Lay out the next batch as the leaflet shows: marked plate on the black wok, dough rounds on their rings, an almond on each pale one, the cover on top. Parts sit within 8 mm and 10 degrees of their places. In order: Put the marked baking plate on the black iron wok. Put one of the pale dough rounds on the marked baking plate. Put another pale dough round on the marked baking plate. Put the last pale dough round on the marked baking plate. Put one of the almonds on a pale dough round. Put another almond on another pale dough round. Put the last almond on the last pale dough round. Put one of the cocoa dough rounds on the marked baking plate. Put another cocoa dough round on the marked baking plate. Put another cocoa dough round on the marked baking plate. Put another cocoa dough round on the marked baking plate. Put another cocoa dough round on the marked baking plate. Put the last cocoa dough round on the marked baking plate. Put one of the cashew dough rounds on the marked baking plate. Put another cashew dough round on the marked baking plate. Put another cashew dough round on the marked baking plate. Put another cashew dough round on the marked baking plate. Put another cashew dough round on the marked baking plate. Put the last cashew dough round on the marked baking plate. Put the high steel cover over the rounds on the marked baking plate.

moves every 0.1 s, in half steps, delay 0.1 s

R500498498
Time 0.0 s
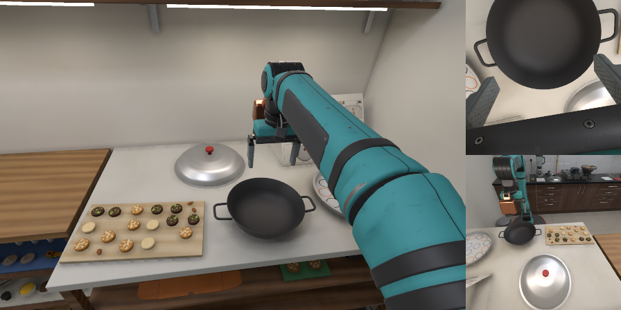C535 R527602381500600500401500486110

E505509
E517528
E528548
E531553
E523539
hold
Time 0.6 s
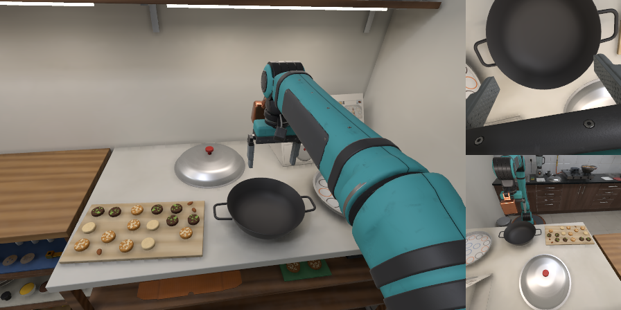C535 R527602381500600500401500486110

hold
hold
hold
hold
hold
R513498512500502498460
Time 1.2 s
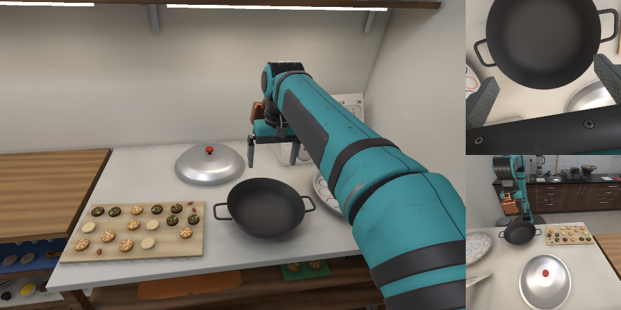C535 R526602381500600500401500486110

R528500528501506494460
R551504553500512488460
R570510571498516482460
R582520585498518480460
R585530589498518478472
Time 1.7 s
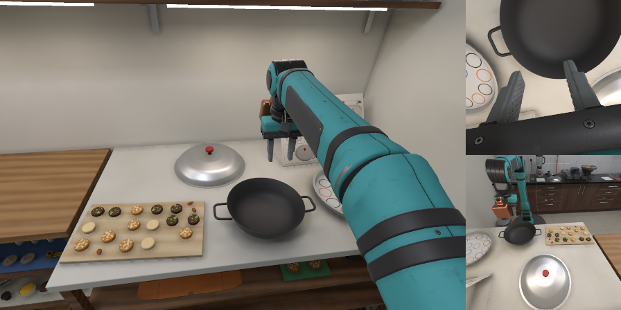C535 R536603391507600499400507494036

R584544586499518478500
R581554583498518476500
R577566579500520476500
R573574575499520476500
R569582569500520476500
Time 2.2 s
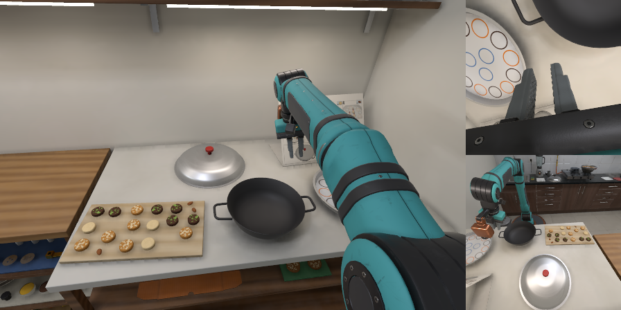C535 R554615410523597495403524508019

R565588564500518476500
R562592558499518476500
R561596553498518478500
R561598541500518478500
R558596528500516482500
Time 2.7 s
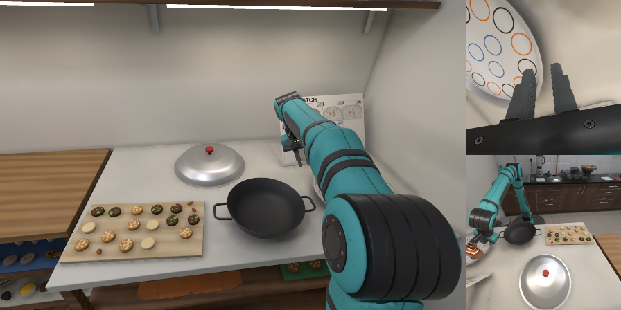C535 R568635424538592489411540521019

R547580513
R532558503500504494500
R516530497
R505512496
hold
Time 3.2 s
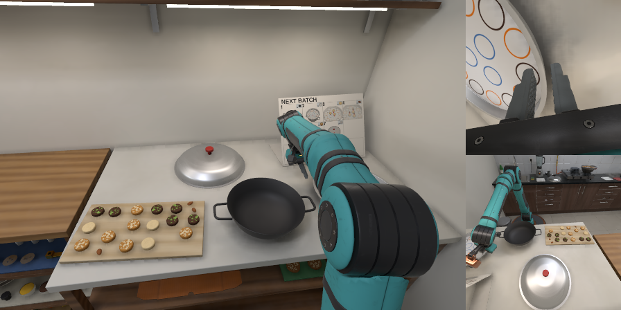C535 R576650427544589486415546526019

hold
hold
hold
R499496498
R499494496
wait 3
R511512501
R521526502
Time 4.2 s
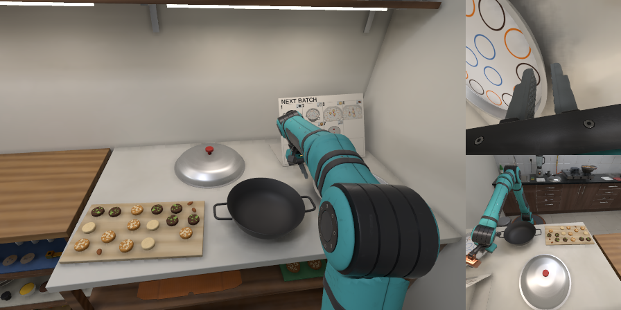C535 R576650426544589487415546526019

R531542499
R532548494
R525542492
R517530493
R507514496500498500500
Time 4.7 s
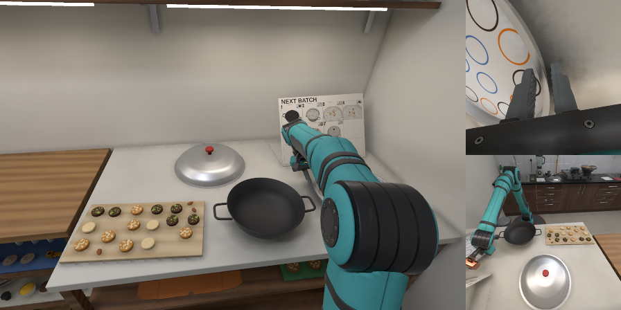C535 R582658426544589486415546526019

R503504497
hold
R499498498500500500481
hold
hold
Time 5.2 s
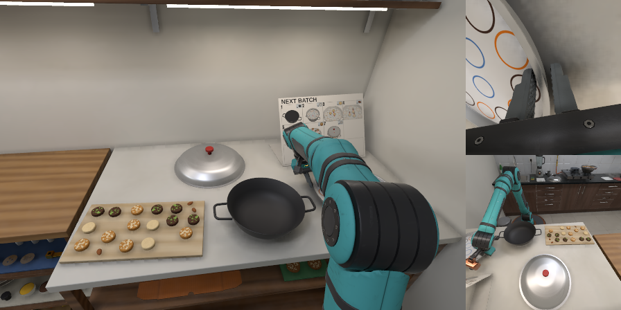C535 R583661426544589487415546526018

hold
R499496498
R499488498501500504500
R499474498503500510500
R503448497506500521500
R507426496509500529500
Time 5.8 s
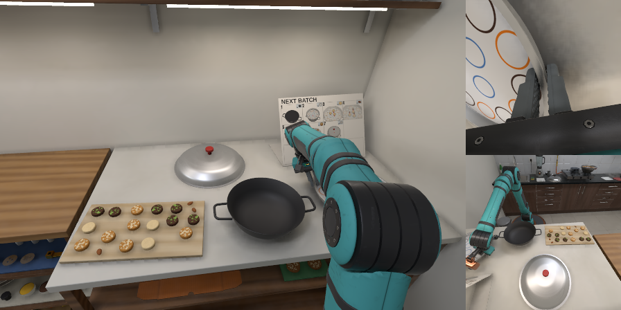C535 R583658426541590487413543526011

R515406493513500536500
R522396491514502540500
R530392489515502542500
R536392487513500544500
R541396485513500542500
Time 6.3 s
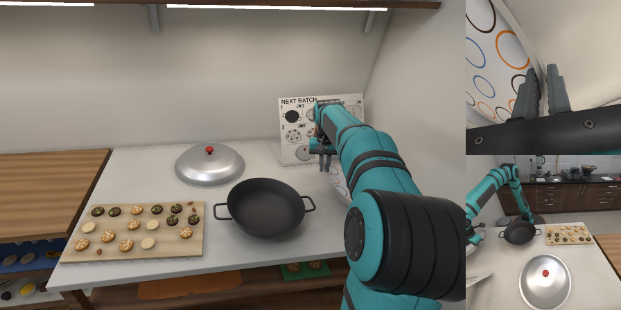C535 R588638425513599496405514529011

R549398483513500542500
R555402481513500542500
R561408479513500542500
R563418479512500540500
R561426479511500536500
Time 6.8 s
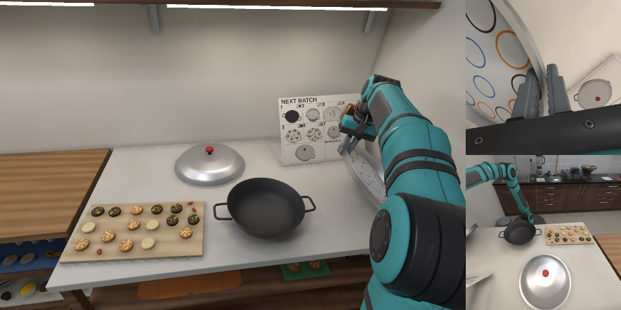C535 R600617421480598506406480529011

R549432483509500529500
R534434488506500519500
R509426489
R483414486501498502500
R442420476499496498500
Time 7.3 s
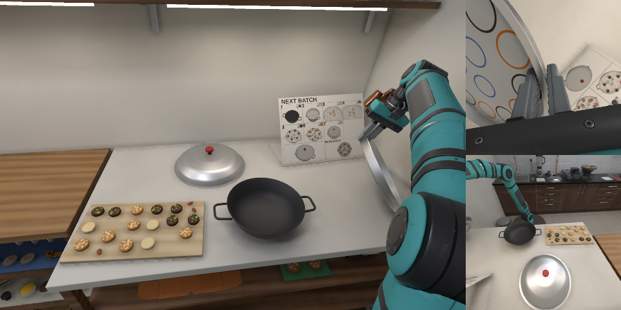C535 R608602418463592511412461527011

R409436463501494497500
R384452456501492498500
R376456453501492498500
R378460455499494498500
R377464455499494498500
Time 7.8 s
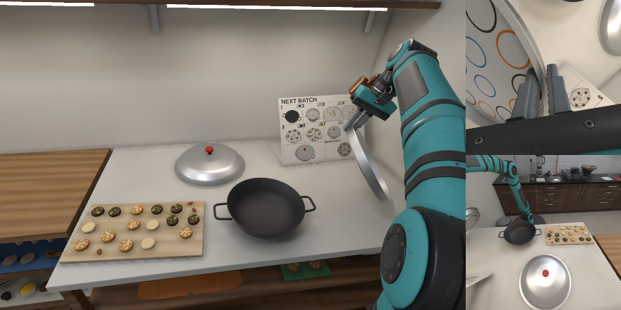C535 R586590411462592510411461523011

R375466455500494498500
R373470453500492498500
R372476454500492498500
R373482452500492498500
R372486453500494498500
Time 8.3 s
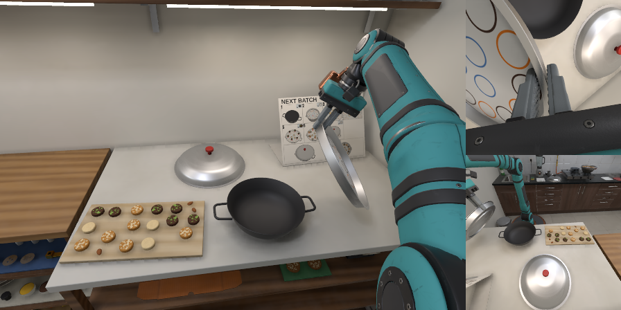C535 R558584401462592508410461518011

R373490453500494498500
R371496453500494498500
R374500454500492498500
R383502457500494498500
R399502461500494498500
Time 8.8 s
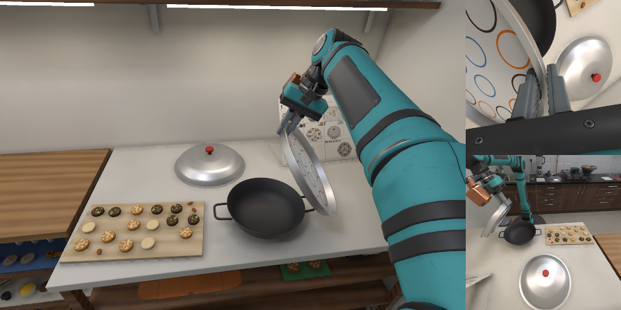C535 R530584391461592505409461514011

R423502471500496498500
R447500479
R472498489
hold
hold
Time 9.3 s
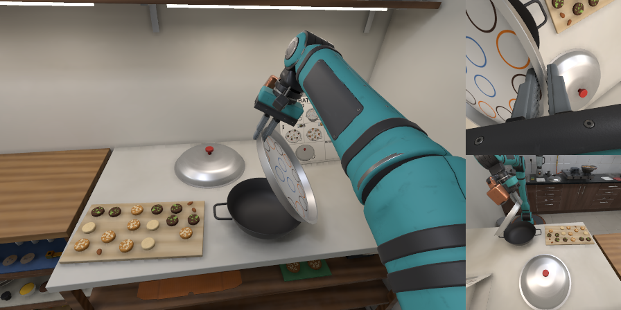C535 R516584386461592505409461512011

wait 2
R502504498499498496500
R503512496501498494500
R503520496501498492500
R504522496
R494526499499500490500
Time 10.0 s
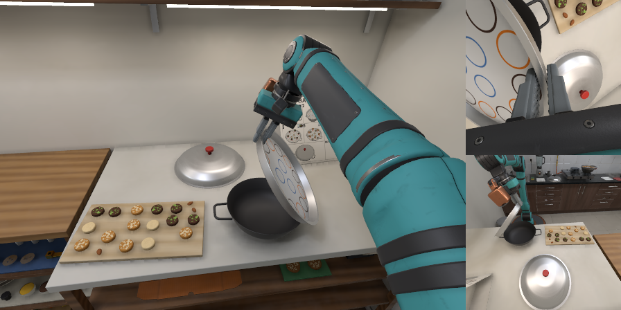C535 R516587386463593505408463510011

R482534500498500484500
R462546502497500472500
R446558504496500464500
R436572505495500456500
R434580505495500454500
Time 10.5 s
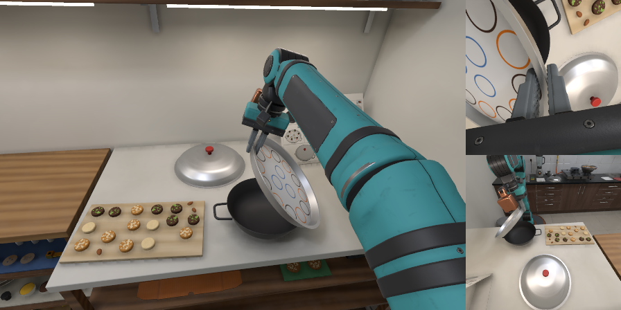C535 R511596387476597503403476511011

R438586505495500452500
R444592504494500450500
R454598503492500449500
R460598503494500448500
R470600501494500450500
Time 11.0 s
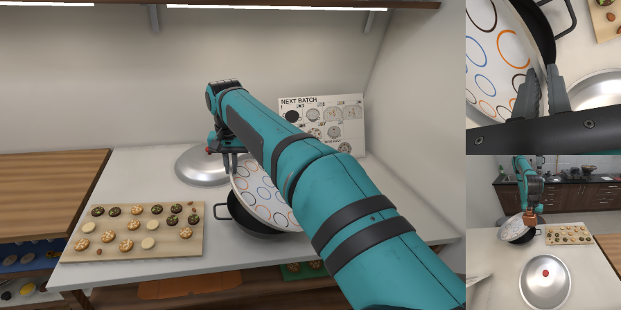C535 R498617388512599499401512511011

R478596501495500454500
R488580499493500460500
R492558499495500470500
R498538498498500480500
R500522498498500486500
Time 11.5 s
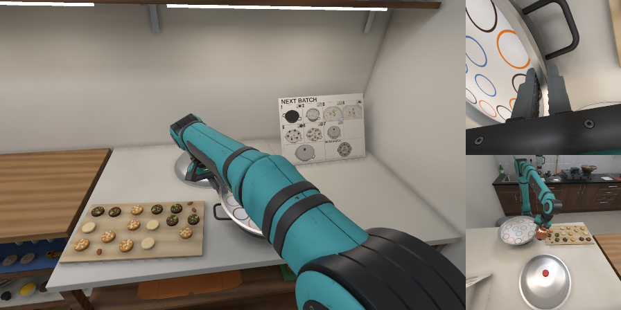C535 R493638389543590495410543510011

R502512498
hold
hold
R504500498500500500510
R504500498500500500508
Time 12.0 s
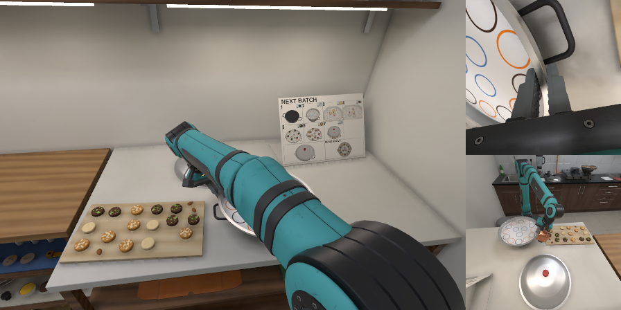C535 R492641389547588494413548510011

hold
hold
R500496500
R496488500
R488474499
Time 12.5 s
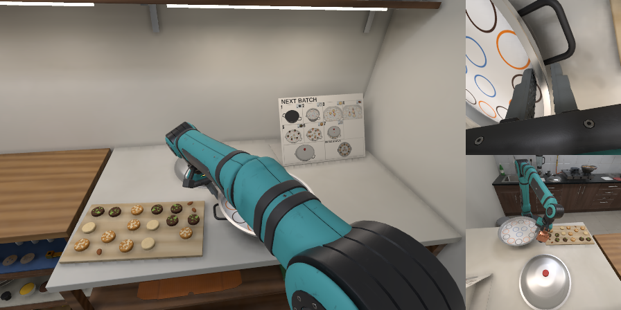C535 R492641389547588494413548510019

R474448501
R458424499
R435412491
R415412477500498502500
R395432466499492510500
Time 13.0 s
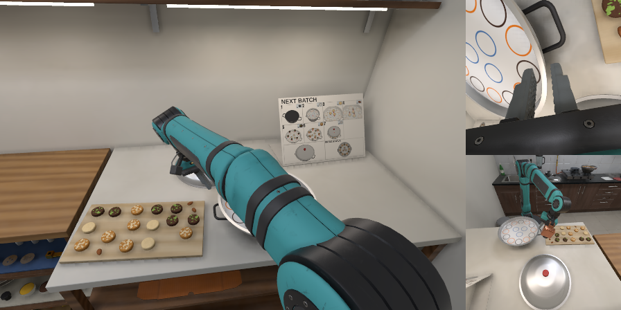C535 R483628388547588494413548510019

R385458458498484522530
R381504457497478532500
R385542458499476538500
R391576459497476538500
R400592463497476540500
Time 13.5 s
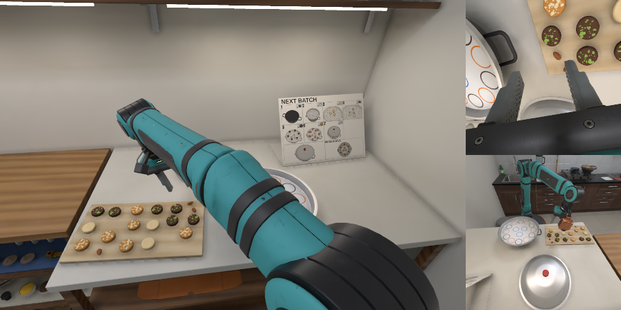C535 R458626380531595499405531497049

R408602465498476540500
R416600468499478538500
R433584473498482532500
R451562480498486524500
R474534489
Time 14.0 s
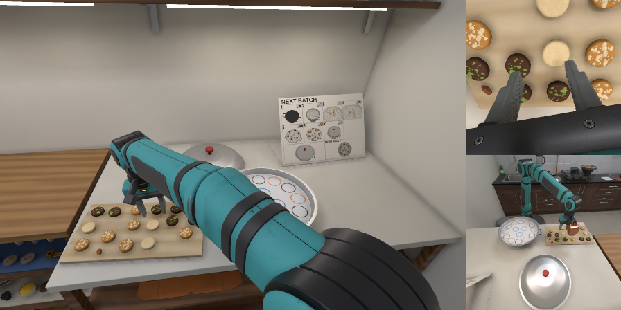C535 R439647373506600500402506480049

R491512496500496508500
hold
R502498499
hold
hold
hold
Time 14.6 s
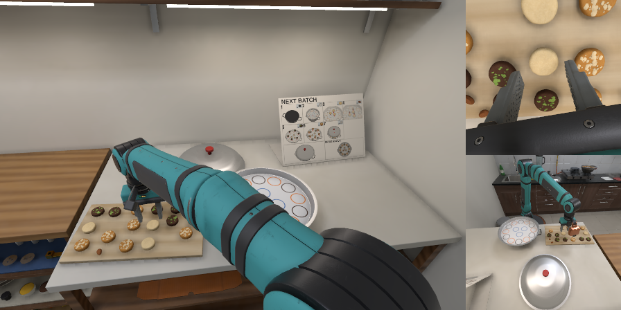C535 R436650372501600500403501477049

R504498499
hold
hold
R504496499
hold
hold
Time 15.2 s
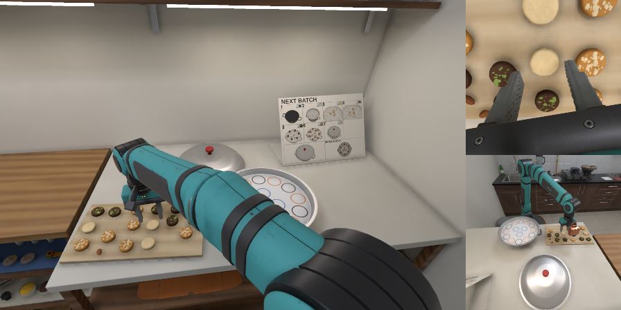C535 R437650373501600500403501477049

hold
R500508500
R500520500
R500536502500500502500
R500542502
R500538500
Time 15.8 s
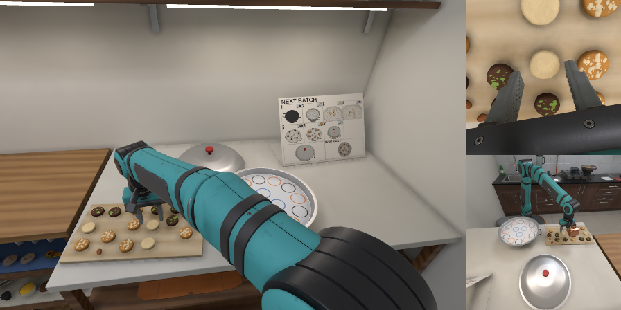C535 R436653373501600500403501477049

R502526499
R502512499
hold
hold
R500498498502500500486
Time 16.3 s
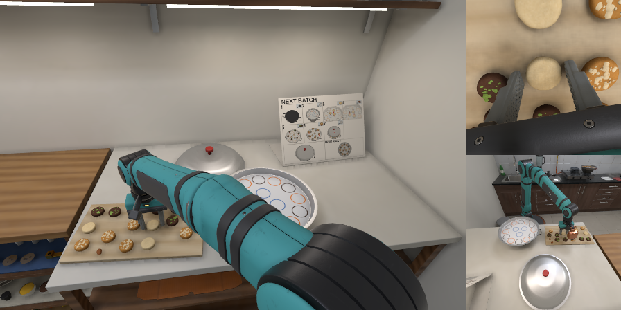C535 R436659373500600500403500477049

hold
hold
hold
R502494499
R502478499500500500496
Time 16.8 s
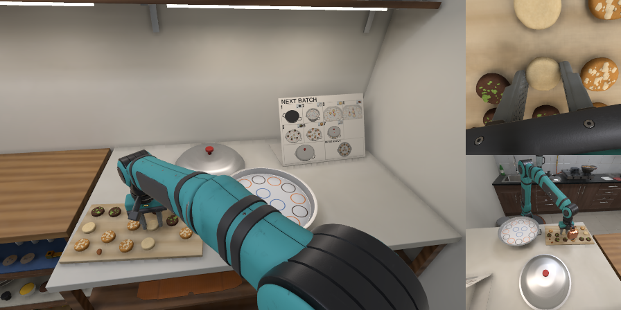C535 R436659373500600500403500477038

R506458499
R524432502
R549418503
R581418505
R603430506
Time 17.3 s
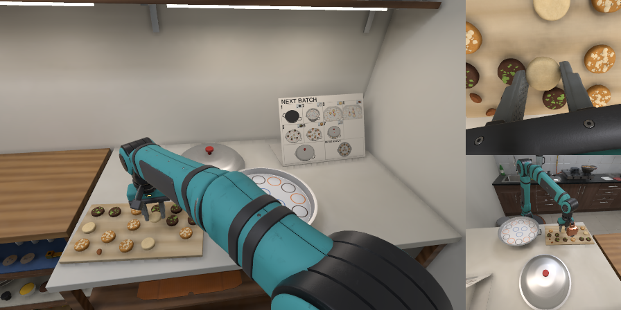C535 R441648374500600500403500477038

R618438507
R619442507
R621444508
R621448508
R625456509
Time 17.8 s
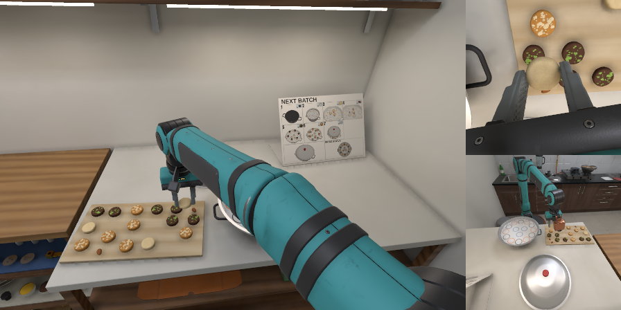C535 R466635375500600500403500477038

R628462507
R630472508
R630478508
R631488510
R634496509
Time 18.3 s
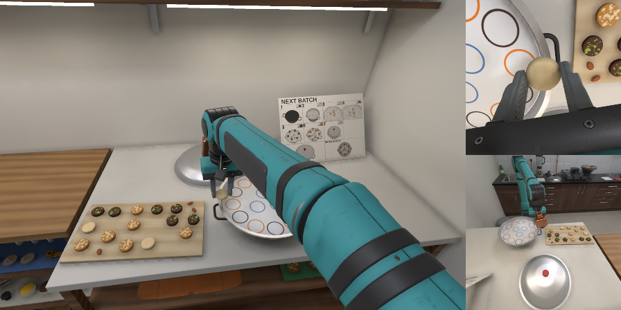C535 R495628378499600500403499477038

R634506509
R632512508500502498500
R629518510
R621522508
R599520506
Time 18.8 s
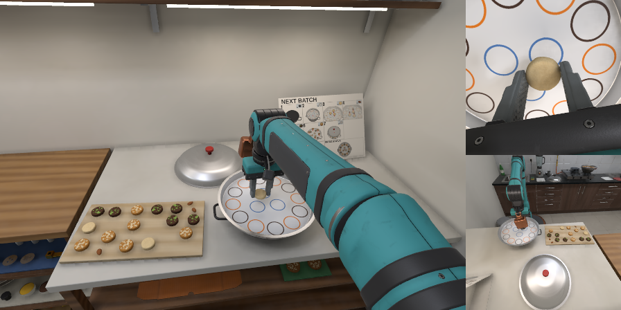C535 R523630380499600500402499478038

R573516504
R540508503
hold
hold
hold
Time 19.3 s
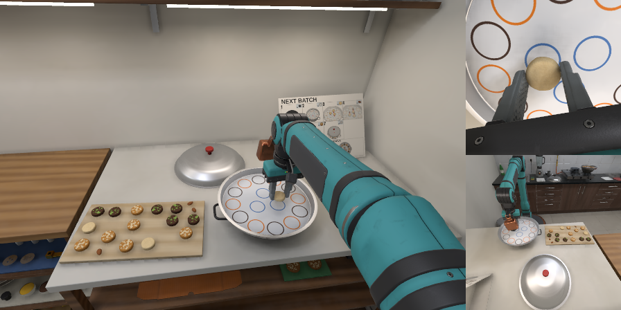C535 R536633381500600500402500478038

hold
hold
hold
R498498500
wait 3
R500508498
R502520498
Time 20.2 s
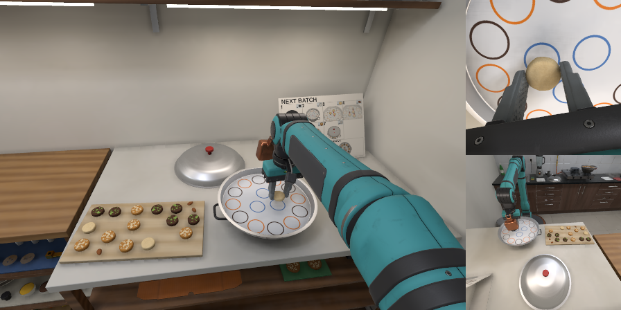C535 R535633381500600500402500478038

R502532498498500502500
R502536498
R500532498
R501522496500500500510
R501510496502500500507
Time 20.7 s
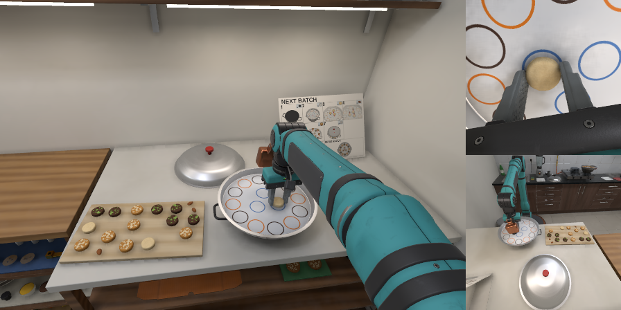C535 R536640381500600499402499478041

R500500498
R500480498
R497458497
R483430494
R461416489
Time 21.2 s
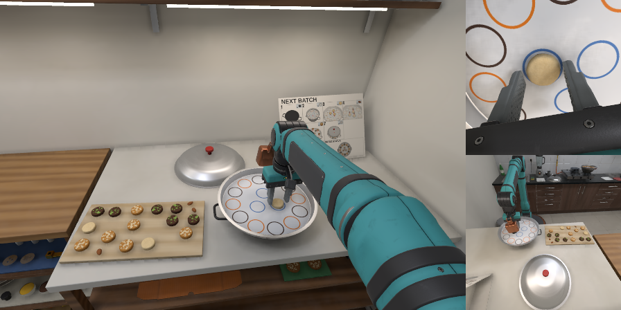C535 R535637381499600500402499478045

R424434481
R394464472
R374490466
R371500465500500500504
R371506465
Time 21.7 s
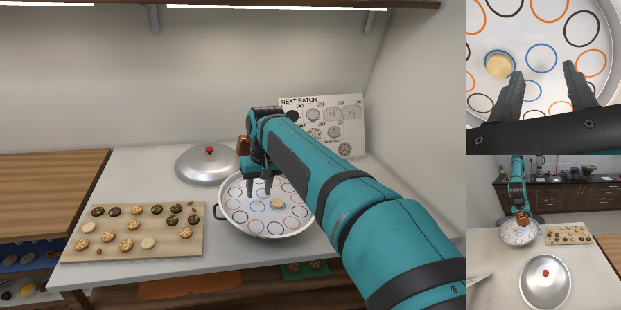C535 R516627376500600500402500478045

R369510464
R371516465
R371522465
R373530465
R373536465
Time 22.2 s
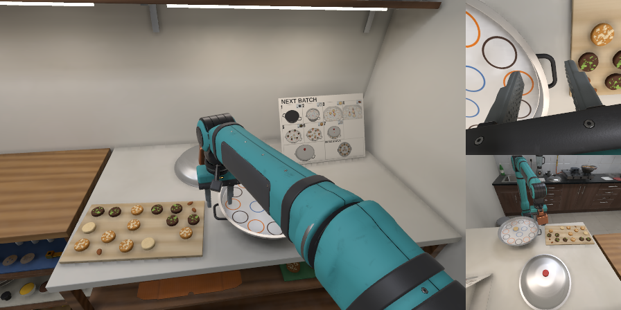C535 R487630369501600500402501478049

R375540466
R376542466
R378546466
R378548466
R380548467
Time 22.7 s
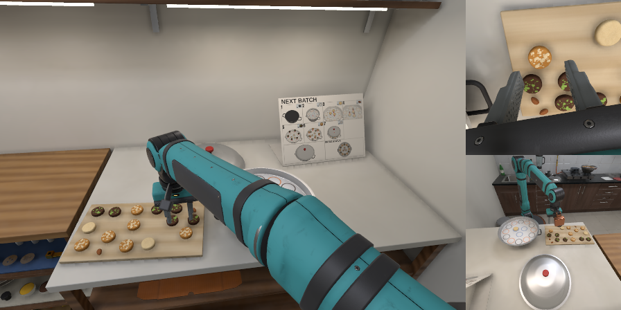C535 R460639362501600500402501478049

R386546468
R407536475
R433526481
R463514490
hold
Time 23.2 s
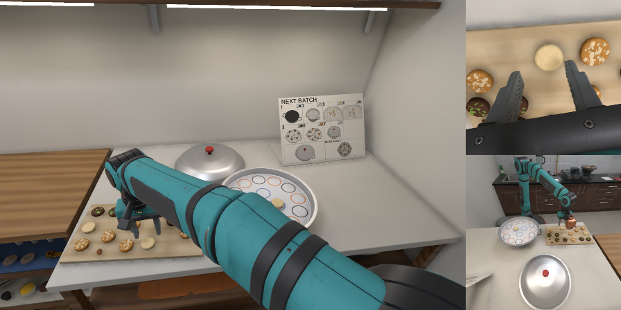C535 R438648356500600500402500478049

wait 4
R502496498
hold
R504496499
hold
hold
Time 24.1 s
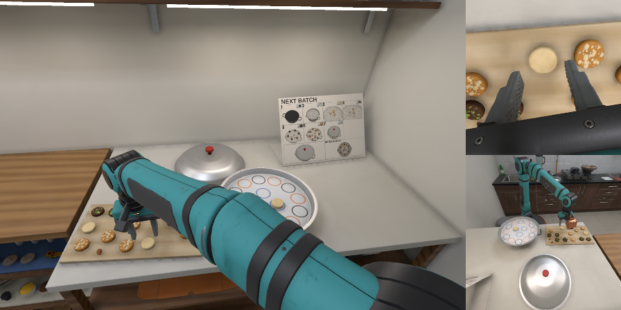C535 R437649356500600500402500478049

hold
R500510498
R500522498
R500540498
R502548500
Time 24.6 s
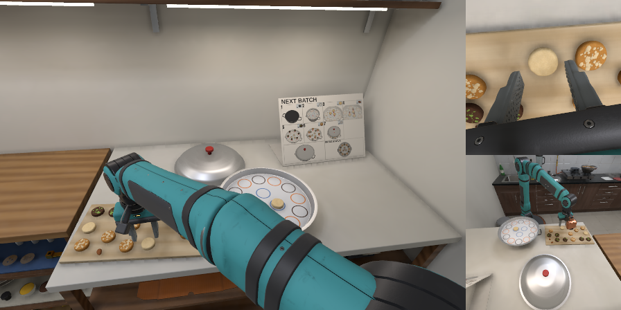C535 R437651356500600500402500478049

R502544498
R502532498
R502514498
hold
hold
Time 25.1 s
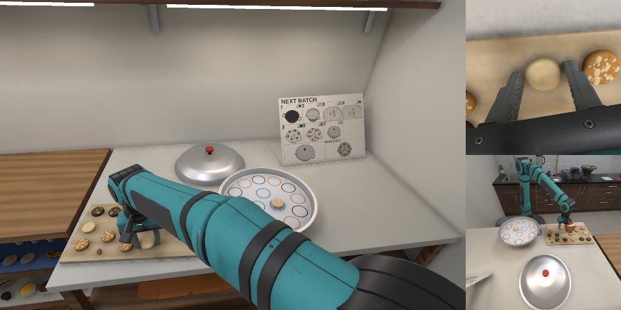C535 R437659356500600500402500478049

R500498498500498500486
hold
hold
R502498499
R502494499500500500496
R502480499
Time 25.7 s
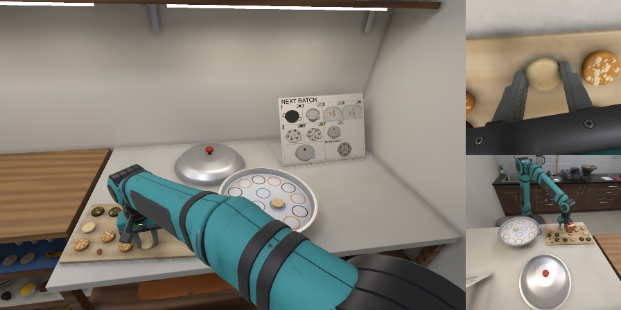C535 R437659356500600500403500477038

R506460501
R521434507
R541418516
R569418529
R590430537
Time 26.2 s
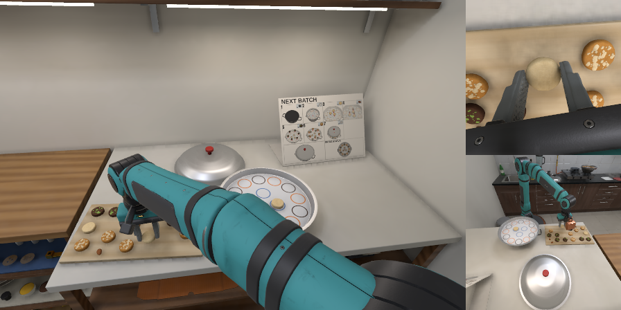C535 R440650357500600500403500477038

R603440543
R607444543
R609444544
R610448546
R612454549
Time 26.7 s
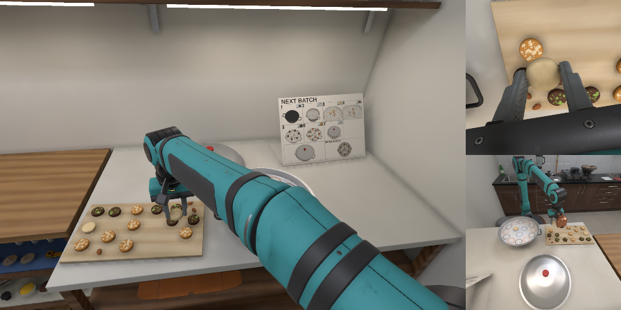C535 R461636366499600499403499477038

R616462550
R618472548
R618480548
R618488548
R618496550
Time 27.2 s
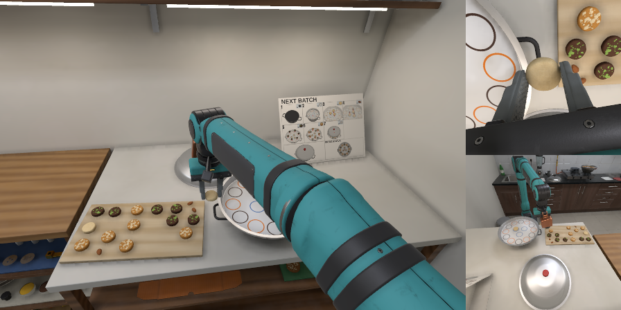C535 R486628377499600499403499477038

R620506550
R618512550
R616518550
R608522546
R590520537
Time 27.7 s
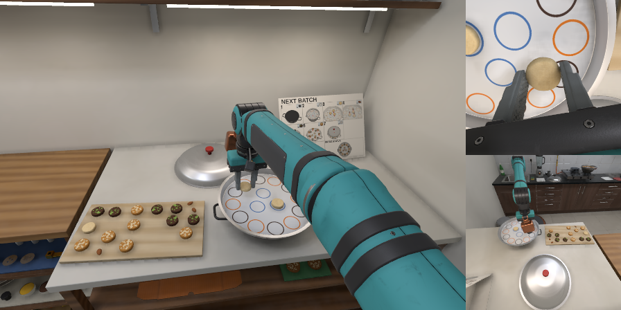C535 R512630389499600499403499477038

R565514528
R536508514
hold
hold
hold
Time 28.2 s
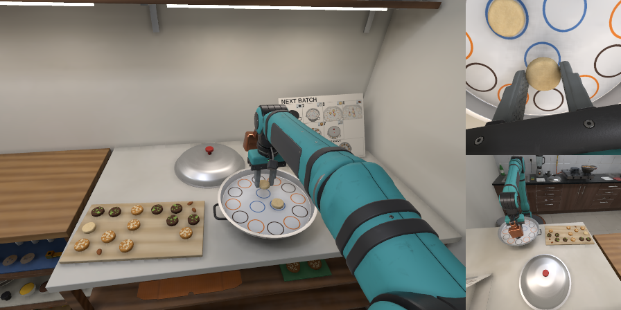C535 R526633394500600500403500477038

hold
hold
hold
R499498498
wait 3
R500508498
R503518497
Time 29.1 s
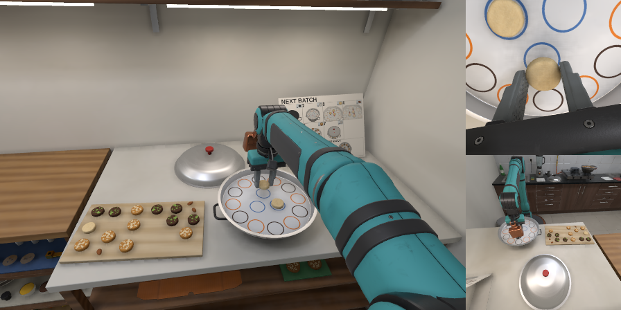C535 R525633394500600500403500477038

R503530497
R503532497502500500500
R500530498
R500522498502500500510
R500510498500500500507
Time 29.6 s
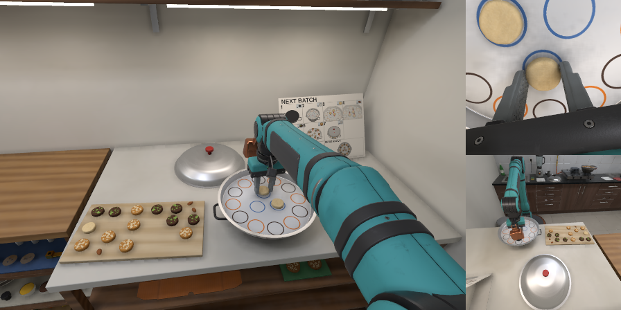C535 R526640394500600500403500477038

hold
hold
R500494498
R500478498
R497456497
R481430495
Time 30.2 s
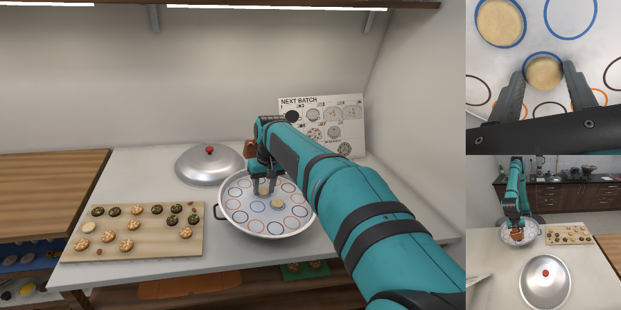C535 R526640394500600500403500477045

R457416490
R419436485500498500500
R390466478500498500504
R370490475500498500500
R366498476500498500500
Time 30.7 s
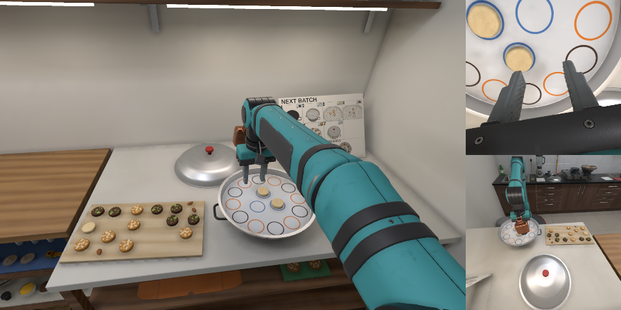C535 R514627392500600500403500476046

R364500475
R364502475500498502500
R364504474500498502500
R366504474
R366510474500498502500
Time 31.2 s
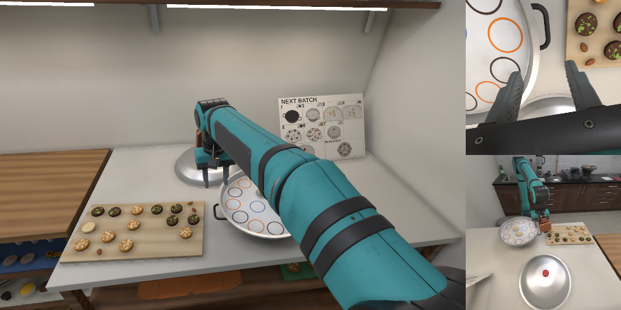C535 R484627387501600500403501475049

R366514476499498502500
R366518475499496502500
R366520475
R368526474
R370528476501498502500
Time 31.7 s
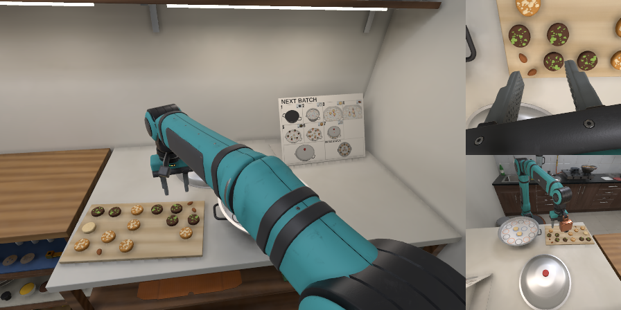C535 R454630382501600500404501473049

R372532476
R372532476499498502500
R370534475499498502500
R369536477
R371536477499498502500
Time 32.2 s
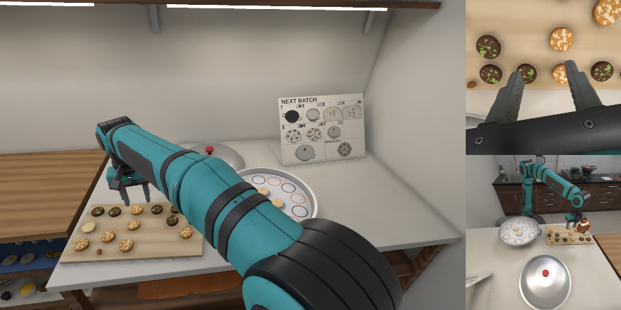C535 R425637376501600500404501472049

R373536477499498502500
R373536477
R377534477499498502500
R399526481
R429518486499498502500
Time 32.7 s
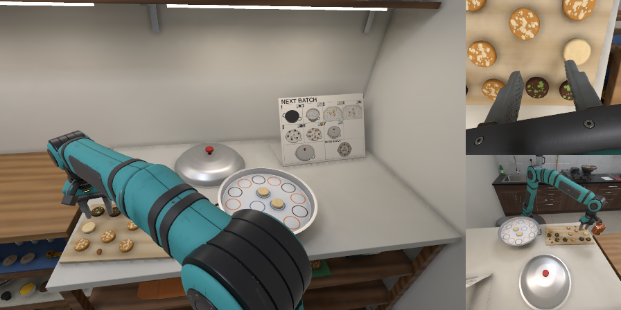C535 R396646371500600500404500470049

R463508491
hold
hold
R503496499502500501500
hold
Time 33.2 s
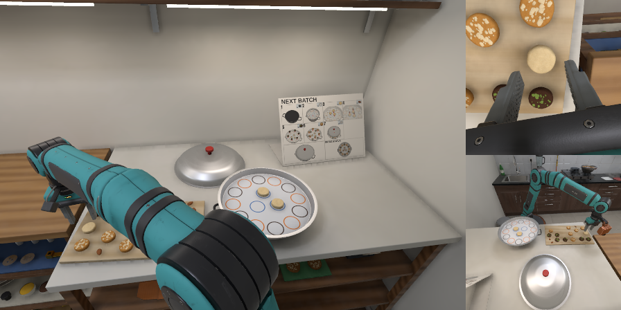C535 R386649370500600500405500470049

hold
R503508499
R504522499
R504540499
R504548499
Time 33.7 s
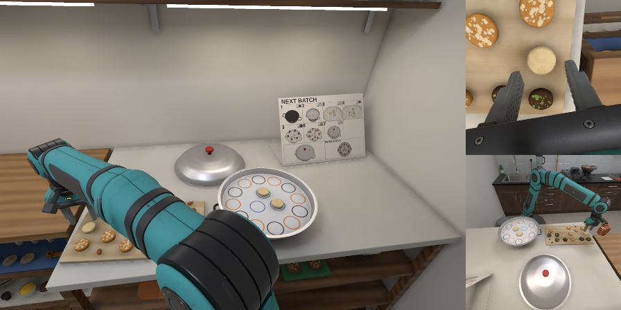C535 R386650370500600501405500469049

R504544499
R503530499
R503514499
hold
hold
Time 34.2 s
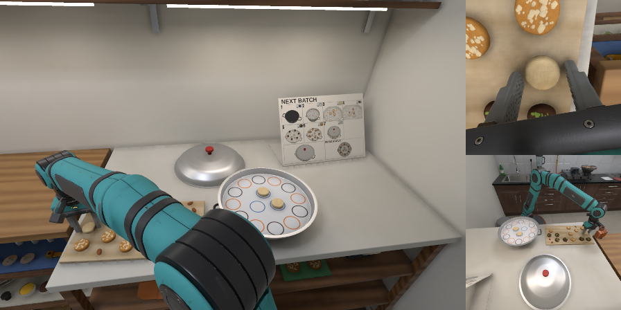C535 R387659370500600500405500470049

R503496499500500500486
hold
hold
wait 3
R503494499
R503478499500500500496
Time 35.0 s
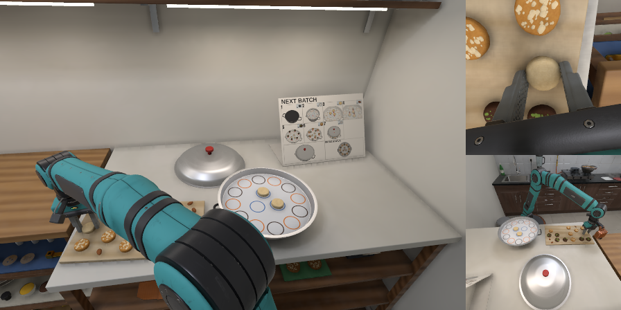C535 R387659370500600500405500470038

R504458499
R523432501
R550416501500498500500
R583416503
R606426505500498500500
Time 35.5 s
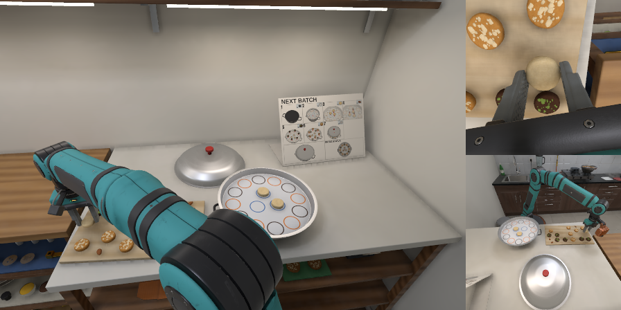C535 R390650370500600500405500469038

R618438507500498500500
R622442507
R622442507500498500500
R622442508500496500500
R620440507
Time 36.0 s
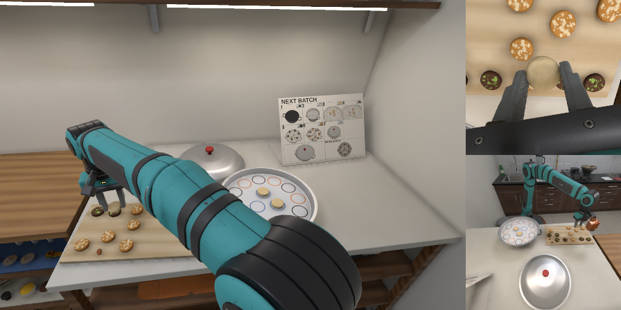C535 R415636372499600500405499468037

R621442506
R623446506501498498500
R627454507
R629462508501498498500
R631470508501498498500
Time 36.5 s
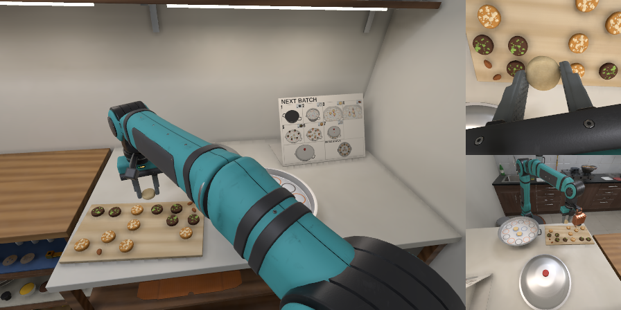C535 R442624374499600500406499466037

R631482508
R632490506501496498500
R632500507
R634508508
R632518509500498500500
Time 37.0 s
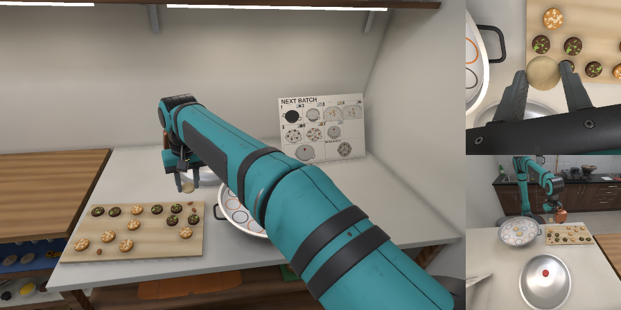C535 R470621376500600500407500464037

R630526508
R628534508501498498500
R628536508501498498500
R626538508501496498500
R620536508
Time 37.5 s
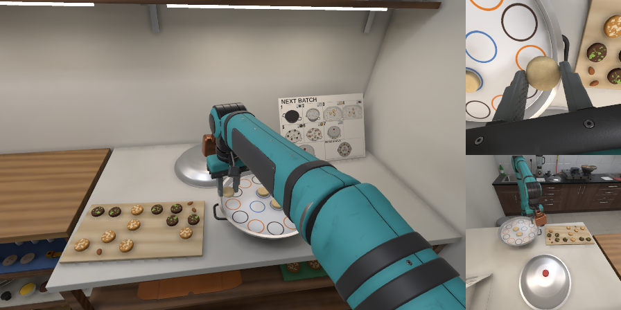C535 R499627378499600500407499462037

R599528506
R572520504
R540510502
hold
hold
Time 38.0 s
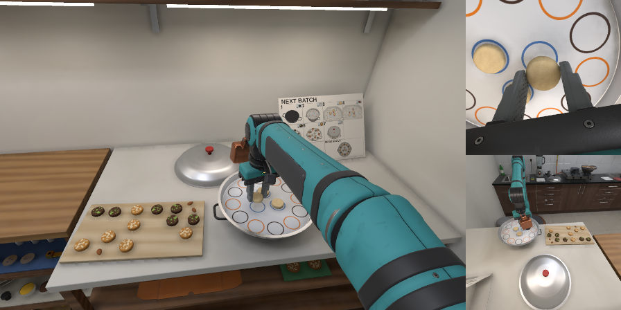C535 R519633379499600500408499461037

hold
R501508498
R501518498
R501530498
R501534498
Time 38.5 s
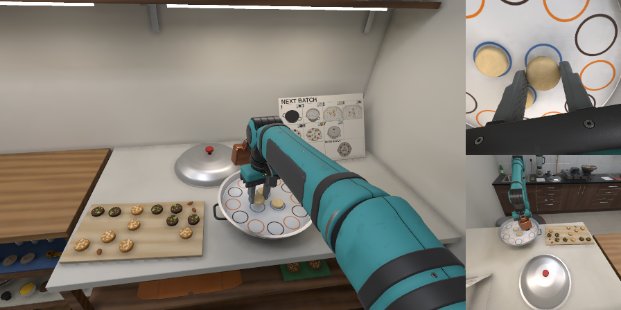C535 R520635379500600500408500461037

R501532498
R502524496498500499510
R501512498500500500508
hold
hold
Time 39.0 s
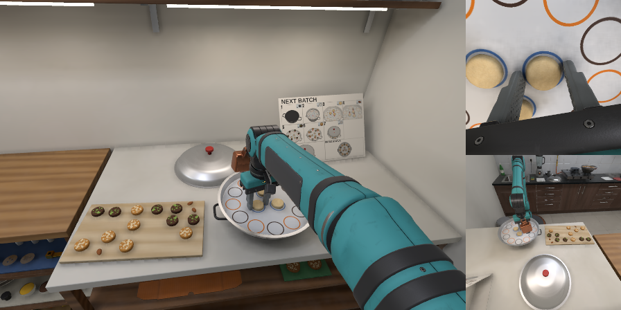C535 R520641379500600500408500461045

R501494498
R501480498
R498460499
R487430501500498500500
R470412505500496500500
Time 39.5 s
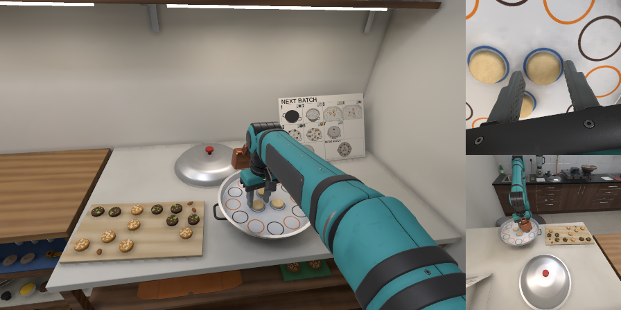C535 R520637379500600500408500461045

R436420512500492500500
R407446519500490500500
R385474523500488500500
R378494525500488500480
R379518523500488500500
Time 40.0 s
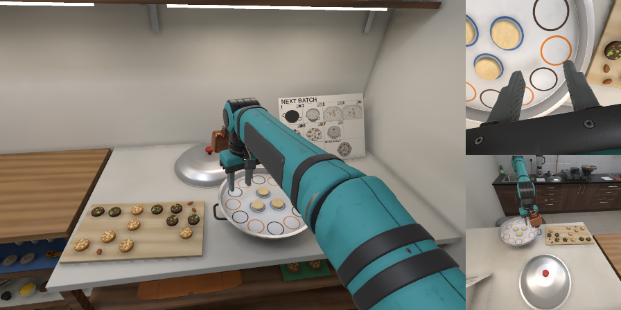C535 R502624383500600500411500455045

R385542522499488502500
R394566520499488502500
R402578518499488502500
R411586517500488500500
R421588515502488501500
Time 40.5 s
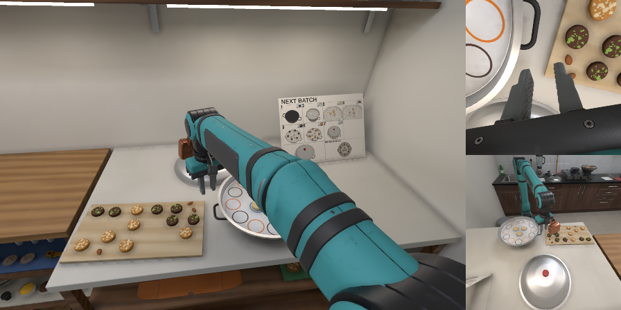C535 R478636388501600499415500447025

R439574511501490503500
R460554507501494503500
R481528504
hold
hold
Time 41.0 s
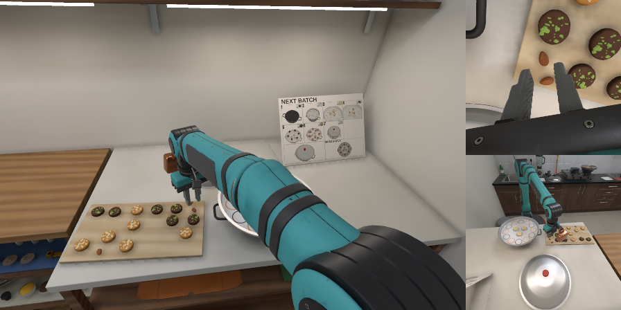C535 R467649390500600500418500442025

R501498498
hold
hold
R501508498
R501522498500502500500
R501538498
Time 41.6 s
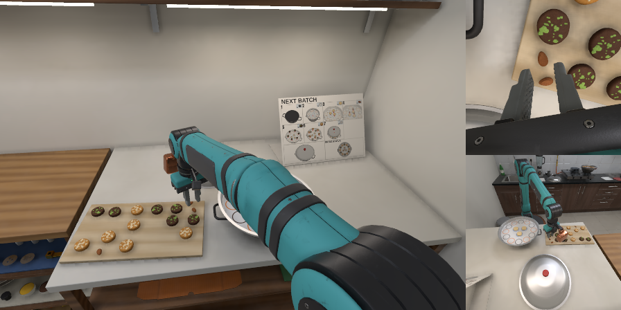C535 R467650390500600500418500442025

R501546498500504500500
R501542498
R501530498
R501514498
hold
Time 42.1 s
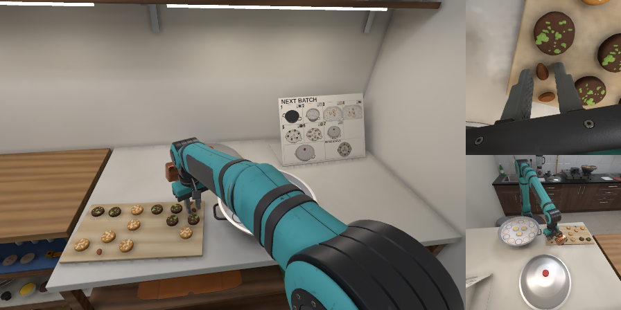C535 R466659390500600499417500444025

hold
R503498499502500501484
hold
hold
hold
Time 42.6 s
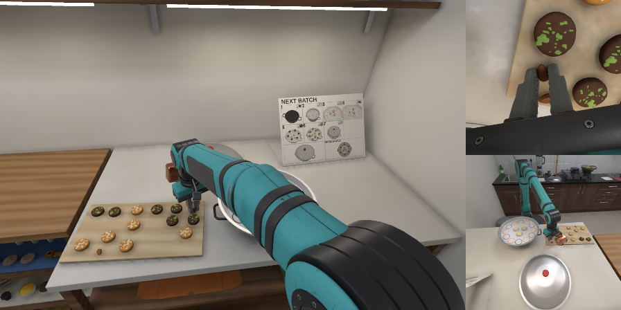C535 R467660390500600500417500444013

R501494498
R501478498500500500496
R504458498500498500504
R514430497500490500500
R528408495500480500500
R547398492500468500500
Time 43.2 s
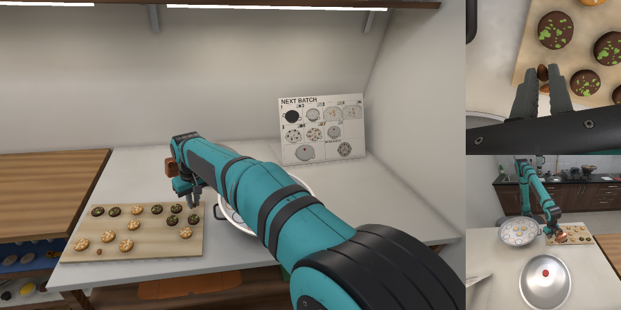C535 R468652390500600500419500441013

R563400490500460500500
R573406488500456500500
R578408489500456500500
R586418488499456499500
R596430486499456498500
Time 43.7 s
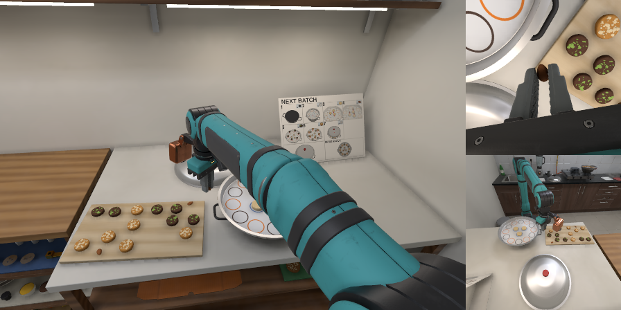C535 R482631388499600500441500419013

R605450484499456498500
R613468483500456500500
R616490483500456500500
R617506485501456497500
R615520486501458497500
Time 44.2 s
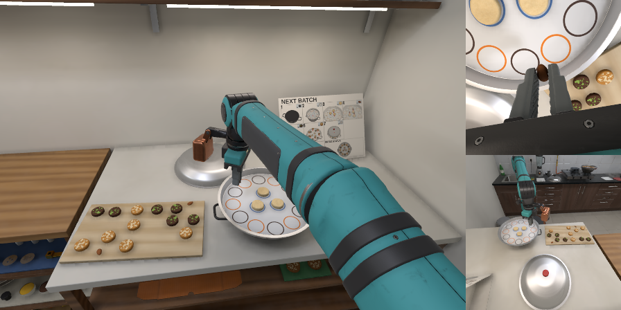C535 R505622385499600500472500404013

R613530484500458498500
R611538484500458498500
R605542484500458498500
R586538488500464498500
R562528489500474500500
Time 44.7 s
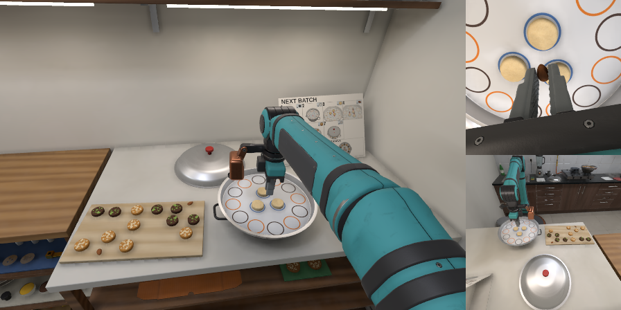C535 R530630382500600500505500400013

R535514495500486498500
R515506496
hold
R500500498500500500500
hold
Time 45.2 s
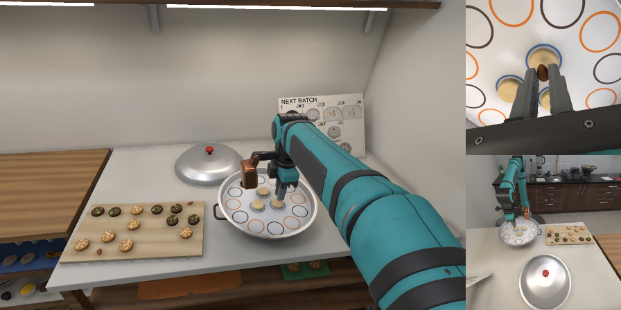C535 R536633381500600500514500401013

hold
R498510498
R496520497
R496526497
R496524497502502502510
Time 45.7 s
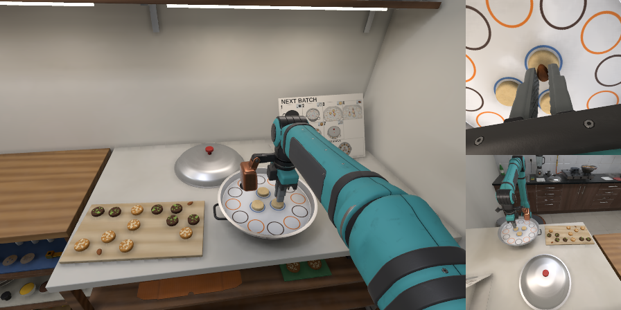C535 R536635381500600500514500401013

R498514498502502502509
hold
R500498498500500500500
R500494498
R500480498
R496460499500498500500
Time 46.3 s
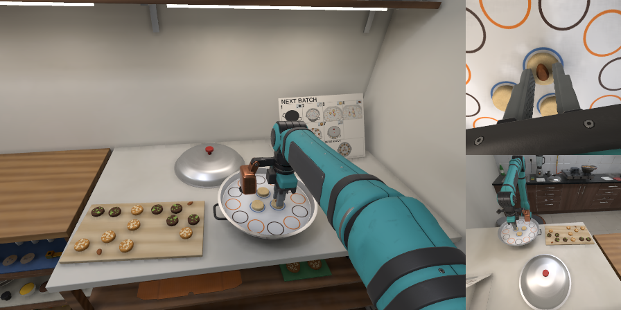C535 R536638381499600500513500401022

R473440505500494500500
R444434511500490500500
R410452519500486500500
R389476524500482500500
R375494528500480500500
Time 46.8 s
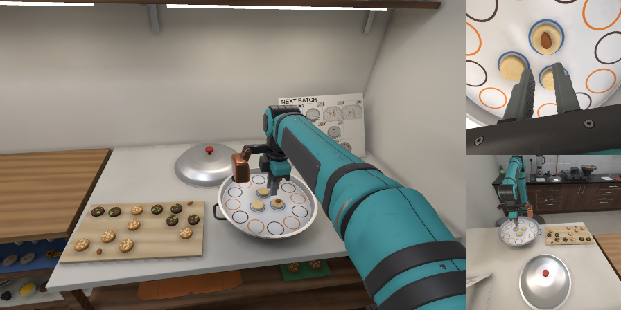C535 R527627383500600500518500402022

R369498529500478500503
R369504529500478500500
R372510528499478502500
R374522527501480503500
R376534526501480503500
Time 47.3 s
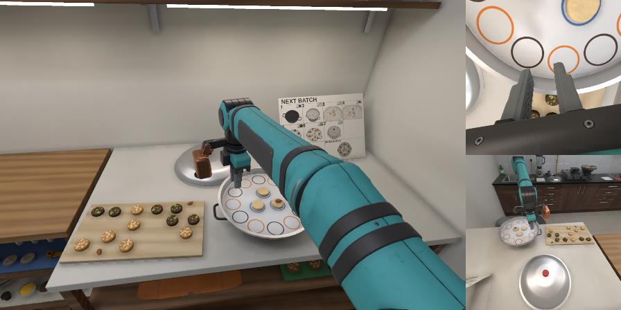C535 R499627390501600500534500406025

R380548526501480503500
R385560525499478502500
R394570524499478502500
R404574521502480501500
R428566515502484501500
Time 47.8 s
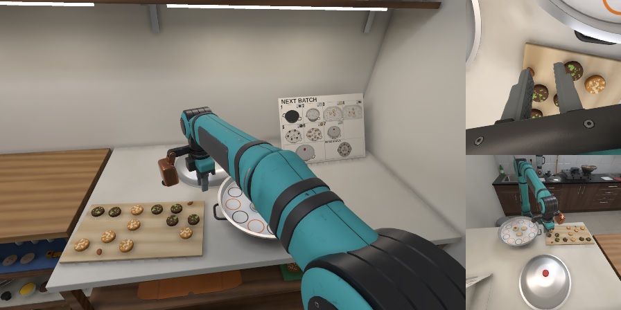C535 R473638396500600500548500412025

R450550510501488503500
R475526503
R492510502
hold
hold
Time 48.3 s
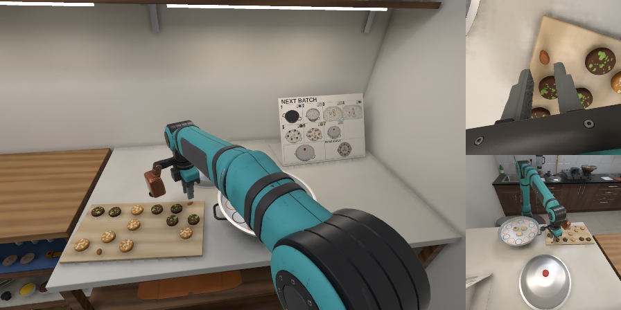C535 R462649398500600500555500417025

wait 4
R503496499
hold
hold
R504508498501498498500
R503522495501496498500
R503540495499494497500
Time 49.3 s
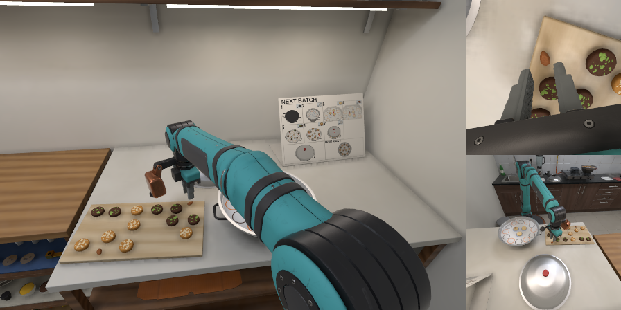C535 R462649398500600500556500417025

R503550495498494499500
R504546498
R504532498
R501514498
R501504498
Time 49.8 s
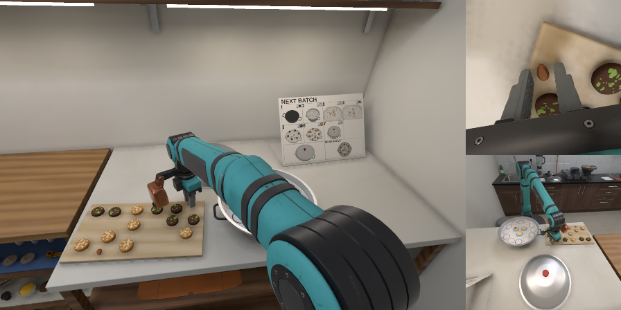C535 R462659398501600500558499419025

hold
R501498498500500500485
hold
hold
R503496500502500501496
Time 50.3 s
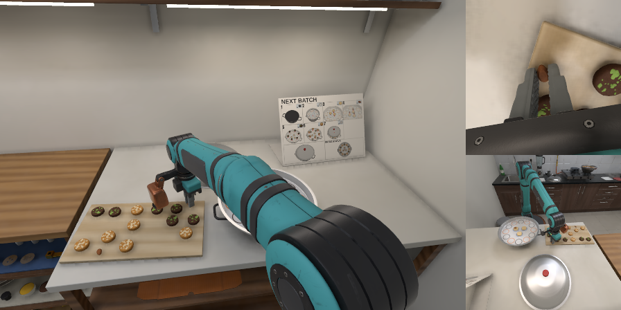C535 R462659398501600500558499419013

hold
hold
R502494497
R501478498
R504456498
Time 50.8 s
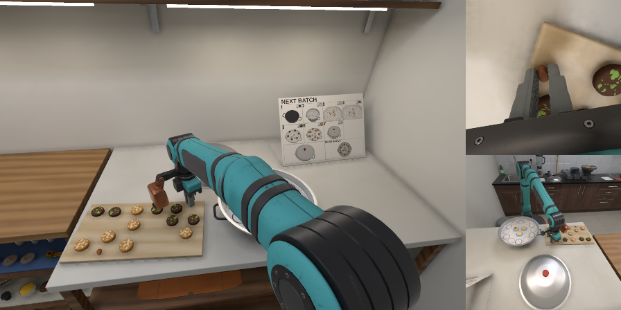C535 R462659398500600500558500419013

R520424497500506500500
R540404496500512500500
R565392495500520500500
R585396495500524500500
R601410493500526500500
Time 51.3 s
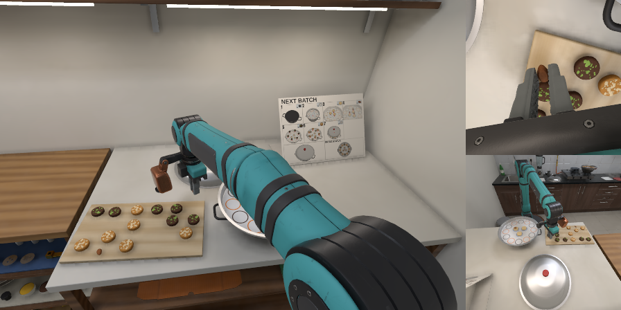C535 R470641397500600500552500414013

R613424491500526500500
R622446491499526497500
R630466491499526497500
R635488490499526497500
R636502491501526498500
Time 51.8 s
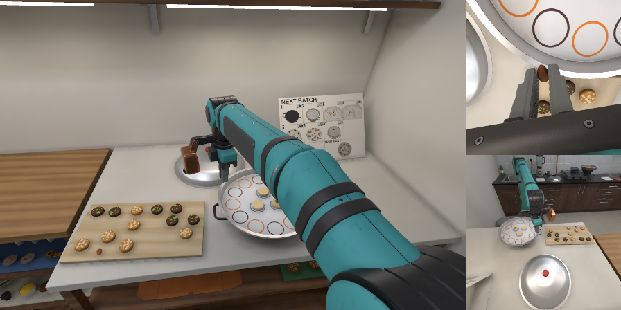C535 R495628396500600500533500406013

R633514492501524498500
R627520491501524498500
R605520493500520498500
R577516494500514498500
R541508497500508498500
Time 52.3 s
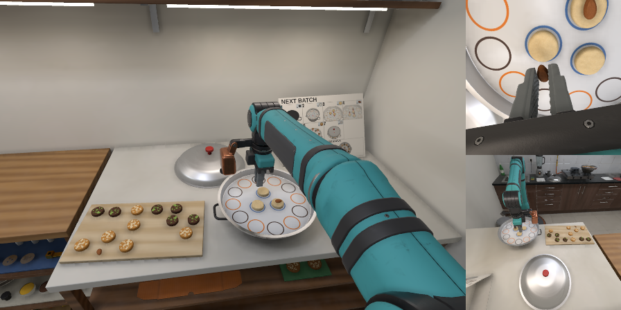C535 R523631394500600500516500401013

R518504499
hold
R500500498
hold
hold
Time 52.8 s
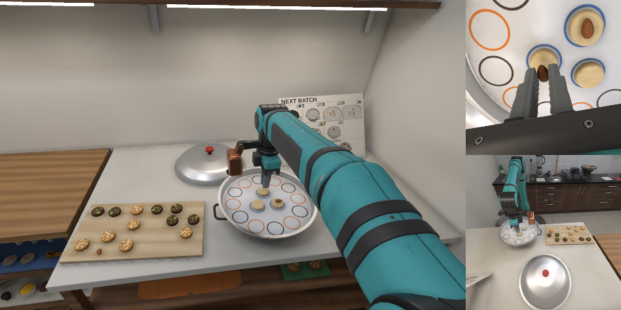C535 R526632394501600500514500401013

hold
hold
R498498498
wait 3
R498512498502500502500
R496524497
R497530495502500502500
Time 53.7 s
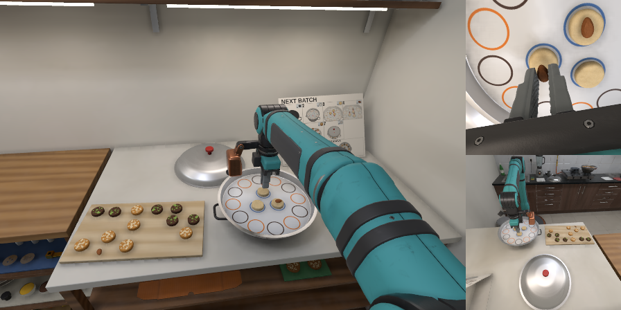C535 R526633394501600500514500401013

R498524498502500502510
R498514498500500500509
R500506498500500500500
hold
R500494498
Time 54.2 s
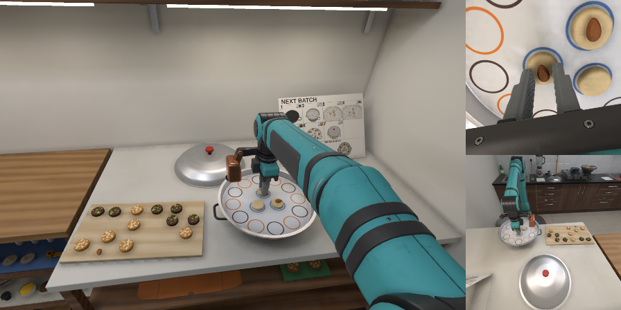C535 R525638394500600500514500401022

R500478498
R497458495
R473440488500508500500
R443434476500516500500
R410452464500524500500
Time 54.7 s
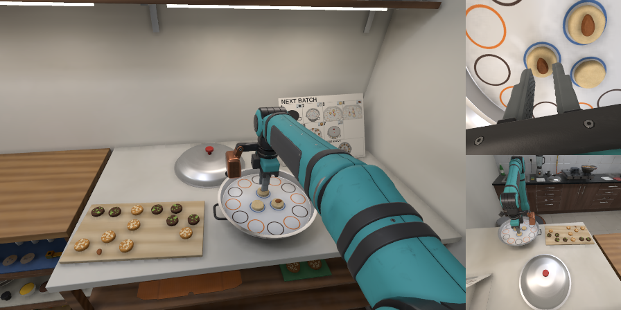C535 R524633393500600500513501401022

R390474457500530500500
R377492453500532502500
R372498453500534502503
R372502451500534502500
R373504452500534502500
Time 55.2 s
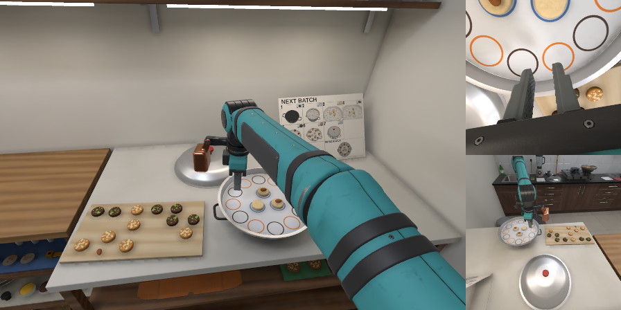C535 R501627385500600501491501400023

R373508450500532502500
R374512450500532502500
R374516452499534502500
R376520452499534503500
R376524454499534503500
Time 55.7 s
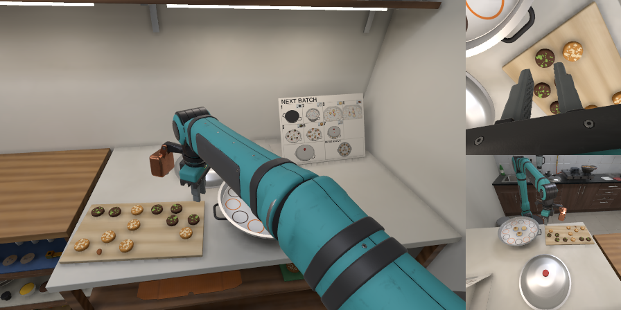C535 R472629374500600501465501406025

R377526453501532502500
R377532454501532502500
R378534454499534503500
R379536453498534501500
R380538454498534501500
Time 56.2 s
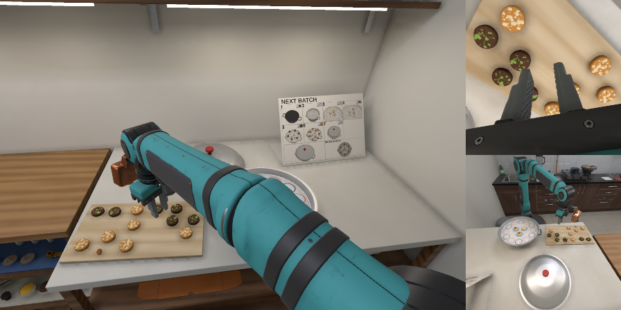C535 R445635364500600501443501418025

R380538454500532503500
R380540454500534503500
R381538454500534503500
R387536457500532500500
R407530464500526500500
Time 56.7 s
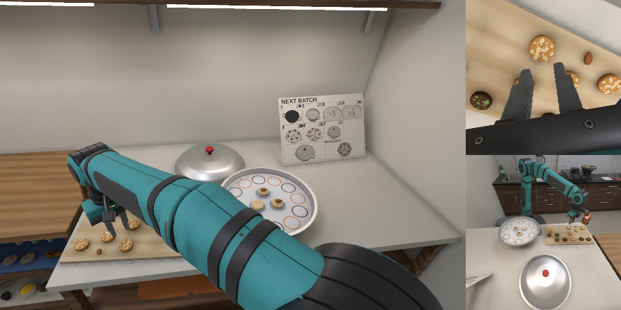C535 R418644354500600501423500436025

R435520473499518502500
R464510485501510503500
hold
hold
hold
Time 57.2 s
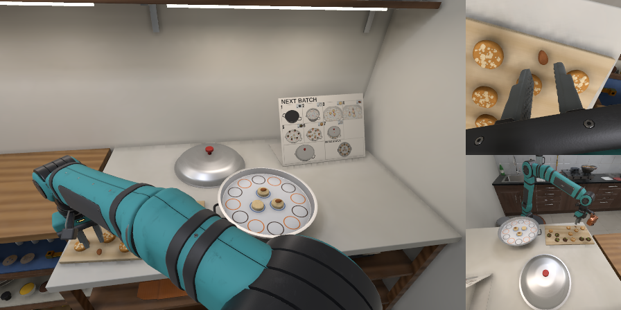C535 R404649349500600501415500447025

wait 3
R503496499
hold
hold
R503510499
R503524499498502499500
R504542498498504499500
R503548499
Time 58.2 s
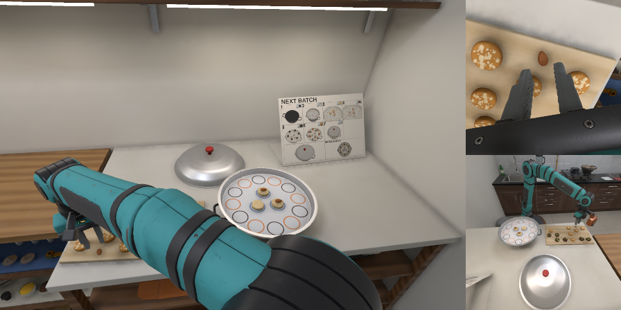C535 R404651349500600501415500447025

R504542498
R503530499
R501514498
R501504498
hold
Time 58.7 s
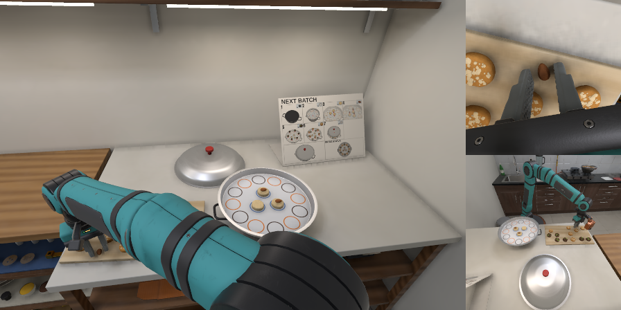C535 R404659350500600500414500448025

R504496498500500500485
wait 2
R501498498500500500496
hold
R501498498500500500496
R503494499500500500504
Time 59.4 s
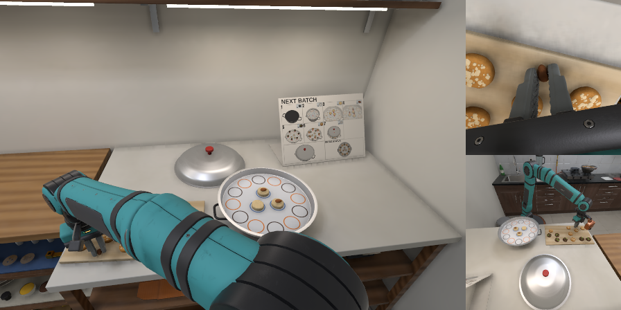C535 R404660349500600500414500448013

R503478499
R504456500
R523432505500490500500
R548420510500478500500
R578426518499464502500
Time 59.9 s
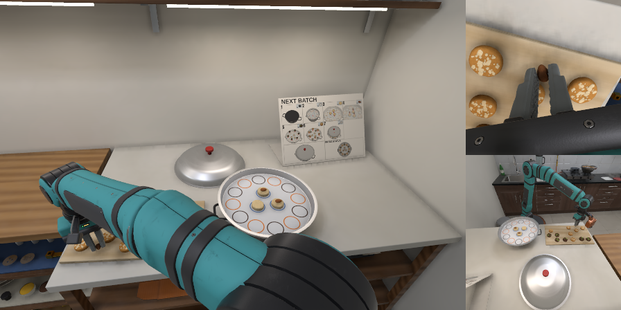C535 R406652350500600500416500446013

R600438524500458500500
R610450527500454500500
R613454526500454500500
R613454527500454500500
R613452525502454499500
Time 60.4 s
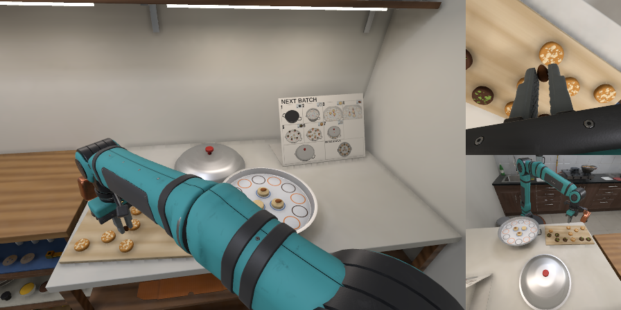C535 R428639356499600499439499421013

R615454526502454499500
R615458526502454499500
R616462528500454500500
R617468528500454500500
R618474529499456498500
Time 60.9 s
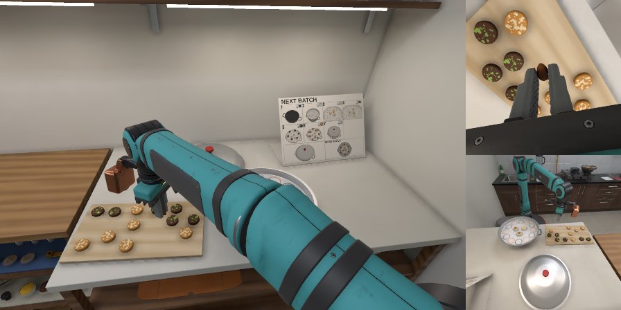C535 R453630362499600500470500404013

R620480530501456498500
R620486529502454498500
R623492529500456500500
R624498529500464500500
R625504530500474498500
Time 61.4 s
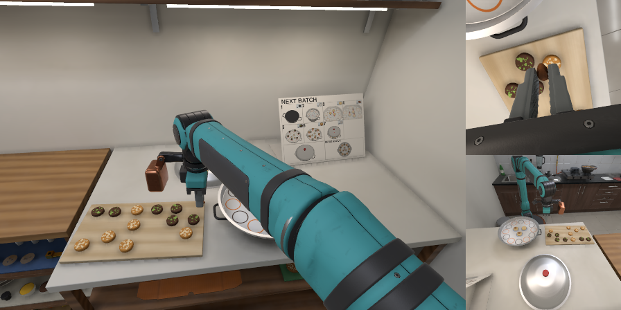C535 R479627368499600500505500400013

R628510532
R629516531
R629522532
R623522531
R602518524
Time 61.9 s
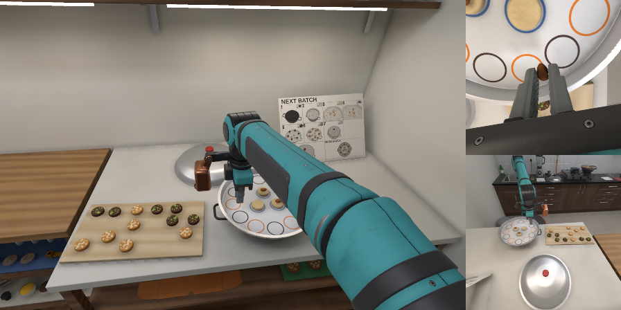C535 R507630376499600499514500401013

R574512518
R541506510
hold
hold
hold
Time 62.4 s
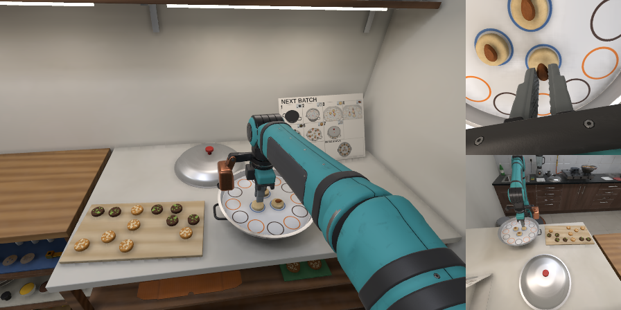C535 R520633379500600500513500401013

hold
hold
R498498498
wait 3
R498512498
R496522497502498500500
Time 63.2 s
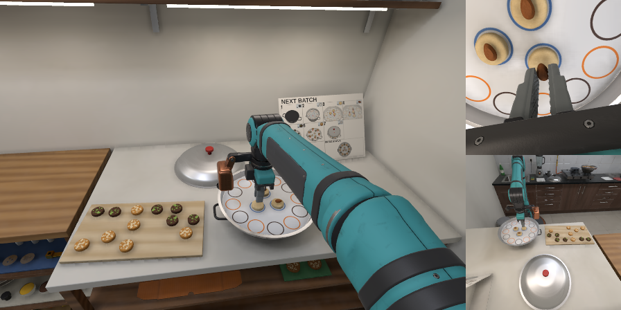C535 R520633379500600500513500401013

R496528497
R498524498502498500510
R498516498500500502509
hold
hold
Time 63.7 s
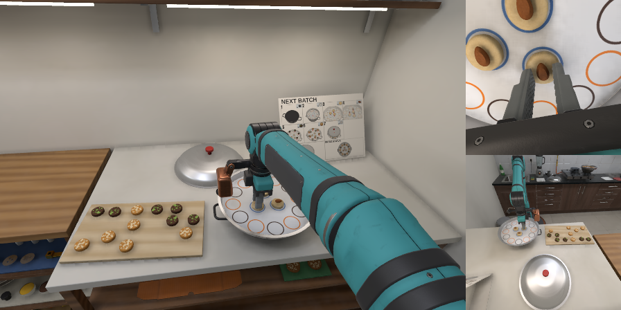C535 R519638379500600500514500401022

R500494498
R502478498
R496458497
R472440498500496500500
R440434498500492500500
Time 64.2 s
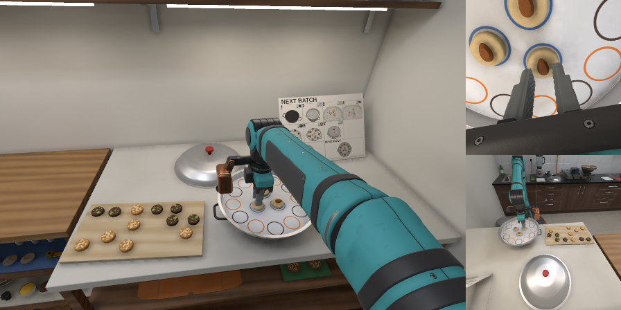C535 R519634379499600500514500401022

R405452500500488498500
R383476499500486500500
R370504499500484500500
R367518500500482502527
R373540500500482500500
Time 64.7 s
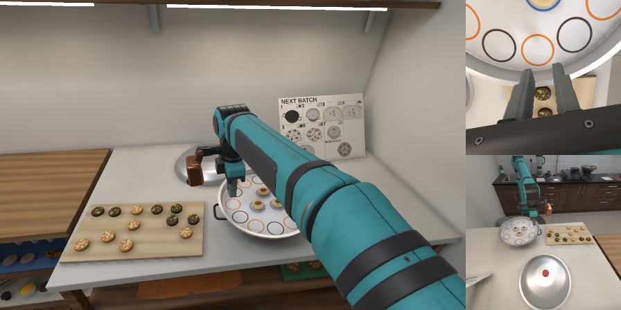C535 R496628379500600500524500403023

R383558499500482502500
R397578497499484502500
R412586499501484503500
R435580499501486503500
R456560498501490503500
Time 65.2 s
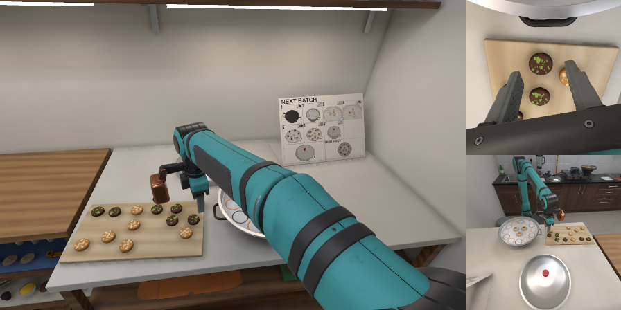C535 R472643379501600500536500407049

R479534498
hold
R501500498
hold
hold
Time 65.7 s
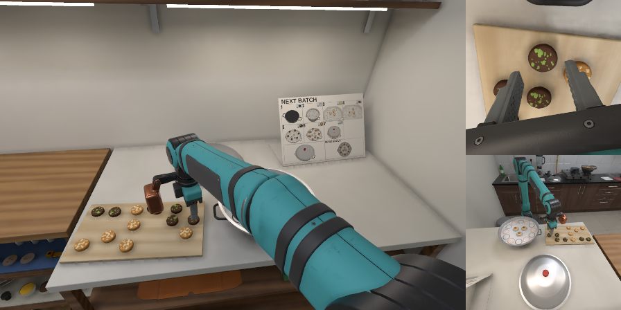C535 R467649379500600500539500408049

R503510499
R503524499
R503540499
R503546499
R503542499
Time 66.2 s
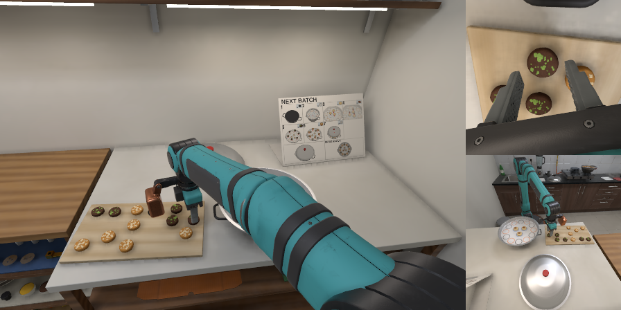C535 R468654379500600500539500408049

R503530499
R503516499
hold
hold
R501496498498500499486
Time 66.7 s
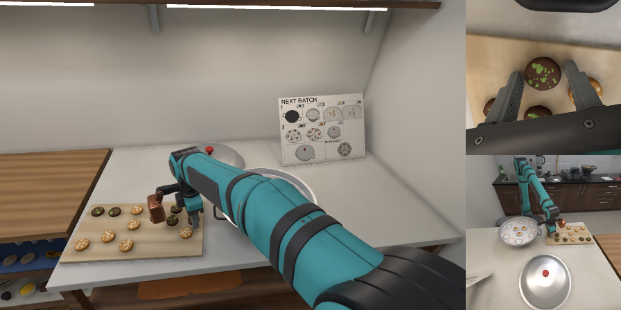C535 R468659379500600500539500408049

hold
hold
hold
R503494499
R503480499502500501496
R504458500
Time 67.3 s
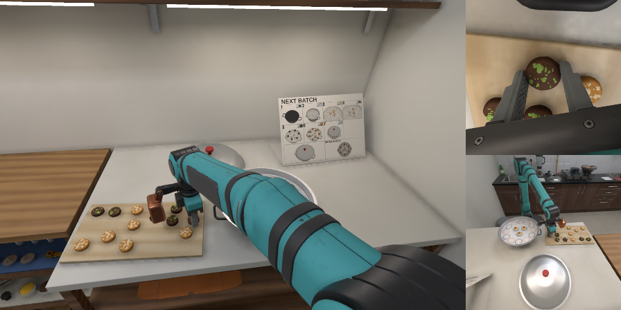C535 R468659379500600499539499408038

R516426498500502500500
R534402497500504500500
R556390495500508500500
R576392495500510500500
R593406494501510498500
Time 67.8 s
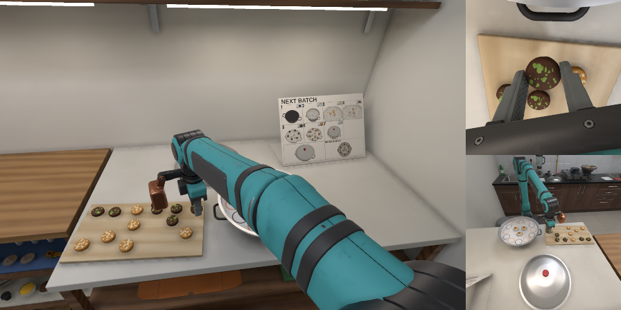C535 R472644379500600500537500407038

R605420493501510498500
R618444492501510498500
R626462491500512500500
R633482491501512498500
R635494491501512498500
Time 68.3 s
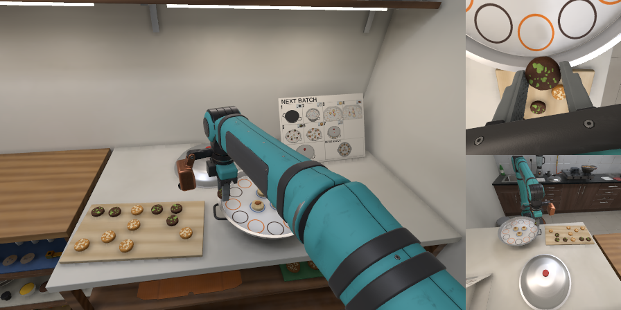C535 R496628378499600500530500404038

R634506491499510498500
R633512492499510498500
R634518493500510498500
R634518491500510498500
R631520490500510498500
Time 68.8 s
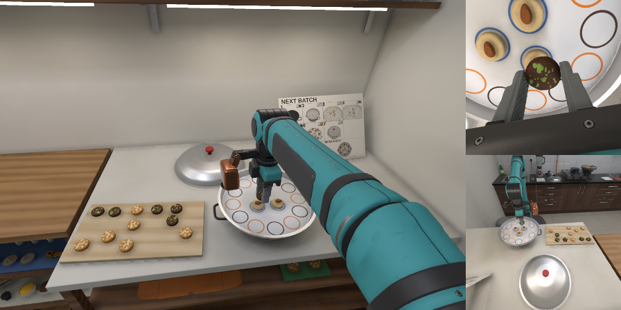C535 R525628376499600500522500402038

R624518491500510498500
R603516493500510498500
R576512495
R543506497
hold
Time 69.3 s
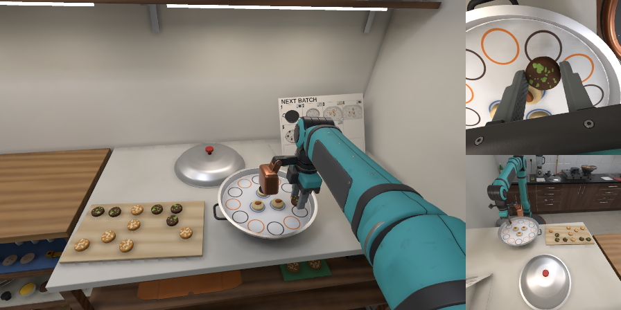C535 R550632375499600500514500401038

hold
hold
R498508498
R498520498
R498532498
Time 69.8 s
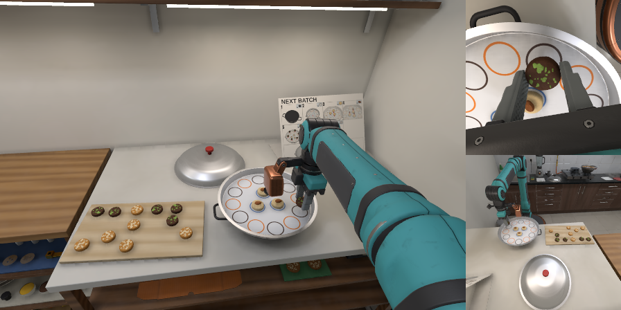C535 R552634375500600500514500401038

R498536498
R500532498
R500522498500500500510
R500512498500500500507
hold
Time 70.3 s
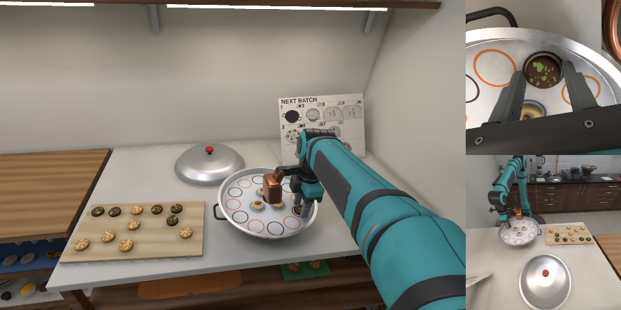C535 R552641374500600500514500401048

hold
R500494498
R500478498
R496456497
R480430501500498500500
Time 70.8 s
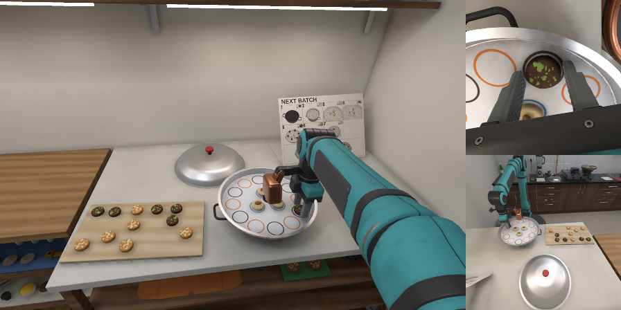C535 R552639375500600500514500401045

R455418506500494500500
R419434512500488498500
R390466517500484500504
R371490520500482500500
R365500521500482500500
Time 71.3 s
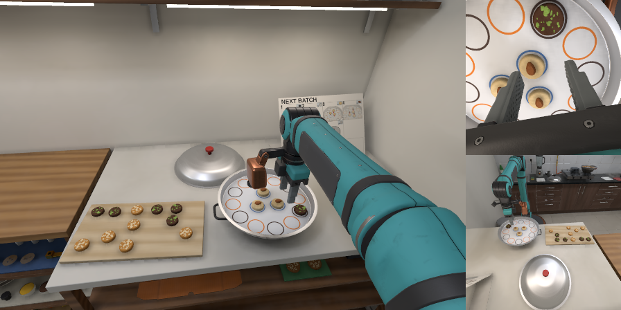C535 R537627377501600500521500402049

R364500520500480500500
R363500520499480502500
R363502520499480502500
R364504523501482503500
R365512521501482503500
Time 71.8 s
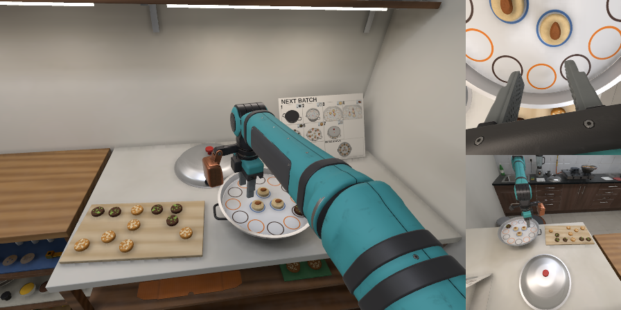C535 R507627382501600500535499406049

R365518520501482503500
R368530520499480502500
R370538520499480502500
R374550520499480502500
R379556519501480503500
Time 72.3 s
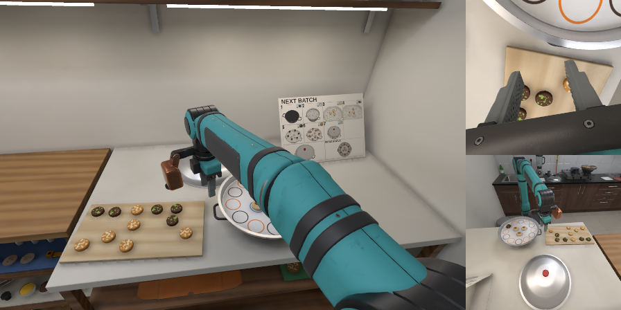C535 R478633387501600500549499413049

R383564518502482501500
R393568517502482501500
R415562514499486502500
R441548508499488502500
R470526503
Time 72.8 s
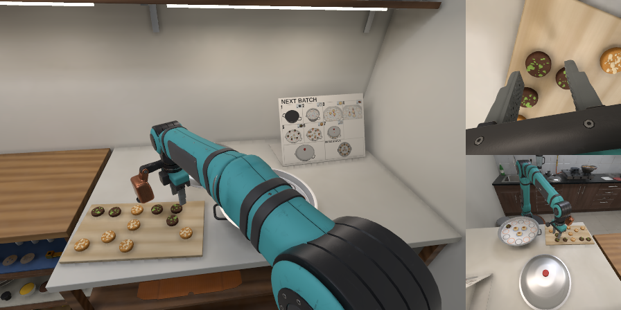C535 R454647391501600500560499420049

hold
hold
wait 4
R503496500
hold
hold
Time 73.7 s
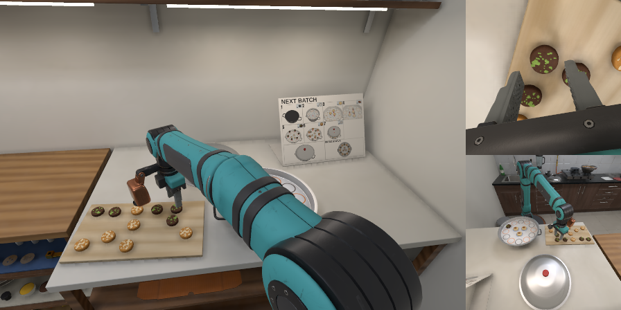C535 R451649391501600500561499421049

R502508497502500501500
R502520497
R502536497
R504544498
R504540498
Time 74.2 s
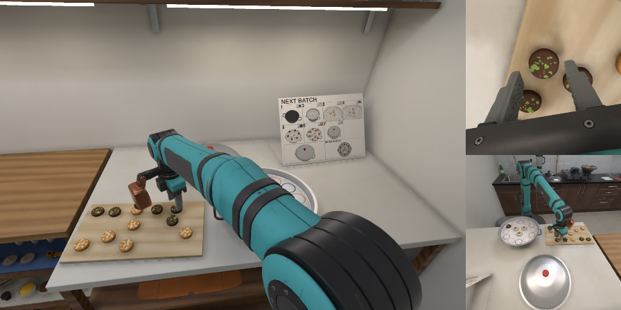C535 R451654391500600500561500421049

R504530498
hold
R501504498
R501498498
R501498498500500503486
hold
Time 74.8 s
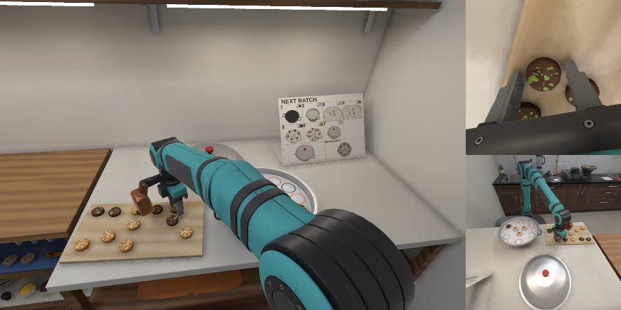C535 R452659391500600500561500421049

hold
R501496498500500500500
R501486498
R501468498500500500496
R513442500
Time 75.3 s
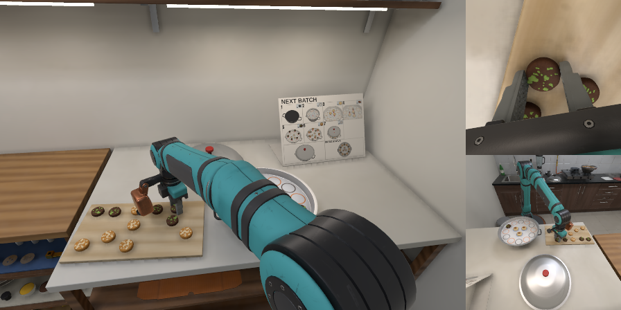C535 R452659391499600500561501421038

R534418501500498500500
R565408505500496500500
R591412507500494500500
R607422510500494500500
R613426509501494498500
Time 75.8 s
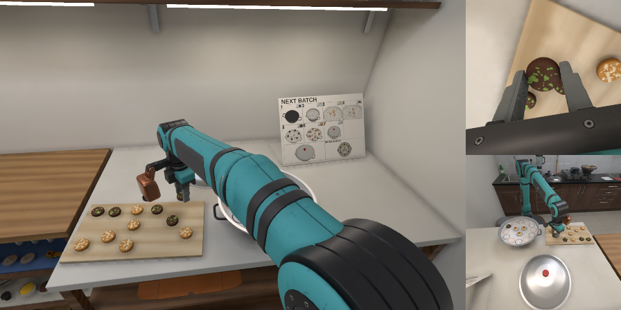C535 R461643392499600500563501422038

R613428510501494498500
R617428510500494497500
R620436511500494497500
R625446512500494497500
R628458513501494499500
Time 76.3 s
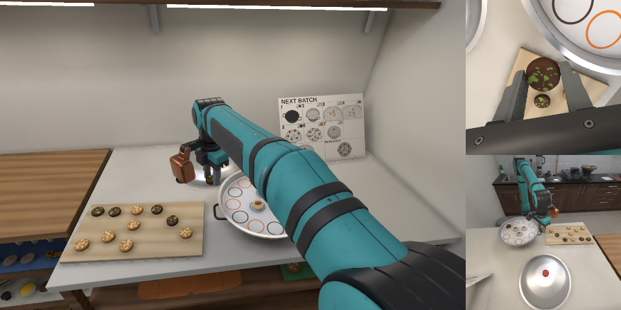C535 R486628395499600500567501425038

R631472514500494500500
R632486514500494500500
R635500512500494497500
R633514512500494497500
R632526512500494497500
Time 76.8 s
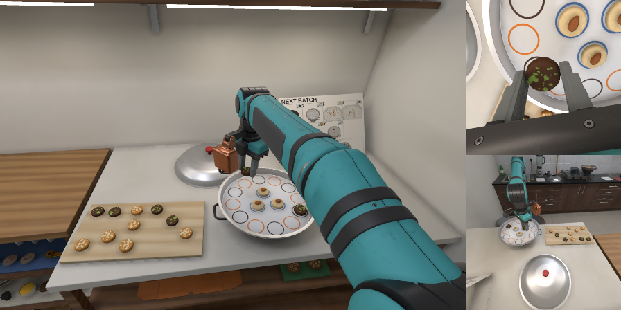C535 R514622398498600500570501429038

R627538512501494499500
R624544513501494499500
R609542510
R585536509500496497500
R554524505
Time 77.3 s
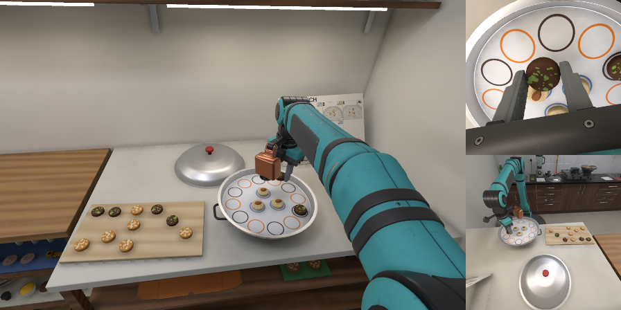C535 R542630400498600501573501432038

hold
R507502499
R500498497
hold
hold
hold
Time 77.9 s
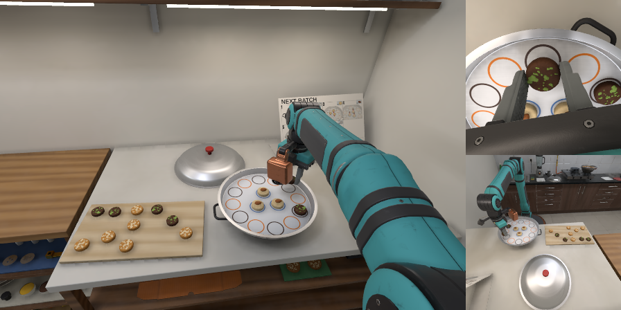C535 R549633401500600500574500433038

hold
R497498497
hold
hold
R499498499
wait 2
R499508499
R499518499
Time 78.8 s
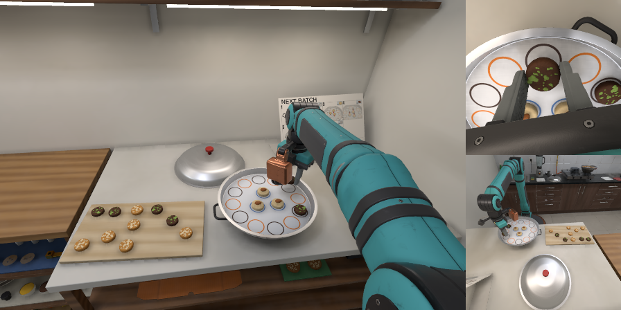C535 R549633401500600500574500433038

R499530499
R501532499
R501528499500500500500
R500522497500500500510
R499510499500500500508
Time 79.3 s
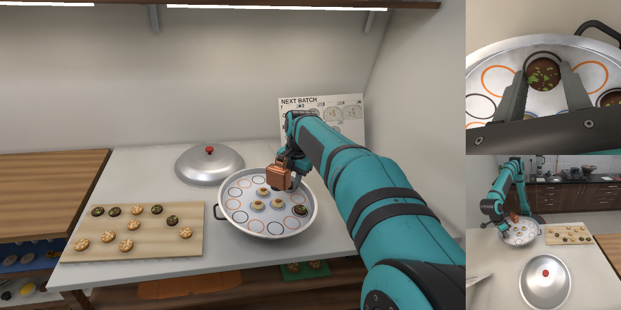C535 R549640401500600500574500433038

R499502499
hold
R500494497
R500478497
R497456497
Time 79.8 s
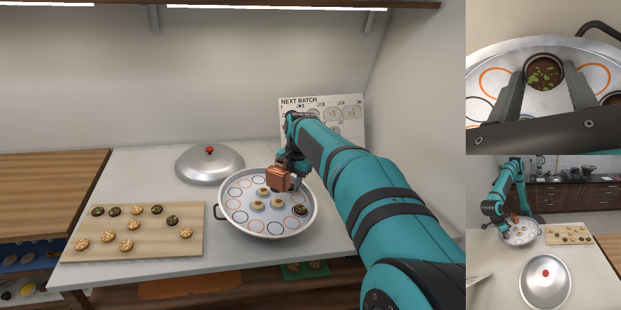C535 R549641401500600500574500433046

R481430493500498500500
R457418488
R422434479500496500500
R393466472500494500504
R373490468
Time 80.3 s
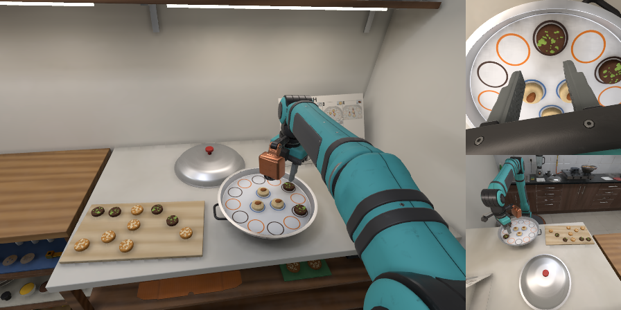C535 R540627399500600500575500434046

R368498466500494500500
R367498466500494500500
R367498466498492501500
R367500467500492503500
R368504467500492503500
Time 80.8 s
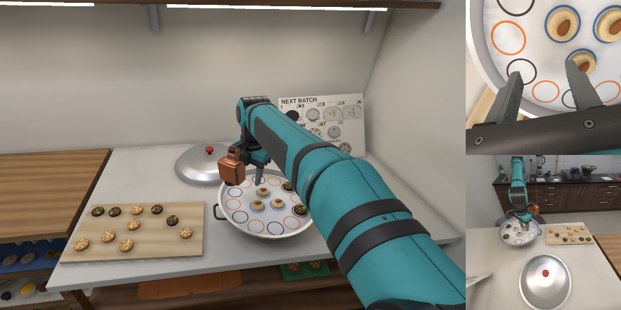C535 R511627392501600500578499438050

R369512465
R369520467500494500500
R370528467498494501500
R375536469500492503500
R378546468500492503500
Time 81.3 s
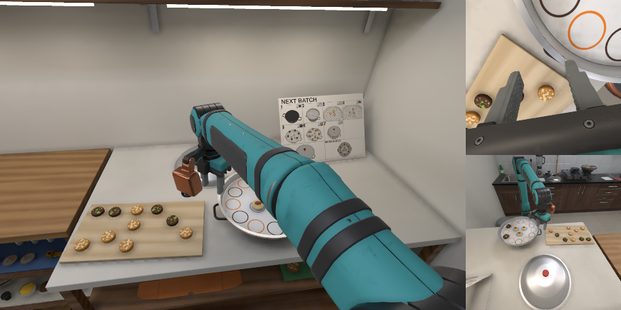C535 R481630385501600500581499442050

R382556468
R385566470501494502500
R396568474499494503500
R416560479499494503500
R442546485
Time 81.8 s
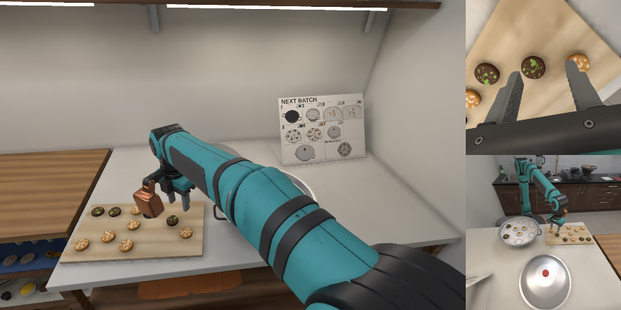C535 R456644379501600500584500446050

R469526489
hold
hold
R502498499500498500500
hold
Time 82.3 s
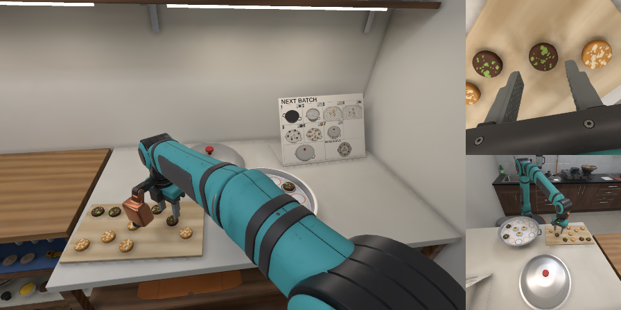C535 R450649377500600500585500447050

hold
hold
hold
R503496498
R504496500
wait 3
R503510498
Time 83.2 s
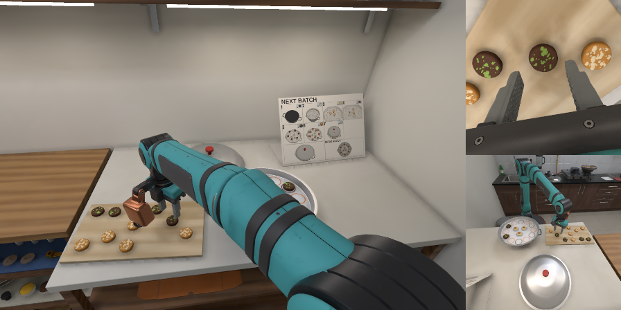C535 R450649378500600500585500447050

R504522500
R504540500
R503548501
R503544498
R502530499
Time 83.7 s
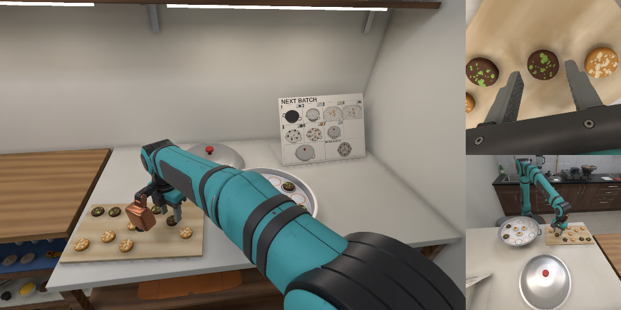C535 R451655378500600500585500447050

R503514498
hold
hold
R502496499501500502486
hold
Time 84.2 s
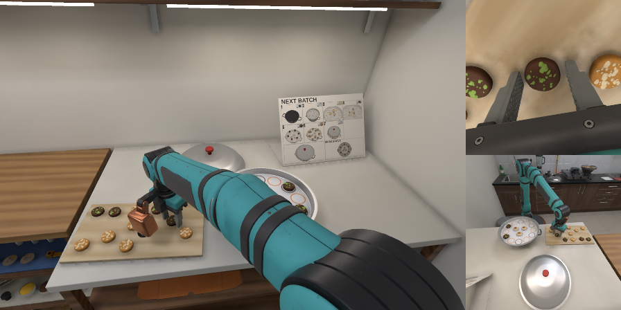C535 R451659378500600500585500447050

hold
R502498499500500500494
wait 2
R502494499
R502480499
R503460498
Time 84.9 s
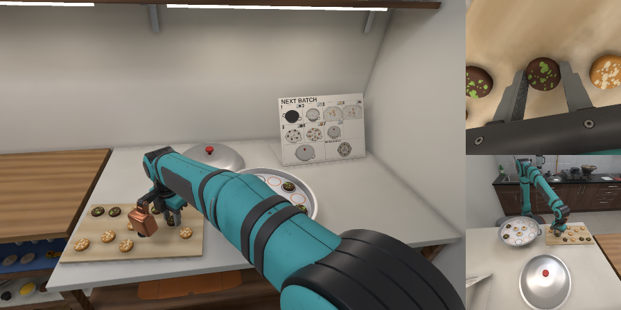C535 R451659378500600500585500447038

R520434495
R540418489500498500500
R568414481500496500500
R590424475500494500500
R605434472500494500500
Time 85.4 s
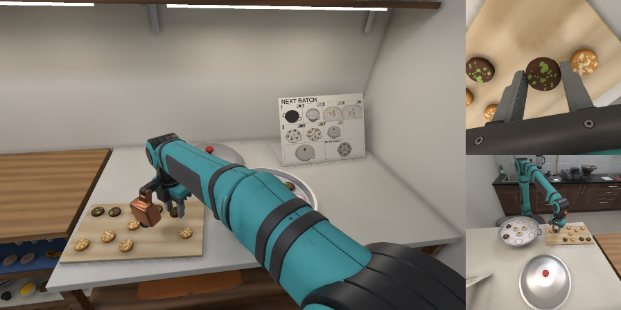C535 R456646377499600500586500448039

R609438473500494500500
R610442471501492497500
R612448471501492497500
R617458468501492497500
R619466469499494498506
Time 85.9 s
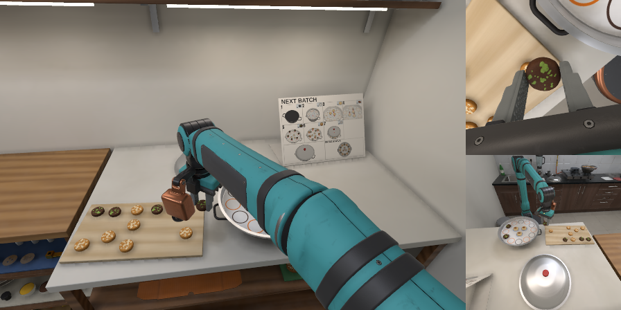C535 R480633370499600500588501453038

R623478468499494498500
R623490468499494498500
R625500468499494498500
R621508467501494497500
R620516469501494497500
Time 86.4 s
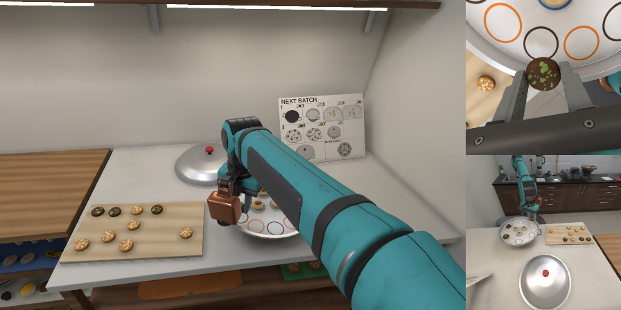C535 R507629364499600500591501458038

R612520471501494497500
R592520475499496498500
R566516482499496498500
R537508489
R516502496
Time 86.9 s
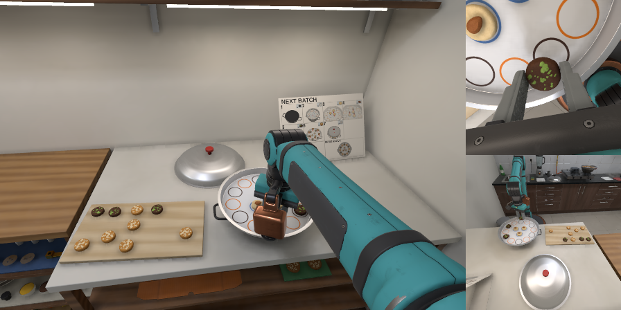C535 R529633358499600500592501462038

hold
hold
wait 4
R499500498
hold
hold
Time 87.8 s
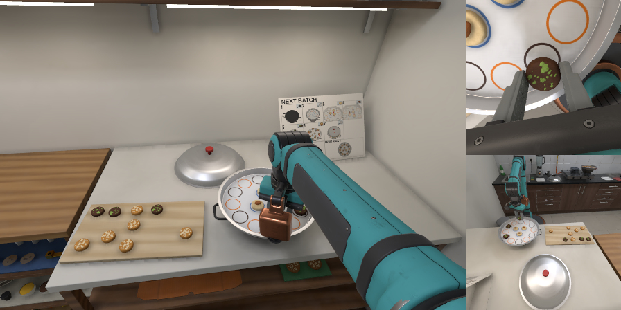C535 R531633357500600500593500462038

hold
R500516500
R498532501501500502500
R498542501
R500534500501500502510
R499520498502500499507
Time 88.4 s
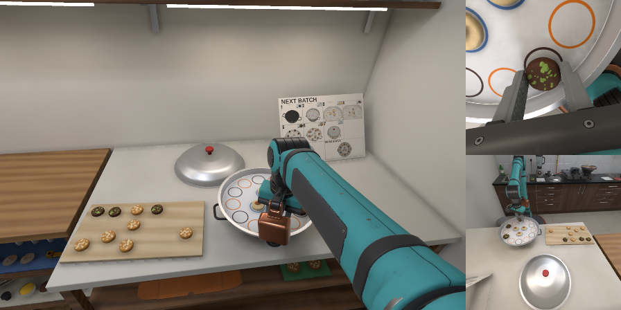C535 R531638358499600500593500462038

R501504497
R499480498
R497458499
R484432504
R463418511
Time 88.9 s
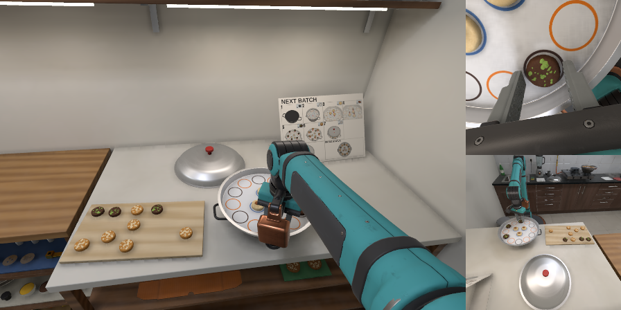C535 R530638358500600501593500462045

R427432523
R397464534
R378490539
R372500542498500501504
R372506540
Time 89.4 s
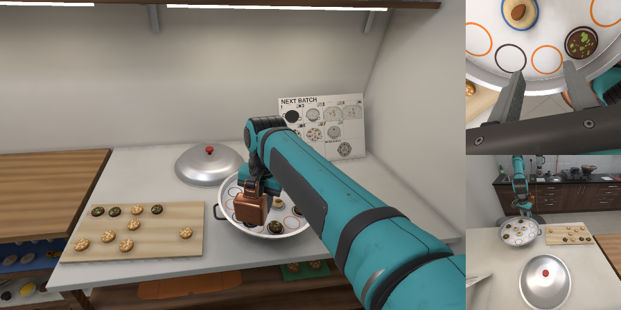C535 R514626364500600501593500462045

R372512542
R374518541
R374524541
R376530540
R376534540
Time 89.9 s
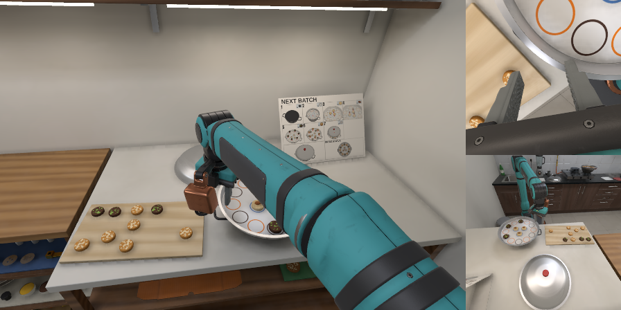C535 R486629373501600500592499462049

R378538540
R380542539
R382546538
R382548538
R382548538
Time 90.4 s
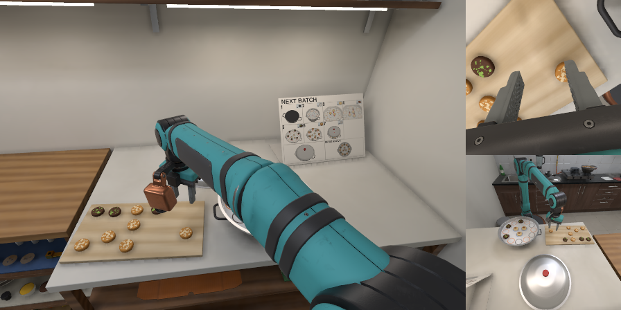C535 R459638382501600500592499462049

R389546535
R408536529
R436526522
R464514513
hold
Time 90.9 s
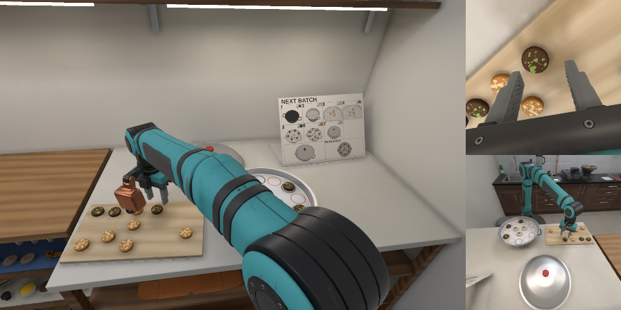C535 R437647389501600500592499462049

hold
hold
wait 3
R504496498
hold
hold
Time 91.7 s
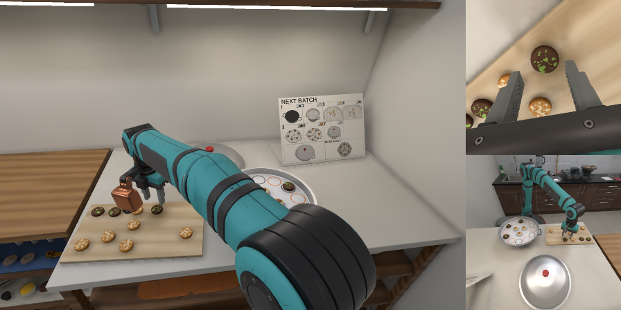C535 R435648390500600500593500462049

hold
R503510497
R502524495
R502542495
R500550496503500501500
R503546497
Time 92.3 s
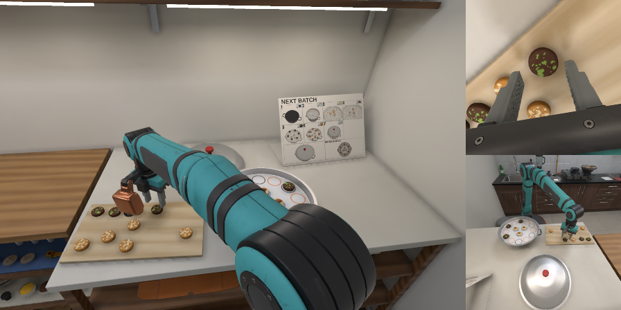C535 R435652390500600500593500462049

R501532497
hold
R502504499
hold
R502498499500500500486
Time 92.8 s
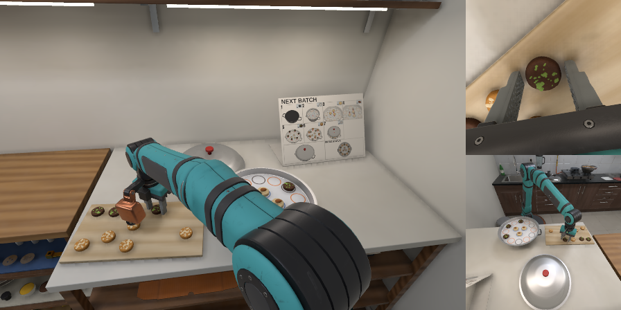C535 R435659390500600501593501462049

R501496497
hold
hold
R502486499
R502468499500500500496
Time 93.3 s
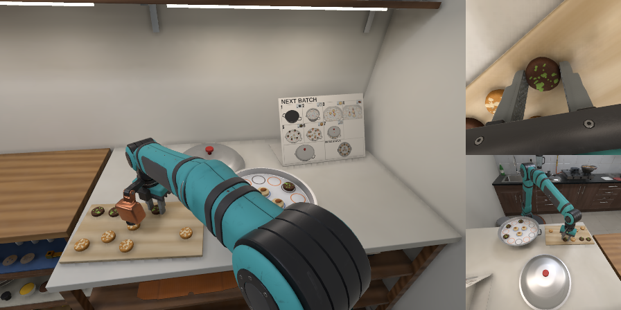C535 R435659390500600501593500462038

R516444502
R537422506
R568414513
R593418522
R610430526
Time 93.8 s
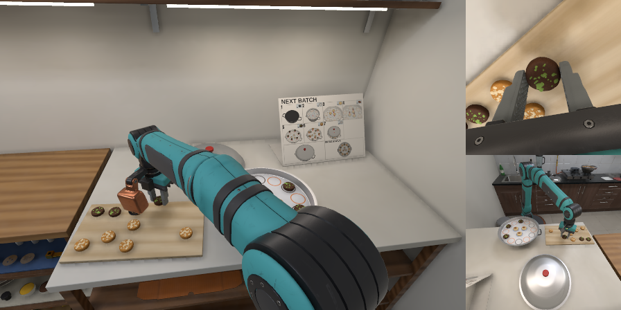C535 R440647391500600501593501462038

R619436527
R621440526
R623444527
R624454529
R627464530
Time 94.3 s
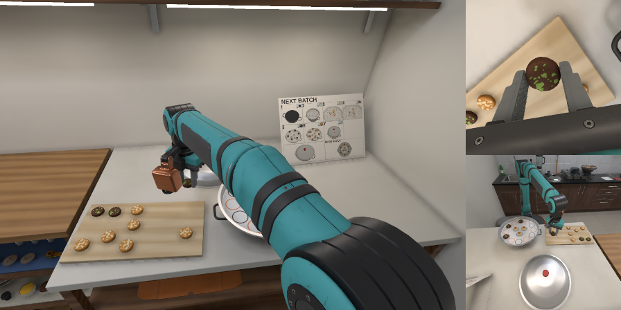C535 R465634397499600500593501462037

R631474531
R634484532
R634494532
R632504533
R631512531
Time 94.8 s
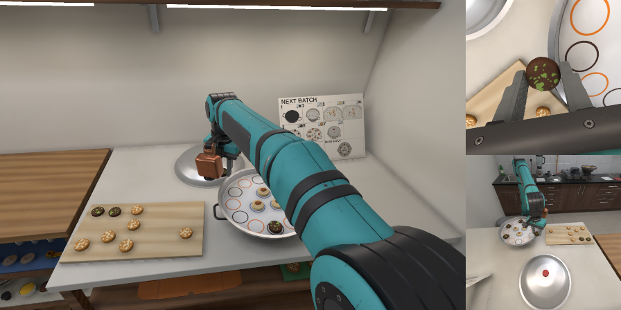C535 R494628404499600500593501462037

R629520530
R614522525
R588520520
R557514513
R528506506
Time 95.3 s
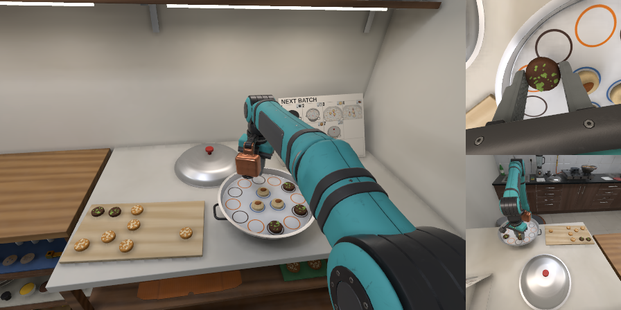C535 R520632410499600500593501462037

hold
R501498497500498500500
R499498498
hold
hold
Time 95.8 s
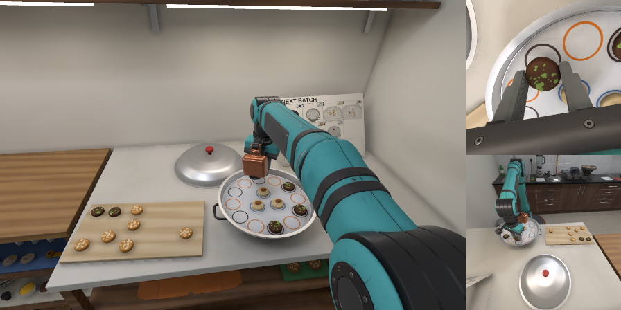C535 R524633411500600500593501463037

hold
hold
R497498499
hold
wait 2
R501514497
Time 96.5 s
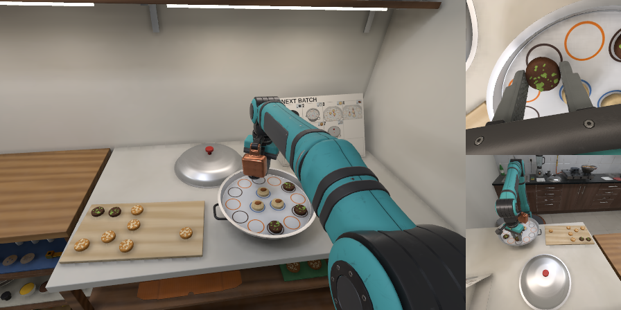C535 R523633411499600500593501463037

R501532497499500498500
R501542497
R501536497499500498510
R501520497500500500508
hold
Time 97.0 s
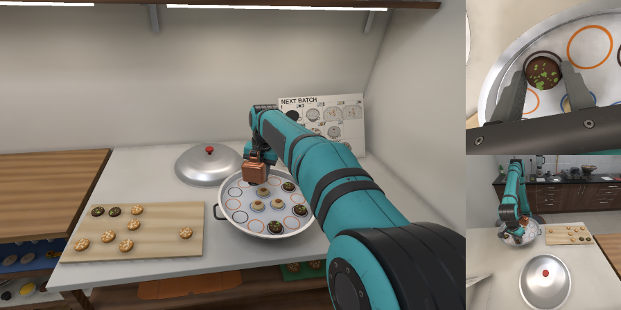C535 R523640411500600500593500463047

hold
R499496498
R499480498
R497458497
R483430494500504500500
R461416490500508500500
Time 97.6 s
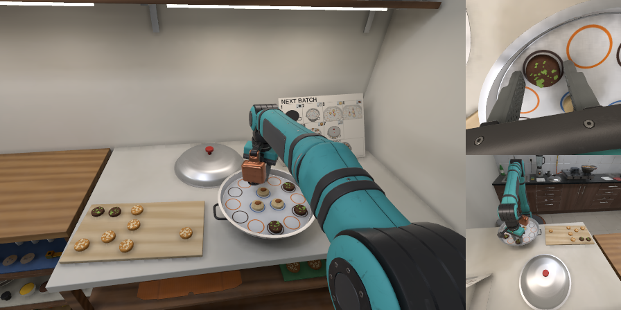C535 R523638411500600500593500463045

R424434483500514500500
R395464477500518500500
R374490473500520500500
R369498473500520500504
R367500471501520502500
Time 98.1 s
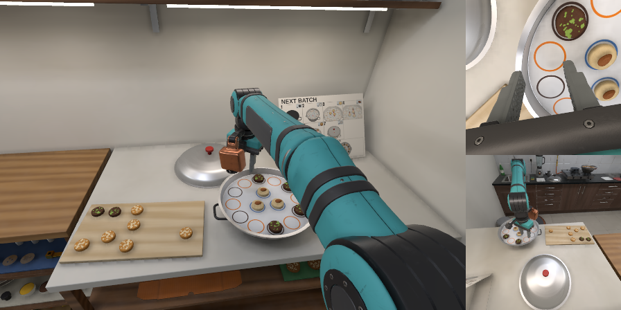C535 R506627408501600500588499453045

R367502472501520502500
R368506473501520502500
R370510473501520502500
R370516472500522503500
R371520472500522503500
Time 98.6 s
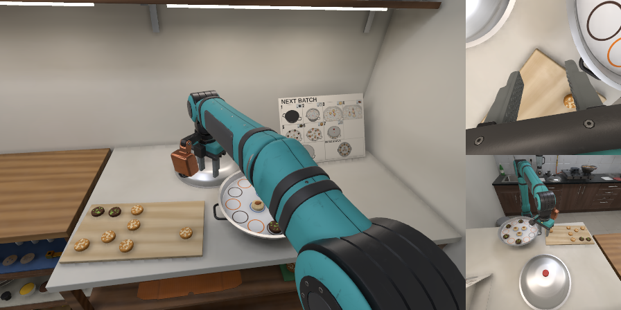C535 R477628402501600500580499440049

R371524473498520501500
R371528474500520500500
R372532474501520501500
R374534472500522503500
R376536473500520503500
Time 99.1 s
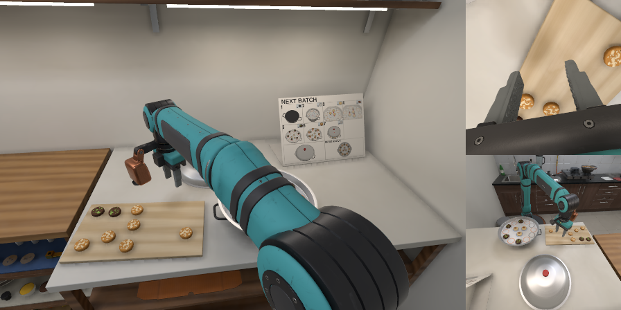C535 R448633397501600500569499428049

R375538475499520501500
R376540474502520501500
R376540474500522503500
R377538475500520503500
R383538476499520502500
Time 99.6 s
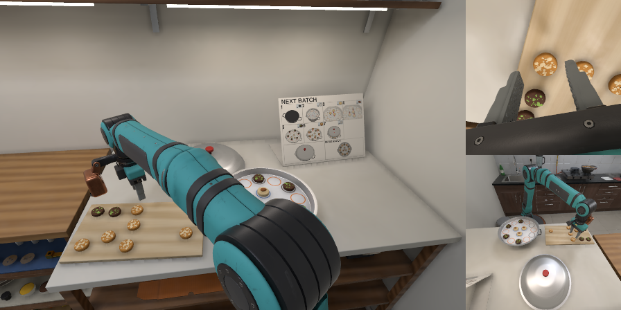C535 R420642391501600500556500417049

R404532479500516500500
R430522484500512500500
R464508491501506503500
hold
hold
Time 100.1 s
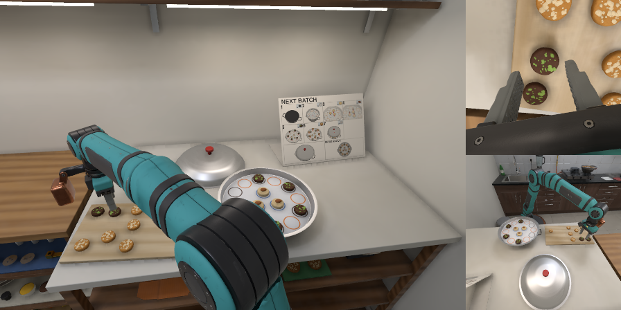C535 R400649387501600500546499411049

R503498499
hold
hold
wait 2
R504496500
hold
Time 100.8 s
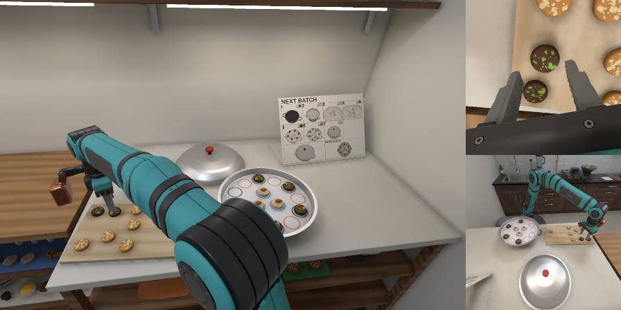C535 R400649387500600500546500411049

hold
hold
R502508496
R503522495
R503538495
R503546495
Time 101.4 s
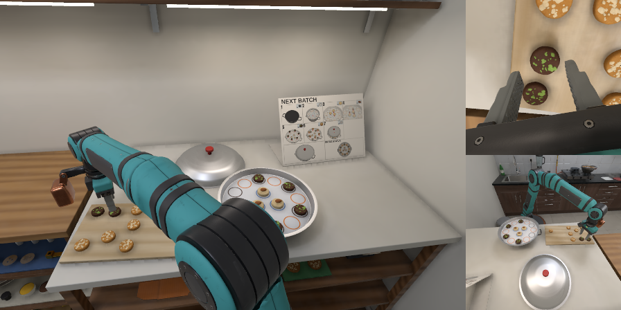C535 R400651387500600500546500411049

R502540496
R502530496
R503514499
hold
R503498499
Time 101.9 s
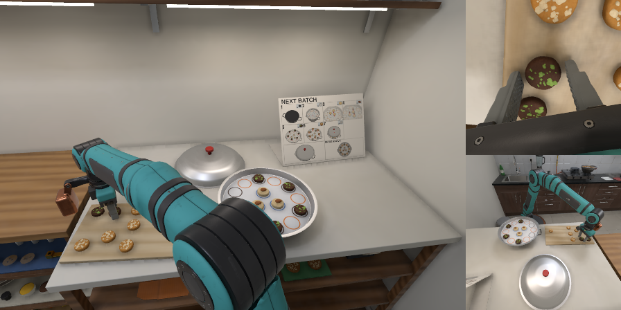C535 R400659386500600500546500411049

R502496496500500500486
hold
hold
R503496499500500500495
hold
hold
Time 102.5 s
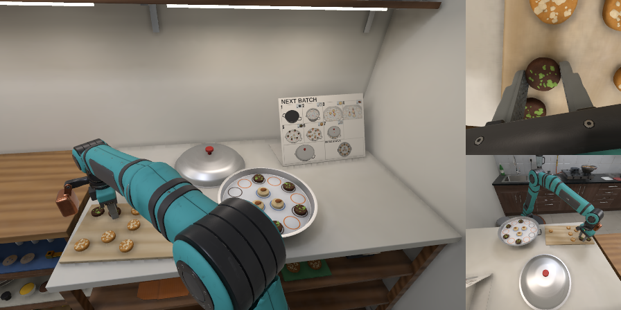C535 R400659386500600500546500411038

R501494498
R501480498
R505462498
R522436496500502500500
R545418492500504500500
R575418485500506500500
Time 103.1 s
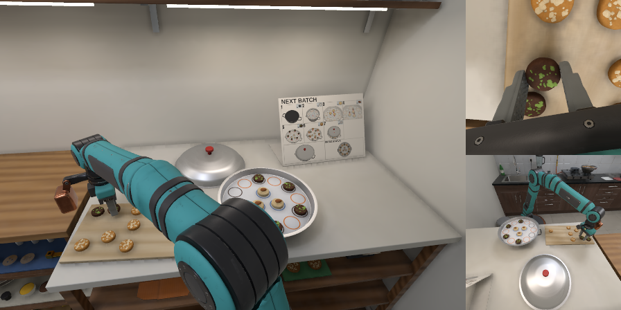C535 R401654386500600500546500411037

R598430480500508500500
R612444478500508500500
R617448479500508500500
R617448477500508500500
R617448479501508498500
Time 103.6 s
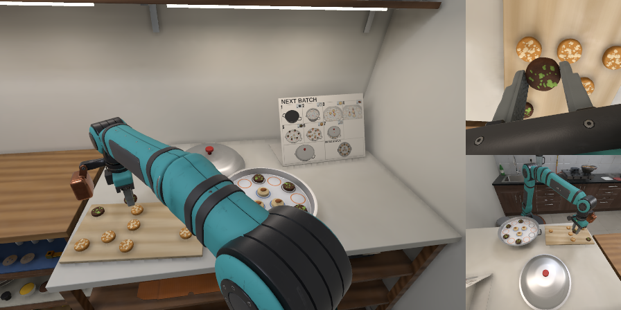C535 R421639383500600500541500409037

R619452478501508498500
R621458477501508498500
R622466477500510500500
R624472476500510500500
R626480478500508500500
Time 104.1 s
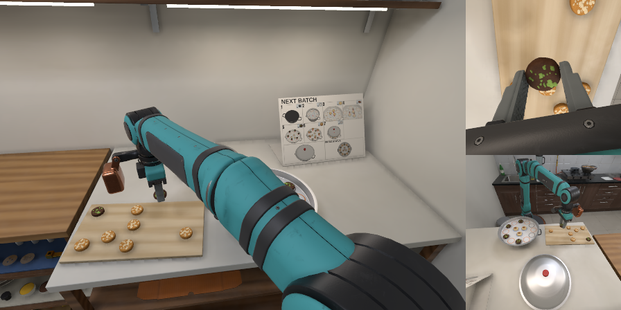C535 R447630378500600500536500407037

R627486478501508498500
R627494476499508497500
R626500477499508497500
R625508477501508498500
R624514478501508498500
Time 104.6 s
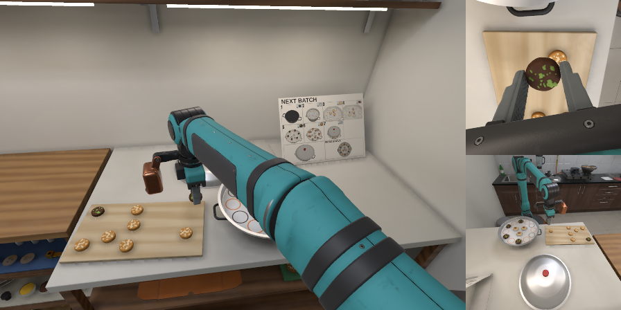C535 R475628373500600500529500404037

R622518476501508498500
R616520479500508500500
R594516482500508500500
R569510489
R537506492
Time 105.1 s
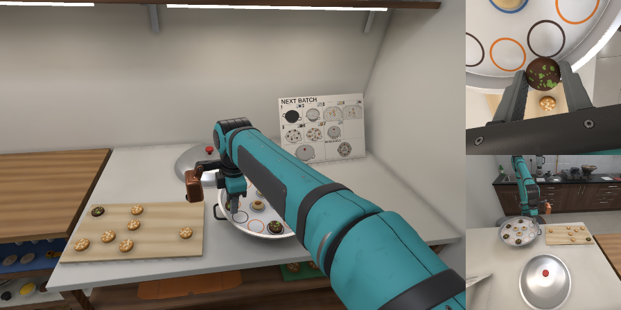C535 R501632369499600500523500403037

hold
hold
hold
hold
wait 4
R500508500
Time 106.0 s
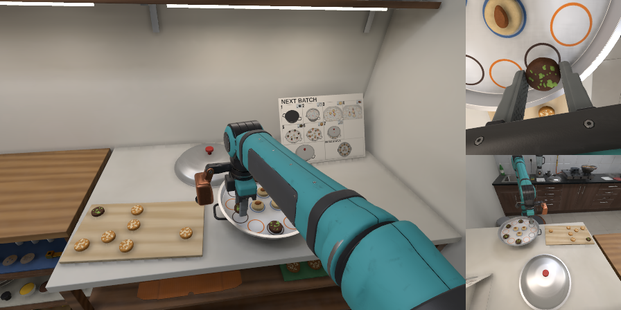C535 R506633368500600500523500403037

R500520500
R500532500
R500536498
R500530498
R500522498502500500510
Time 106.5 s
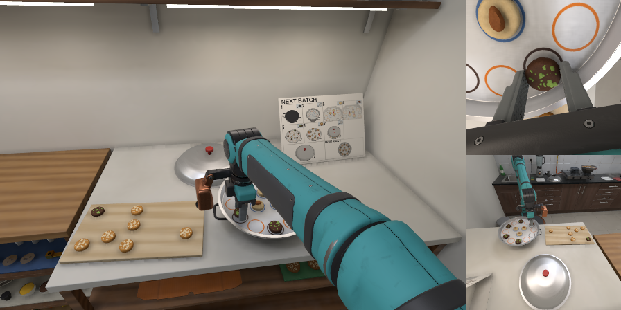C535 R506639368500600500522500403037

R500512498502500500508
hold
hold
R500494498
R500480498
R498460500
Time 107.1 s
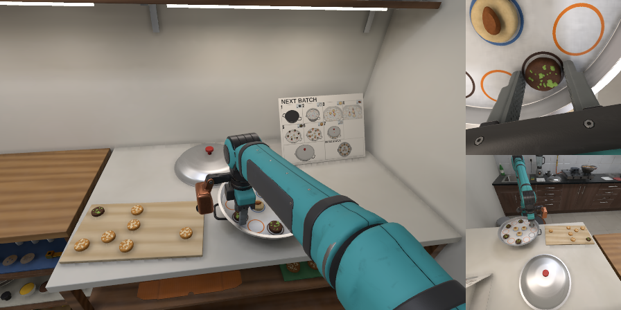C535 R506641368500600501522501403045

R485432501500504500500
R466416504500508500500
R430432509500512500500
R399464516500516500500
R377490517500520500500
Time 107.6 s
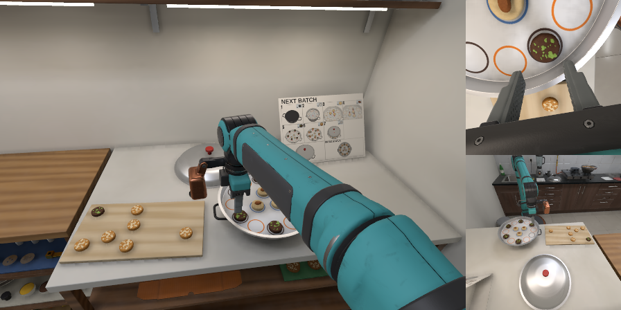C535 R500628369500600501519501402045

R371498519500522500504
R371500518500522500500
R370502518500520502500
R371508519500520502500
R371512519500520502500
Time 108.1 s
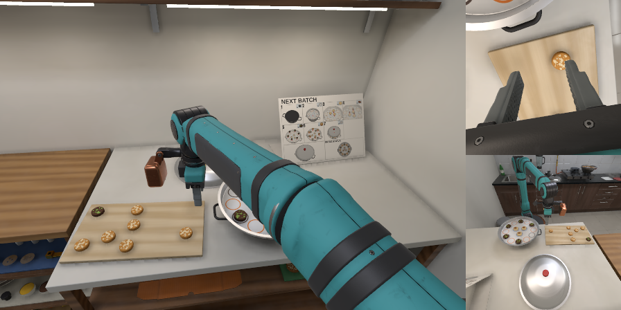C535 R472627373501600500503500400049

R372516518500520502500
R373520519500520502500
R373524519500522502500
R375528518500522502500
R375532519500522502500
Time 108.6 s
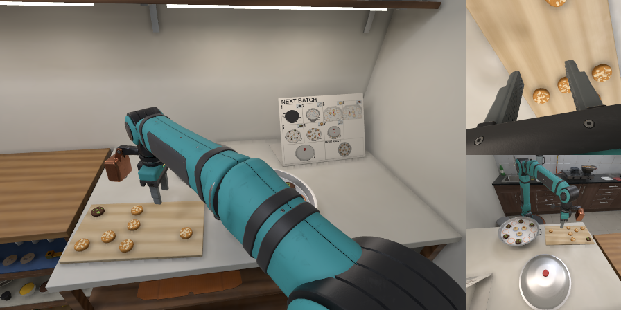C535 R444631378501600500487500401049

R377534519500520502500
R377536519500520502500
R379538519500520502500
R379538518501520502500
R380540518501520502500
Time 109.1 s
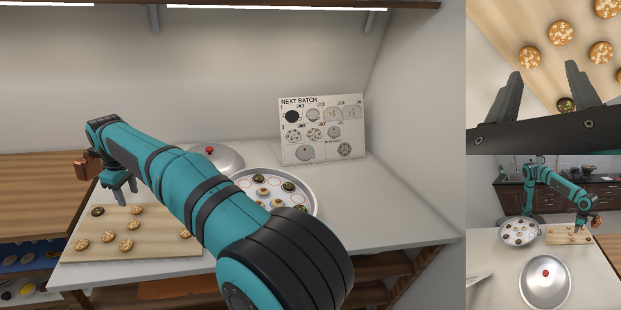C535 R416639382500600500471500404049

R382538519500520500500
R387536517500520500500
R408528514501516502500
R433520508501512502500
R469508504
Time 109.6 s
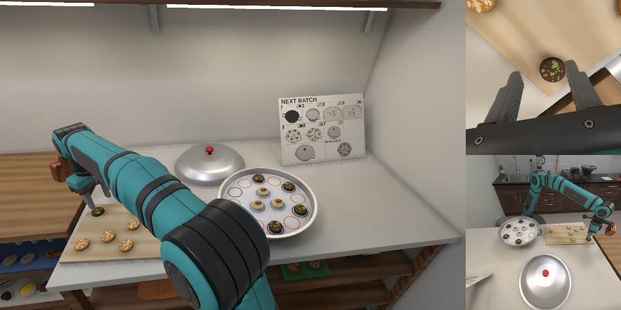C535 R390648387501600500457500410049

R487502500
R499498498
hold
hold
hold
hold
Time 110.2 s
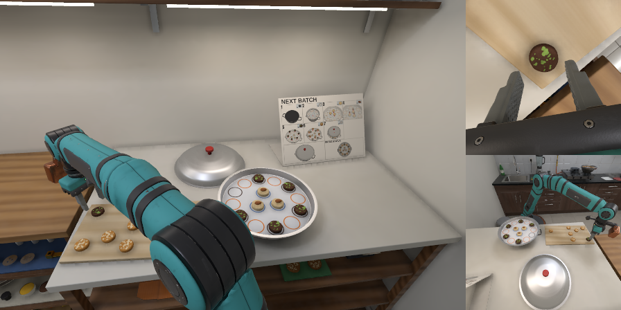C535 R385649387500600500454500411049

hold
R504496498
hold
hold
R502496499
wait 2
R504508498
R503522496
R503538496
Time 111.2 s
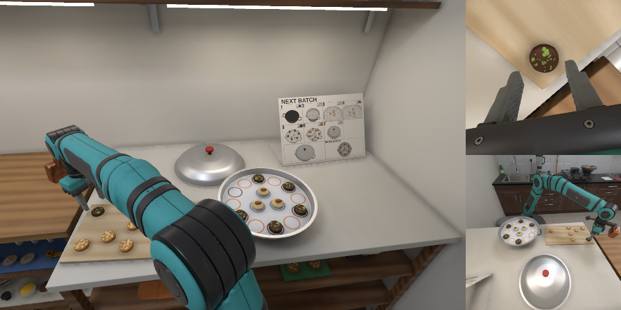C535 R386650387500600500454500411049

R501546497
R503542496
R501528497
R503512496
hold
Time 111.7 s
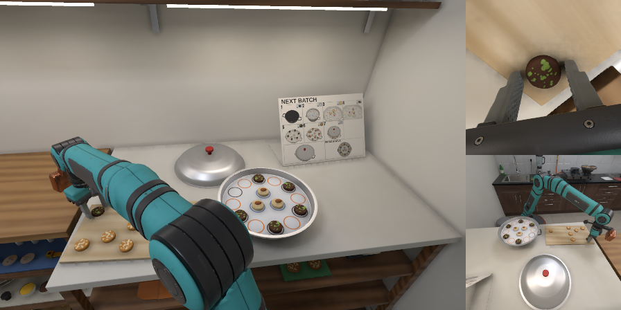C535 R386659387500600500454500411049

R502498499
R502496499501500502486
hold
hold
R502496499502500499494
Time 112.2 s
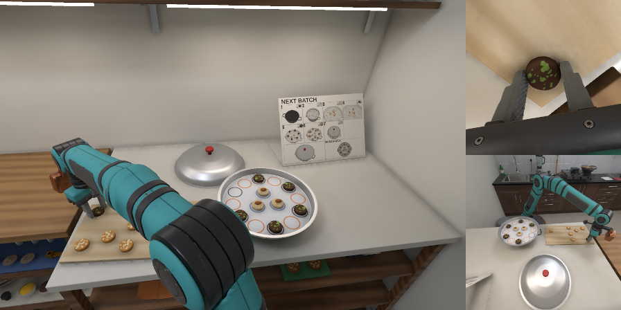C535 R386659387500600500454500411038

R502494499
R502478499
R506456499500500500506
R529430499
R556418500
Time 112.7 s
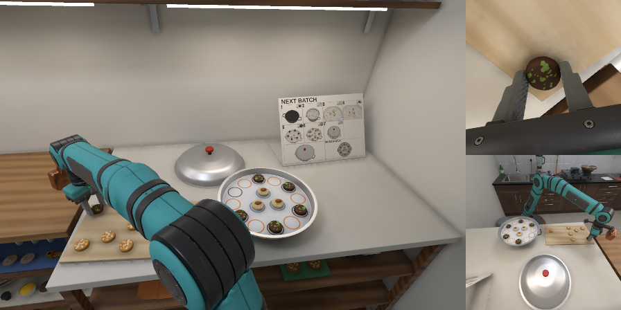C535 R386655387500600501454501411038

R589422504
R614434507
R625444508
R628446509
R627446507
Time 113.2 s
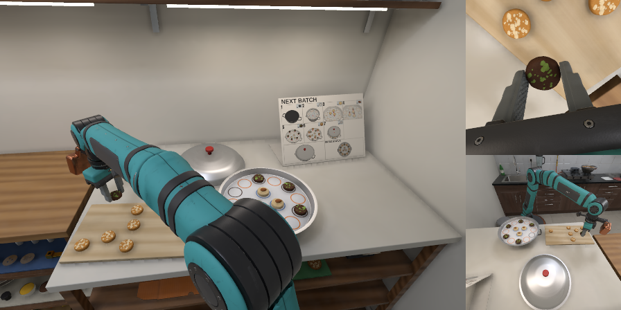C535 R407640388500600501454500411038

R629450506
R629452506
R632458507
R632466509
R634472508
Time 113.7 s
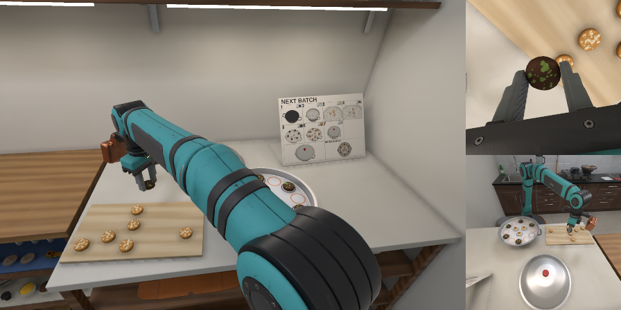C535 R436630390500600501454500411038

R636480507
R637486509
R639496508
R637502509
R637510509
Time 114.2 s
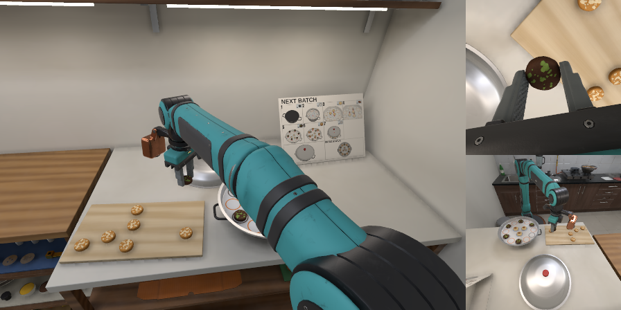C535 R466627392500600501454500411038

R635514509
R634520508
R627520507
R606518504
R576512504
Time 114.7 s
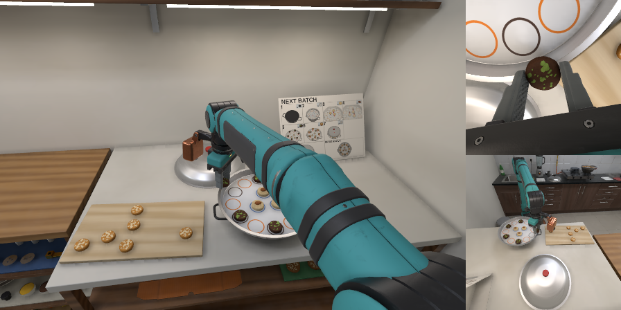C535 R495631394499600500454500411038

R542504503
R519502502
hold
hold
hold
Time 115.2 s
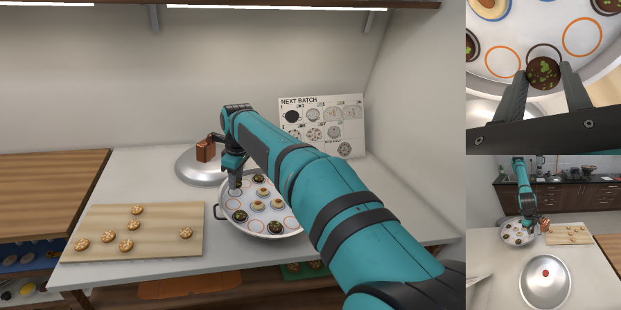C535 R502633395500600501454501411038

hold
hold
R499498498
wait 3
R501508497
R499518498498500501500
R499530498
R500534500
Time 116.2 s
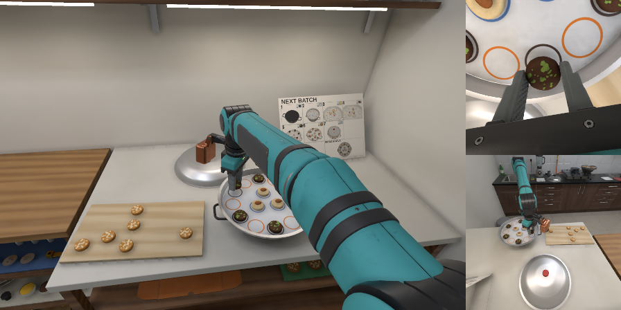C535 R502634395500600500454500411038

R502532499
R501522497500500500510
R501512497500500500507
hold
hold
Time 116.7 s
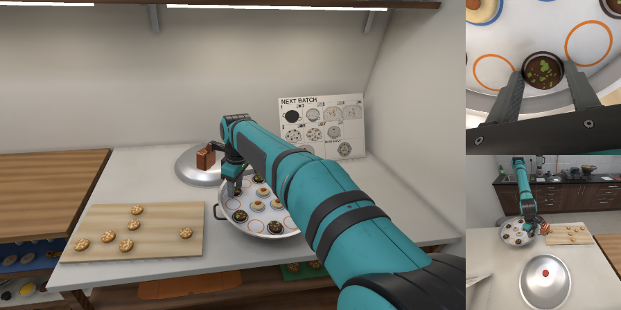C535 R502641395500600499454500411045

R500494500
R500478500
R498458496
R489430488
R473416473
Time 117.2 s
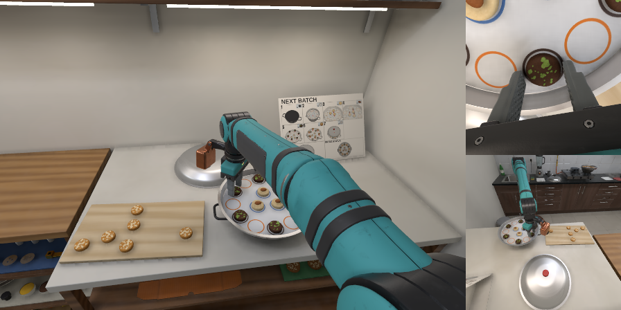C535 R502638395500600500454500411045

R442432453
R417466435
R403504424
R402528422500500500504
R405550425
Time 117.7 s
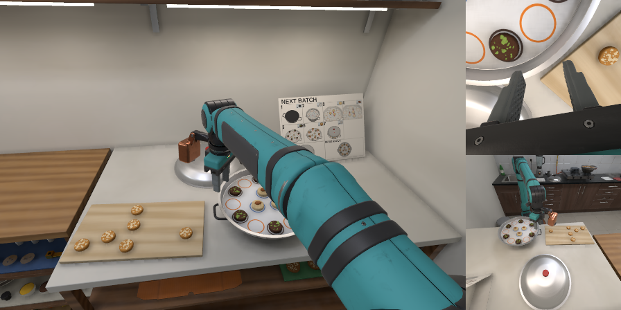C535 R489627385500600500454500411045

R412564430
R420576436
R429580440
R444570452
R460552466
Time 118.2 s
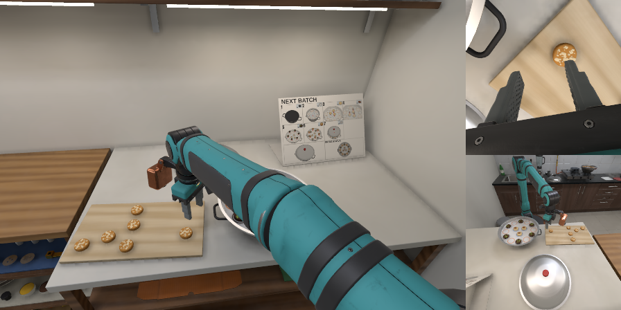C535 R469641370501600500454500411049

R479528481
hold
hold
hold
hold
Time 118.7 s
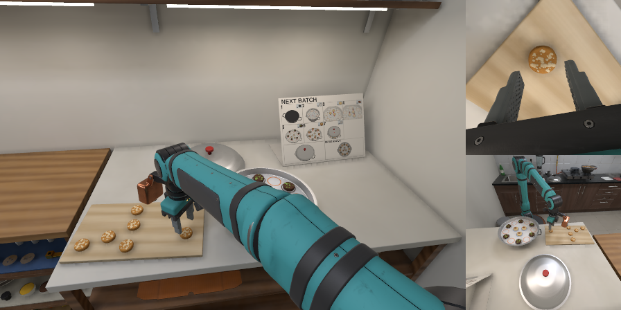C535 R464649366500600500454500411049

hold
R502510499
R500524500501500502500
R500542500
R500548500
R502544499
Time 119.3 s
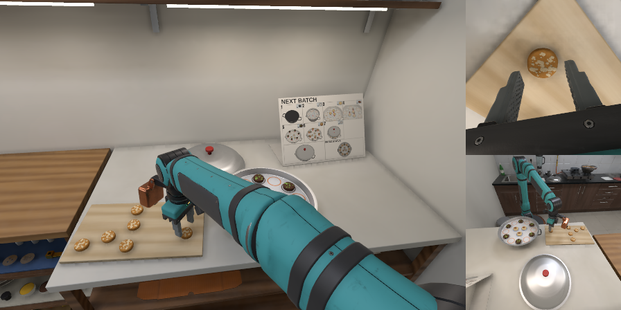C535 R464654366500600500454500411049

R502530499
R502516499
hold
hold
R502496499500500500486
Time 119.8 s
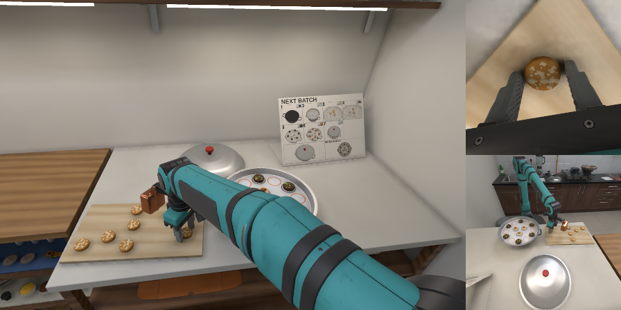C535 R464659366500600500454500411049

hold
hold
hold
R503494496
R503480496500500500496
R505458497
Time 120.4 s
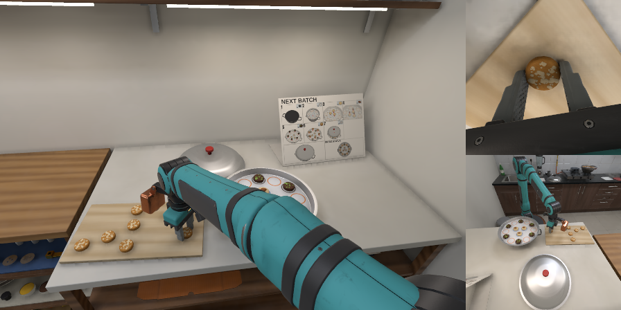C535 R464659366500600500454500411038

R518428504500496500500
R536408509500494500500
R562398516500490500500
R582402518500490500500
R594408522500488500500
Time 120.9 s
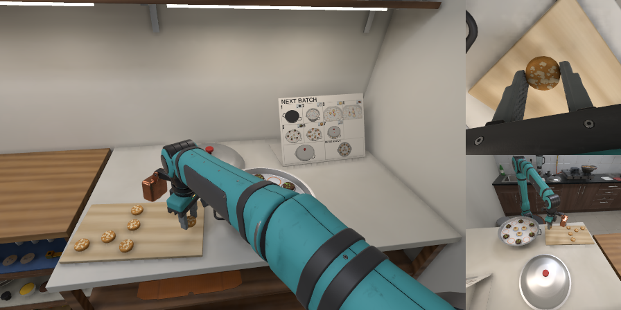C535 R469644367500600500457500410038

R598412522500488500500
R603420523500488500500
R609430525499488498500
R618448528501488497500
R623462530501486497500
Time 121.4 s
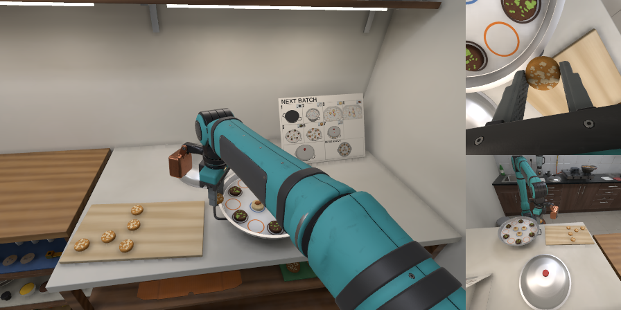C535 R490626373498600500466499406038

R629482530501488497500
R629498531499488498500
R628514531499488498500
R627524531499488498500
R625532530501488498500
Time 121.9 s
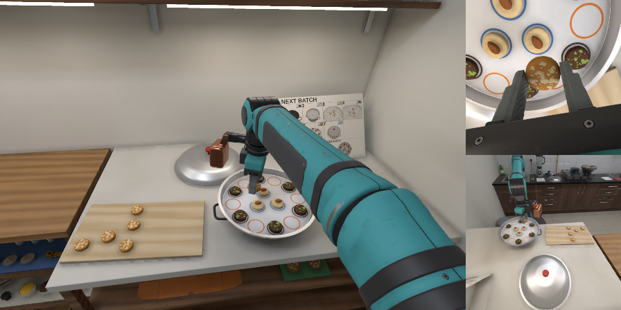C535 R518622379499600499475499403038

R622538529501488498500
R620540527502488498500
R615540526500488498500
R595532522500490498500
R570524517500492498500
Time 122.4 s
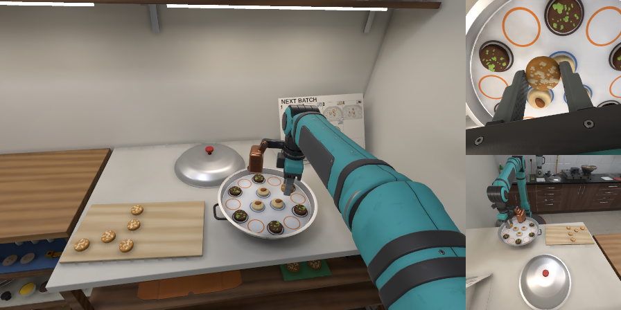C535 R545630386499600500484500401038

R538512509
hold
hold
R500500498
hold
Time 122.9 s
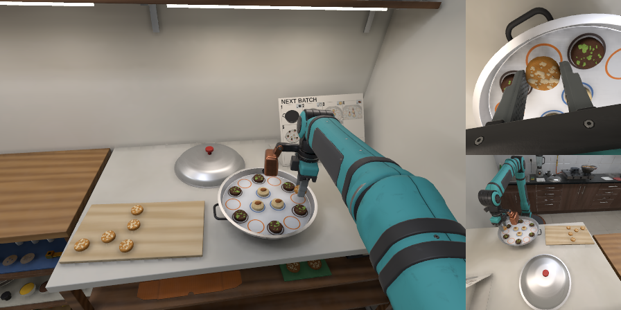C535 R554633389500600500488499401038

hold
hold
R498514498502500500500
R498532496
R498540496
R498534496500500500510
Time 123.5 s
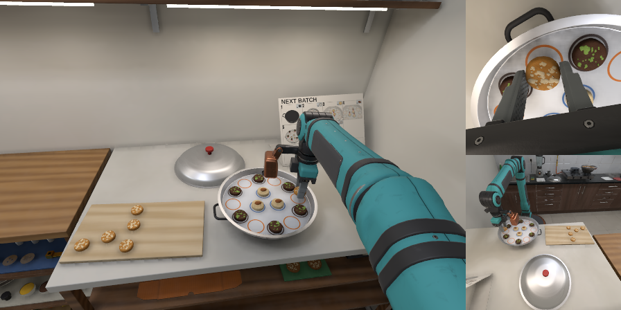C535 R554636388500600500488500401038

R498520498500500500507
hold
hold
R500494498
R500478498
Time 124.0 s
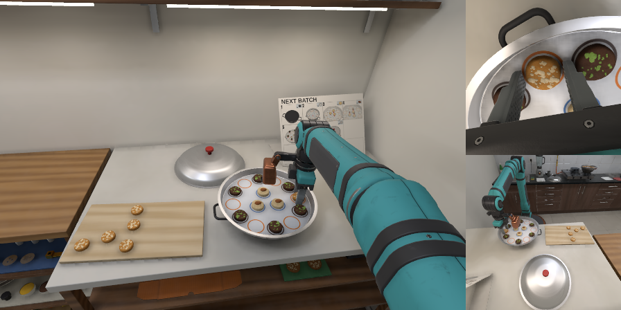C535 R553641388500600500488500401045

R498458498
R485430496500504500500
R465418492500510500500
R428432489500518500500
R397462487500524500500
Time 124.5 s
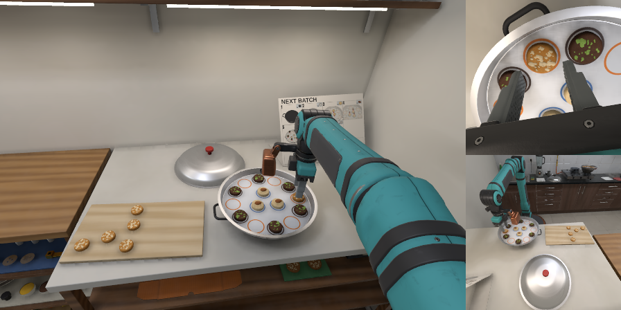C535 R551631388500600500486500401045

R376488485500526500500
R370498485500528500504
R369500483500528500500
R369502482501530502500
R369504484501528502500
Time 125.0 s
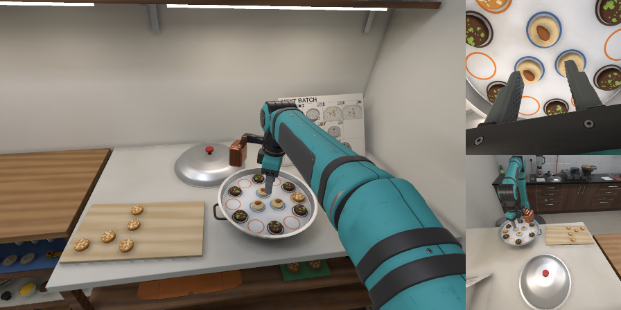C535 R526627385501600500466500406049

R370506484501528502500
R370510486501528502500
R370514484501530502500
R370518483501528502500
R372522482499528503500
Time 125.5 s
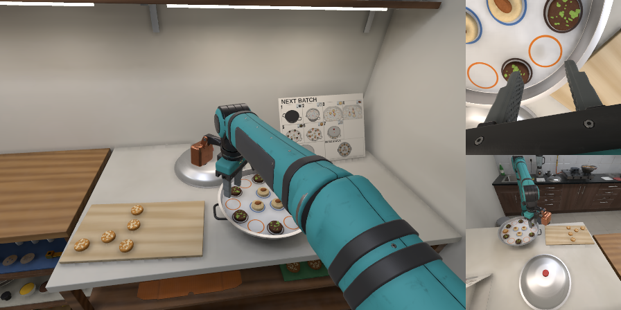C535 R497628382501600500446501416049

R374526484500528503500
R374528484500530503500
R372532485501530502500
R375534485501528501500
R375534484501528501500
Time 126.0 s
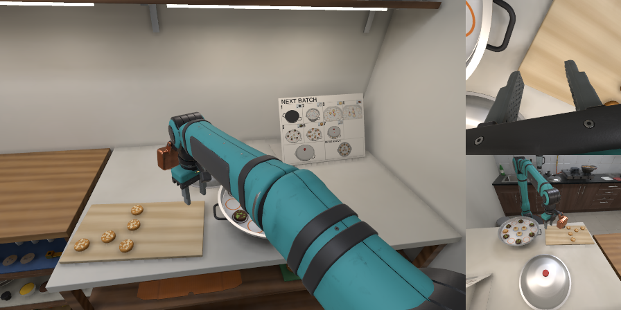C535 R468634379500600500429501430049

R376536485500528503500
R377536486499528502500
R378538486499528502500
R379536485499528502500
R385534484501528503500
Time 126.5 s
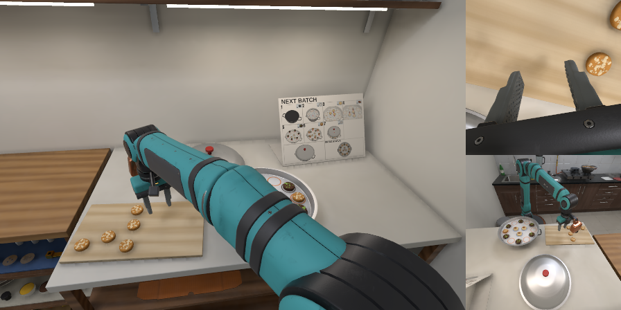C535 R441643376501600500415501447049

R406526488501522503500
R433518491501516503500
R465508495
R486502496500504500500
hold
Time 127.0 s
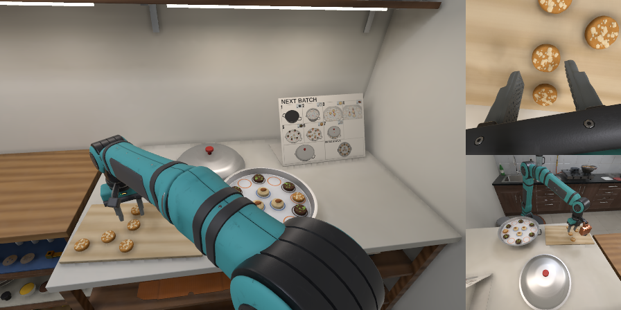C535 R421649373500600500408500461049

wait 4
R503496499
R504496500
hold
hold
hold
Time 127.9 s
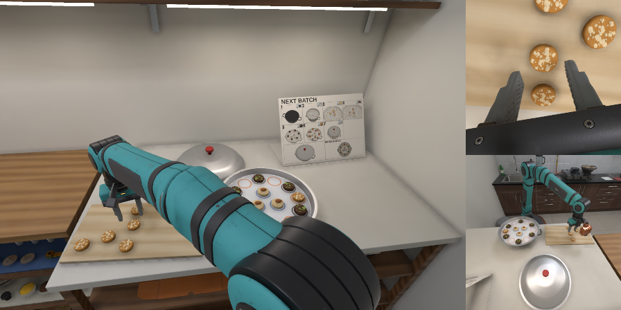C535 R421649373500600500408500461049

R501508498
R502522496499500502500
R500540496
R502548496
R501544498
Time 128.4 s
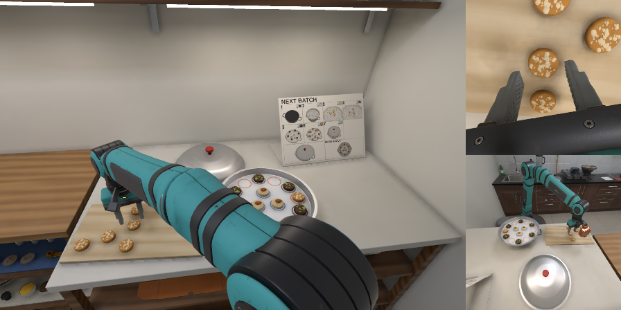C535 R421653373500600500408500461049

R501532498
hold
hold
R503498499
R503498499500500500486
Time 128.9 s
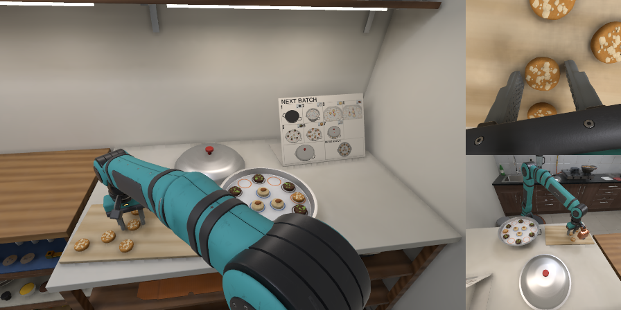C535 R421659373500600500408500461049

hold
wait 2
R501494498500500500496
R503478499
R505458498
R528430496
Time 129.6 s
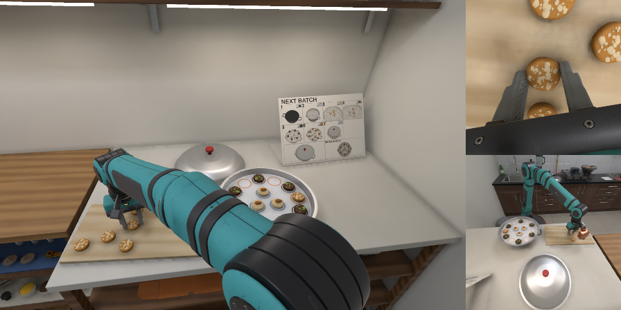C535 R421659373500600500408500461038

R552414494
R584412492
R604424489
R617436490
R621438490
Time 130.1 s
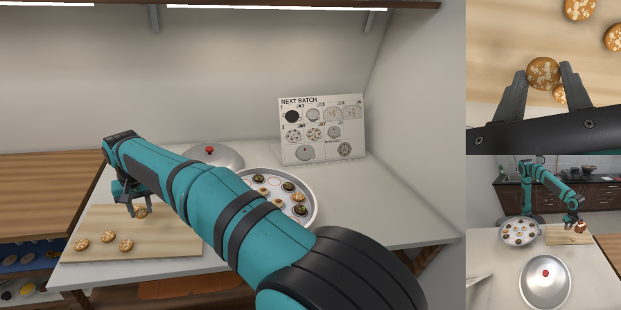C535 R433643372499600500408499461038

R623438491
R622438488
R622440488
R624444489
R628450489
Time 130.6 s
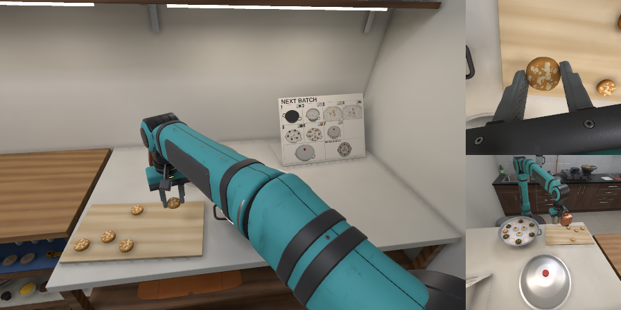C535 R460629370499600500408499461038

R630458489
R633470488
R635480489
R635492489
R635502487
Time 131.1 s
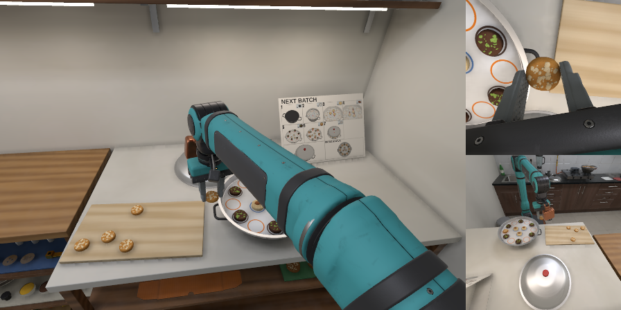C535 R488621368499600500408499461038

R635514487
R633524488
R632532490
R630538489
R628540489
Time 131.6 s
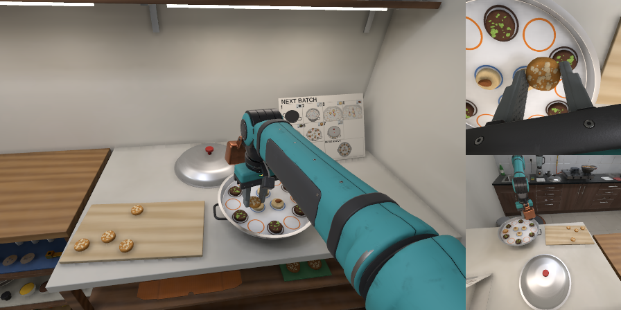C535 R517625365499600500408499461038

R621540490501498498500
R599532491
R572524493
R541512496
hold
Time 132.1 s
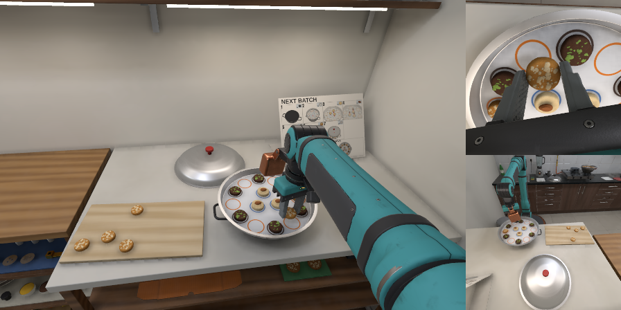C535 R542633363499600500408499461038

hold
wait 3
R499498497
R496500498
hold
hold
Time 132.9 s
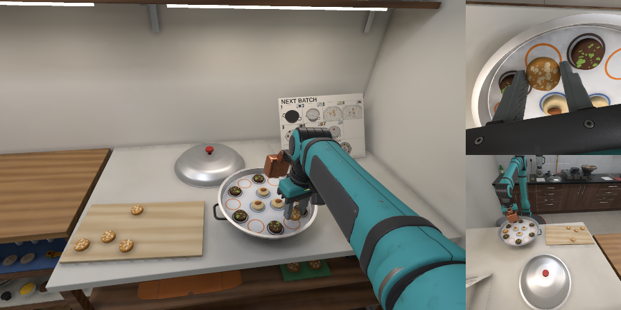C535 R544634363500600500408500461038

R501498498
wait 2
R502514496
R502530496
R502540496
R501534498501500498510
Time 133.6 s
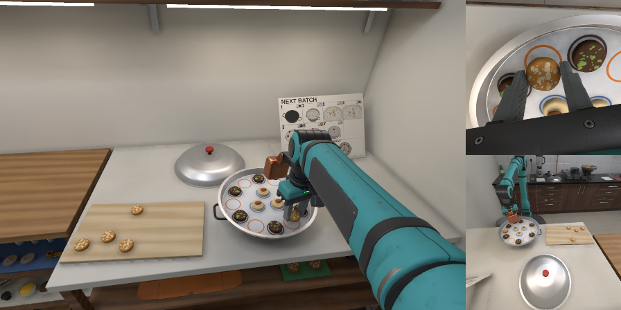C535 R544636363500600500408500461038

R501520498501500498507
hold
hold
R499494497
R499478497
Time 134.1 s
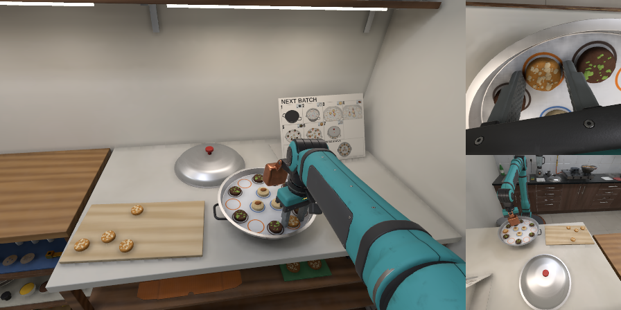C535 R544641363500600500408500461045

R496456498
R481430503502504501500
R458418506500506500500
R422434515500510500500
R392466521499512502504
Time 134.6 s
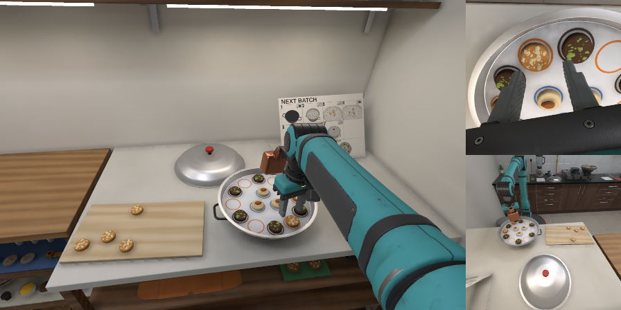C535 R539629364500600500407501463045

R374490526499516502500
R367498526499516502500
R364500526500516500500
R365504525500516500500
R366508526499516502500
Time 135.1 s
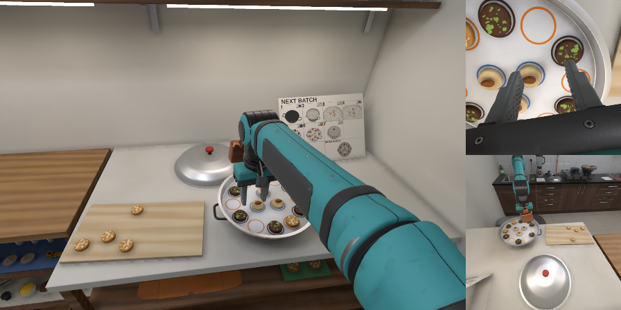C535 R512626370501600500404501474049

R367512526501516502500
R367516527501516502500
R366520525502516502500
R367524525500516502500
R370530526500516502500
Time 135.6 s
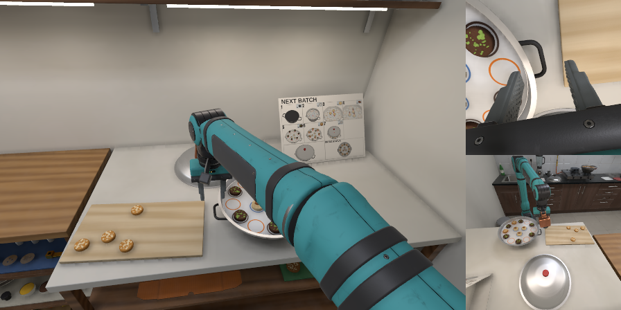C535 R482630376501600500401501486049

R372532525500516502500
R370536526500516502500
R371536526500516502500
R372540525500516502500
R375540524500516502500
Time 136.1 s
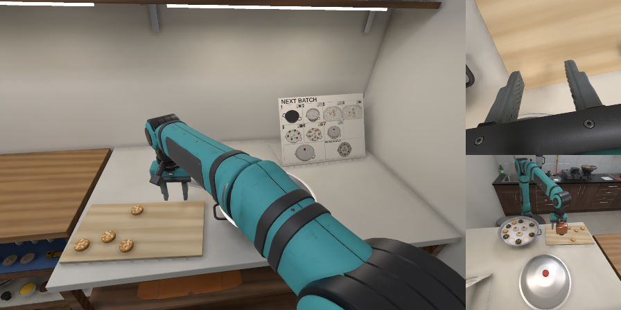C535 R453637382501600500400501498049

R374540525500516502500
R376538524500516502500
R381538523500514502500
R403530518500512502500
R429520514500508500500
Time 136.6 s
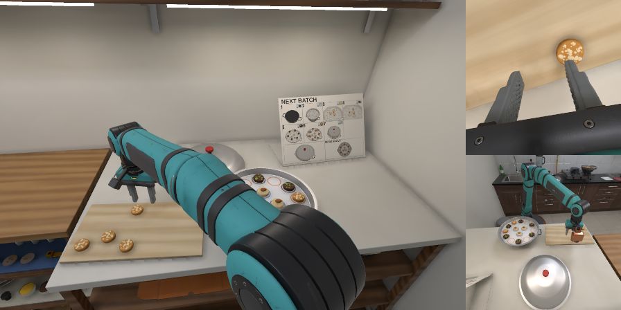C535 R425646388500600500400500510049

R465508508
R486502502
hold
hold
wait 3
R504496498
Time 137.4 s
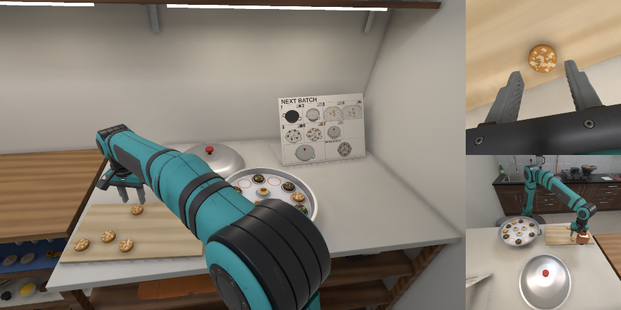C535 R418649389500600500401500512049

hold
hold
R504496500
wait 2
R502508498
R500522498
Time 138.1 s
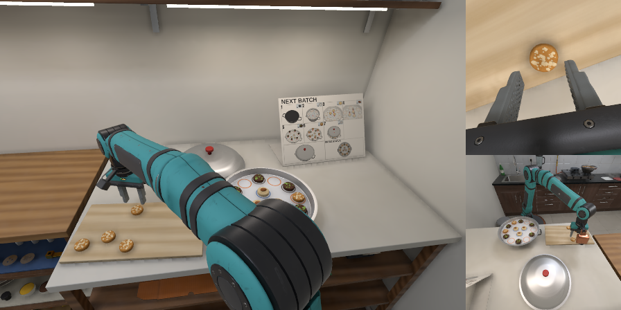C535 R419649389500600500401500512049

R500540498502500502500
R500548498
R501542496
R502530498
R502516498
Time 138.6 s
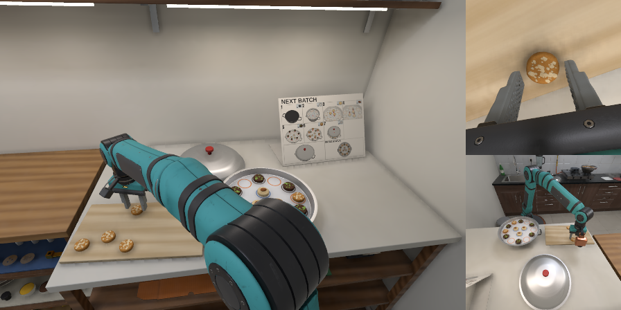C535 R418657389500600501401500512049

hold
hold
R502496498500500500486
hold
hold
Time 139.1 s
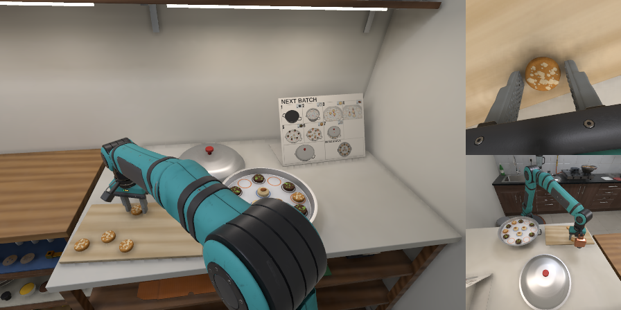C535 R418659389500600501401500512041

R502496500
R502492500
R502478500500500500496
R506458499
R524432501
R549416506
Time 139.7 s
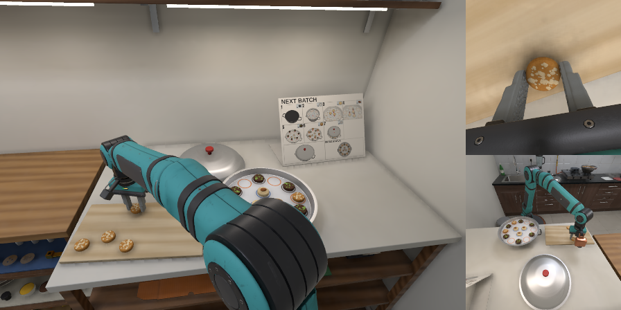C535 R418656389500600500401500512038

R580414512
R603424516
R615434518
R619438518
R617438518
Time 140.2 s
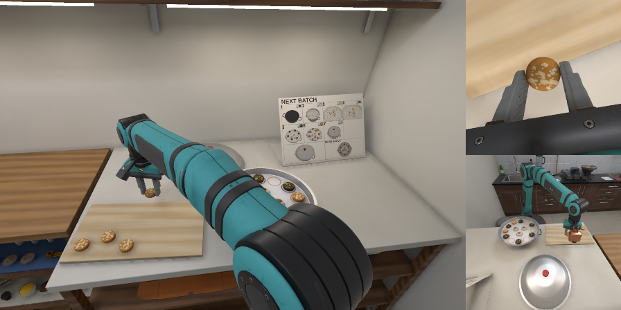C535 R435640392499600500401499512038

R617438518
R619440519500500500500
R621444519
R623450519
R625458518
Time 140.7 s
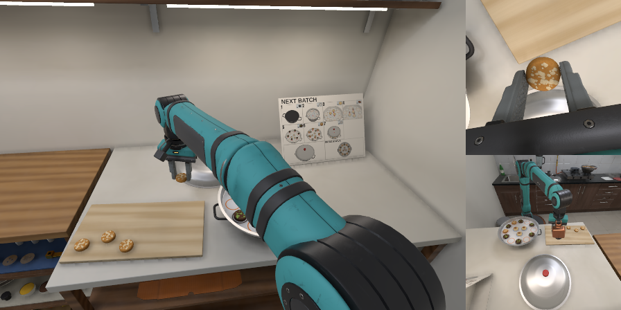C535 R461627396499600500401499512038

R630468520
R632480522
R632492522
R632502520
R630514520
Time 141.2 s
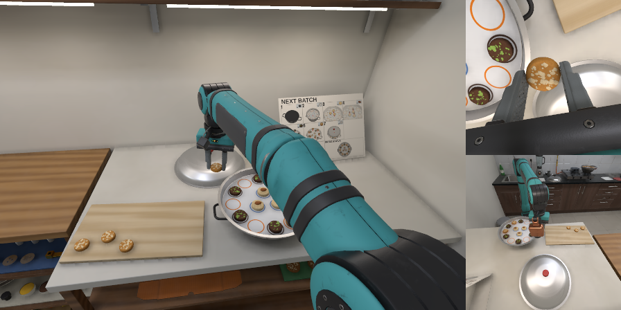C535 R489621401499600500401499512038

R630524520
R628532520
R626538521
R622538521
R617538519
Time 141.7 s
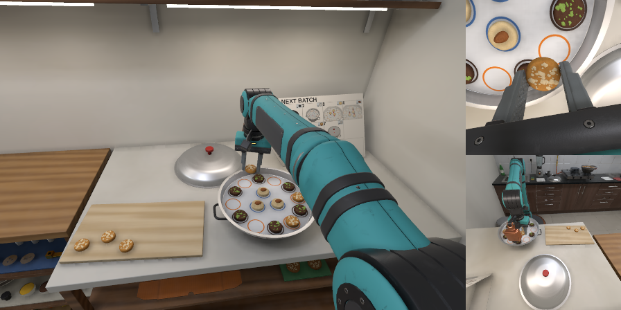C535 R518626406499600500401499513038

R595532516
R570524509
R537512505
hold
R502500500
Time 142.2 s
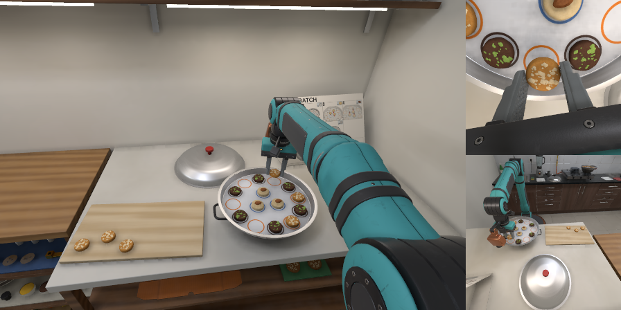C535 R537633409499600500401499513038

hold
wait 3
R498498498
R496500499
hold
hold
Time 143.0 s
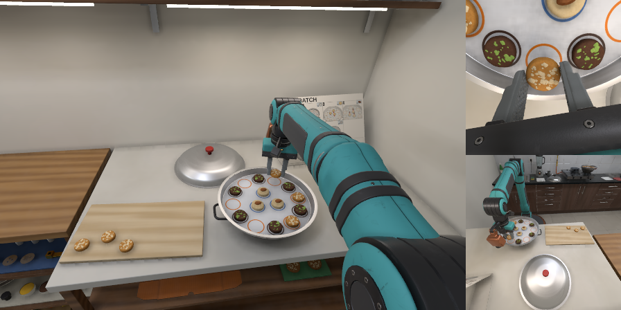C535 R537633409499600500401499512038

hold
R502514498
R502530498500500498500
R502540498
R500534498500500498510
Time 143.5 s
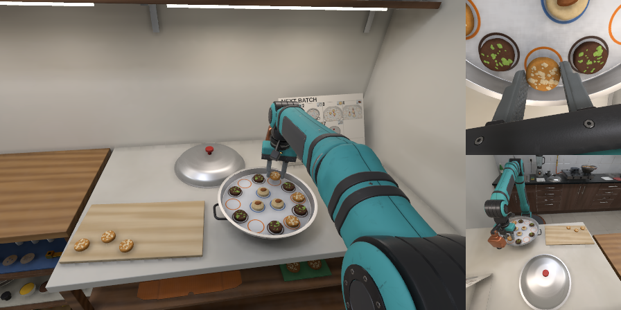C535 R537637409500600500401500512038

R500520498500500500507
hold
hold
R500494498
R500478498
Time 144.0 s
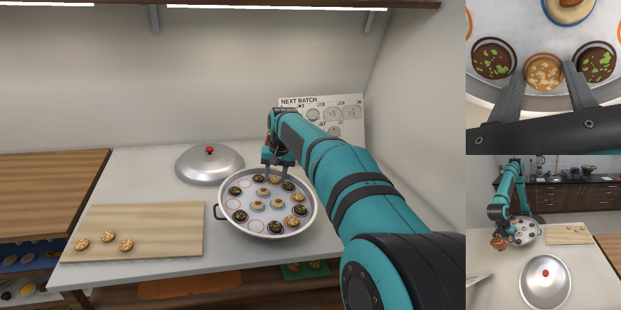C535 R537641409500600500401500512045

R498456496
R483428490
R461416479
R427434463
R401466450500500500504
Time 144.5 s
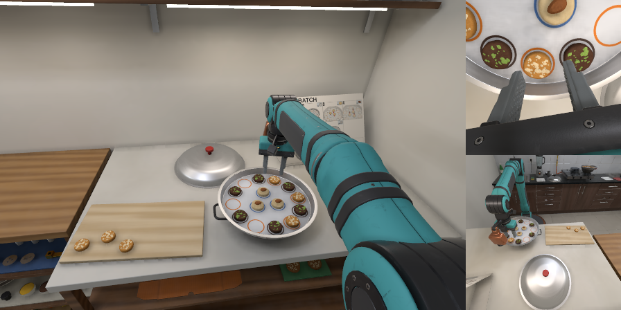C535 R533629407500600500401500512045

R382490442
R378498441
R376500439
R378502439
R378506439
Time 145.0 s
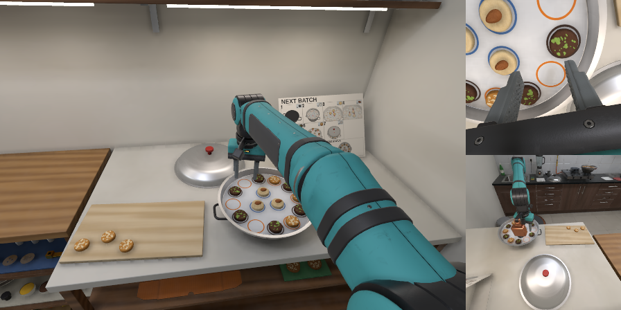C535 R507627395501600500401501512049

R377512439
R378514441
R378518441
R380524440
R380528440
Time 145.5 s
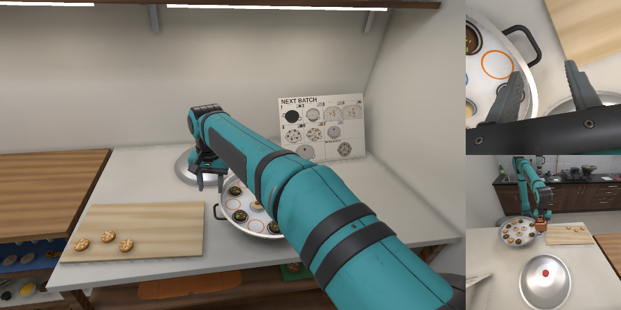C535 R480630382501600500401501512049

R382532440
R382534442
R384538442
R384538442
R384540442
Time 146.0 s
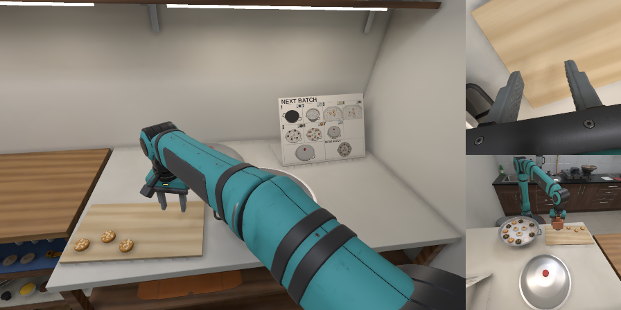C535 R454637369501600500401501512049

R382540442
R384540444
R389538447
R410530455
R435522466
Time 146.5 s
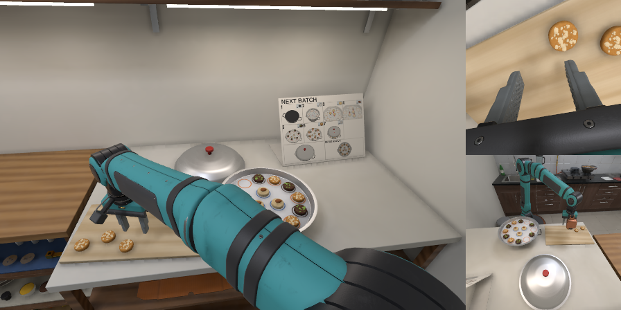C535 R428646357501600500401501512049

R465512480
hold
hold
hold
hold
hold
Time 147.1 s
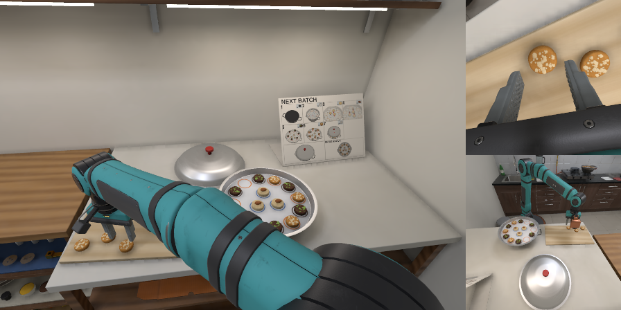C535 R422649354500600500401500512049

hold
R504496500
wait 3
R502510498
R504524500
R504540500
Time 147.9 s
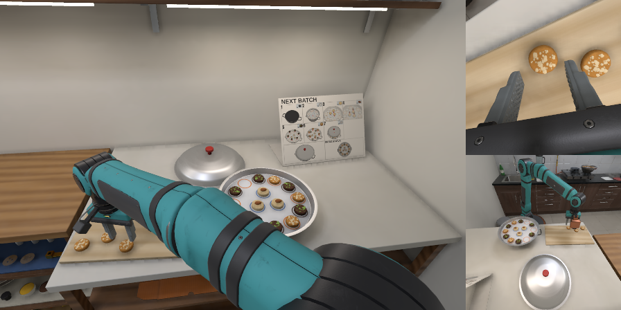C535 R422650354500600500401500512049

R502546500
R502542498
R502530498
R502514498
hold
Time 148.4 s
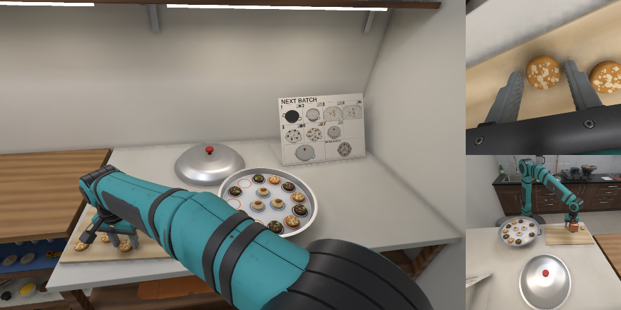C535 R422659354500600500401500512049

hold
R502498500502500500486
hold
hold
hold
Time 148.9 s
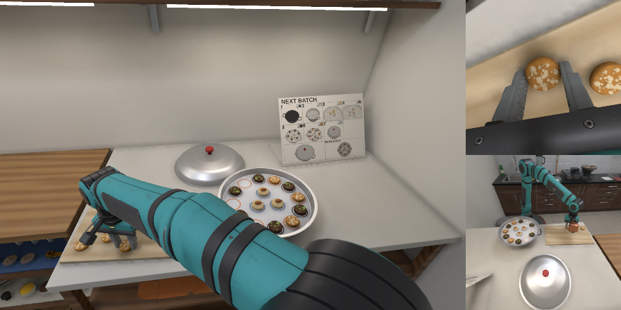C535 R422659354500600501401500512038

R502494498
R502480498500500502496
R506460499
R522434499
R542418501
R573418501
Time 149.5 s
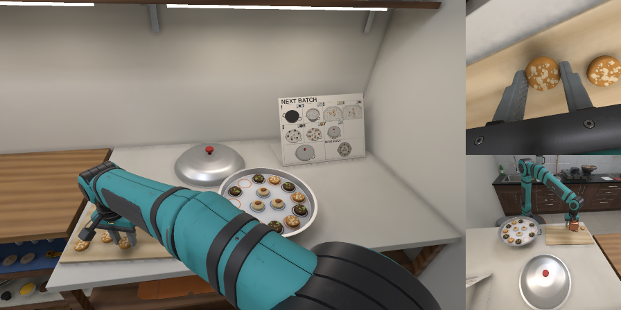C535 R423654354500600501401500512038

R597428504
R613440504
R616444506
R617446504500500498500
R618446505
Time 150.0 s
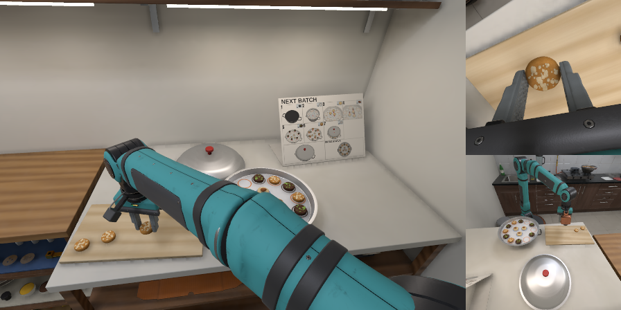C535 R443639355499600500401499512038

R622454505
R622462507
R626472506
R626478506
R628488506
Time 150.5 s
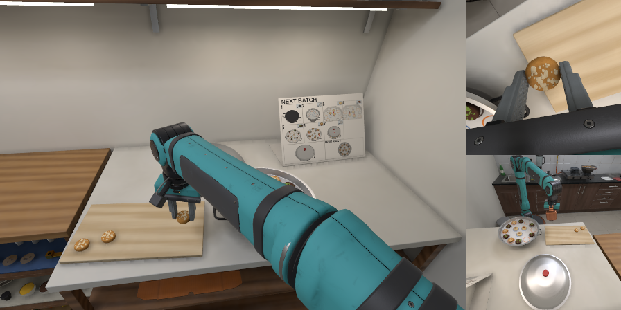C535 R469629357499600500401499512038

R628496504
R628504506
R628512506
R626518506
R618522505
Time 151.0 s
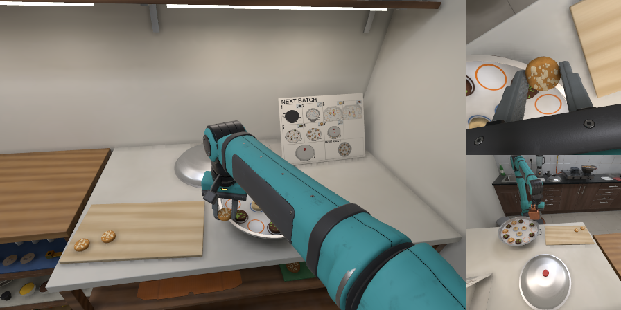C535 R497629358499600500401499512038

R595518504
R569514503
R538506501
hold
hold
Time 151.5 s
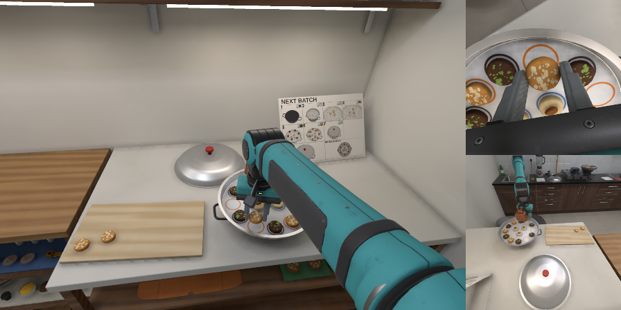C535 R517633360499600500401499512038

hold
hold
hold
R500500498
hold
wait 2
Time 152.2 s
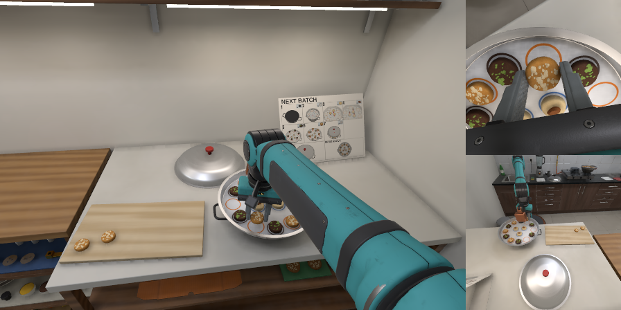C535 R517633360500600500401500512038

R500508500
R500518500
R500530500
R500532498
R500530498500500500500
R500522498500500500510
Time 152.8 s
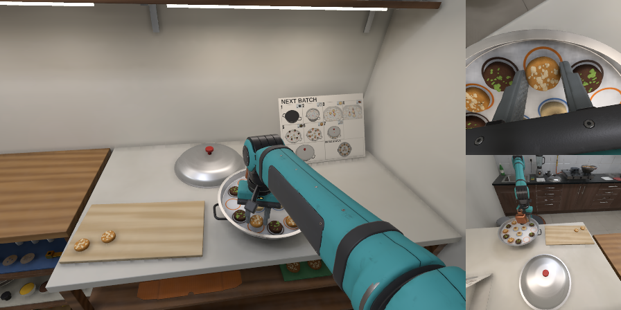C535 R517638360500600500401500512038

R500512498500500500507
hold
hold
R502494498
R502478498
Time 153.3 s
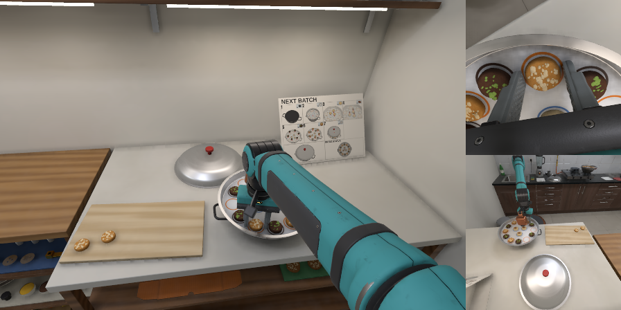C535 R517641360500600500401500512045

R498458498
R484430498
R462418499
R425434499
R393466501
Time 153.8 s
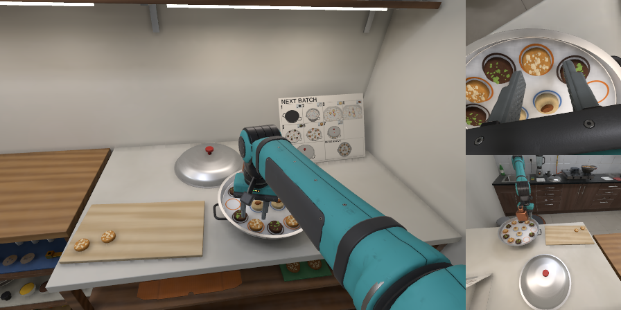C535 R513629360500600500401500512045

R373490502
R367498500498500500504
R367502500
R367508499
R367514499500500502500
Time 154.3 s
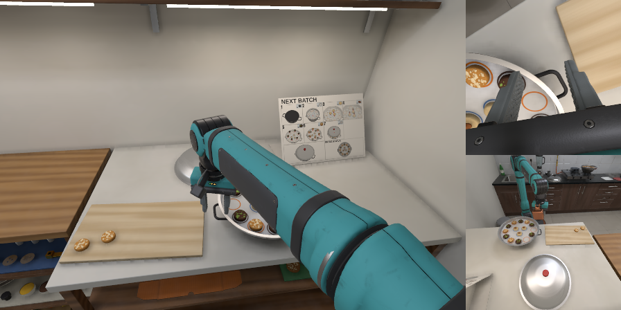C535 R485627360501600500401501513049

R369518498
R369522500
R371526500
R371532500
R371534500
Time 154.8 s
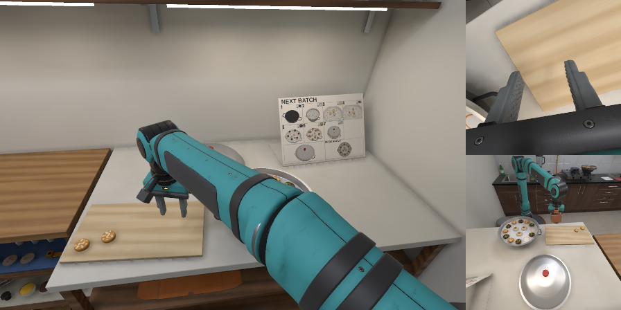C535 R456631361501600500401501512049

R373540500
R375542499
R375544499
R375544502
R377542501
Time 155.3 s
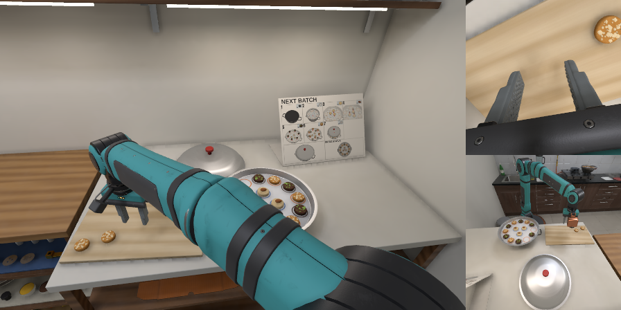C535 R428641361501600500401501512049

R385542500
R405532500
R431524499
R464512500
hold
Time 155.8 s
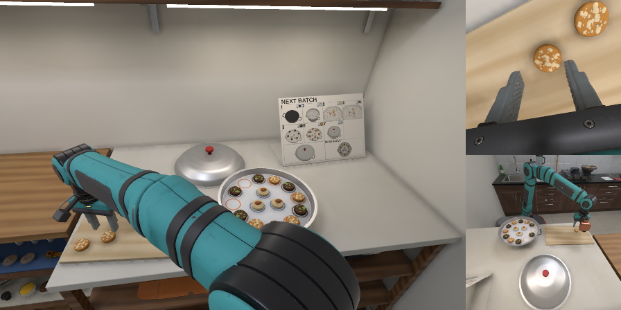C535 R406649361501600500401501512049

hold
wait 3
R504496498
hold
hold
hold
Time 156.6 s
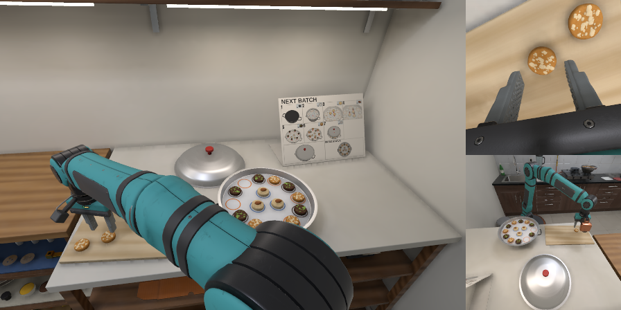C535 R405649361500600500401500512049

R502508500
R504522500
R504538500
R504546500
R504540500
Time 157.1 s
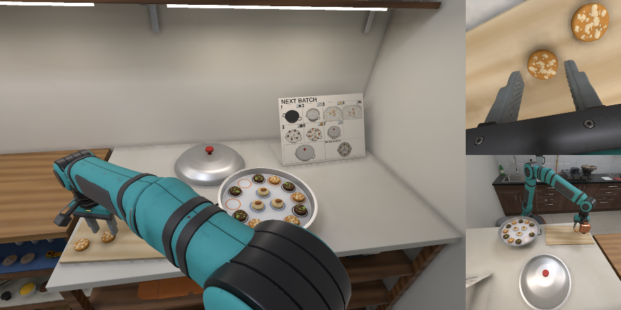C535 R405654362500600500401500512049

R504530500
hold
hold
hold
R502498498500500500486
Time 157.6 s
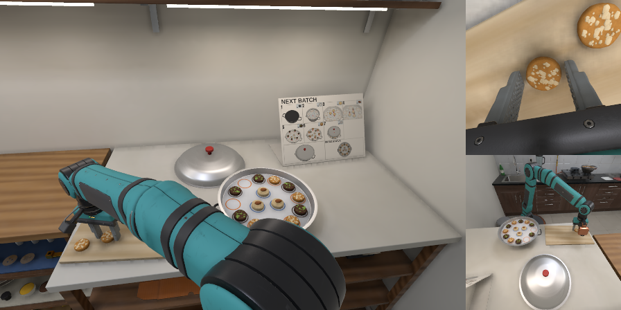C535 R406659362500600500401500512049

hold
hold
hold
R502494500
R502478500500500500496
R506458501500498500500
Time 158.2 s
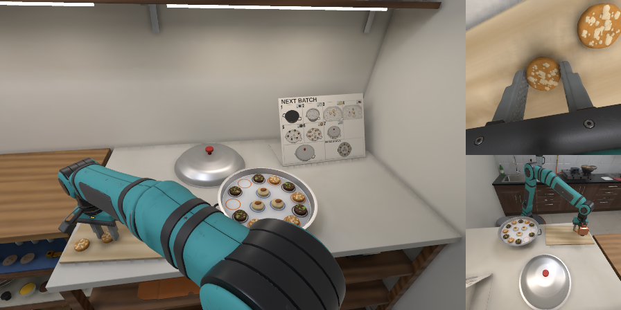C535 R406659362500600500401500512038

R525434507502492502500
R549418518502484502500
R578420532500476500500
R600432540500470500500
R612446545500466498500
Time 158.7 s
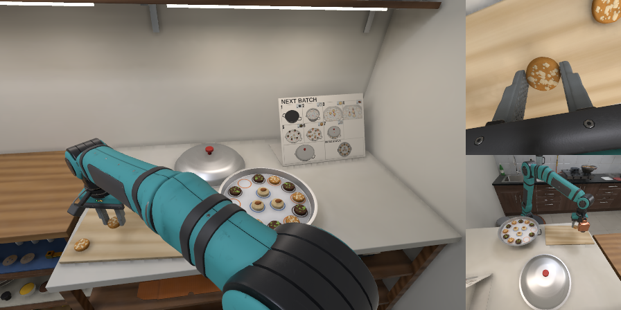C535 R415645366500600500400500502038

R616448547500466500500
R617448547500466498500
R617450548500468500500
R618452546502468498500
R619458547500468498500
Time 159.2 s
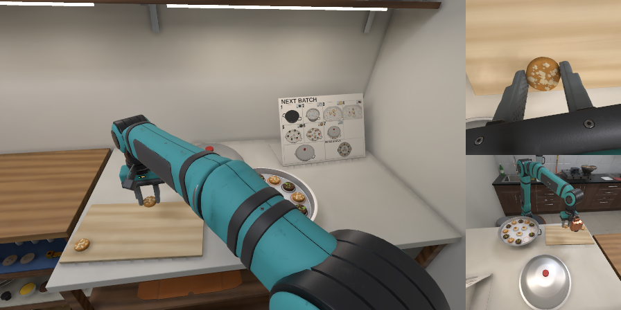C535 R440634376499600500403499476038

R619466549501466498500
R622472551500466500500
R624480551500466500500
R624488550501466498500
R623496550501466498500
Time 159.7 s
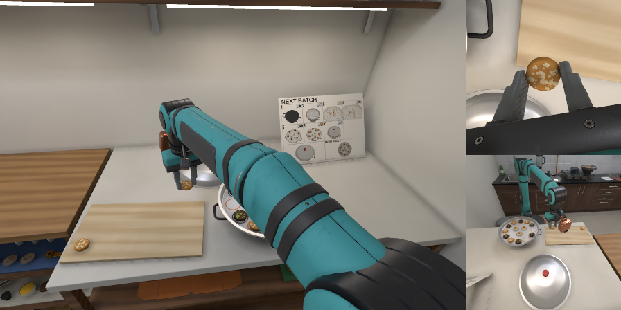C535 R467628388499600499413499451038

R624502550501468498500
R625508550501468498500
R625514550501468498500
R620520549501466498500
R614520547500468500500
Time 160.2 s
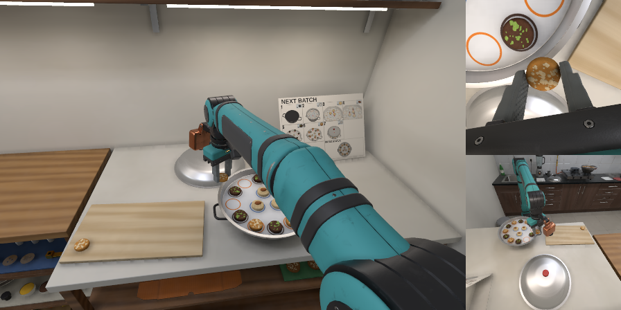C535 R494629399500600500428500431038

R593518537500474500500
R568512528501482499500
R537506514502490499500
hold
hold
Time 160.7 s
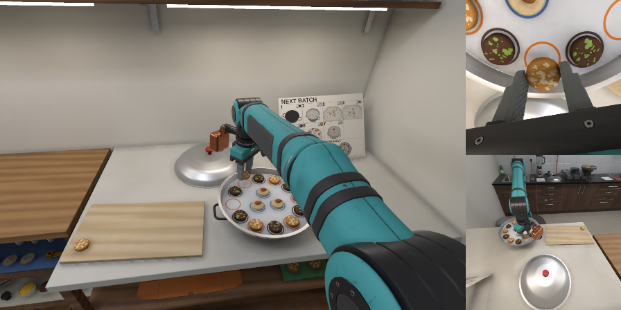C535 R510633406500600500440500420038

R500498500
hold
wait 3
R499498498
hold
hold
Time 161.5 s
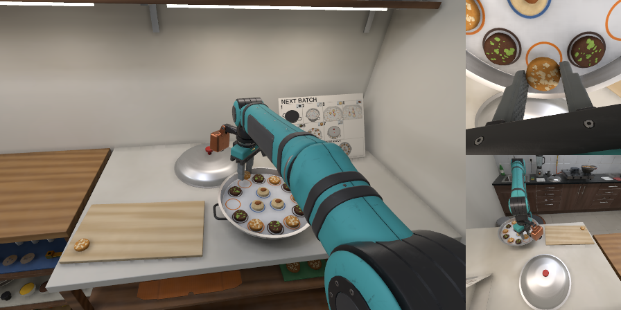C535 R510633406500600500440500420038

hold
R502506496
R504518495
R504530495
R502534496
R500530497
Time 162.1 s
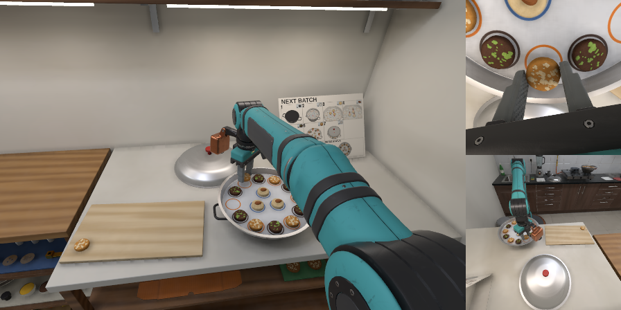C535 R511636406500600500440500420038

R500522497500500500510
R500512497500500500508
hold
hold
R502494499
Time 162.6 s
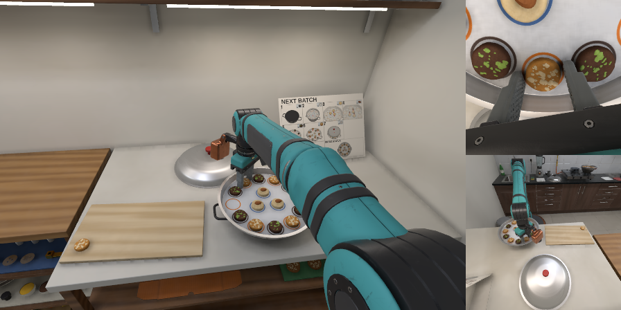C535 R511641406500600500440500420046

R502480499
R499460496
R487430492
R468416484
R437432472500498500500
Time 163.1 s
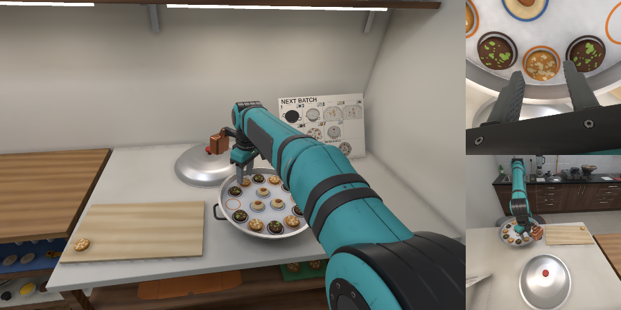C535 R509633405500600500440500420046

R406464458
R387488449
R381496446500498500504
R382498448
R382500448
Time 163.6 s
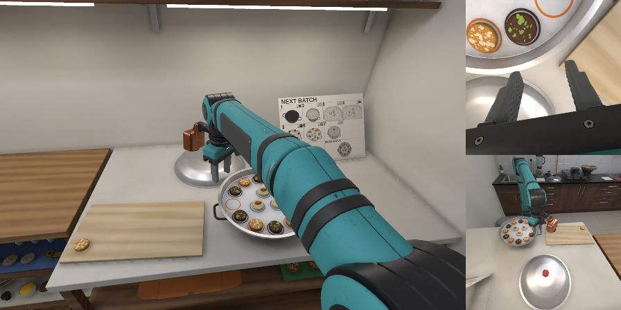C535 R488627396501600500441500419050

R382502447500498503500
R382506447500496503500
R381510448
R382514449
R383518448500498500500
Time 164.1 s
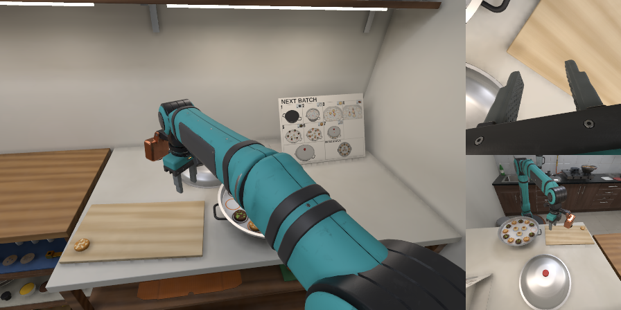C535 R461628385500600500443500418050

R384520449
R384524449
R385528450499498503500
R387530449
R387532449499496503500
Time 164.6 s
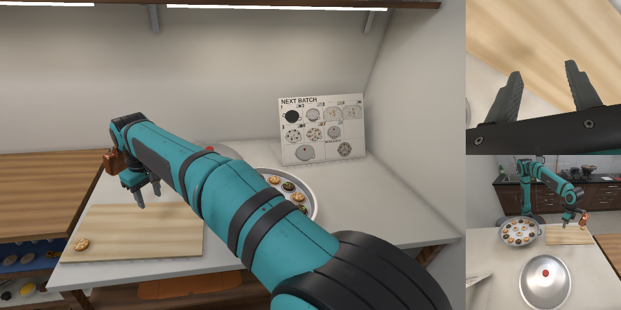C535 R435634374501600500444501417050

R387534451
R387534450
R386536451
R388536449500498500500
R389536451
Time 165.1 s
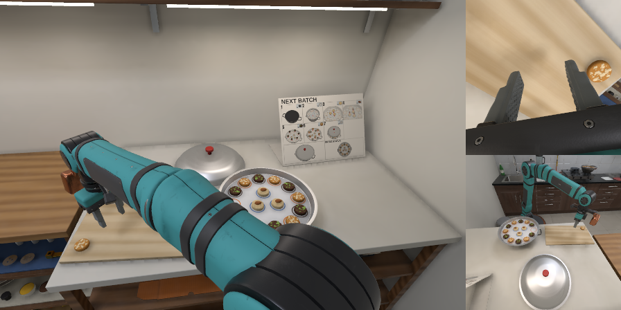C535 R410642363500600500445500416050

R396532454499496503500
R417526463499498503500
R439518472
R469508484
hold
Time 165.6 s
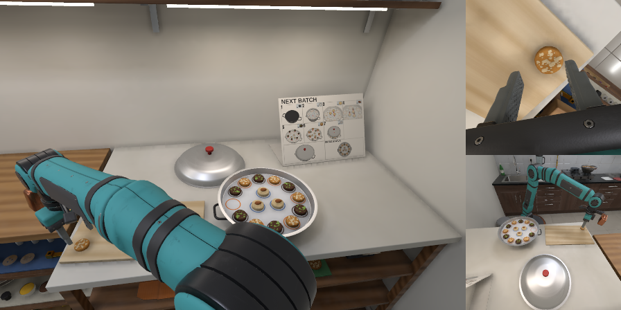C535 R390648355500600500447500415050

hold
R502496499
hold
R502498499
R502508499
R502522499
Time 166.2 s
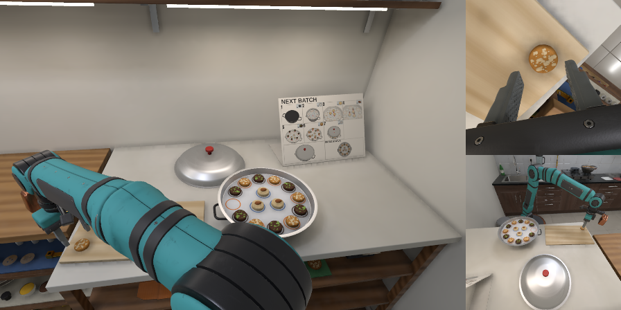C535 R389649354500600500446500416050

R501538497
R501548497
R501542497
R502530499
R502514499
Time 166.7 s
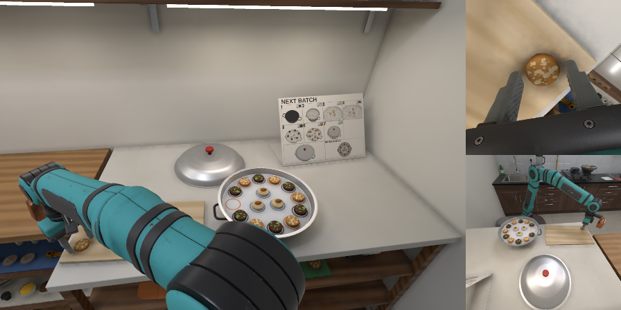C535 R389658354500600500446500416050

hold
hold
R503496498500500500486
hold
hold
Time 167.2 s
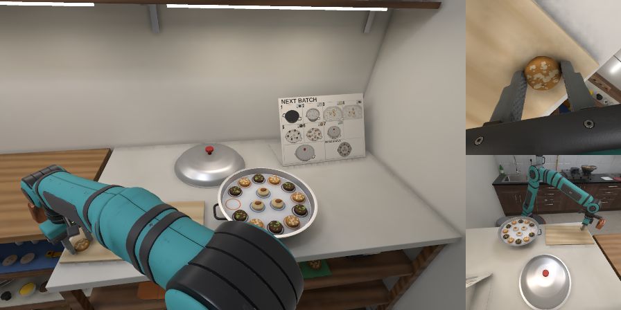C535 R389659354500600500446500416039

R502496499500500500495
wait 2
R502494499
R502478499
R504458500
R527432504501496502500
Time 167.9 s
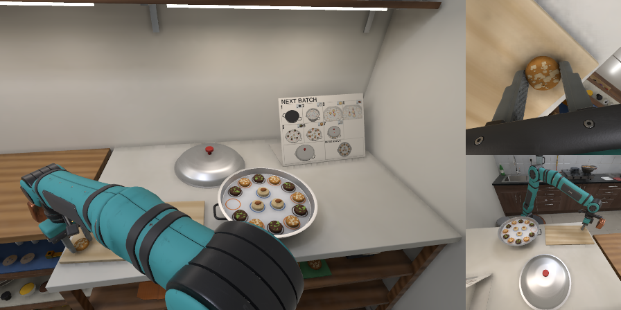C535 R389658354500600500446500416038

R553418509500492500500
R584420518500488500500
R606434525500488500500
R618446529500486500500
R623448528500486500500
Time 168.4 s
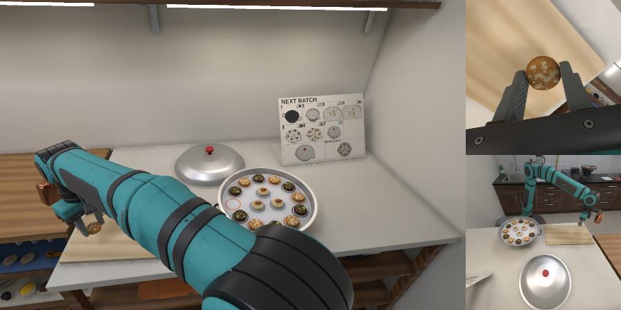C535 R404642358499600500452500412038

R623448528500486500500
R622450526502486499500
R625454527501486497500
R626458527501486497500
R627466530499486498500
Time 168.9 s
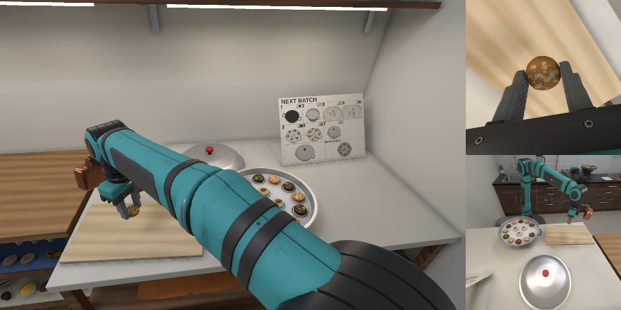C535 R431632364499600500463500407038

R629472529500486500500
R632480530500486500500
R633488531502486499500
R632496532501486497500
R632504530501486498500
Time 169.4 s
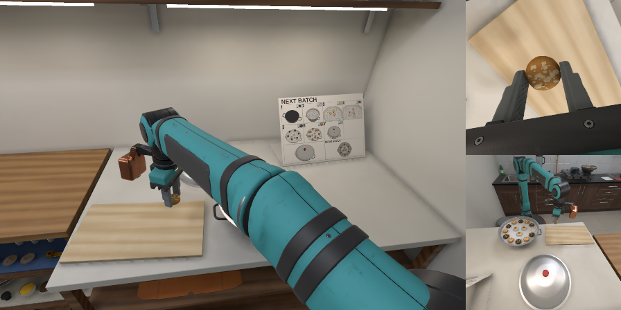C535 R459628371499600500473499404038

R630510529499486498500
R631516530500486498500
R628520531500486498500
R624520528502488498500
R601518523502490498500
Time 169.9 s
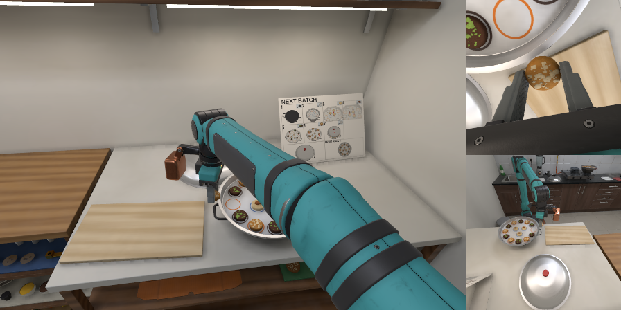C535 R488631378499600499484499401038

R573512517502492498500
R540506509
R519502504
hold
hold
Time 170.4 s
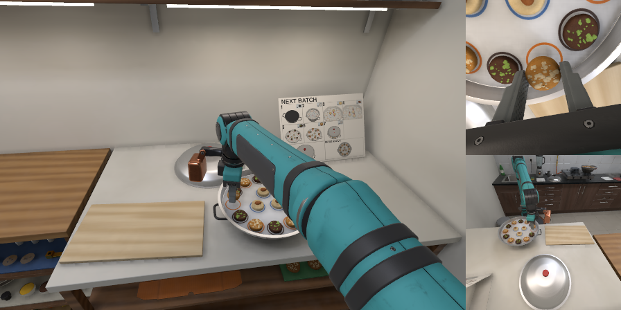C535 R500633381500600500488500401038

hold
R498508498
R498518496
R498530496500500502500
R500534496
R500528498
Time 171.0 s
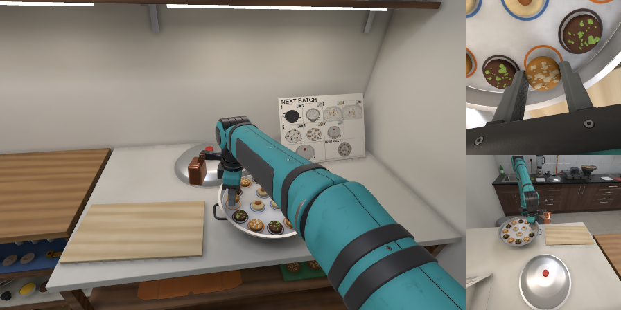C535 R500637381500600500488500401038

R502522498500500500510
R502510498500500500507
R502504498
hold
R500494498
R500478498
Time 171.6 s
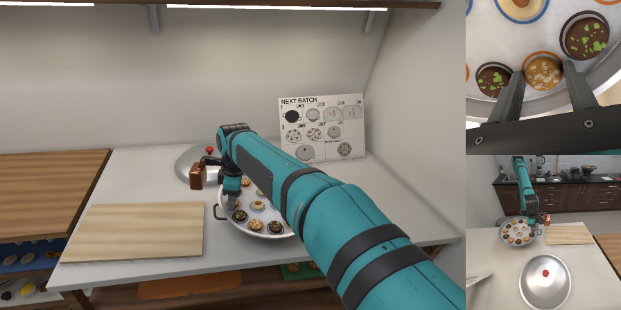C535 R500641381499600500488500401045

R502456500500498500500
R512426503500492500500
R529408509500484500500
R560410520500472500500
R588426529500462500500
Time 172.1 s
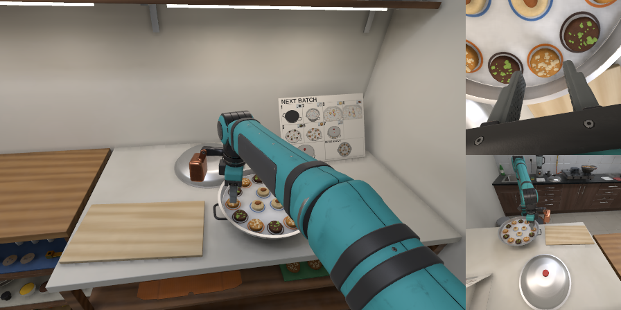C535 R502630382499600500492500400045

R607446537500456500500
R615458540500456500507
R618466540500454498500
R621474541500454498500
R621482542500454498500
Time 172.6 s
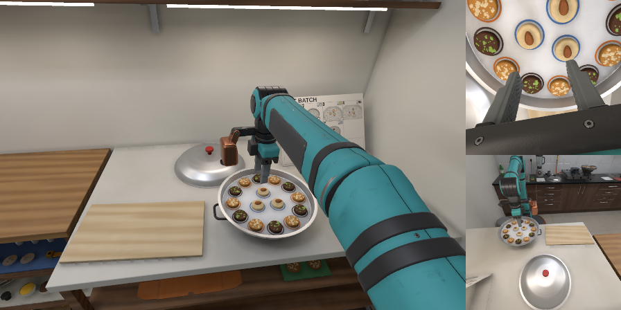C535 R524618390499600500524500403052

R617488541501458498500
R597494533501464498500
R571498524501474498500
R539500513501486498500
R516498505501494498500
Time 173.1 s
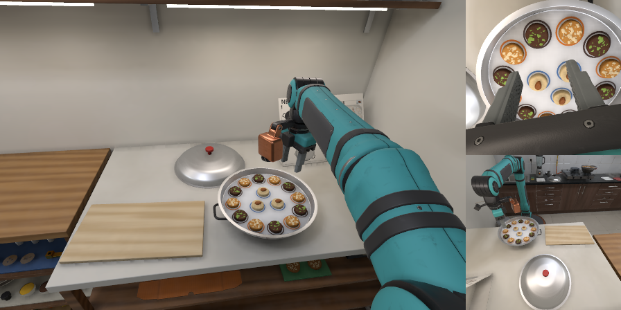C535 R547615398499600500552500415052

R503498499
hold
hold
hold
R486498510
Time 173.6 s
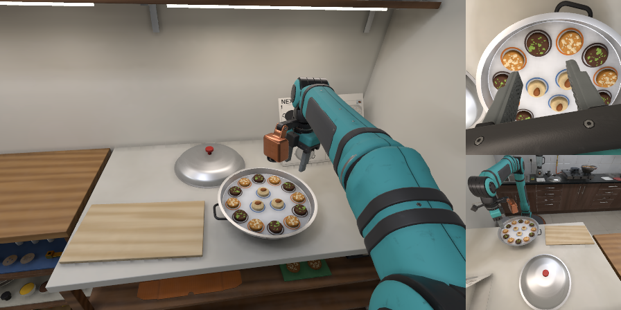C535 R549615399499600500554500416052

R470498524
R443498547
R424500563
R409500574
R404504579
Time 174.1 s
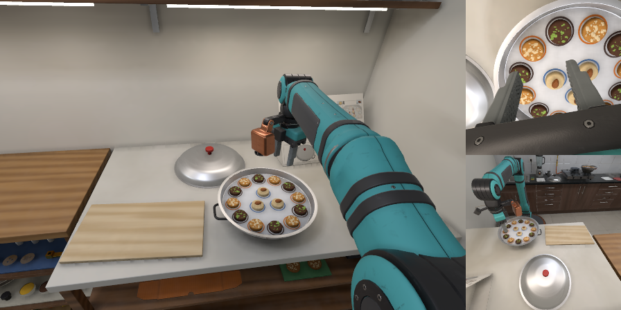C535 R539615408500600500554500416052

R401506579
R401510579
R403514580
R403516580
R403520580
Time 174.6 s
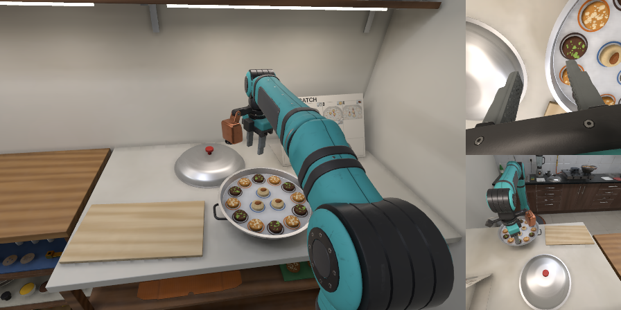C535 R517618426500600500554500416052

R404524578
R407528578
R407532578
R407534578
R408538576
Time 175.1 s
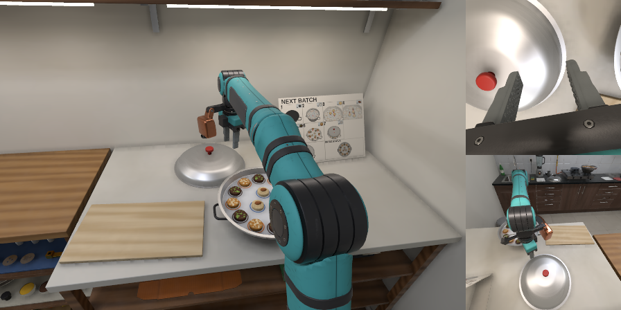C535 R496624444500600500554500416052

R411538576501500498500
R416536572
R432528558
R451520540
R475508520
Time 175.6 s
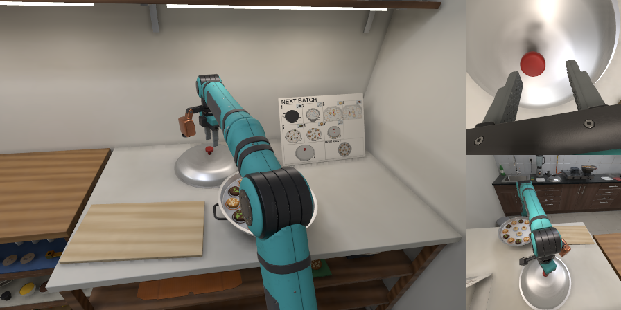C535 R477632460501600500554499416052

hold
hold
R501496498
hold
R501500498
R503510499
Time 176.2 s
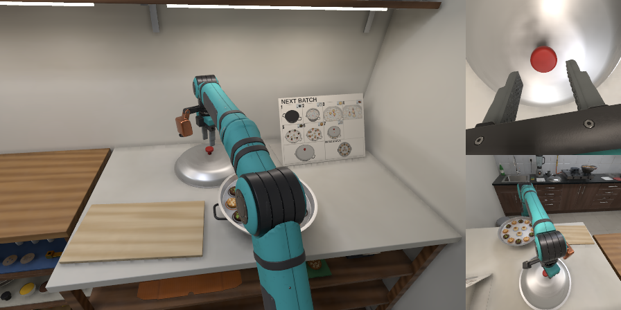C535 R475633462501600500554500416052

R504524498501500503500
R504544498
R504554498
R501548498
R501534498
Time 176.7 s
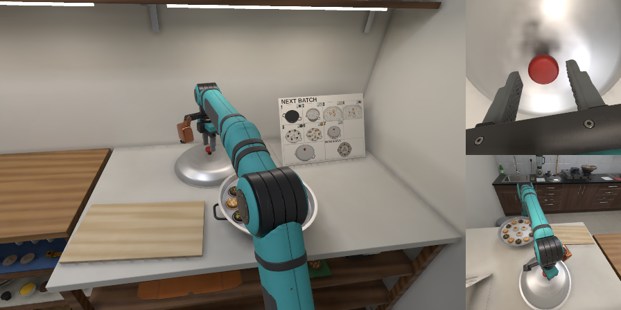C535 R475642462500600500554500416052

R502516497
hold
hold
R501496498500500500460
R501496498500500500460
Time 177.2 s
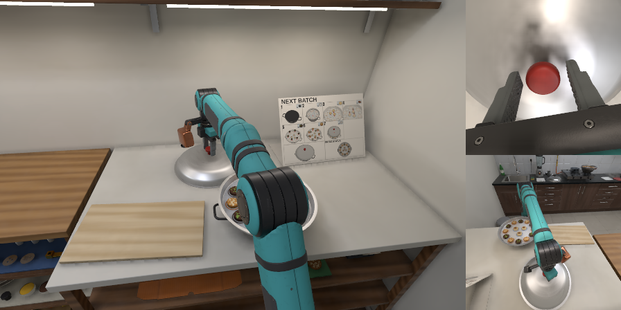C535 R475645461500600500554500416050

R501498498500500500461
hold
R501496498
R501484498
R501468498
R504440498
R507416493
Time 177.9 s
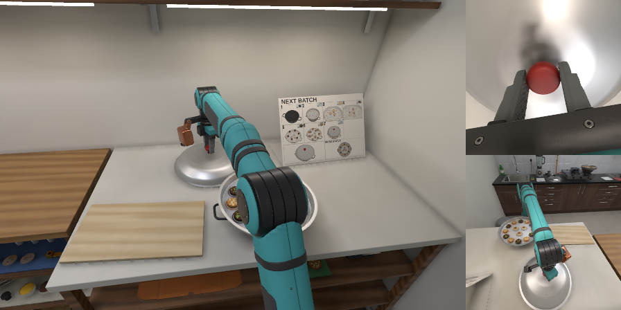C535 R475643462500600500554500416035

R513392484
R521380471
R532382454
R543394437
R555418419
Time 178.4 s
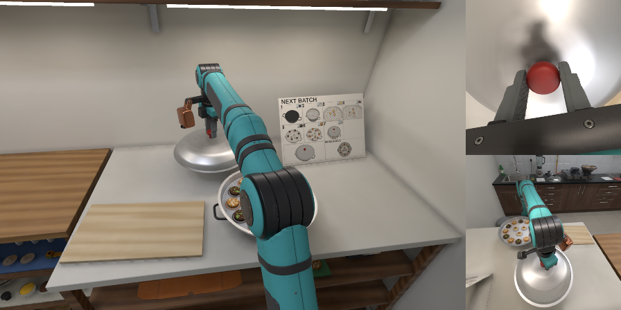C535 R479620456500600500554500416035

R565440406
R572464396
R572478392
R574488390
R575494389
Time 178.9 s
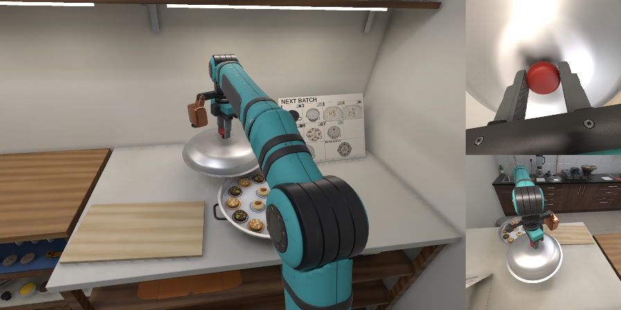C535 R493610435499600500554501416035

R573498390
R574498390
R573498390
R573500390
R574500390
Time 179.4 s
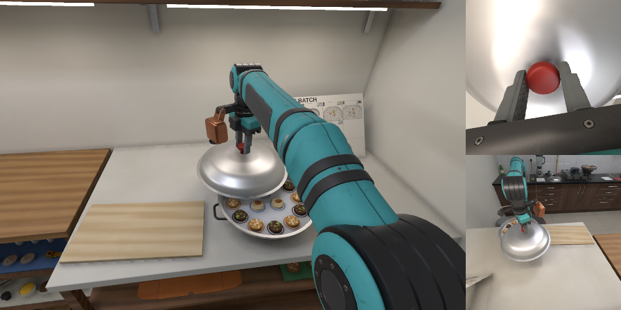C535 R509611411499600500554501416035

R572500392
R567498400
R559498412
R542498435
R529498455
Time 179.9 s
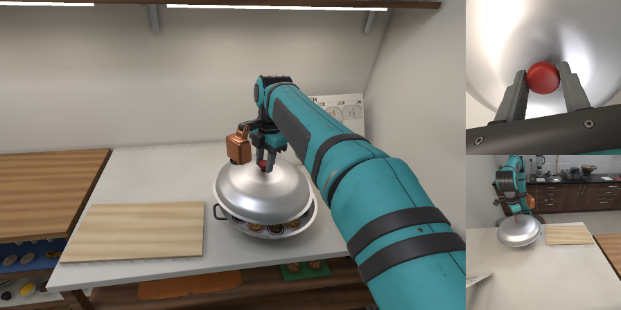C535 R524612389499600500554501416035

R515498477
R507496490
hold
hold
hold
R499506497
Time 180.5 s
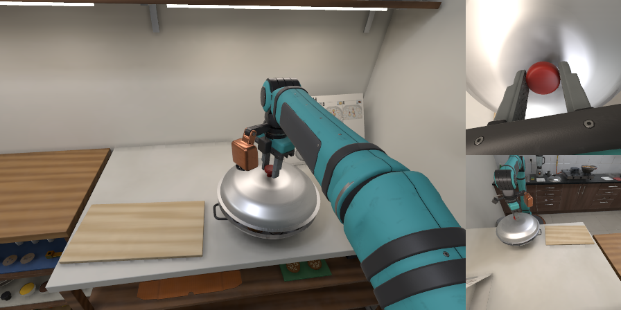C535 R527612385500600500554500416035

R499516497
R499522497
R499520497
R499516497
R499512497
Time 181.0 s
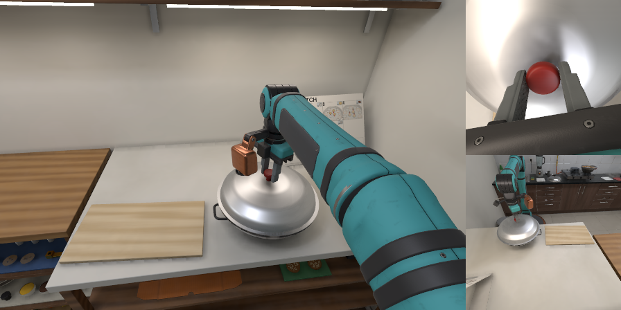C535 R527616385500600500554500416035

R501506498
hold
hold
hold
R499498497501500498525
hold
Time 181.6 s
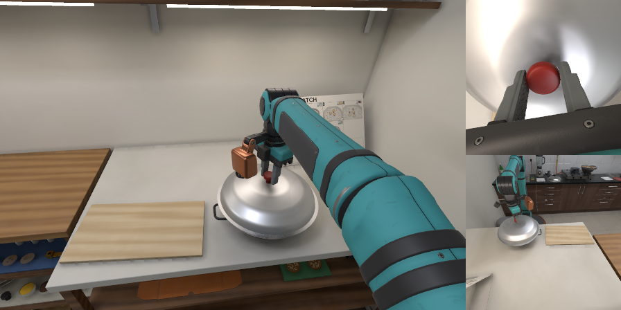C535 R527618385500600500554500416035

hold
hold
R501496498
R501484498
R501468498
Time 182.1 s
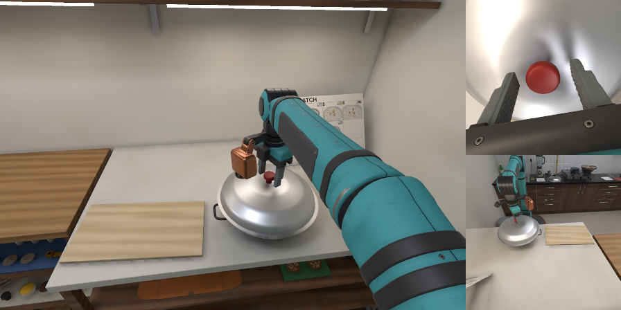C535 R527618385500600500554500416060

R499440497
R499418497
R499402497
R499402497
R498420499
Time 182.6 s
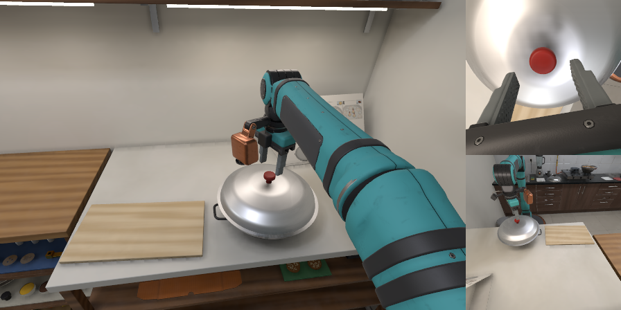C535 R527605384500600501554500416060

R498442499
R501470498
R501486498
hold
hold
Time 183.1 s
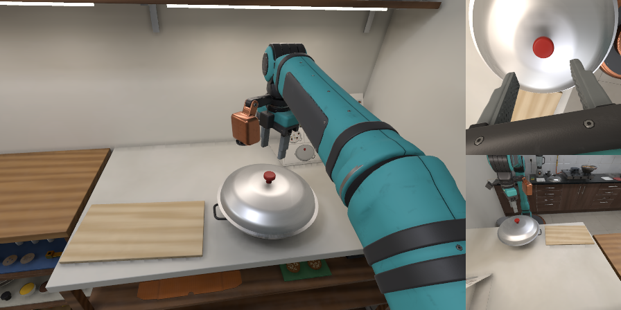C535 R527593384500600500554500416060

hold
hold
hold
hold
hold
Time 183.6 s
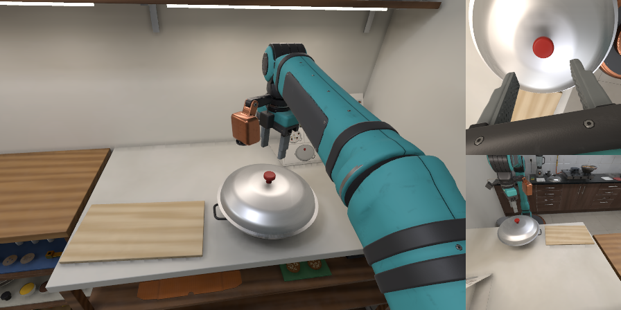C535 R527593385500600500554500416060

hold
hold
hold
hold
hold
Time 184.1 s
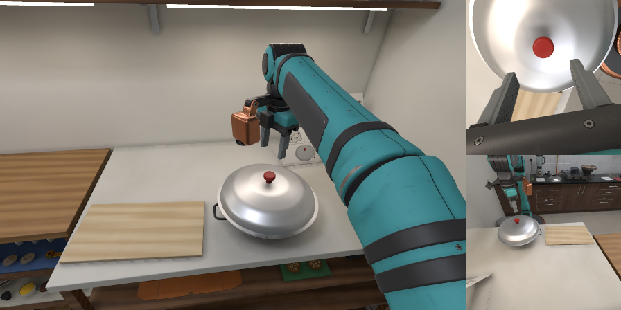C535 R527593385500600500554500416060

done
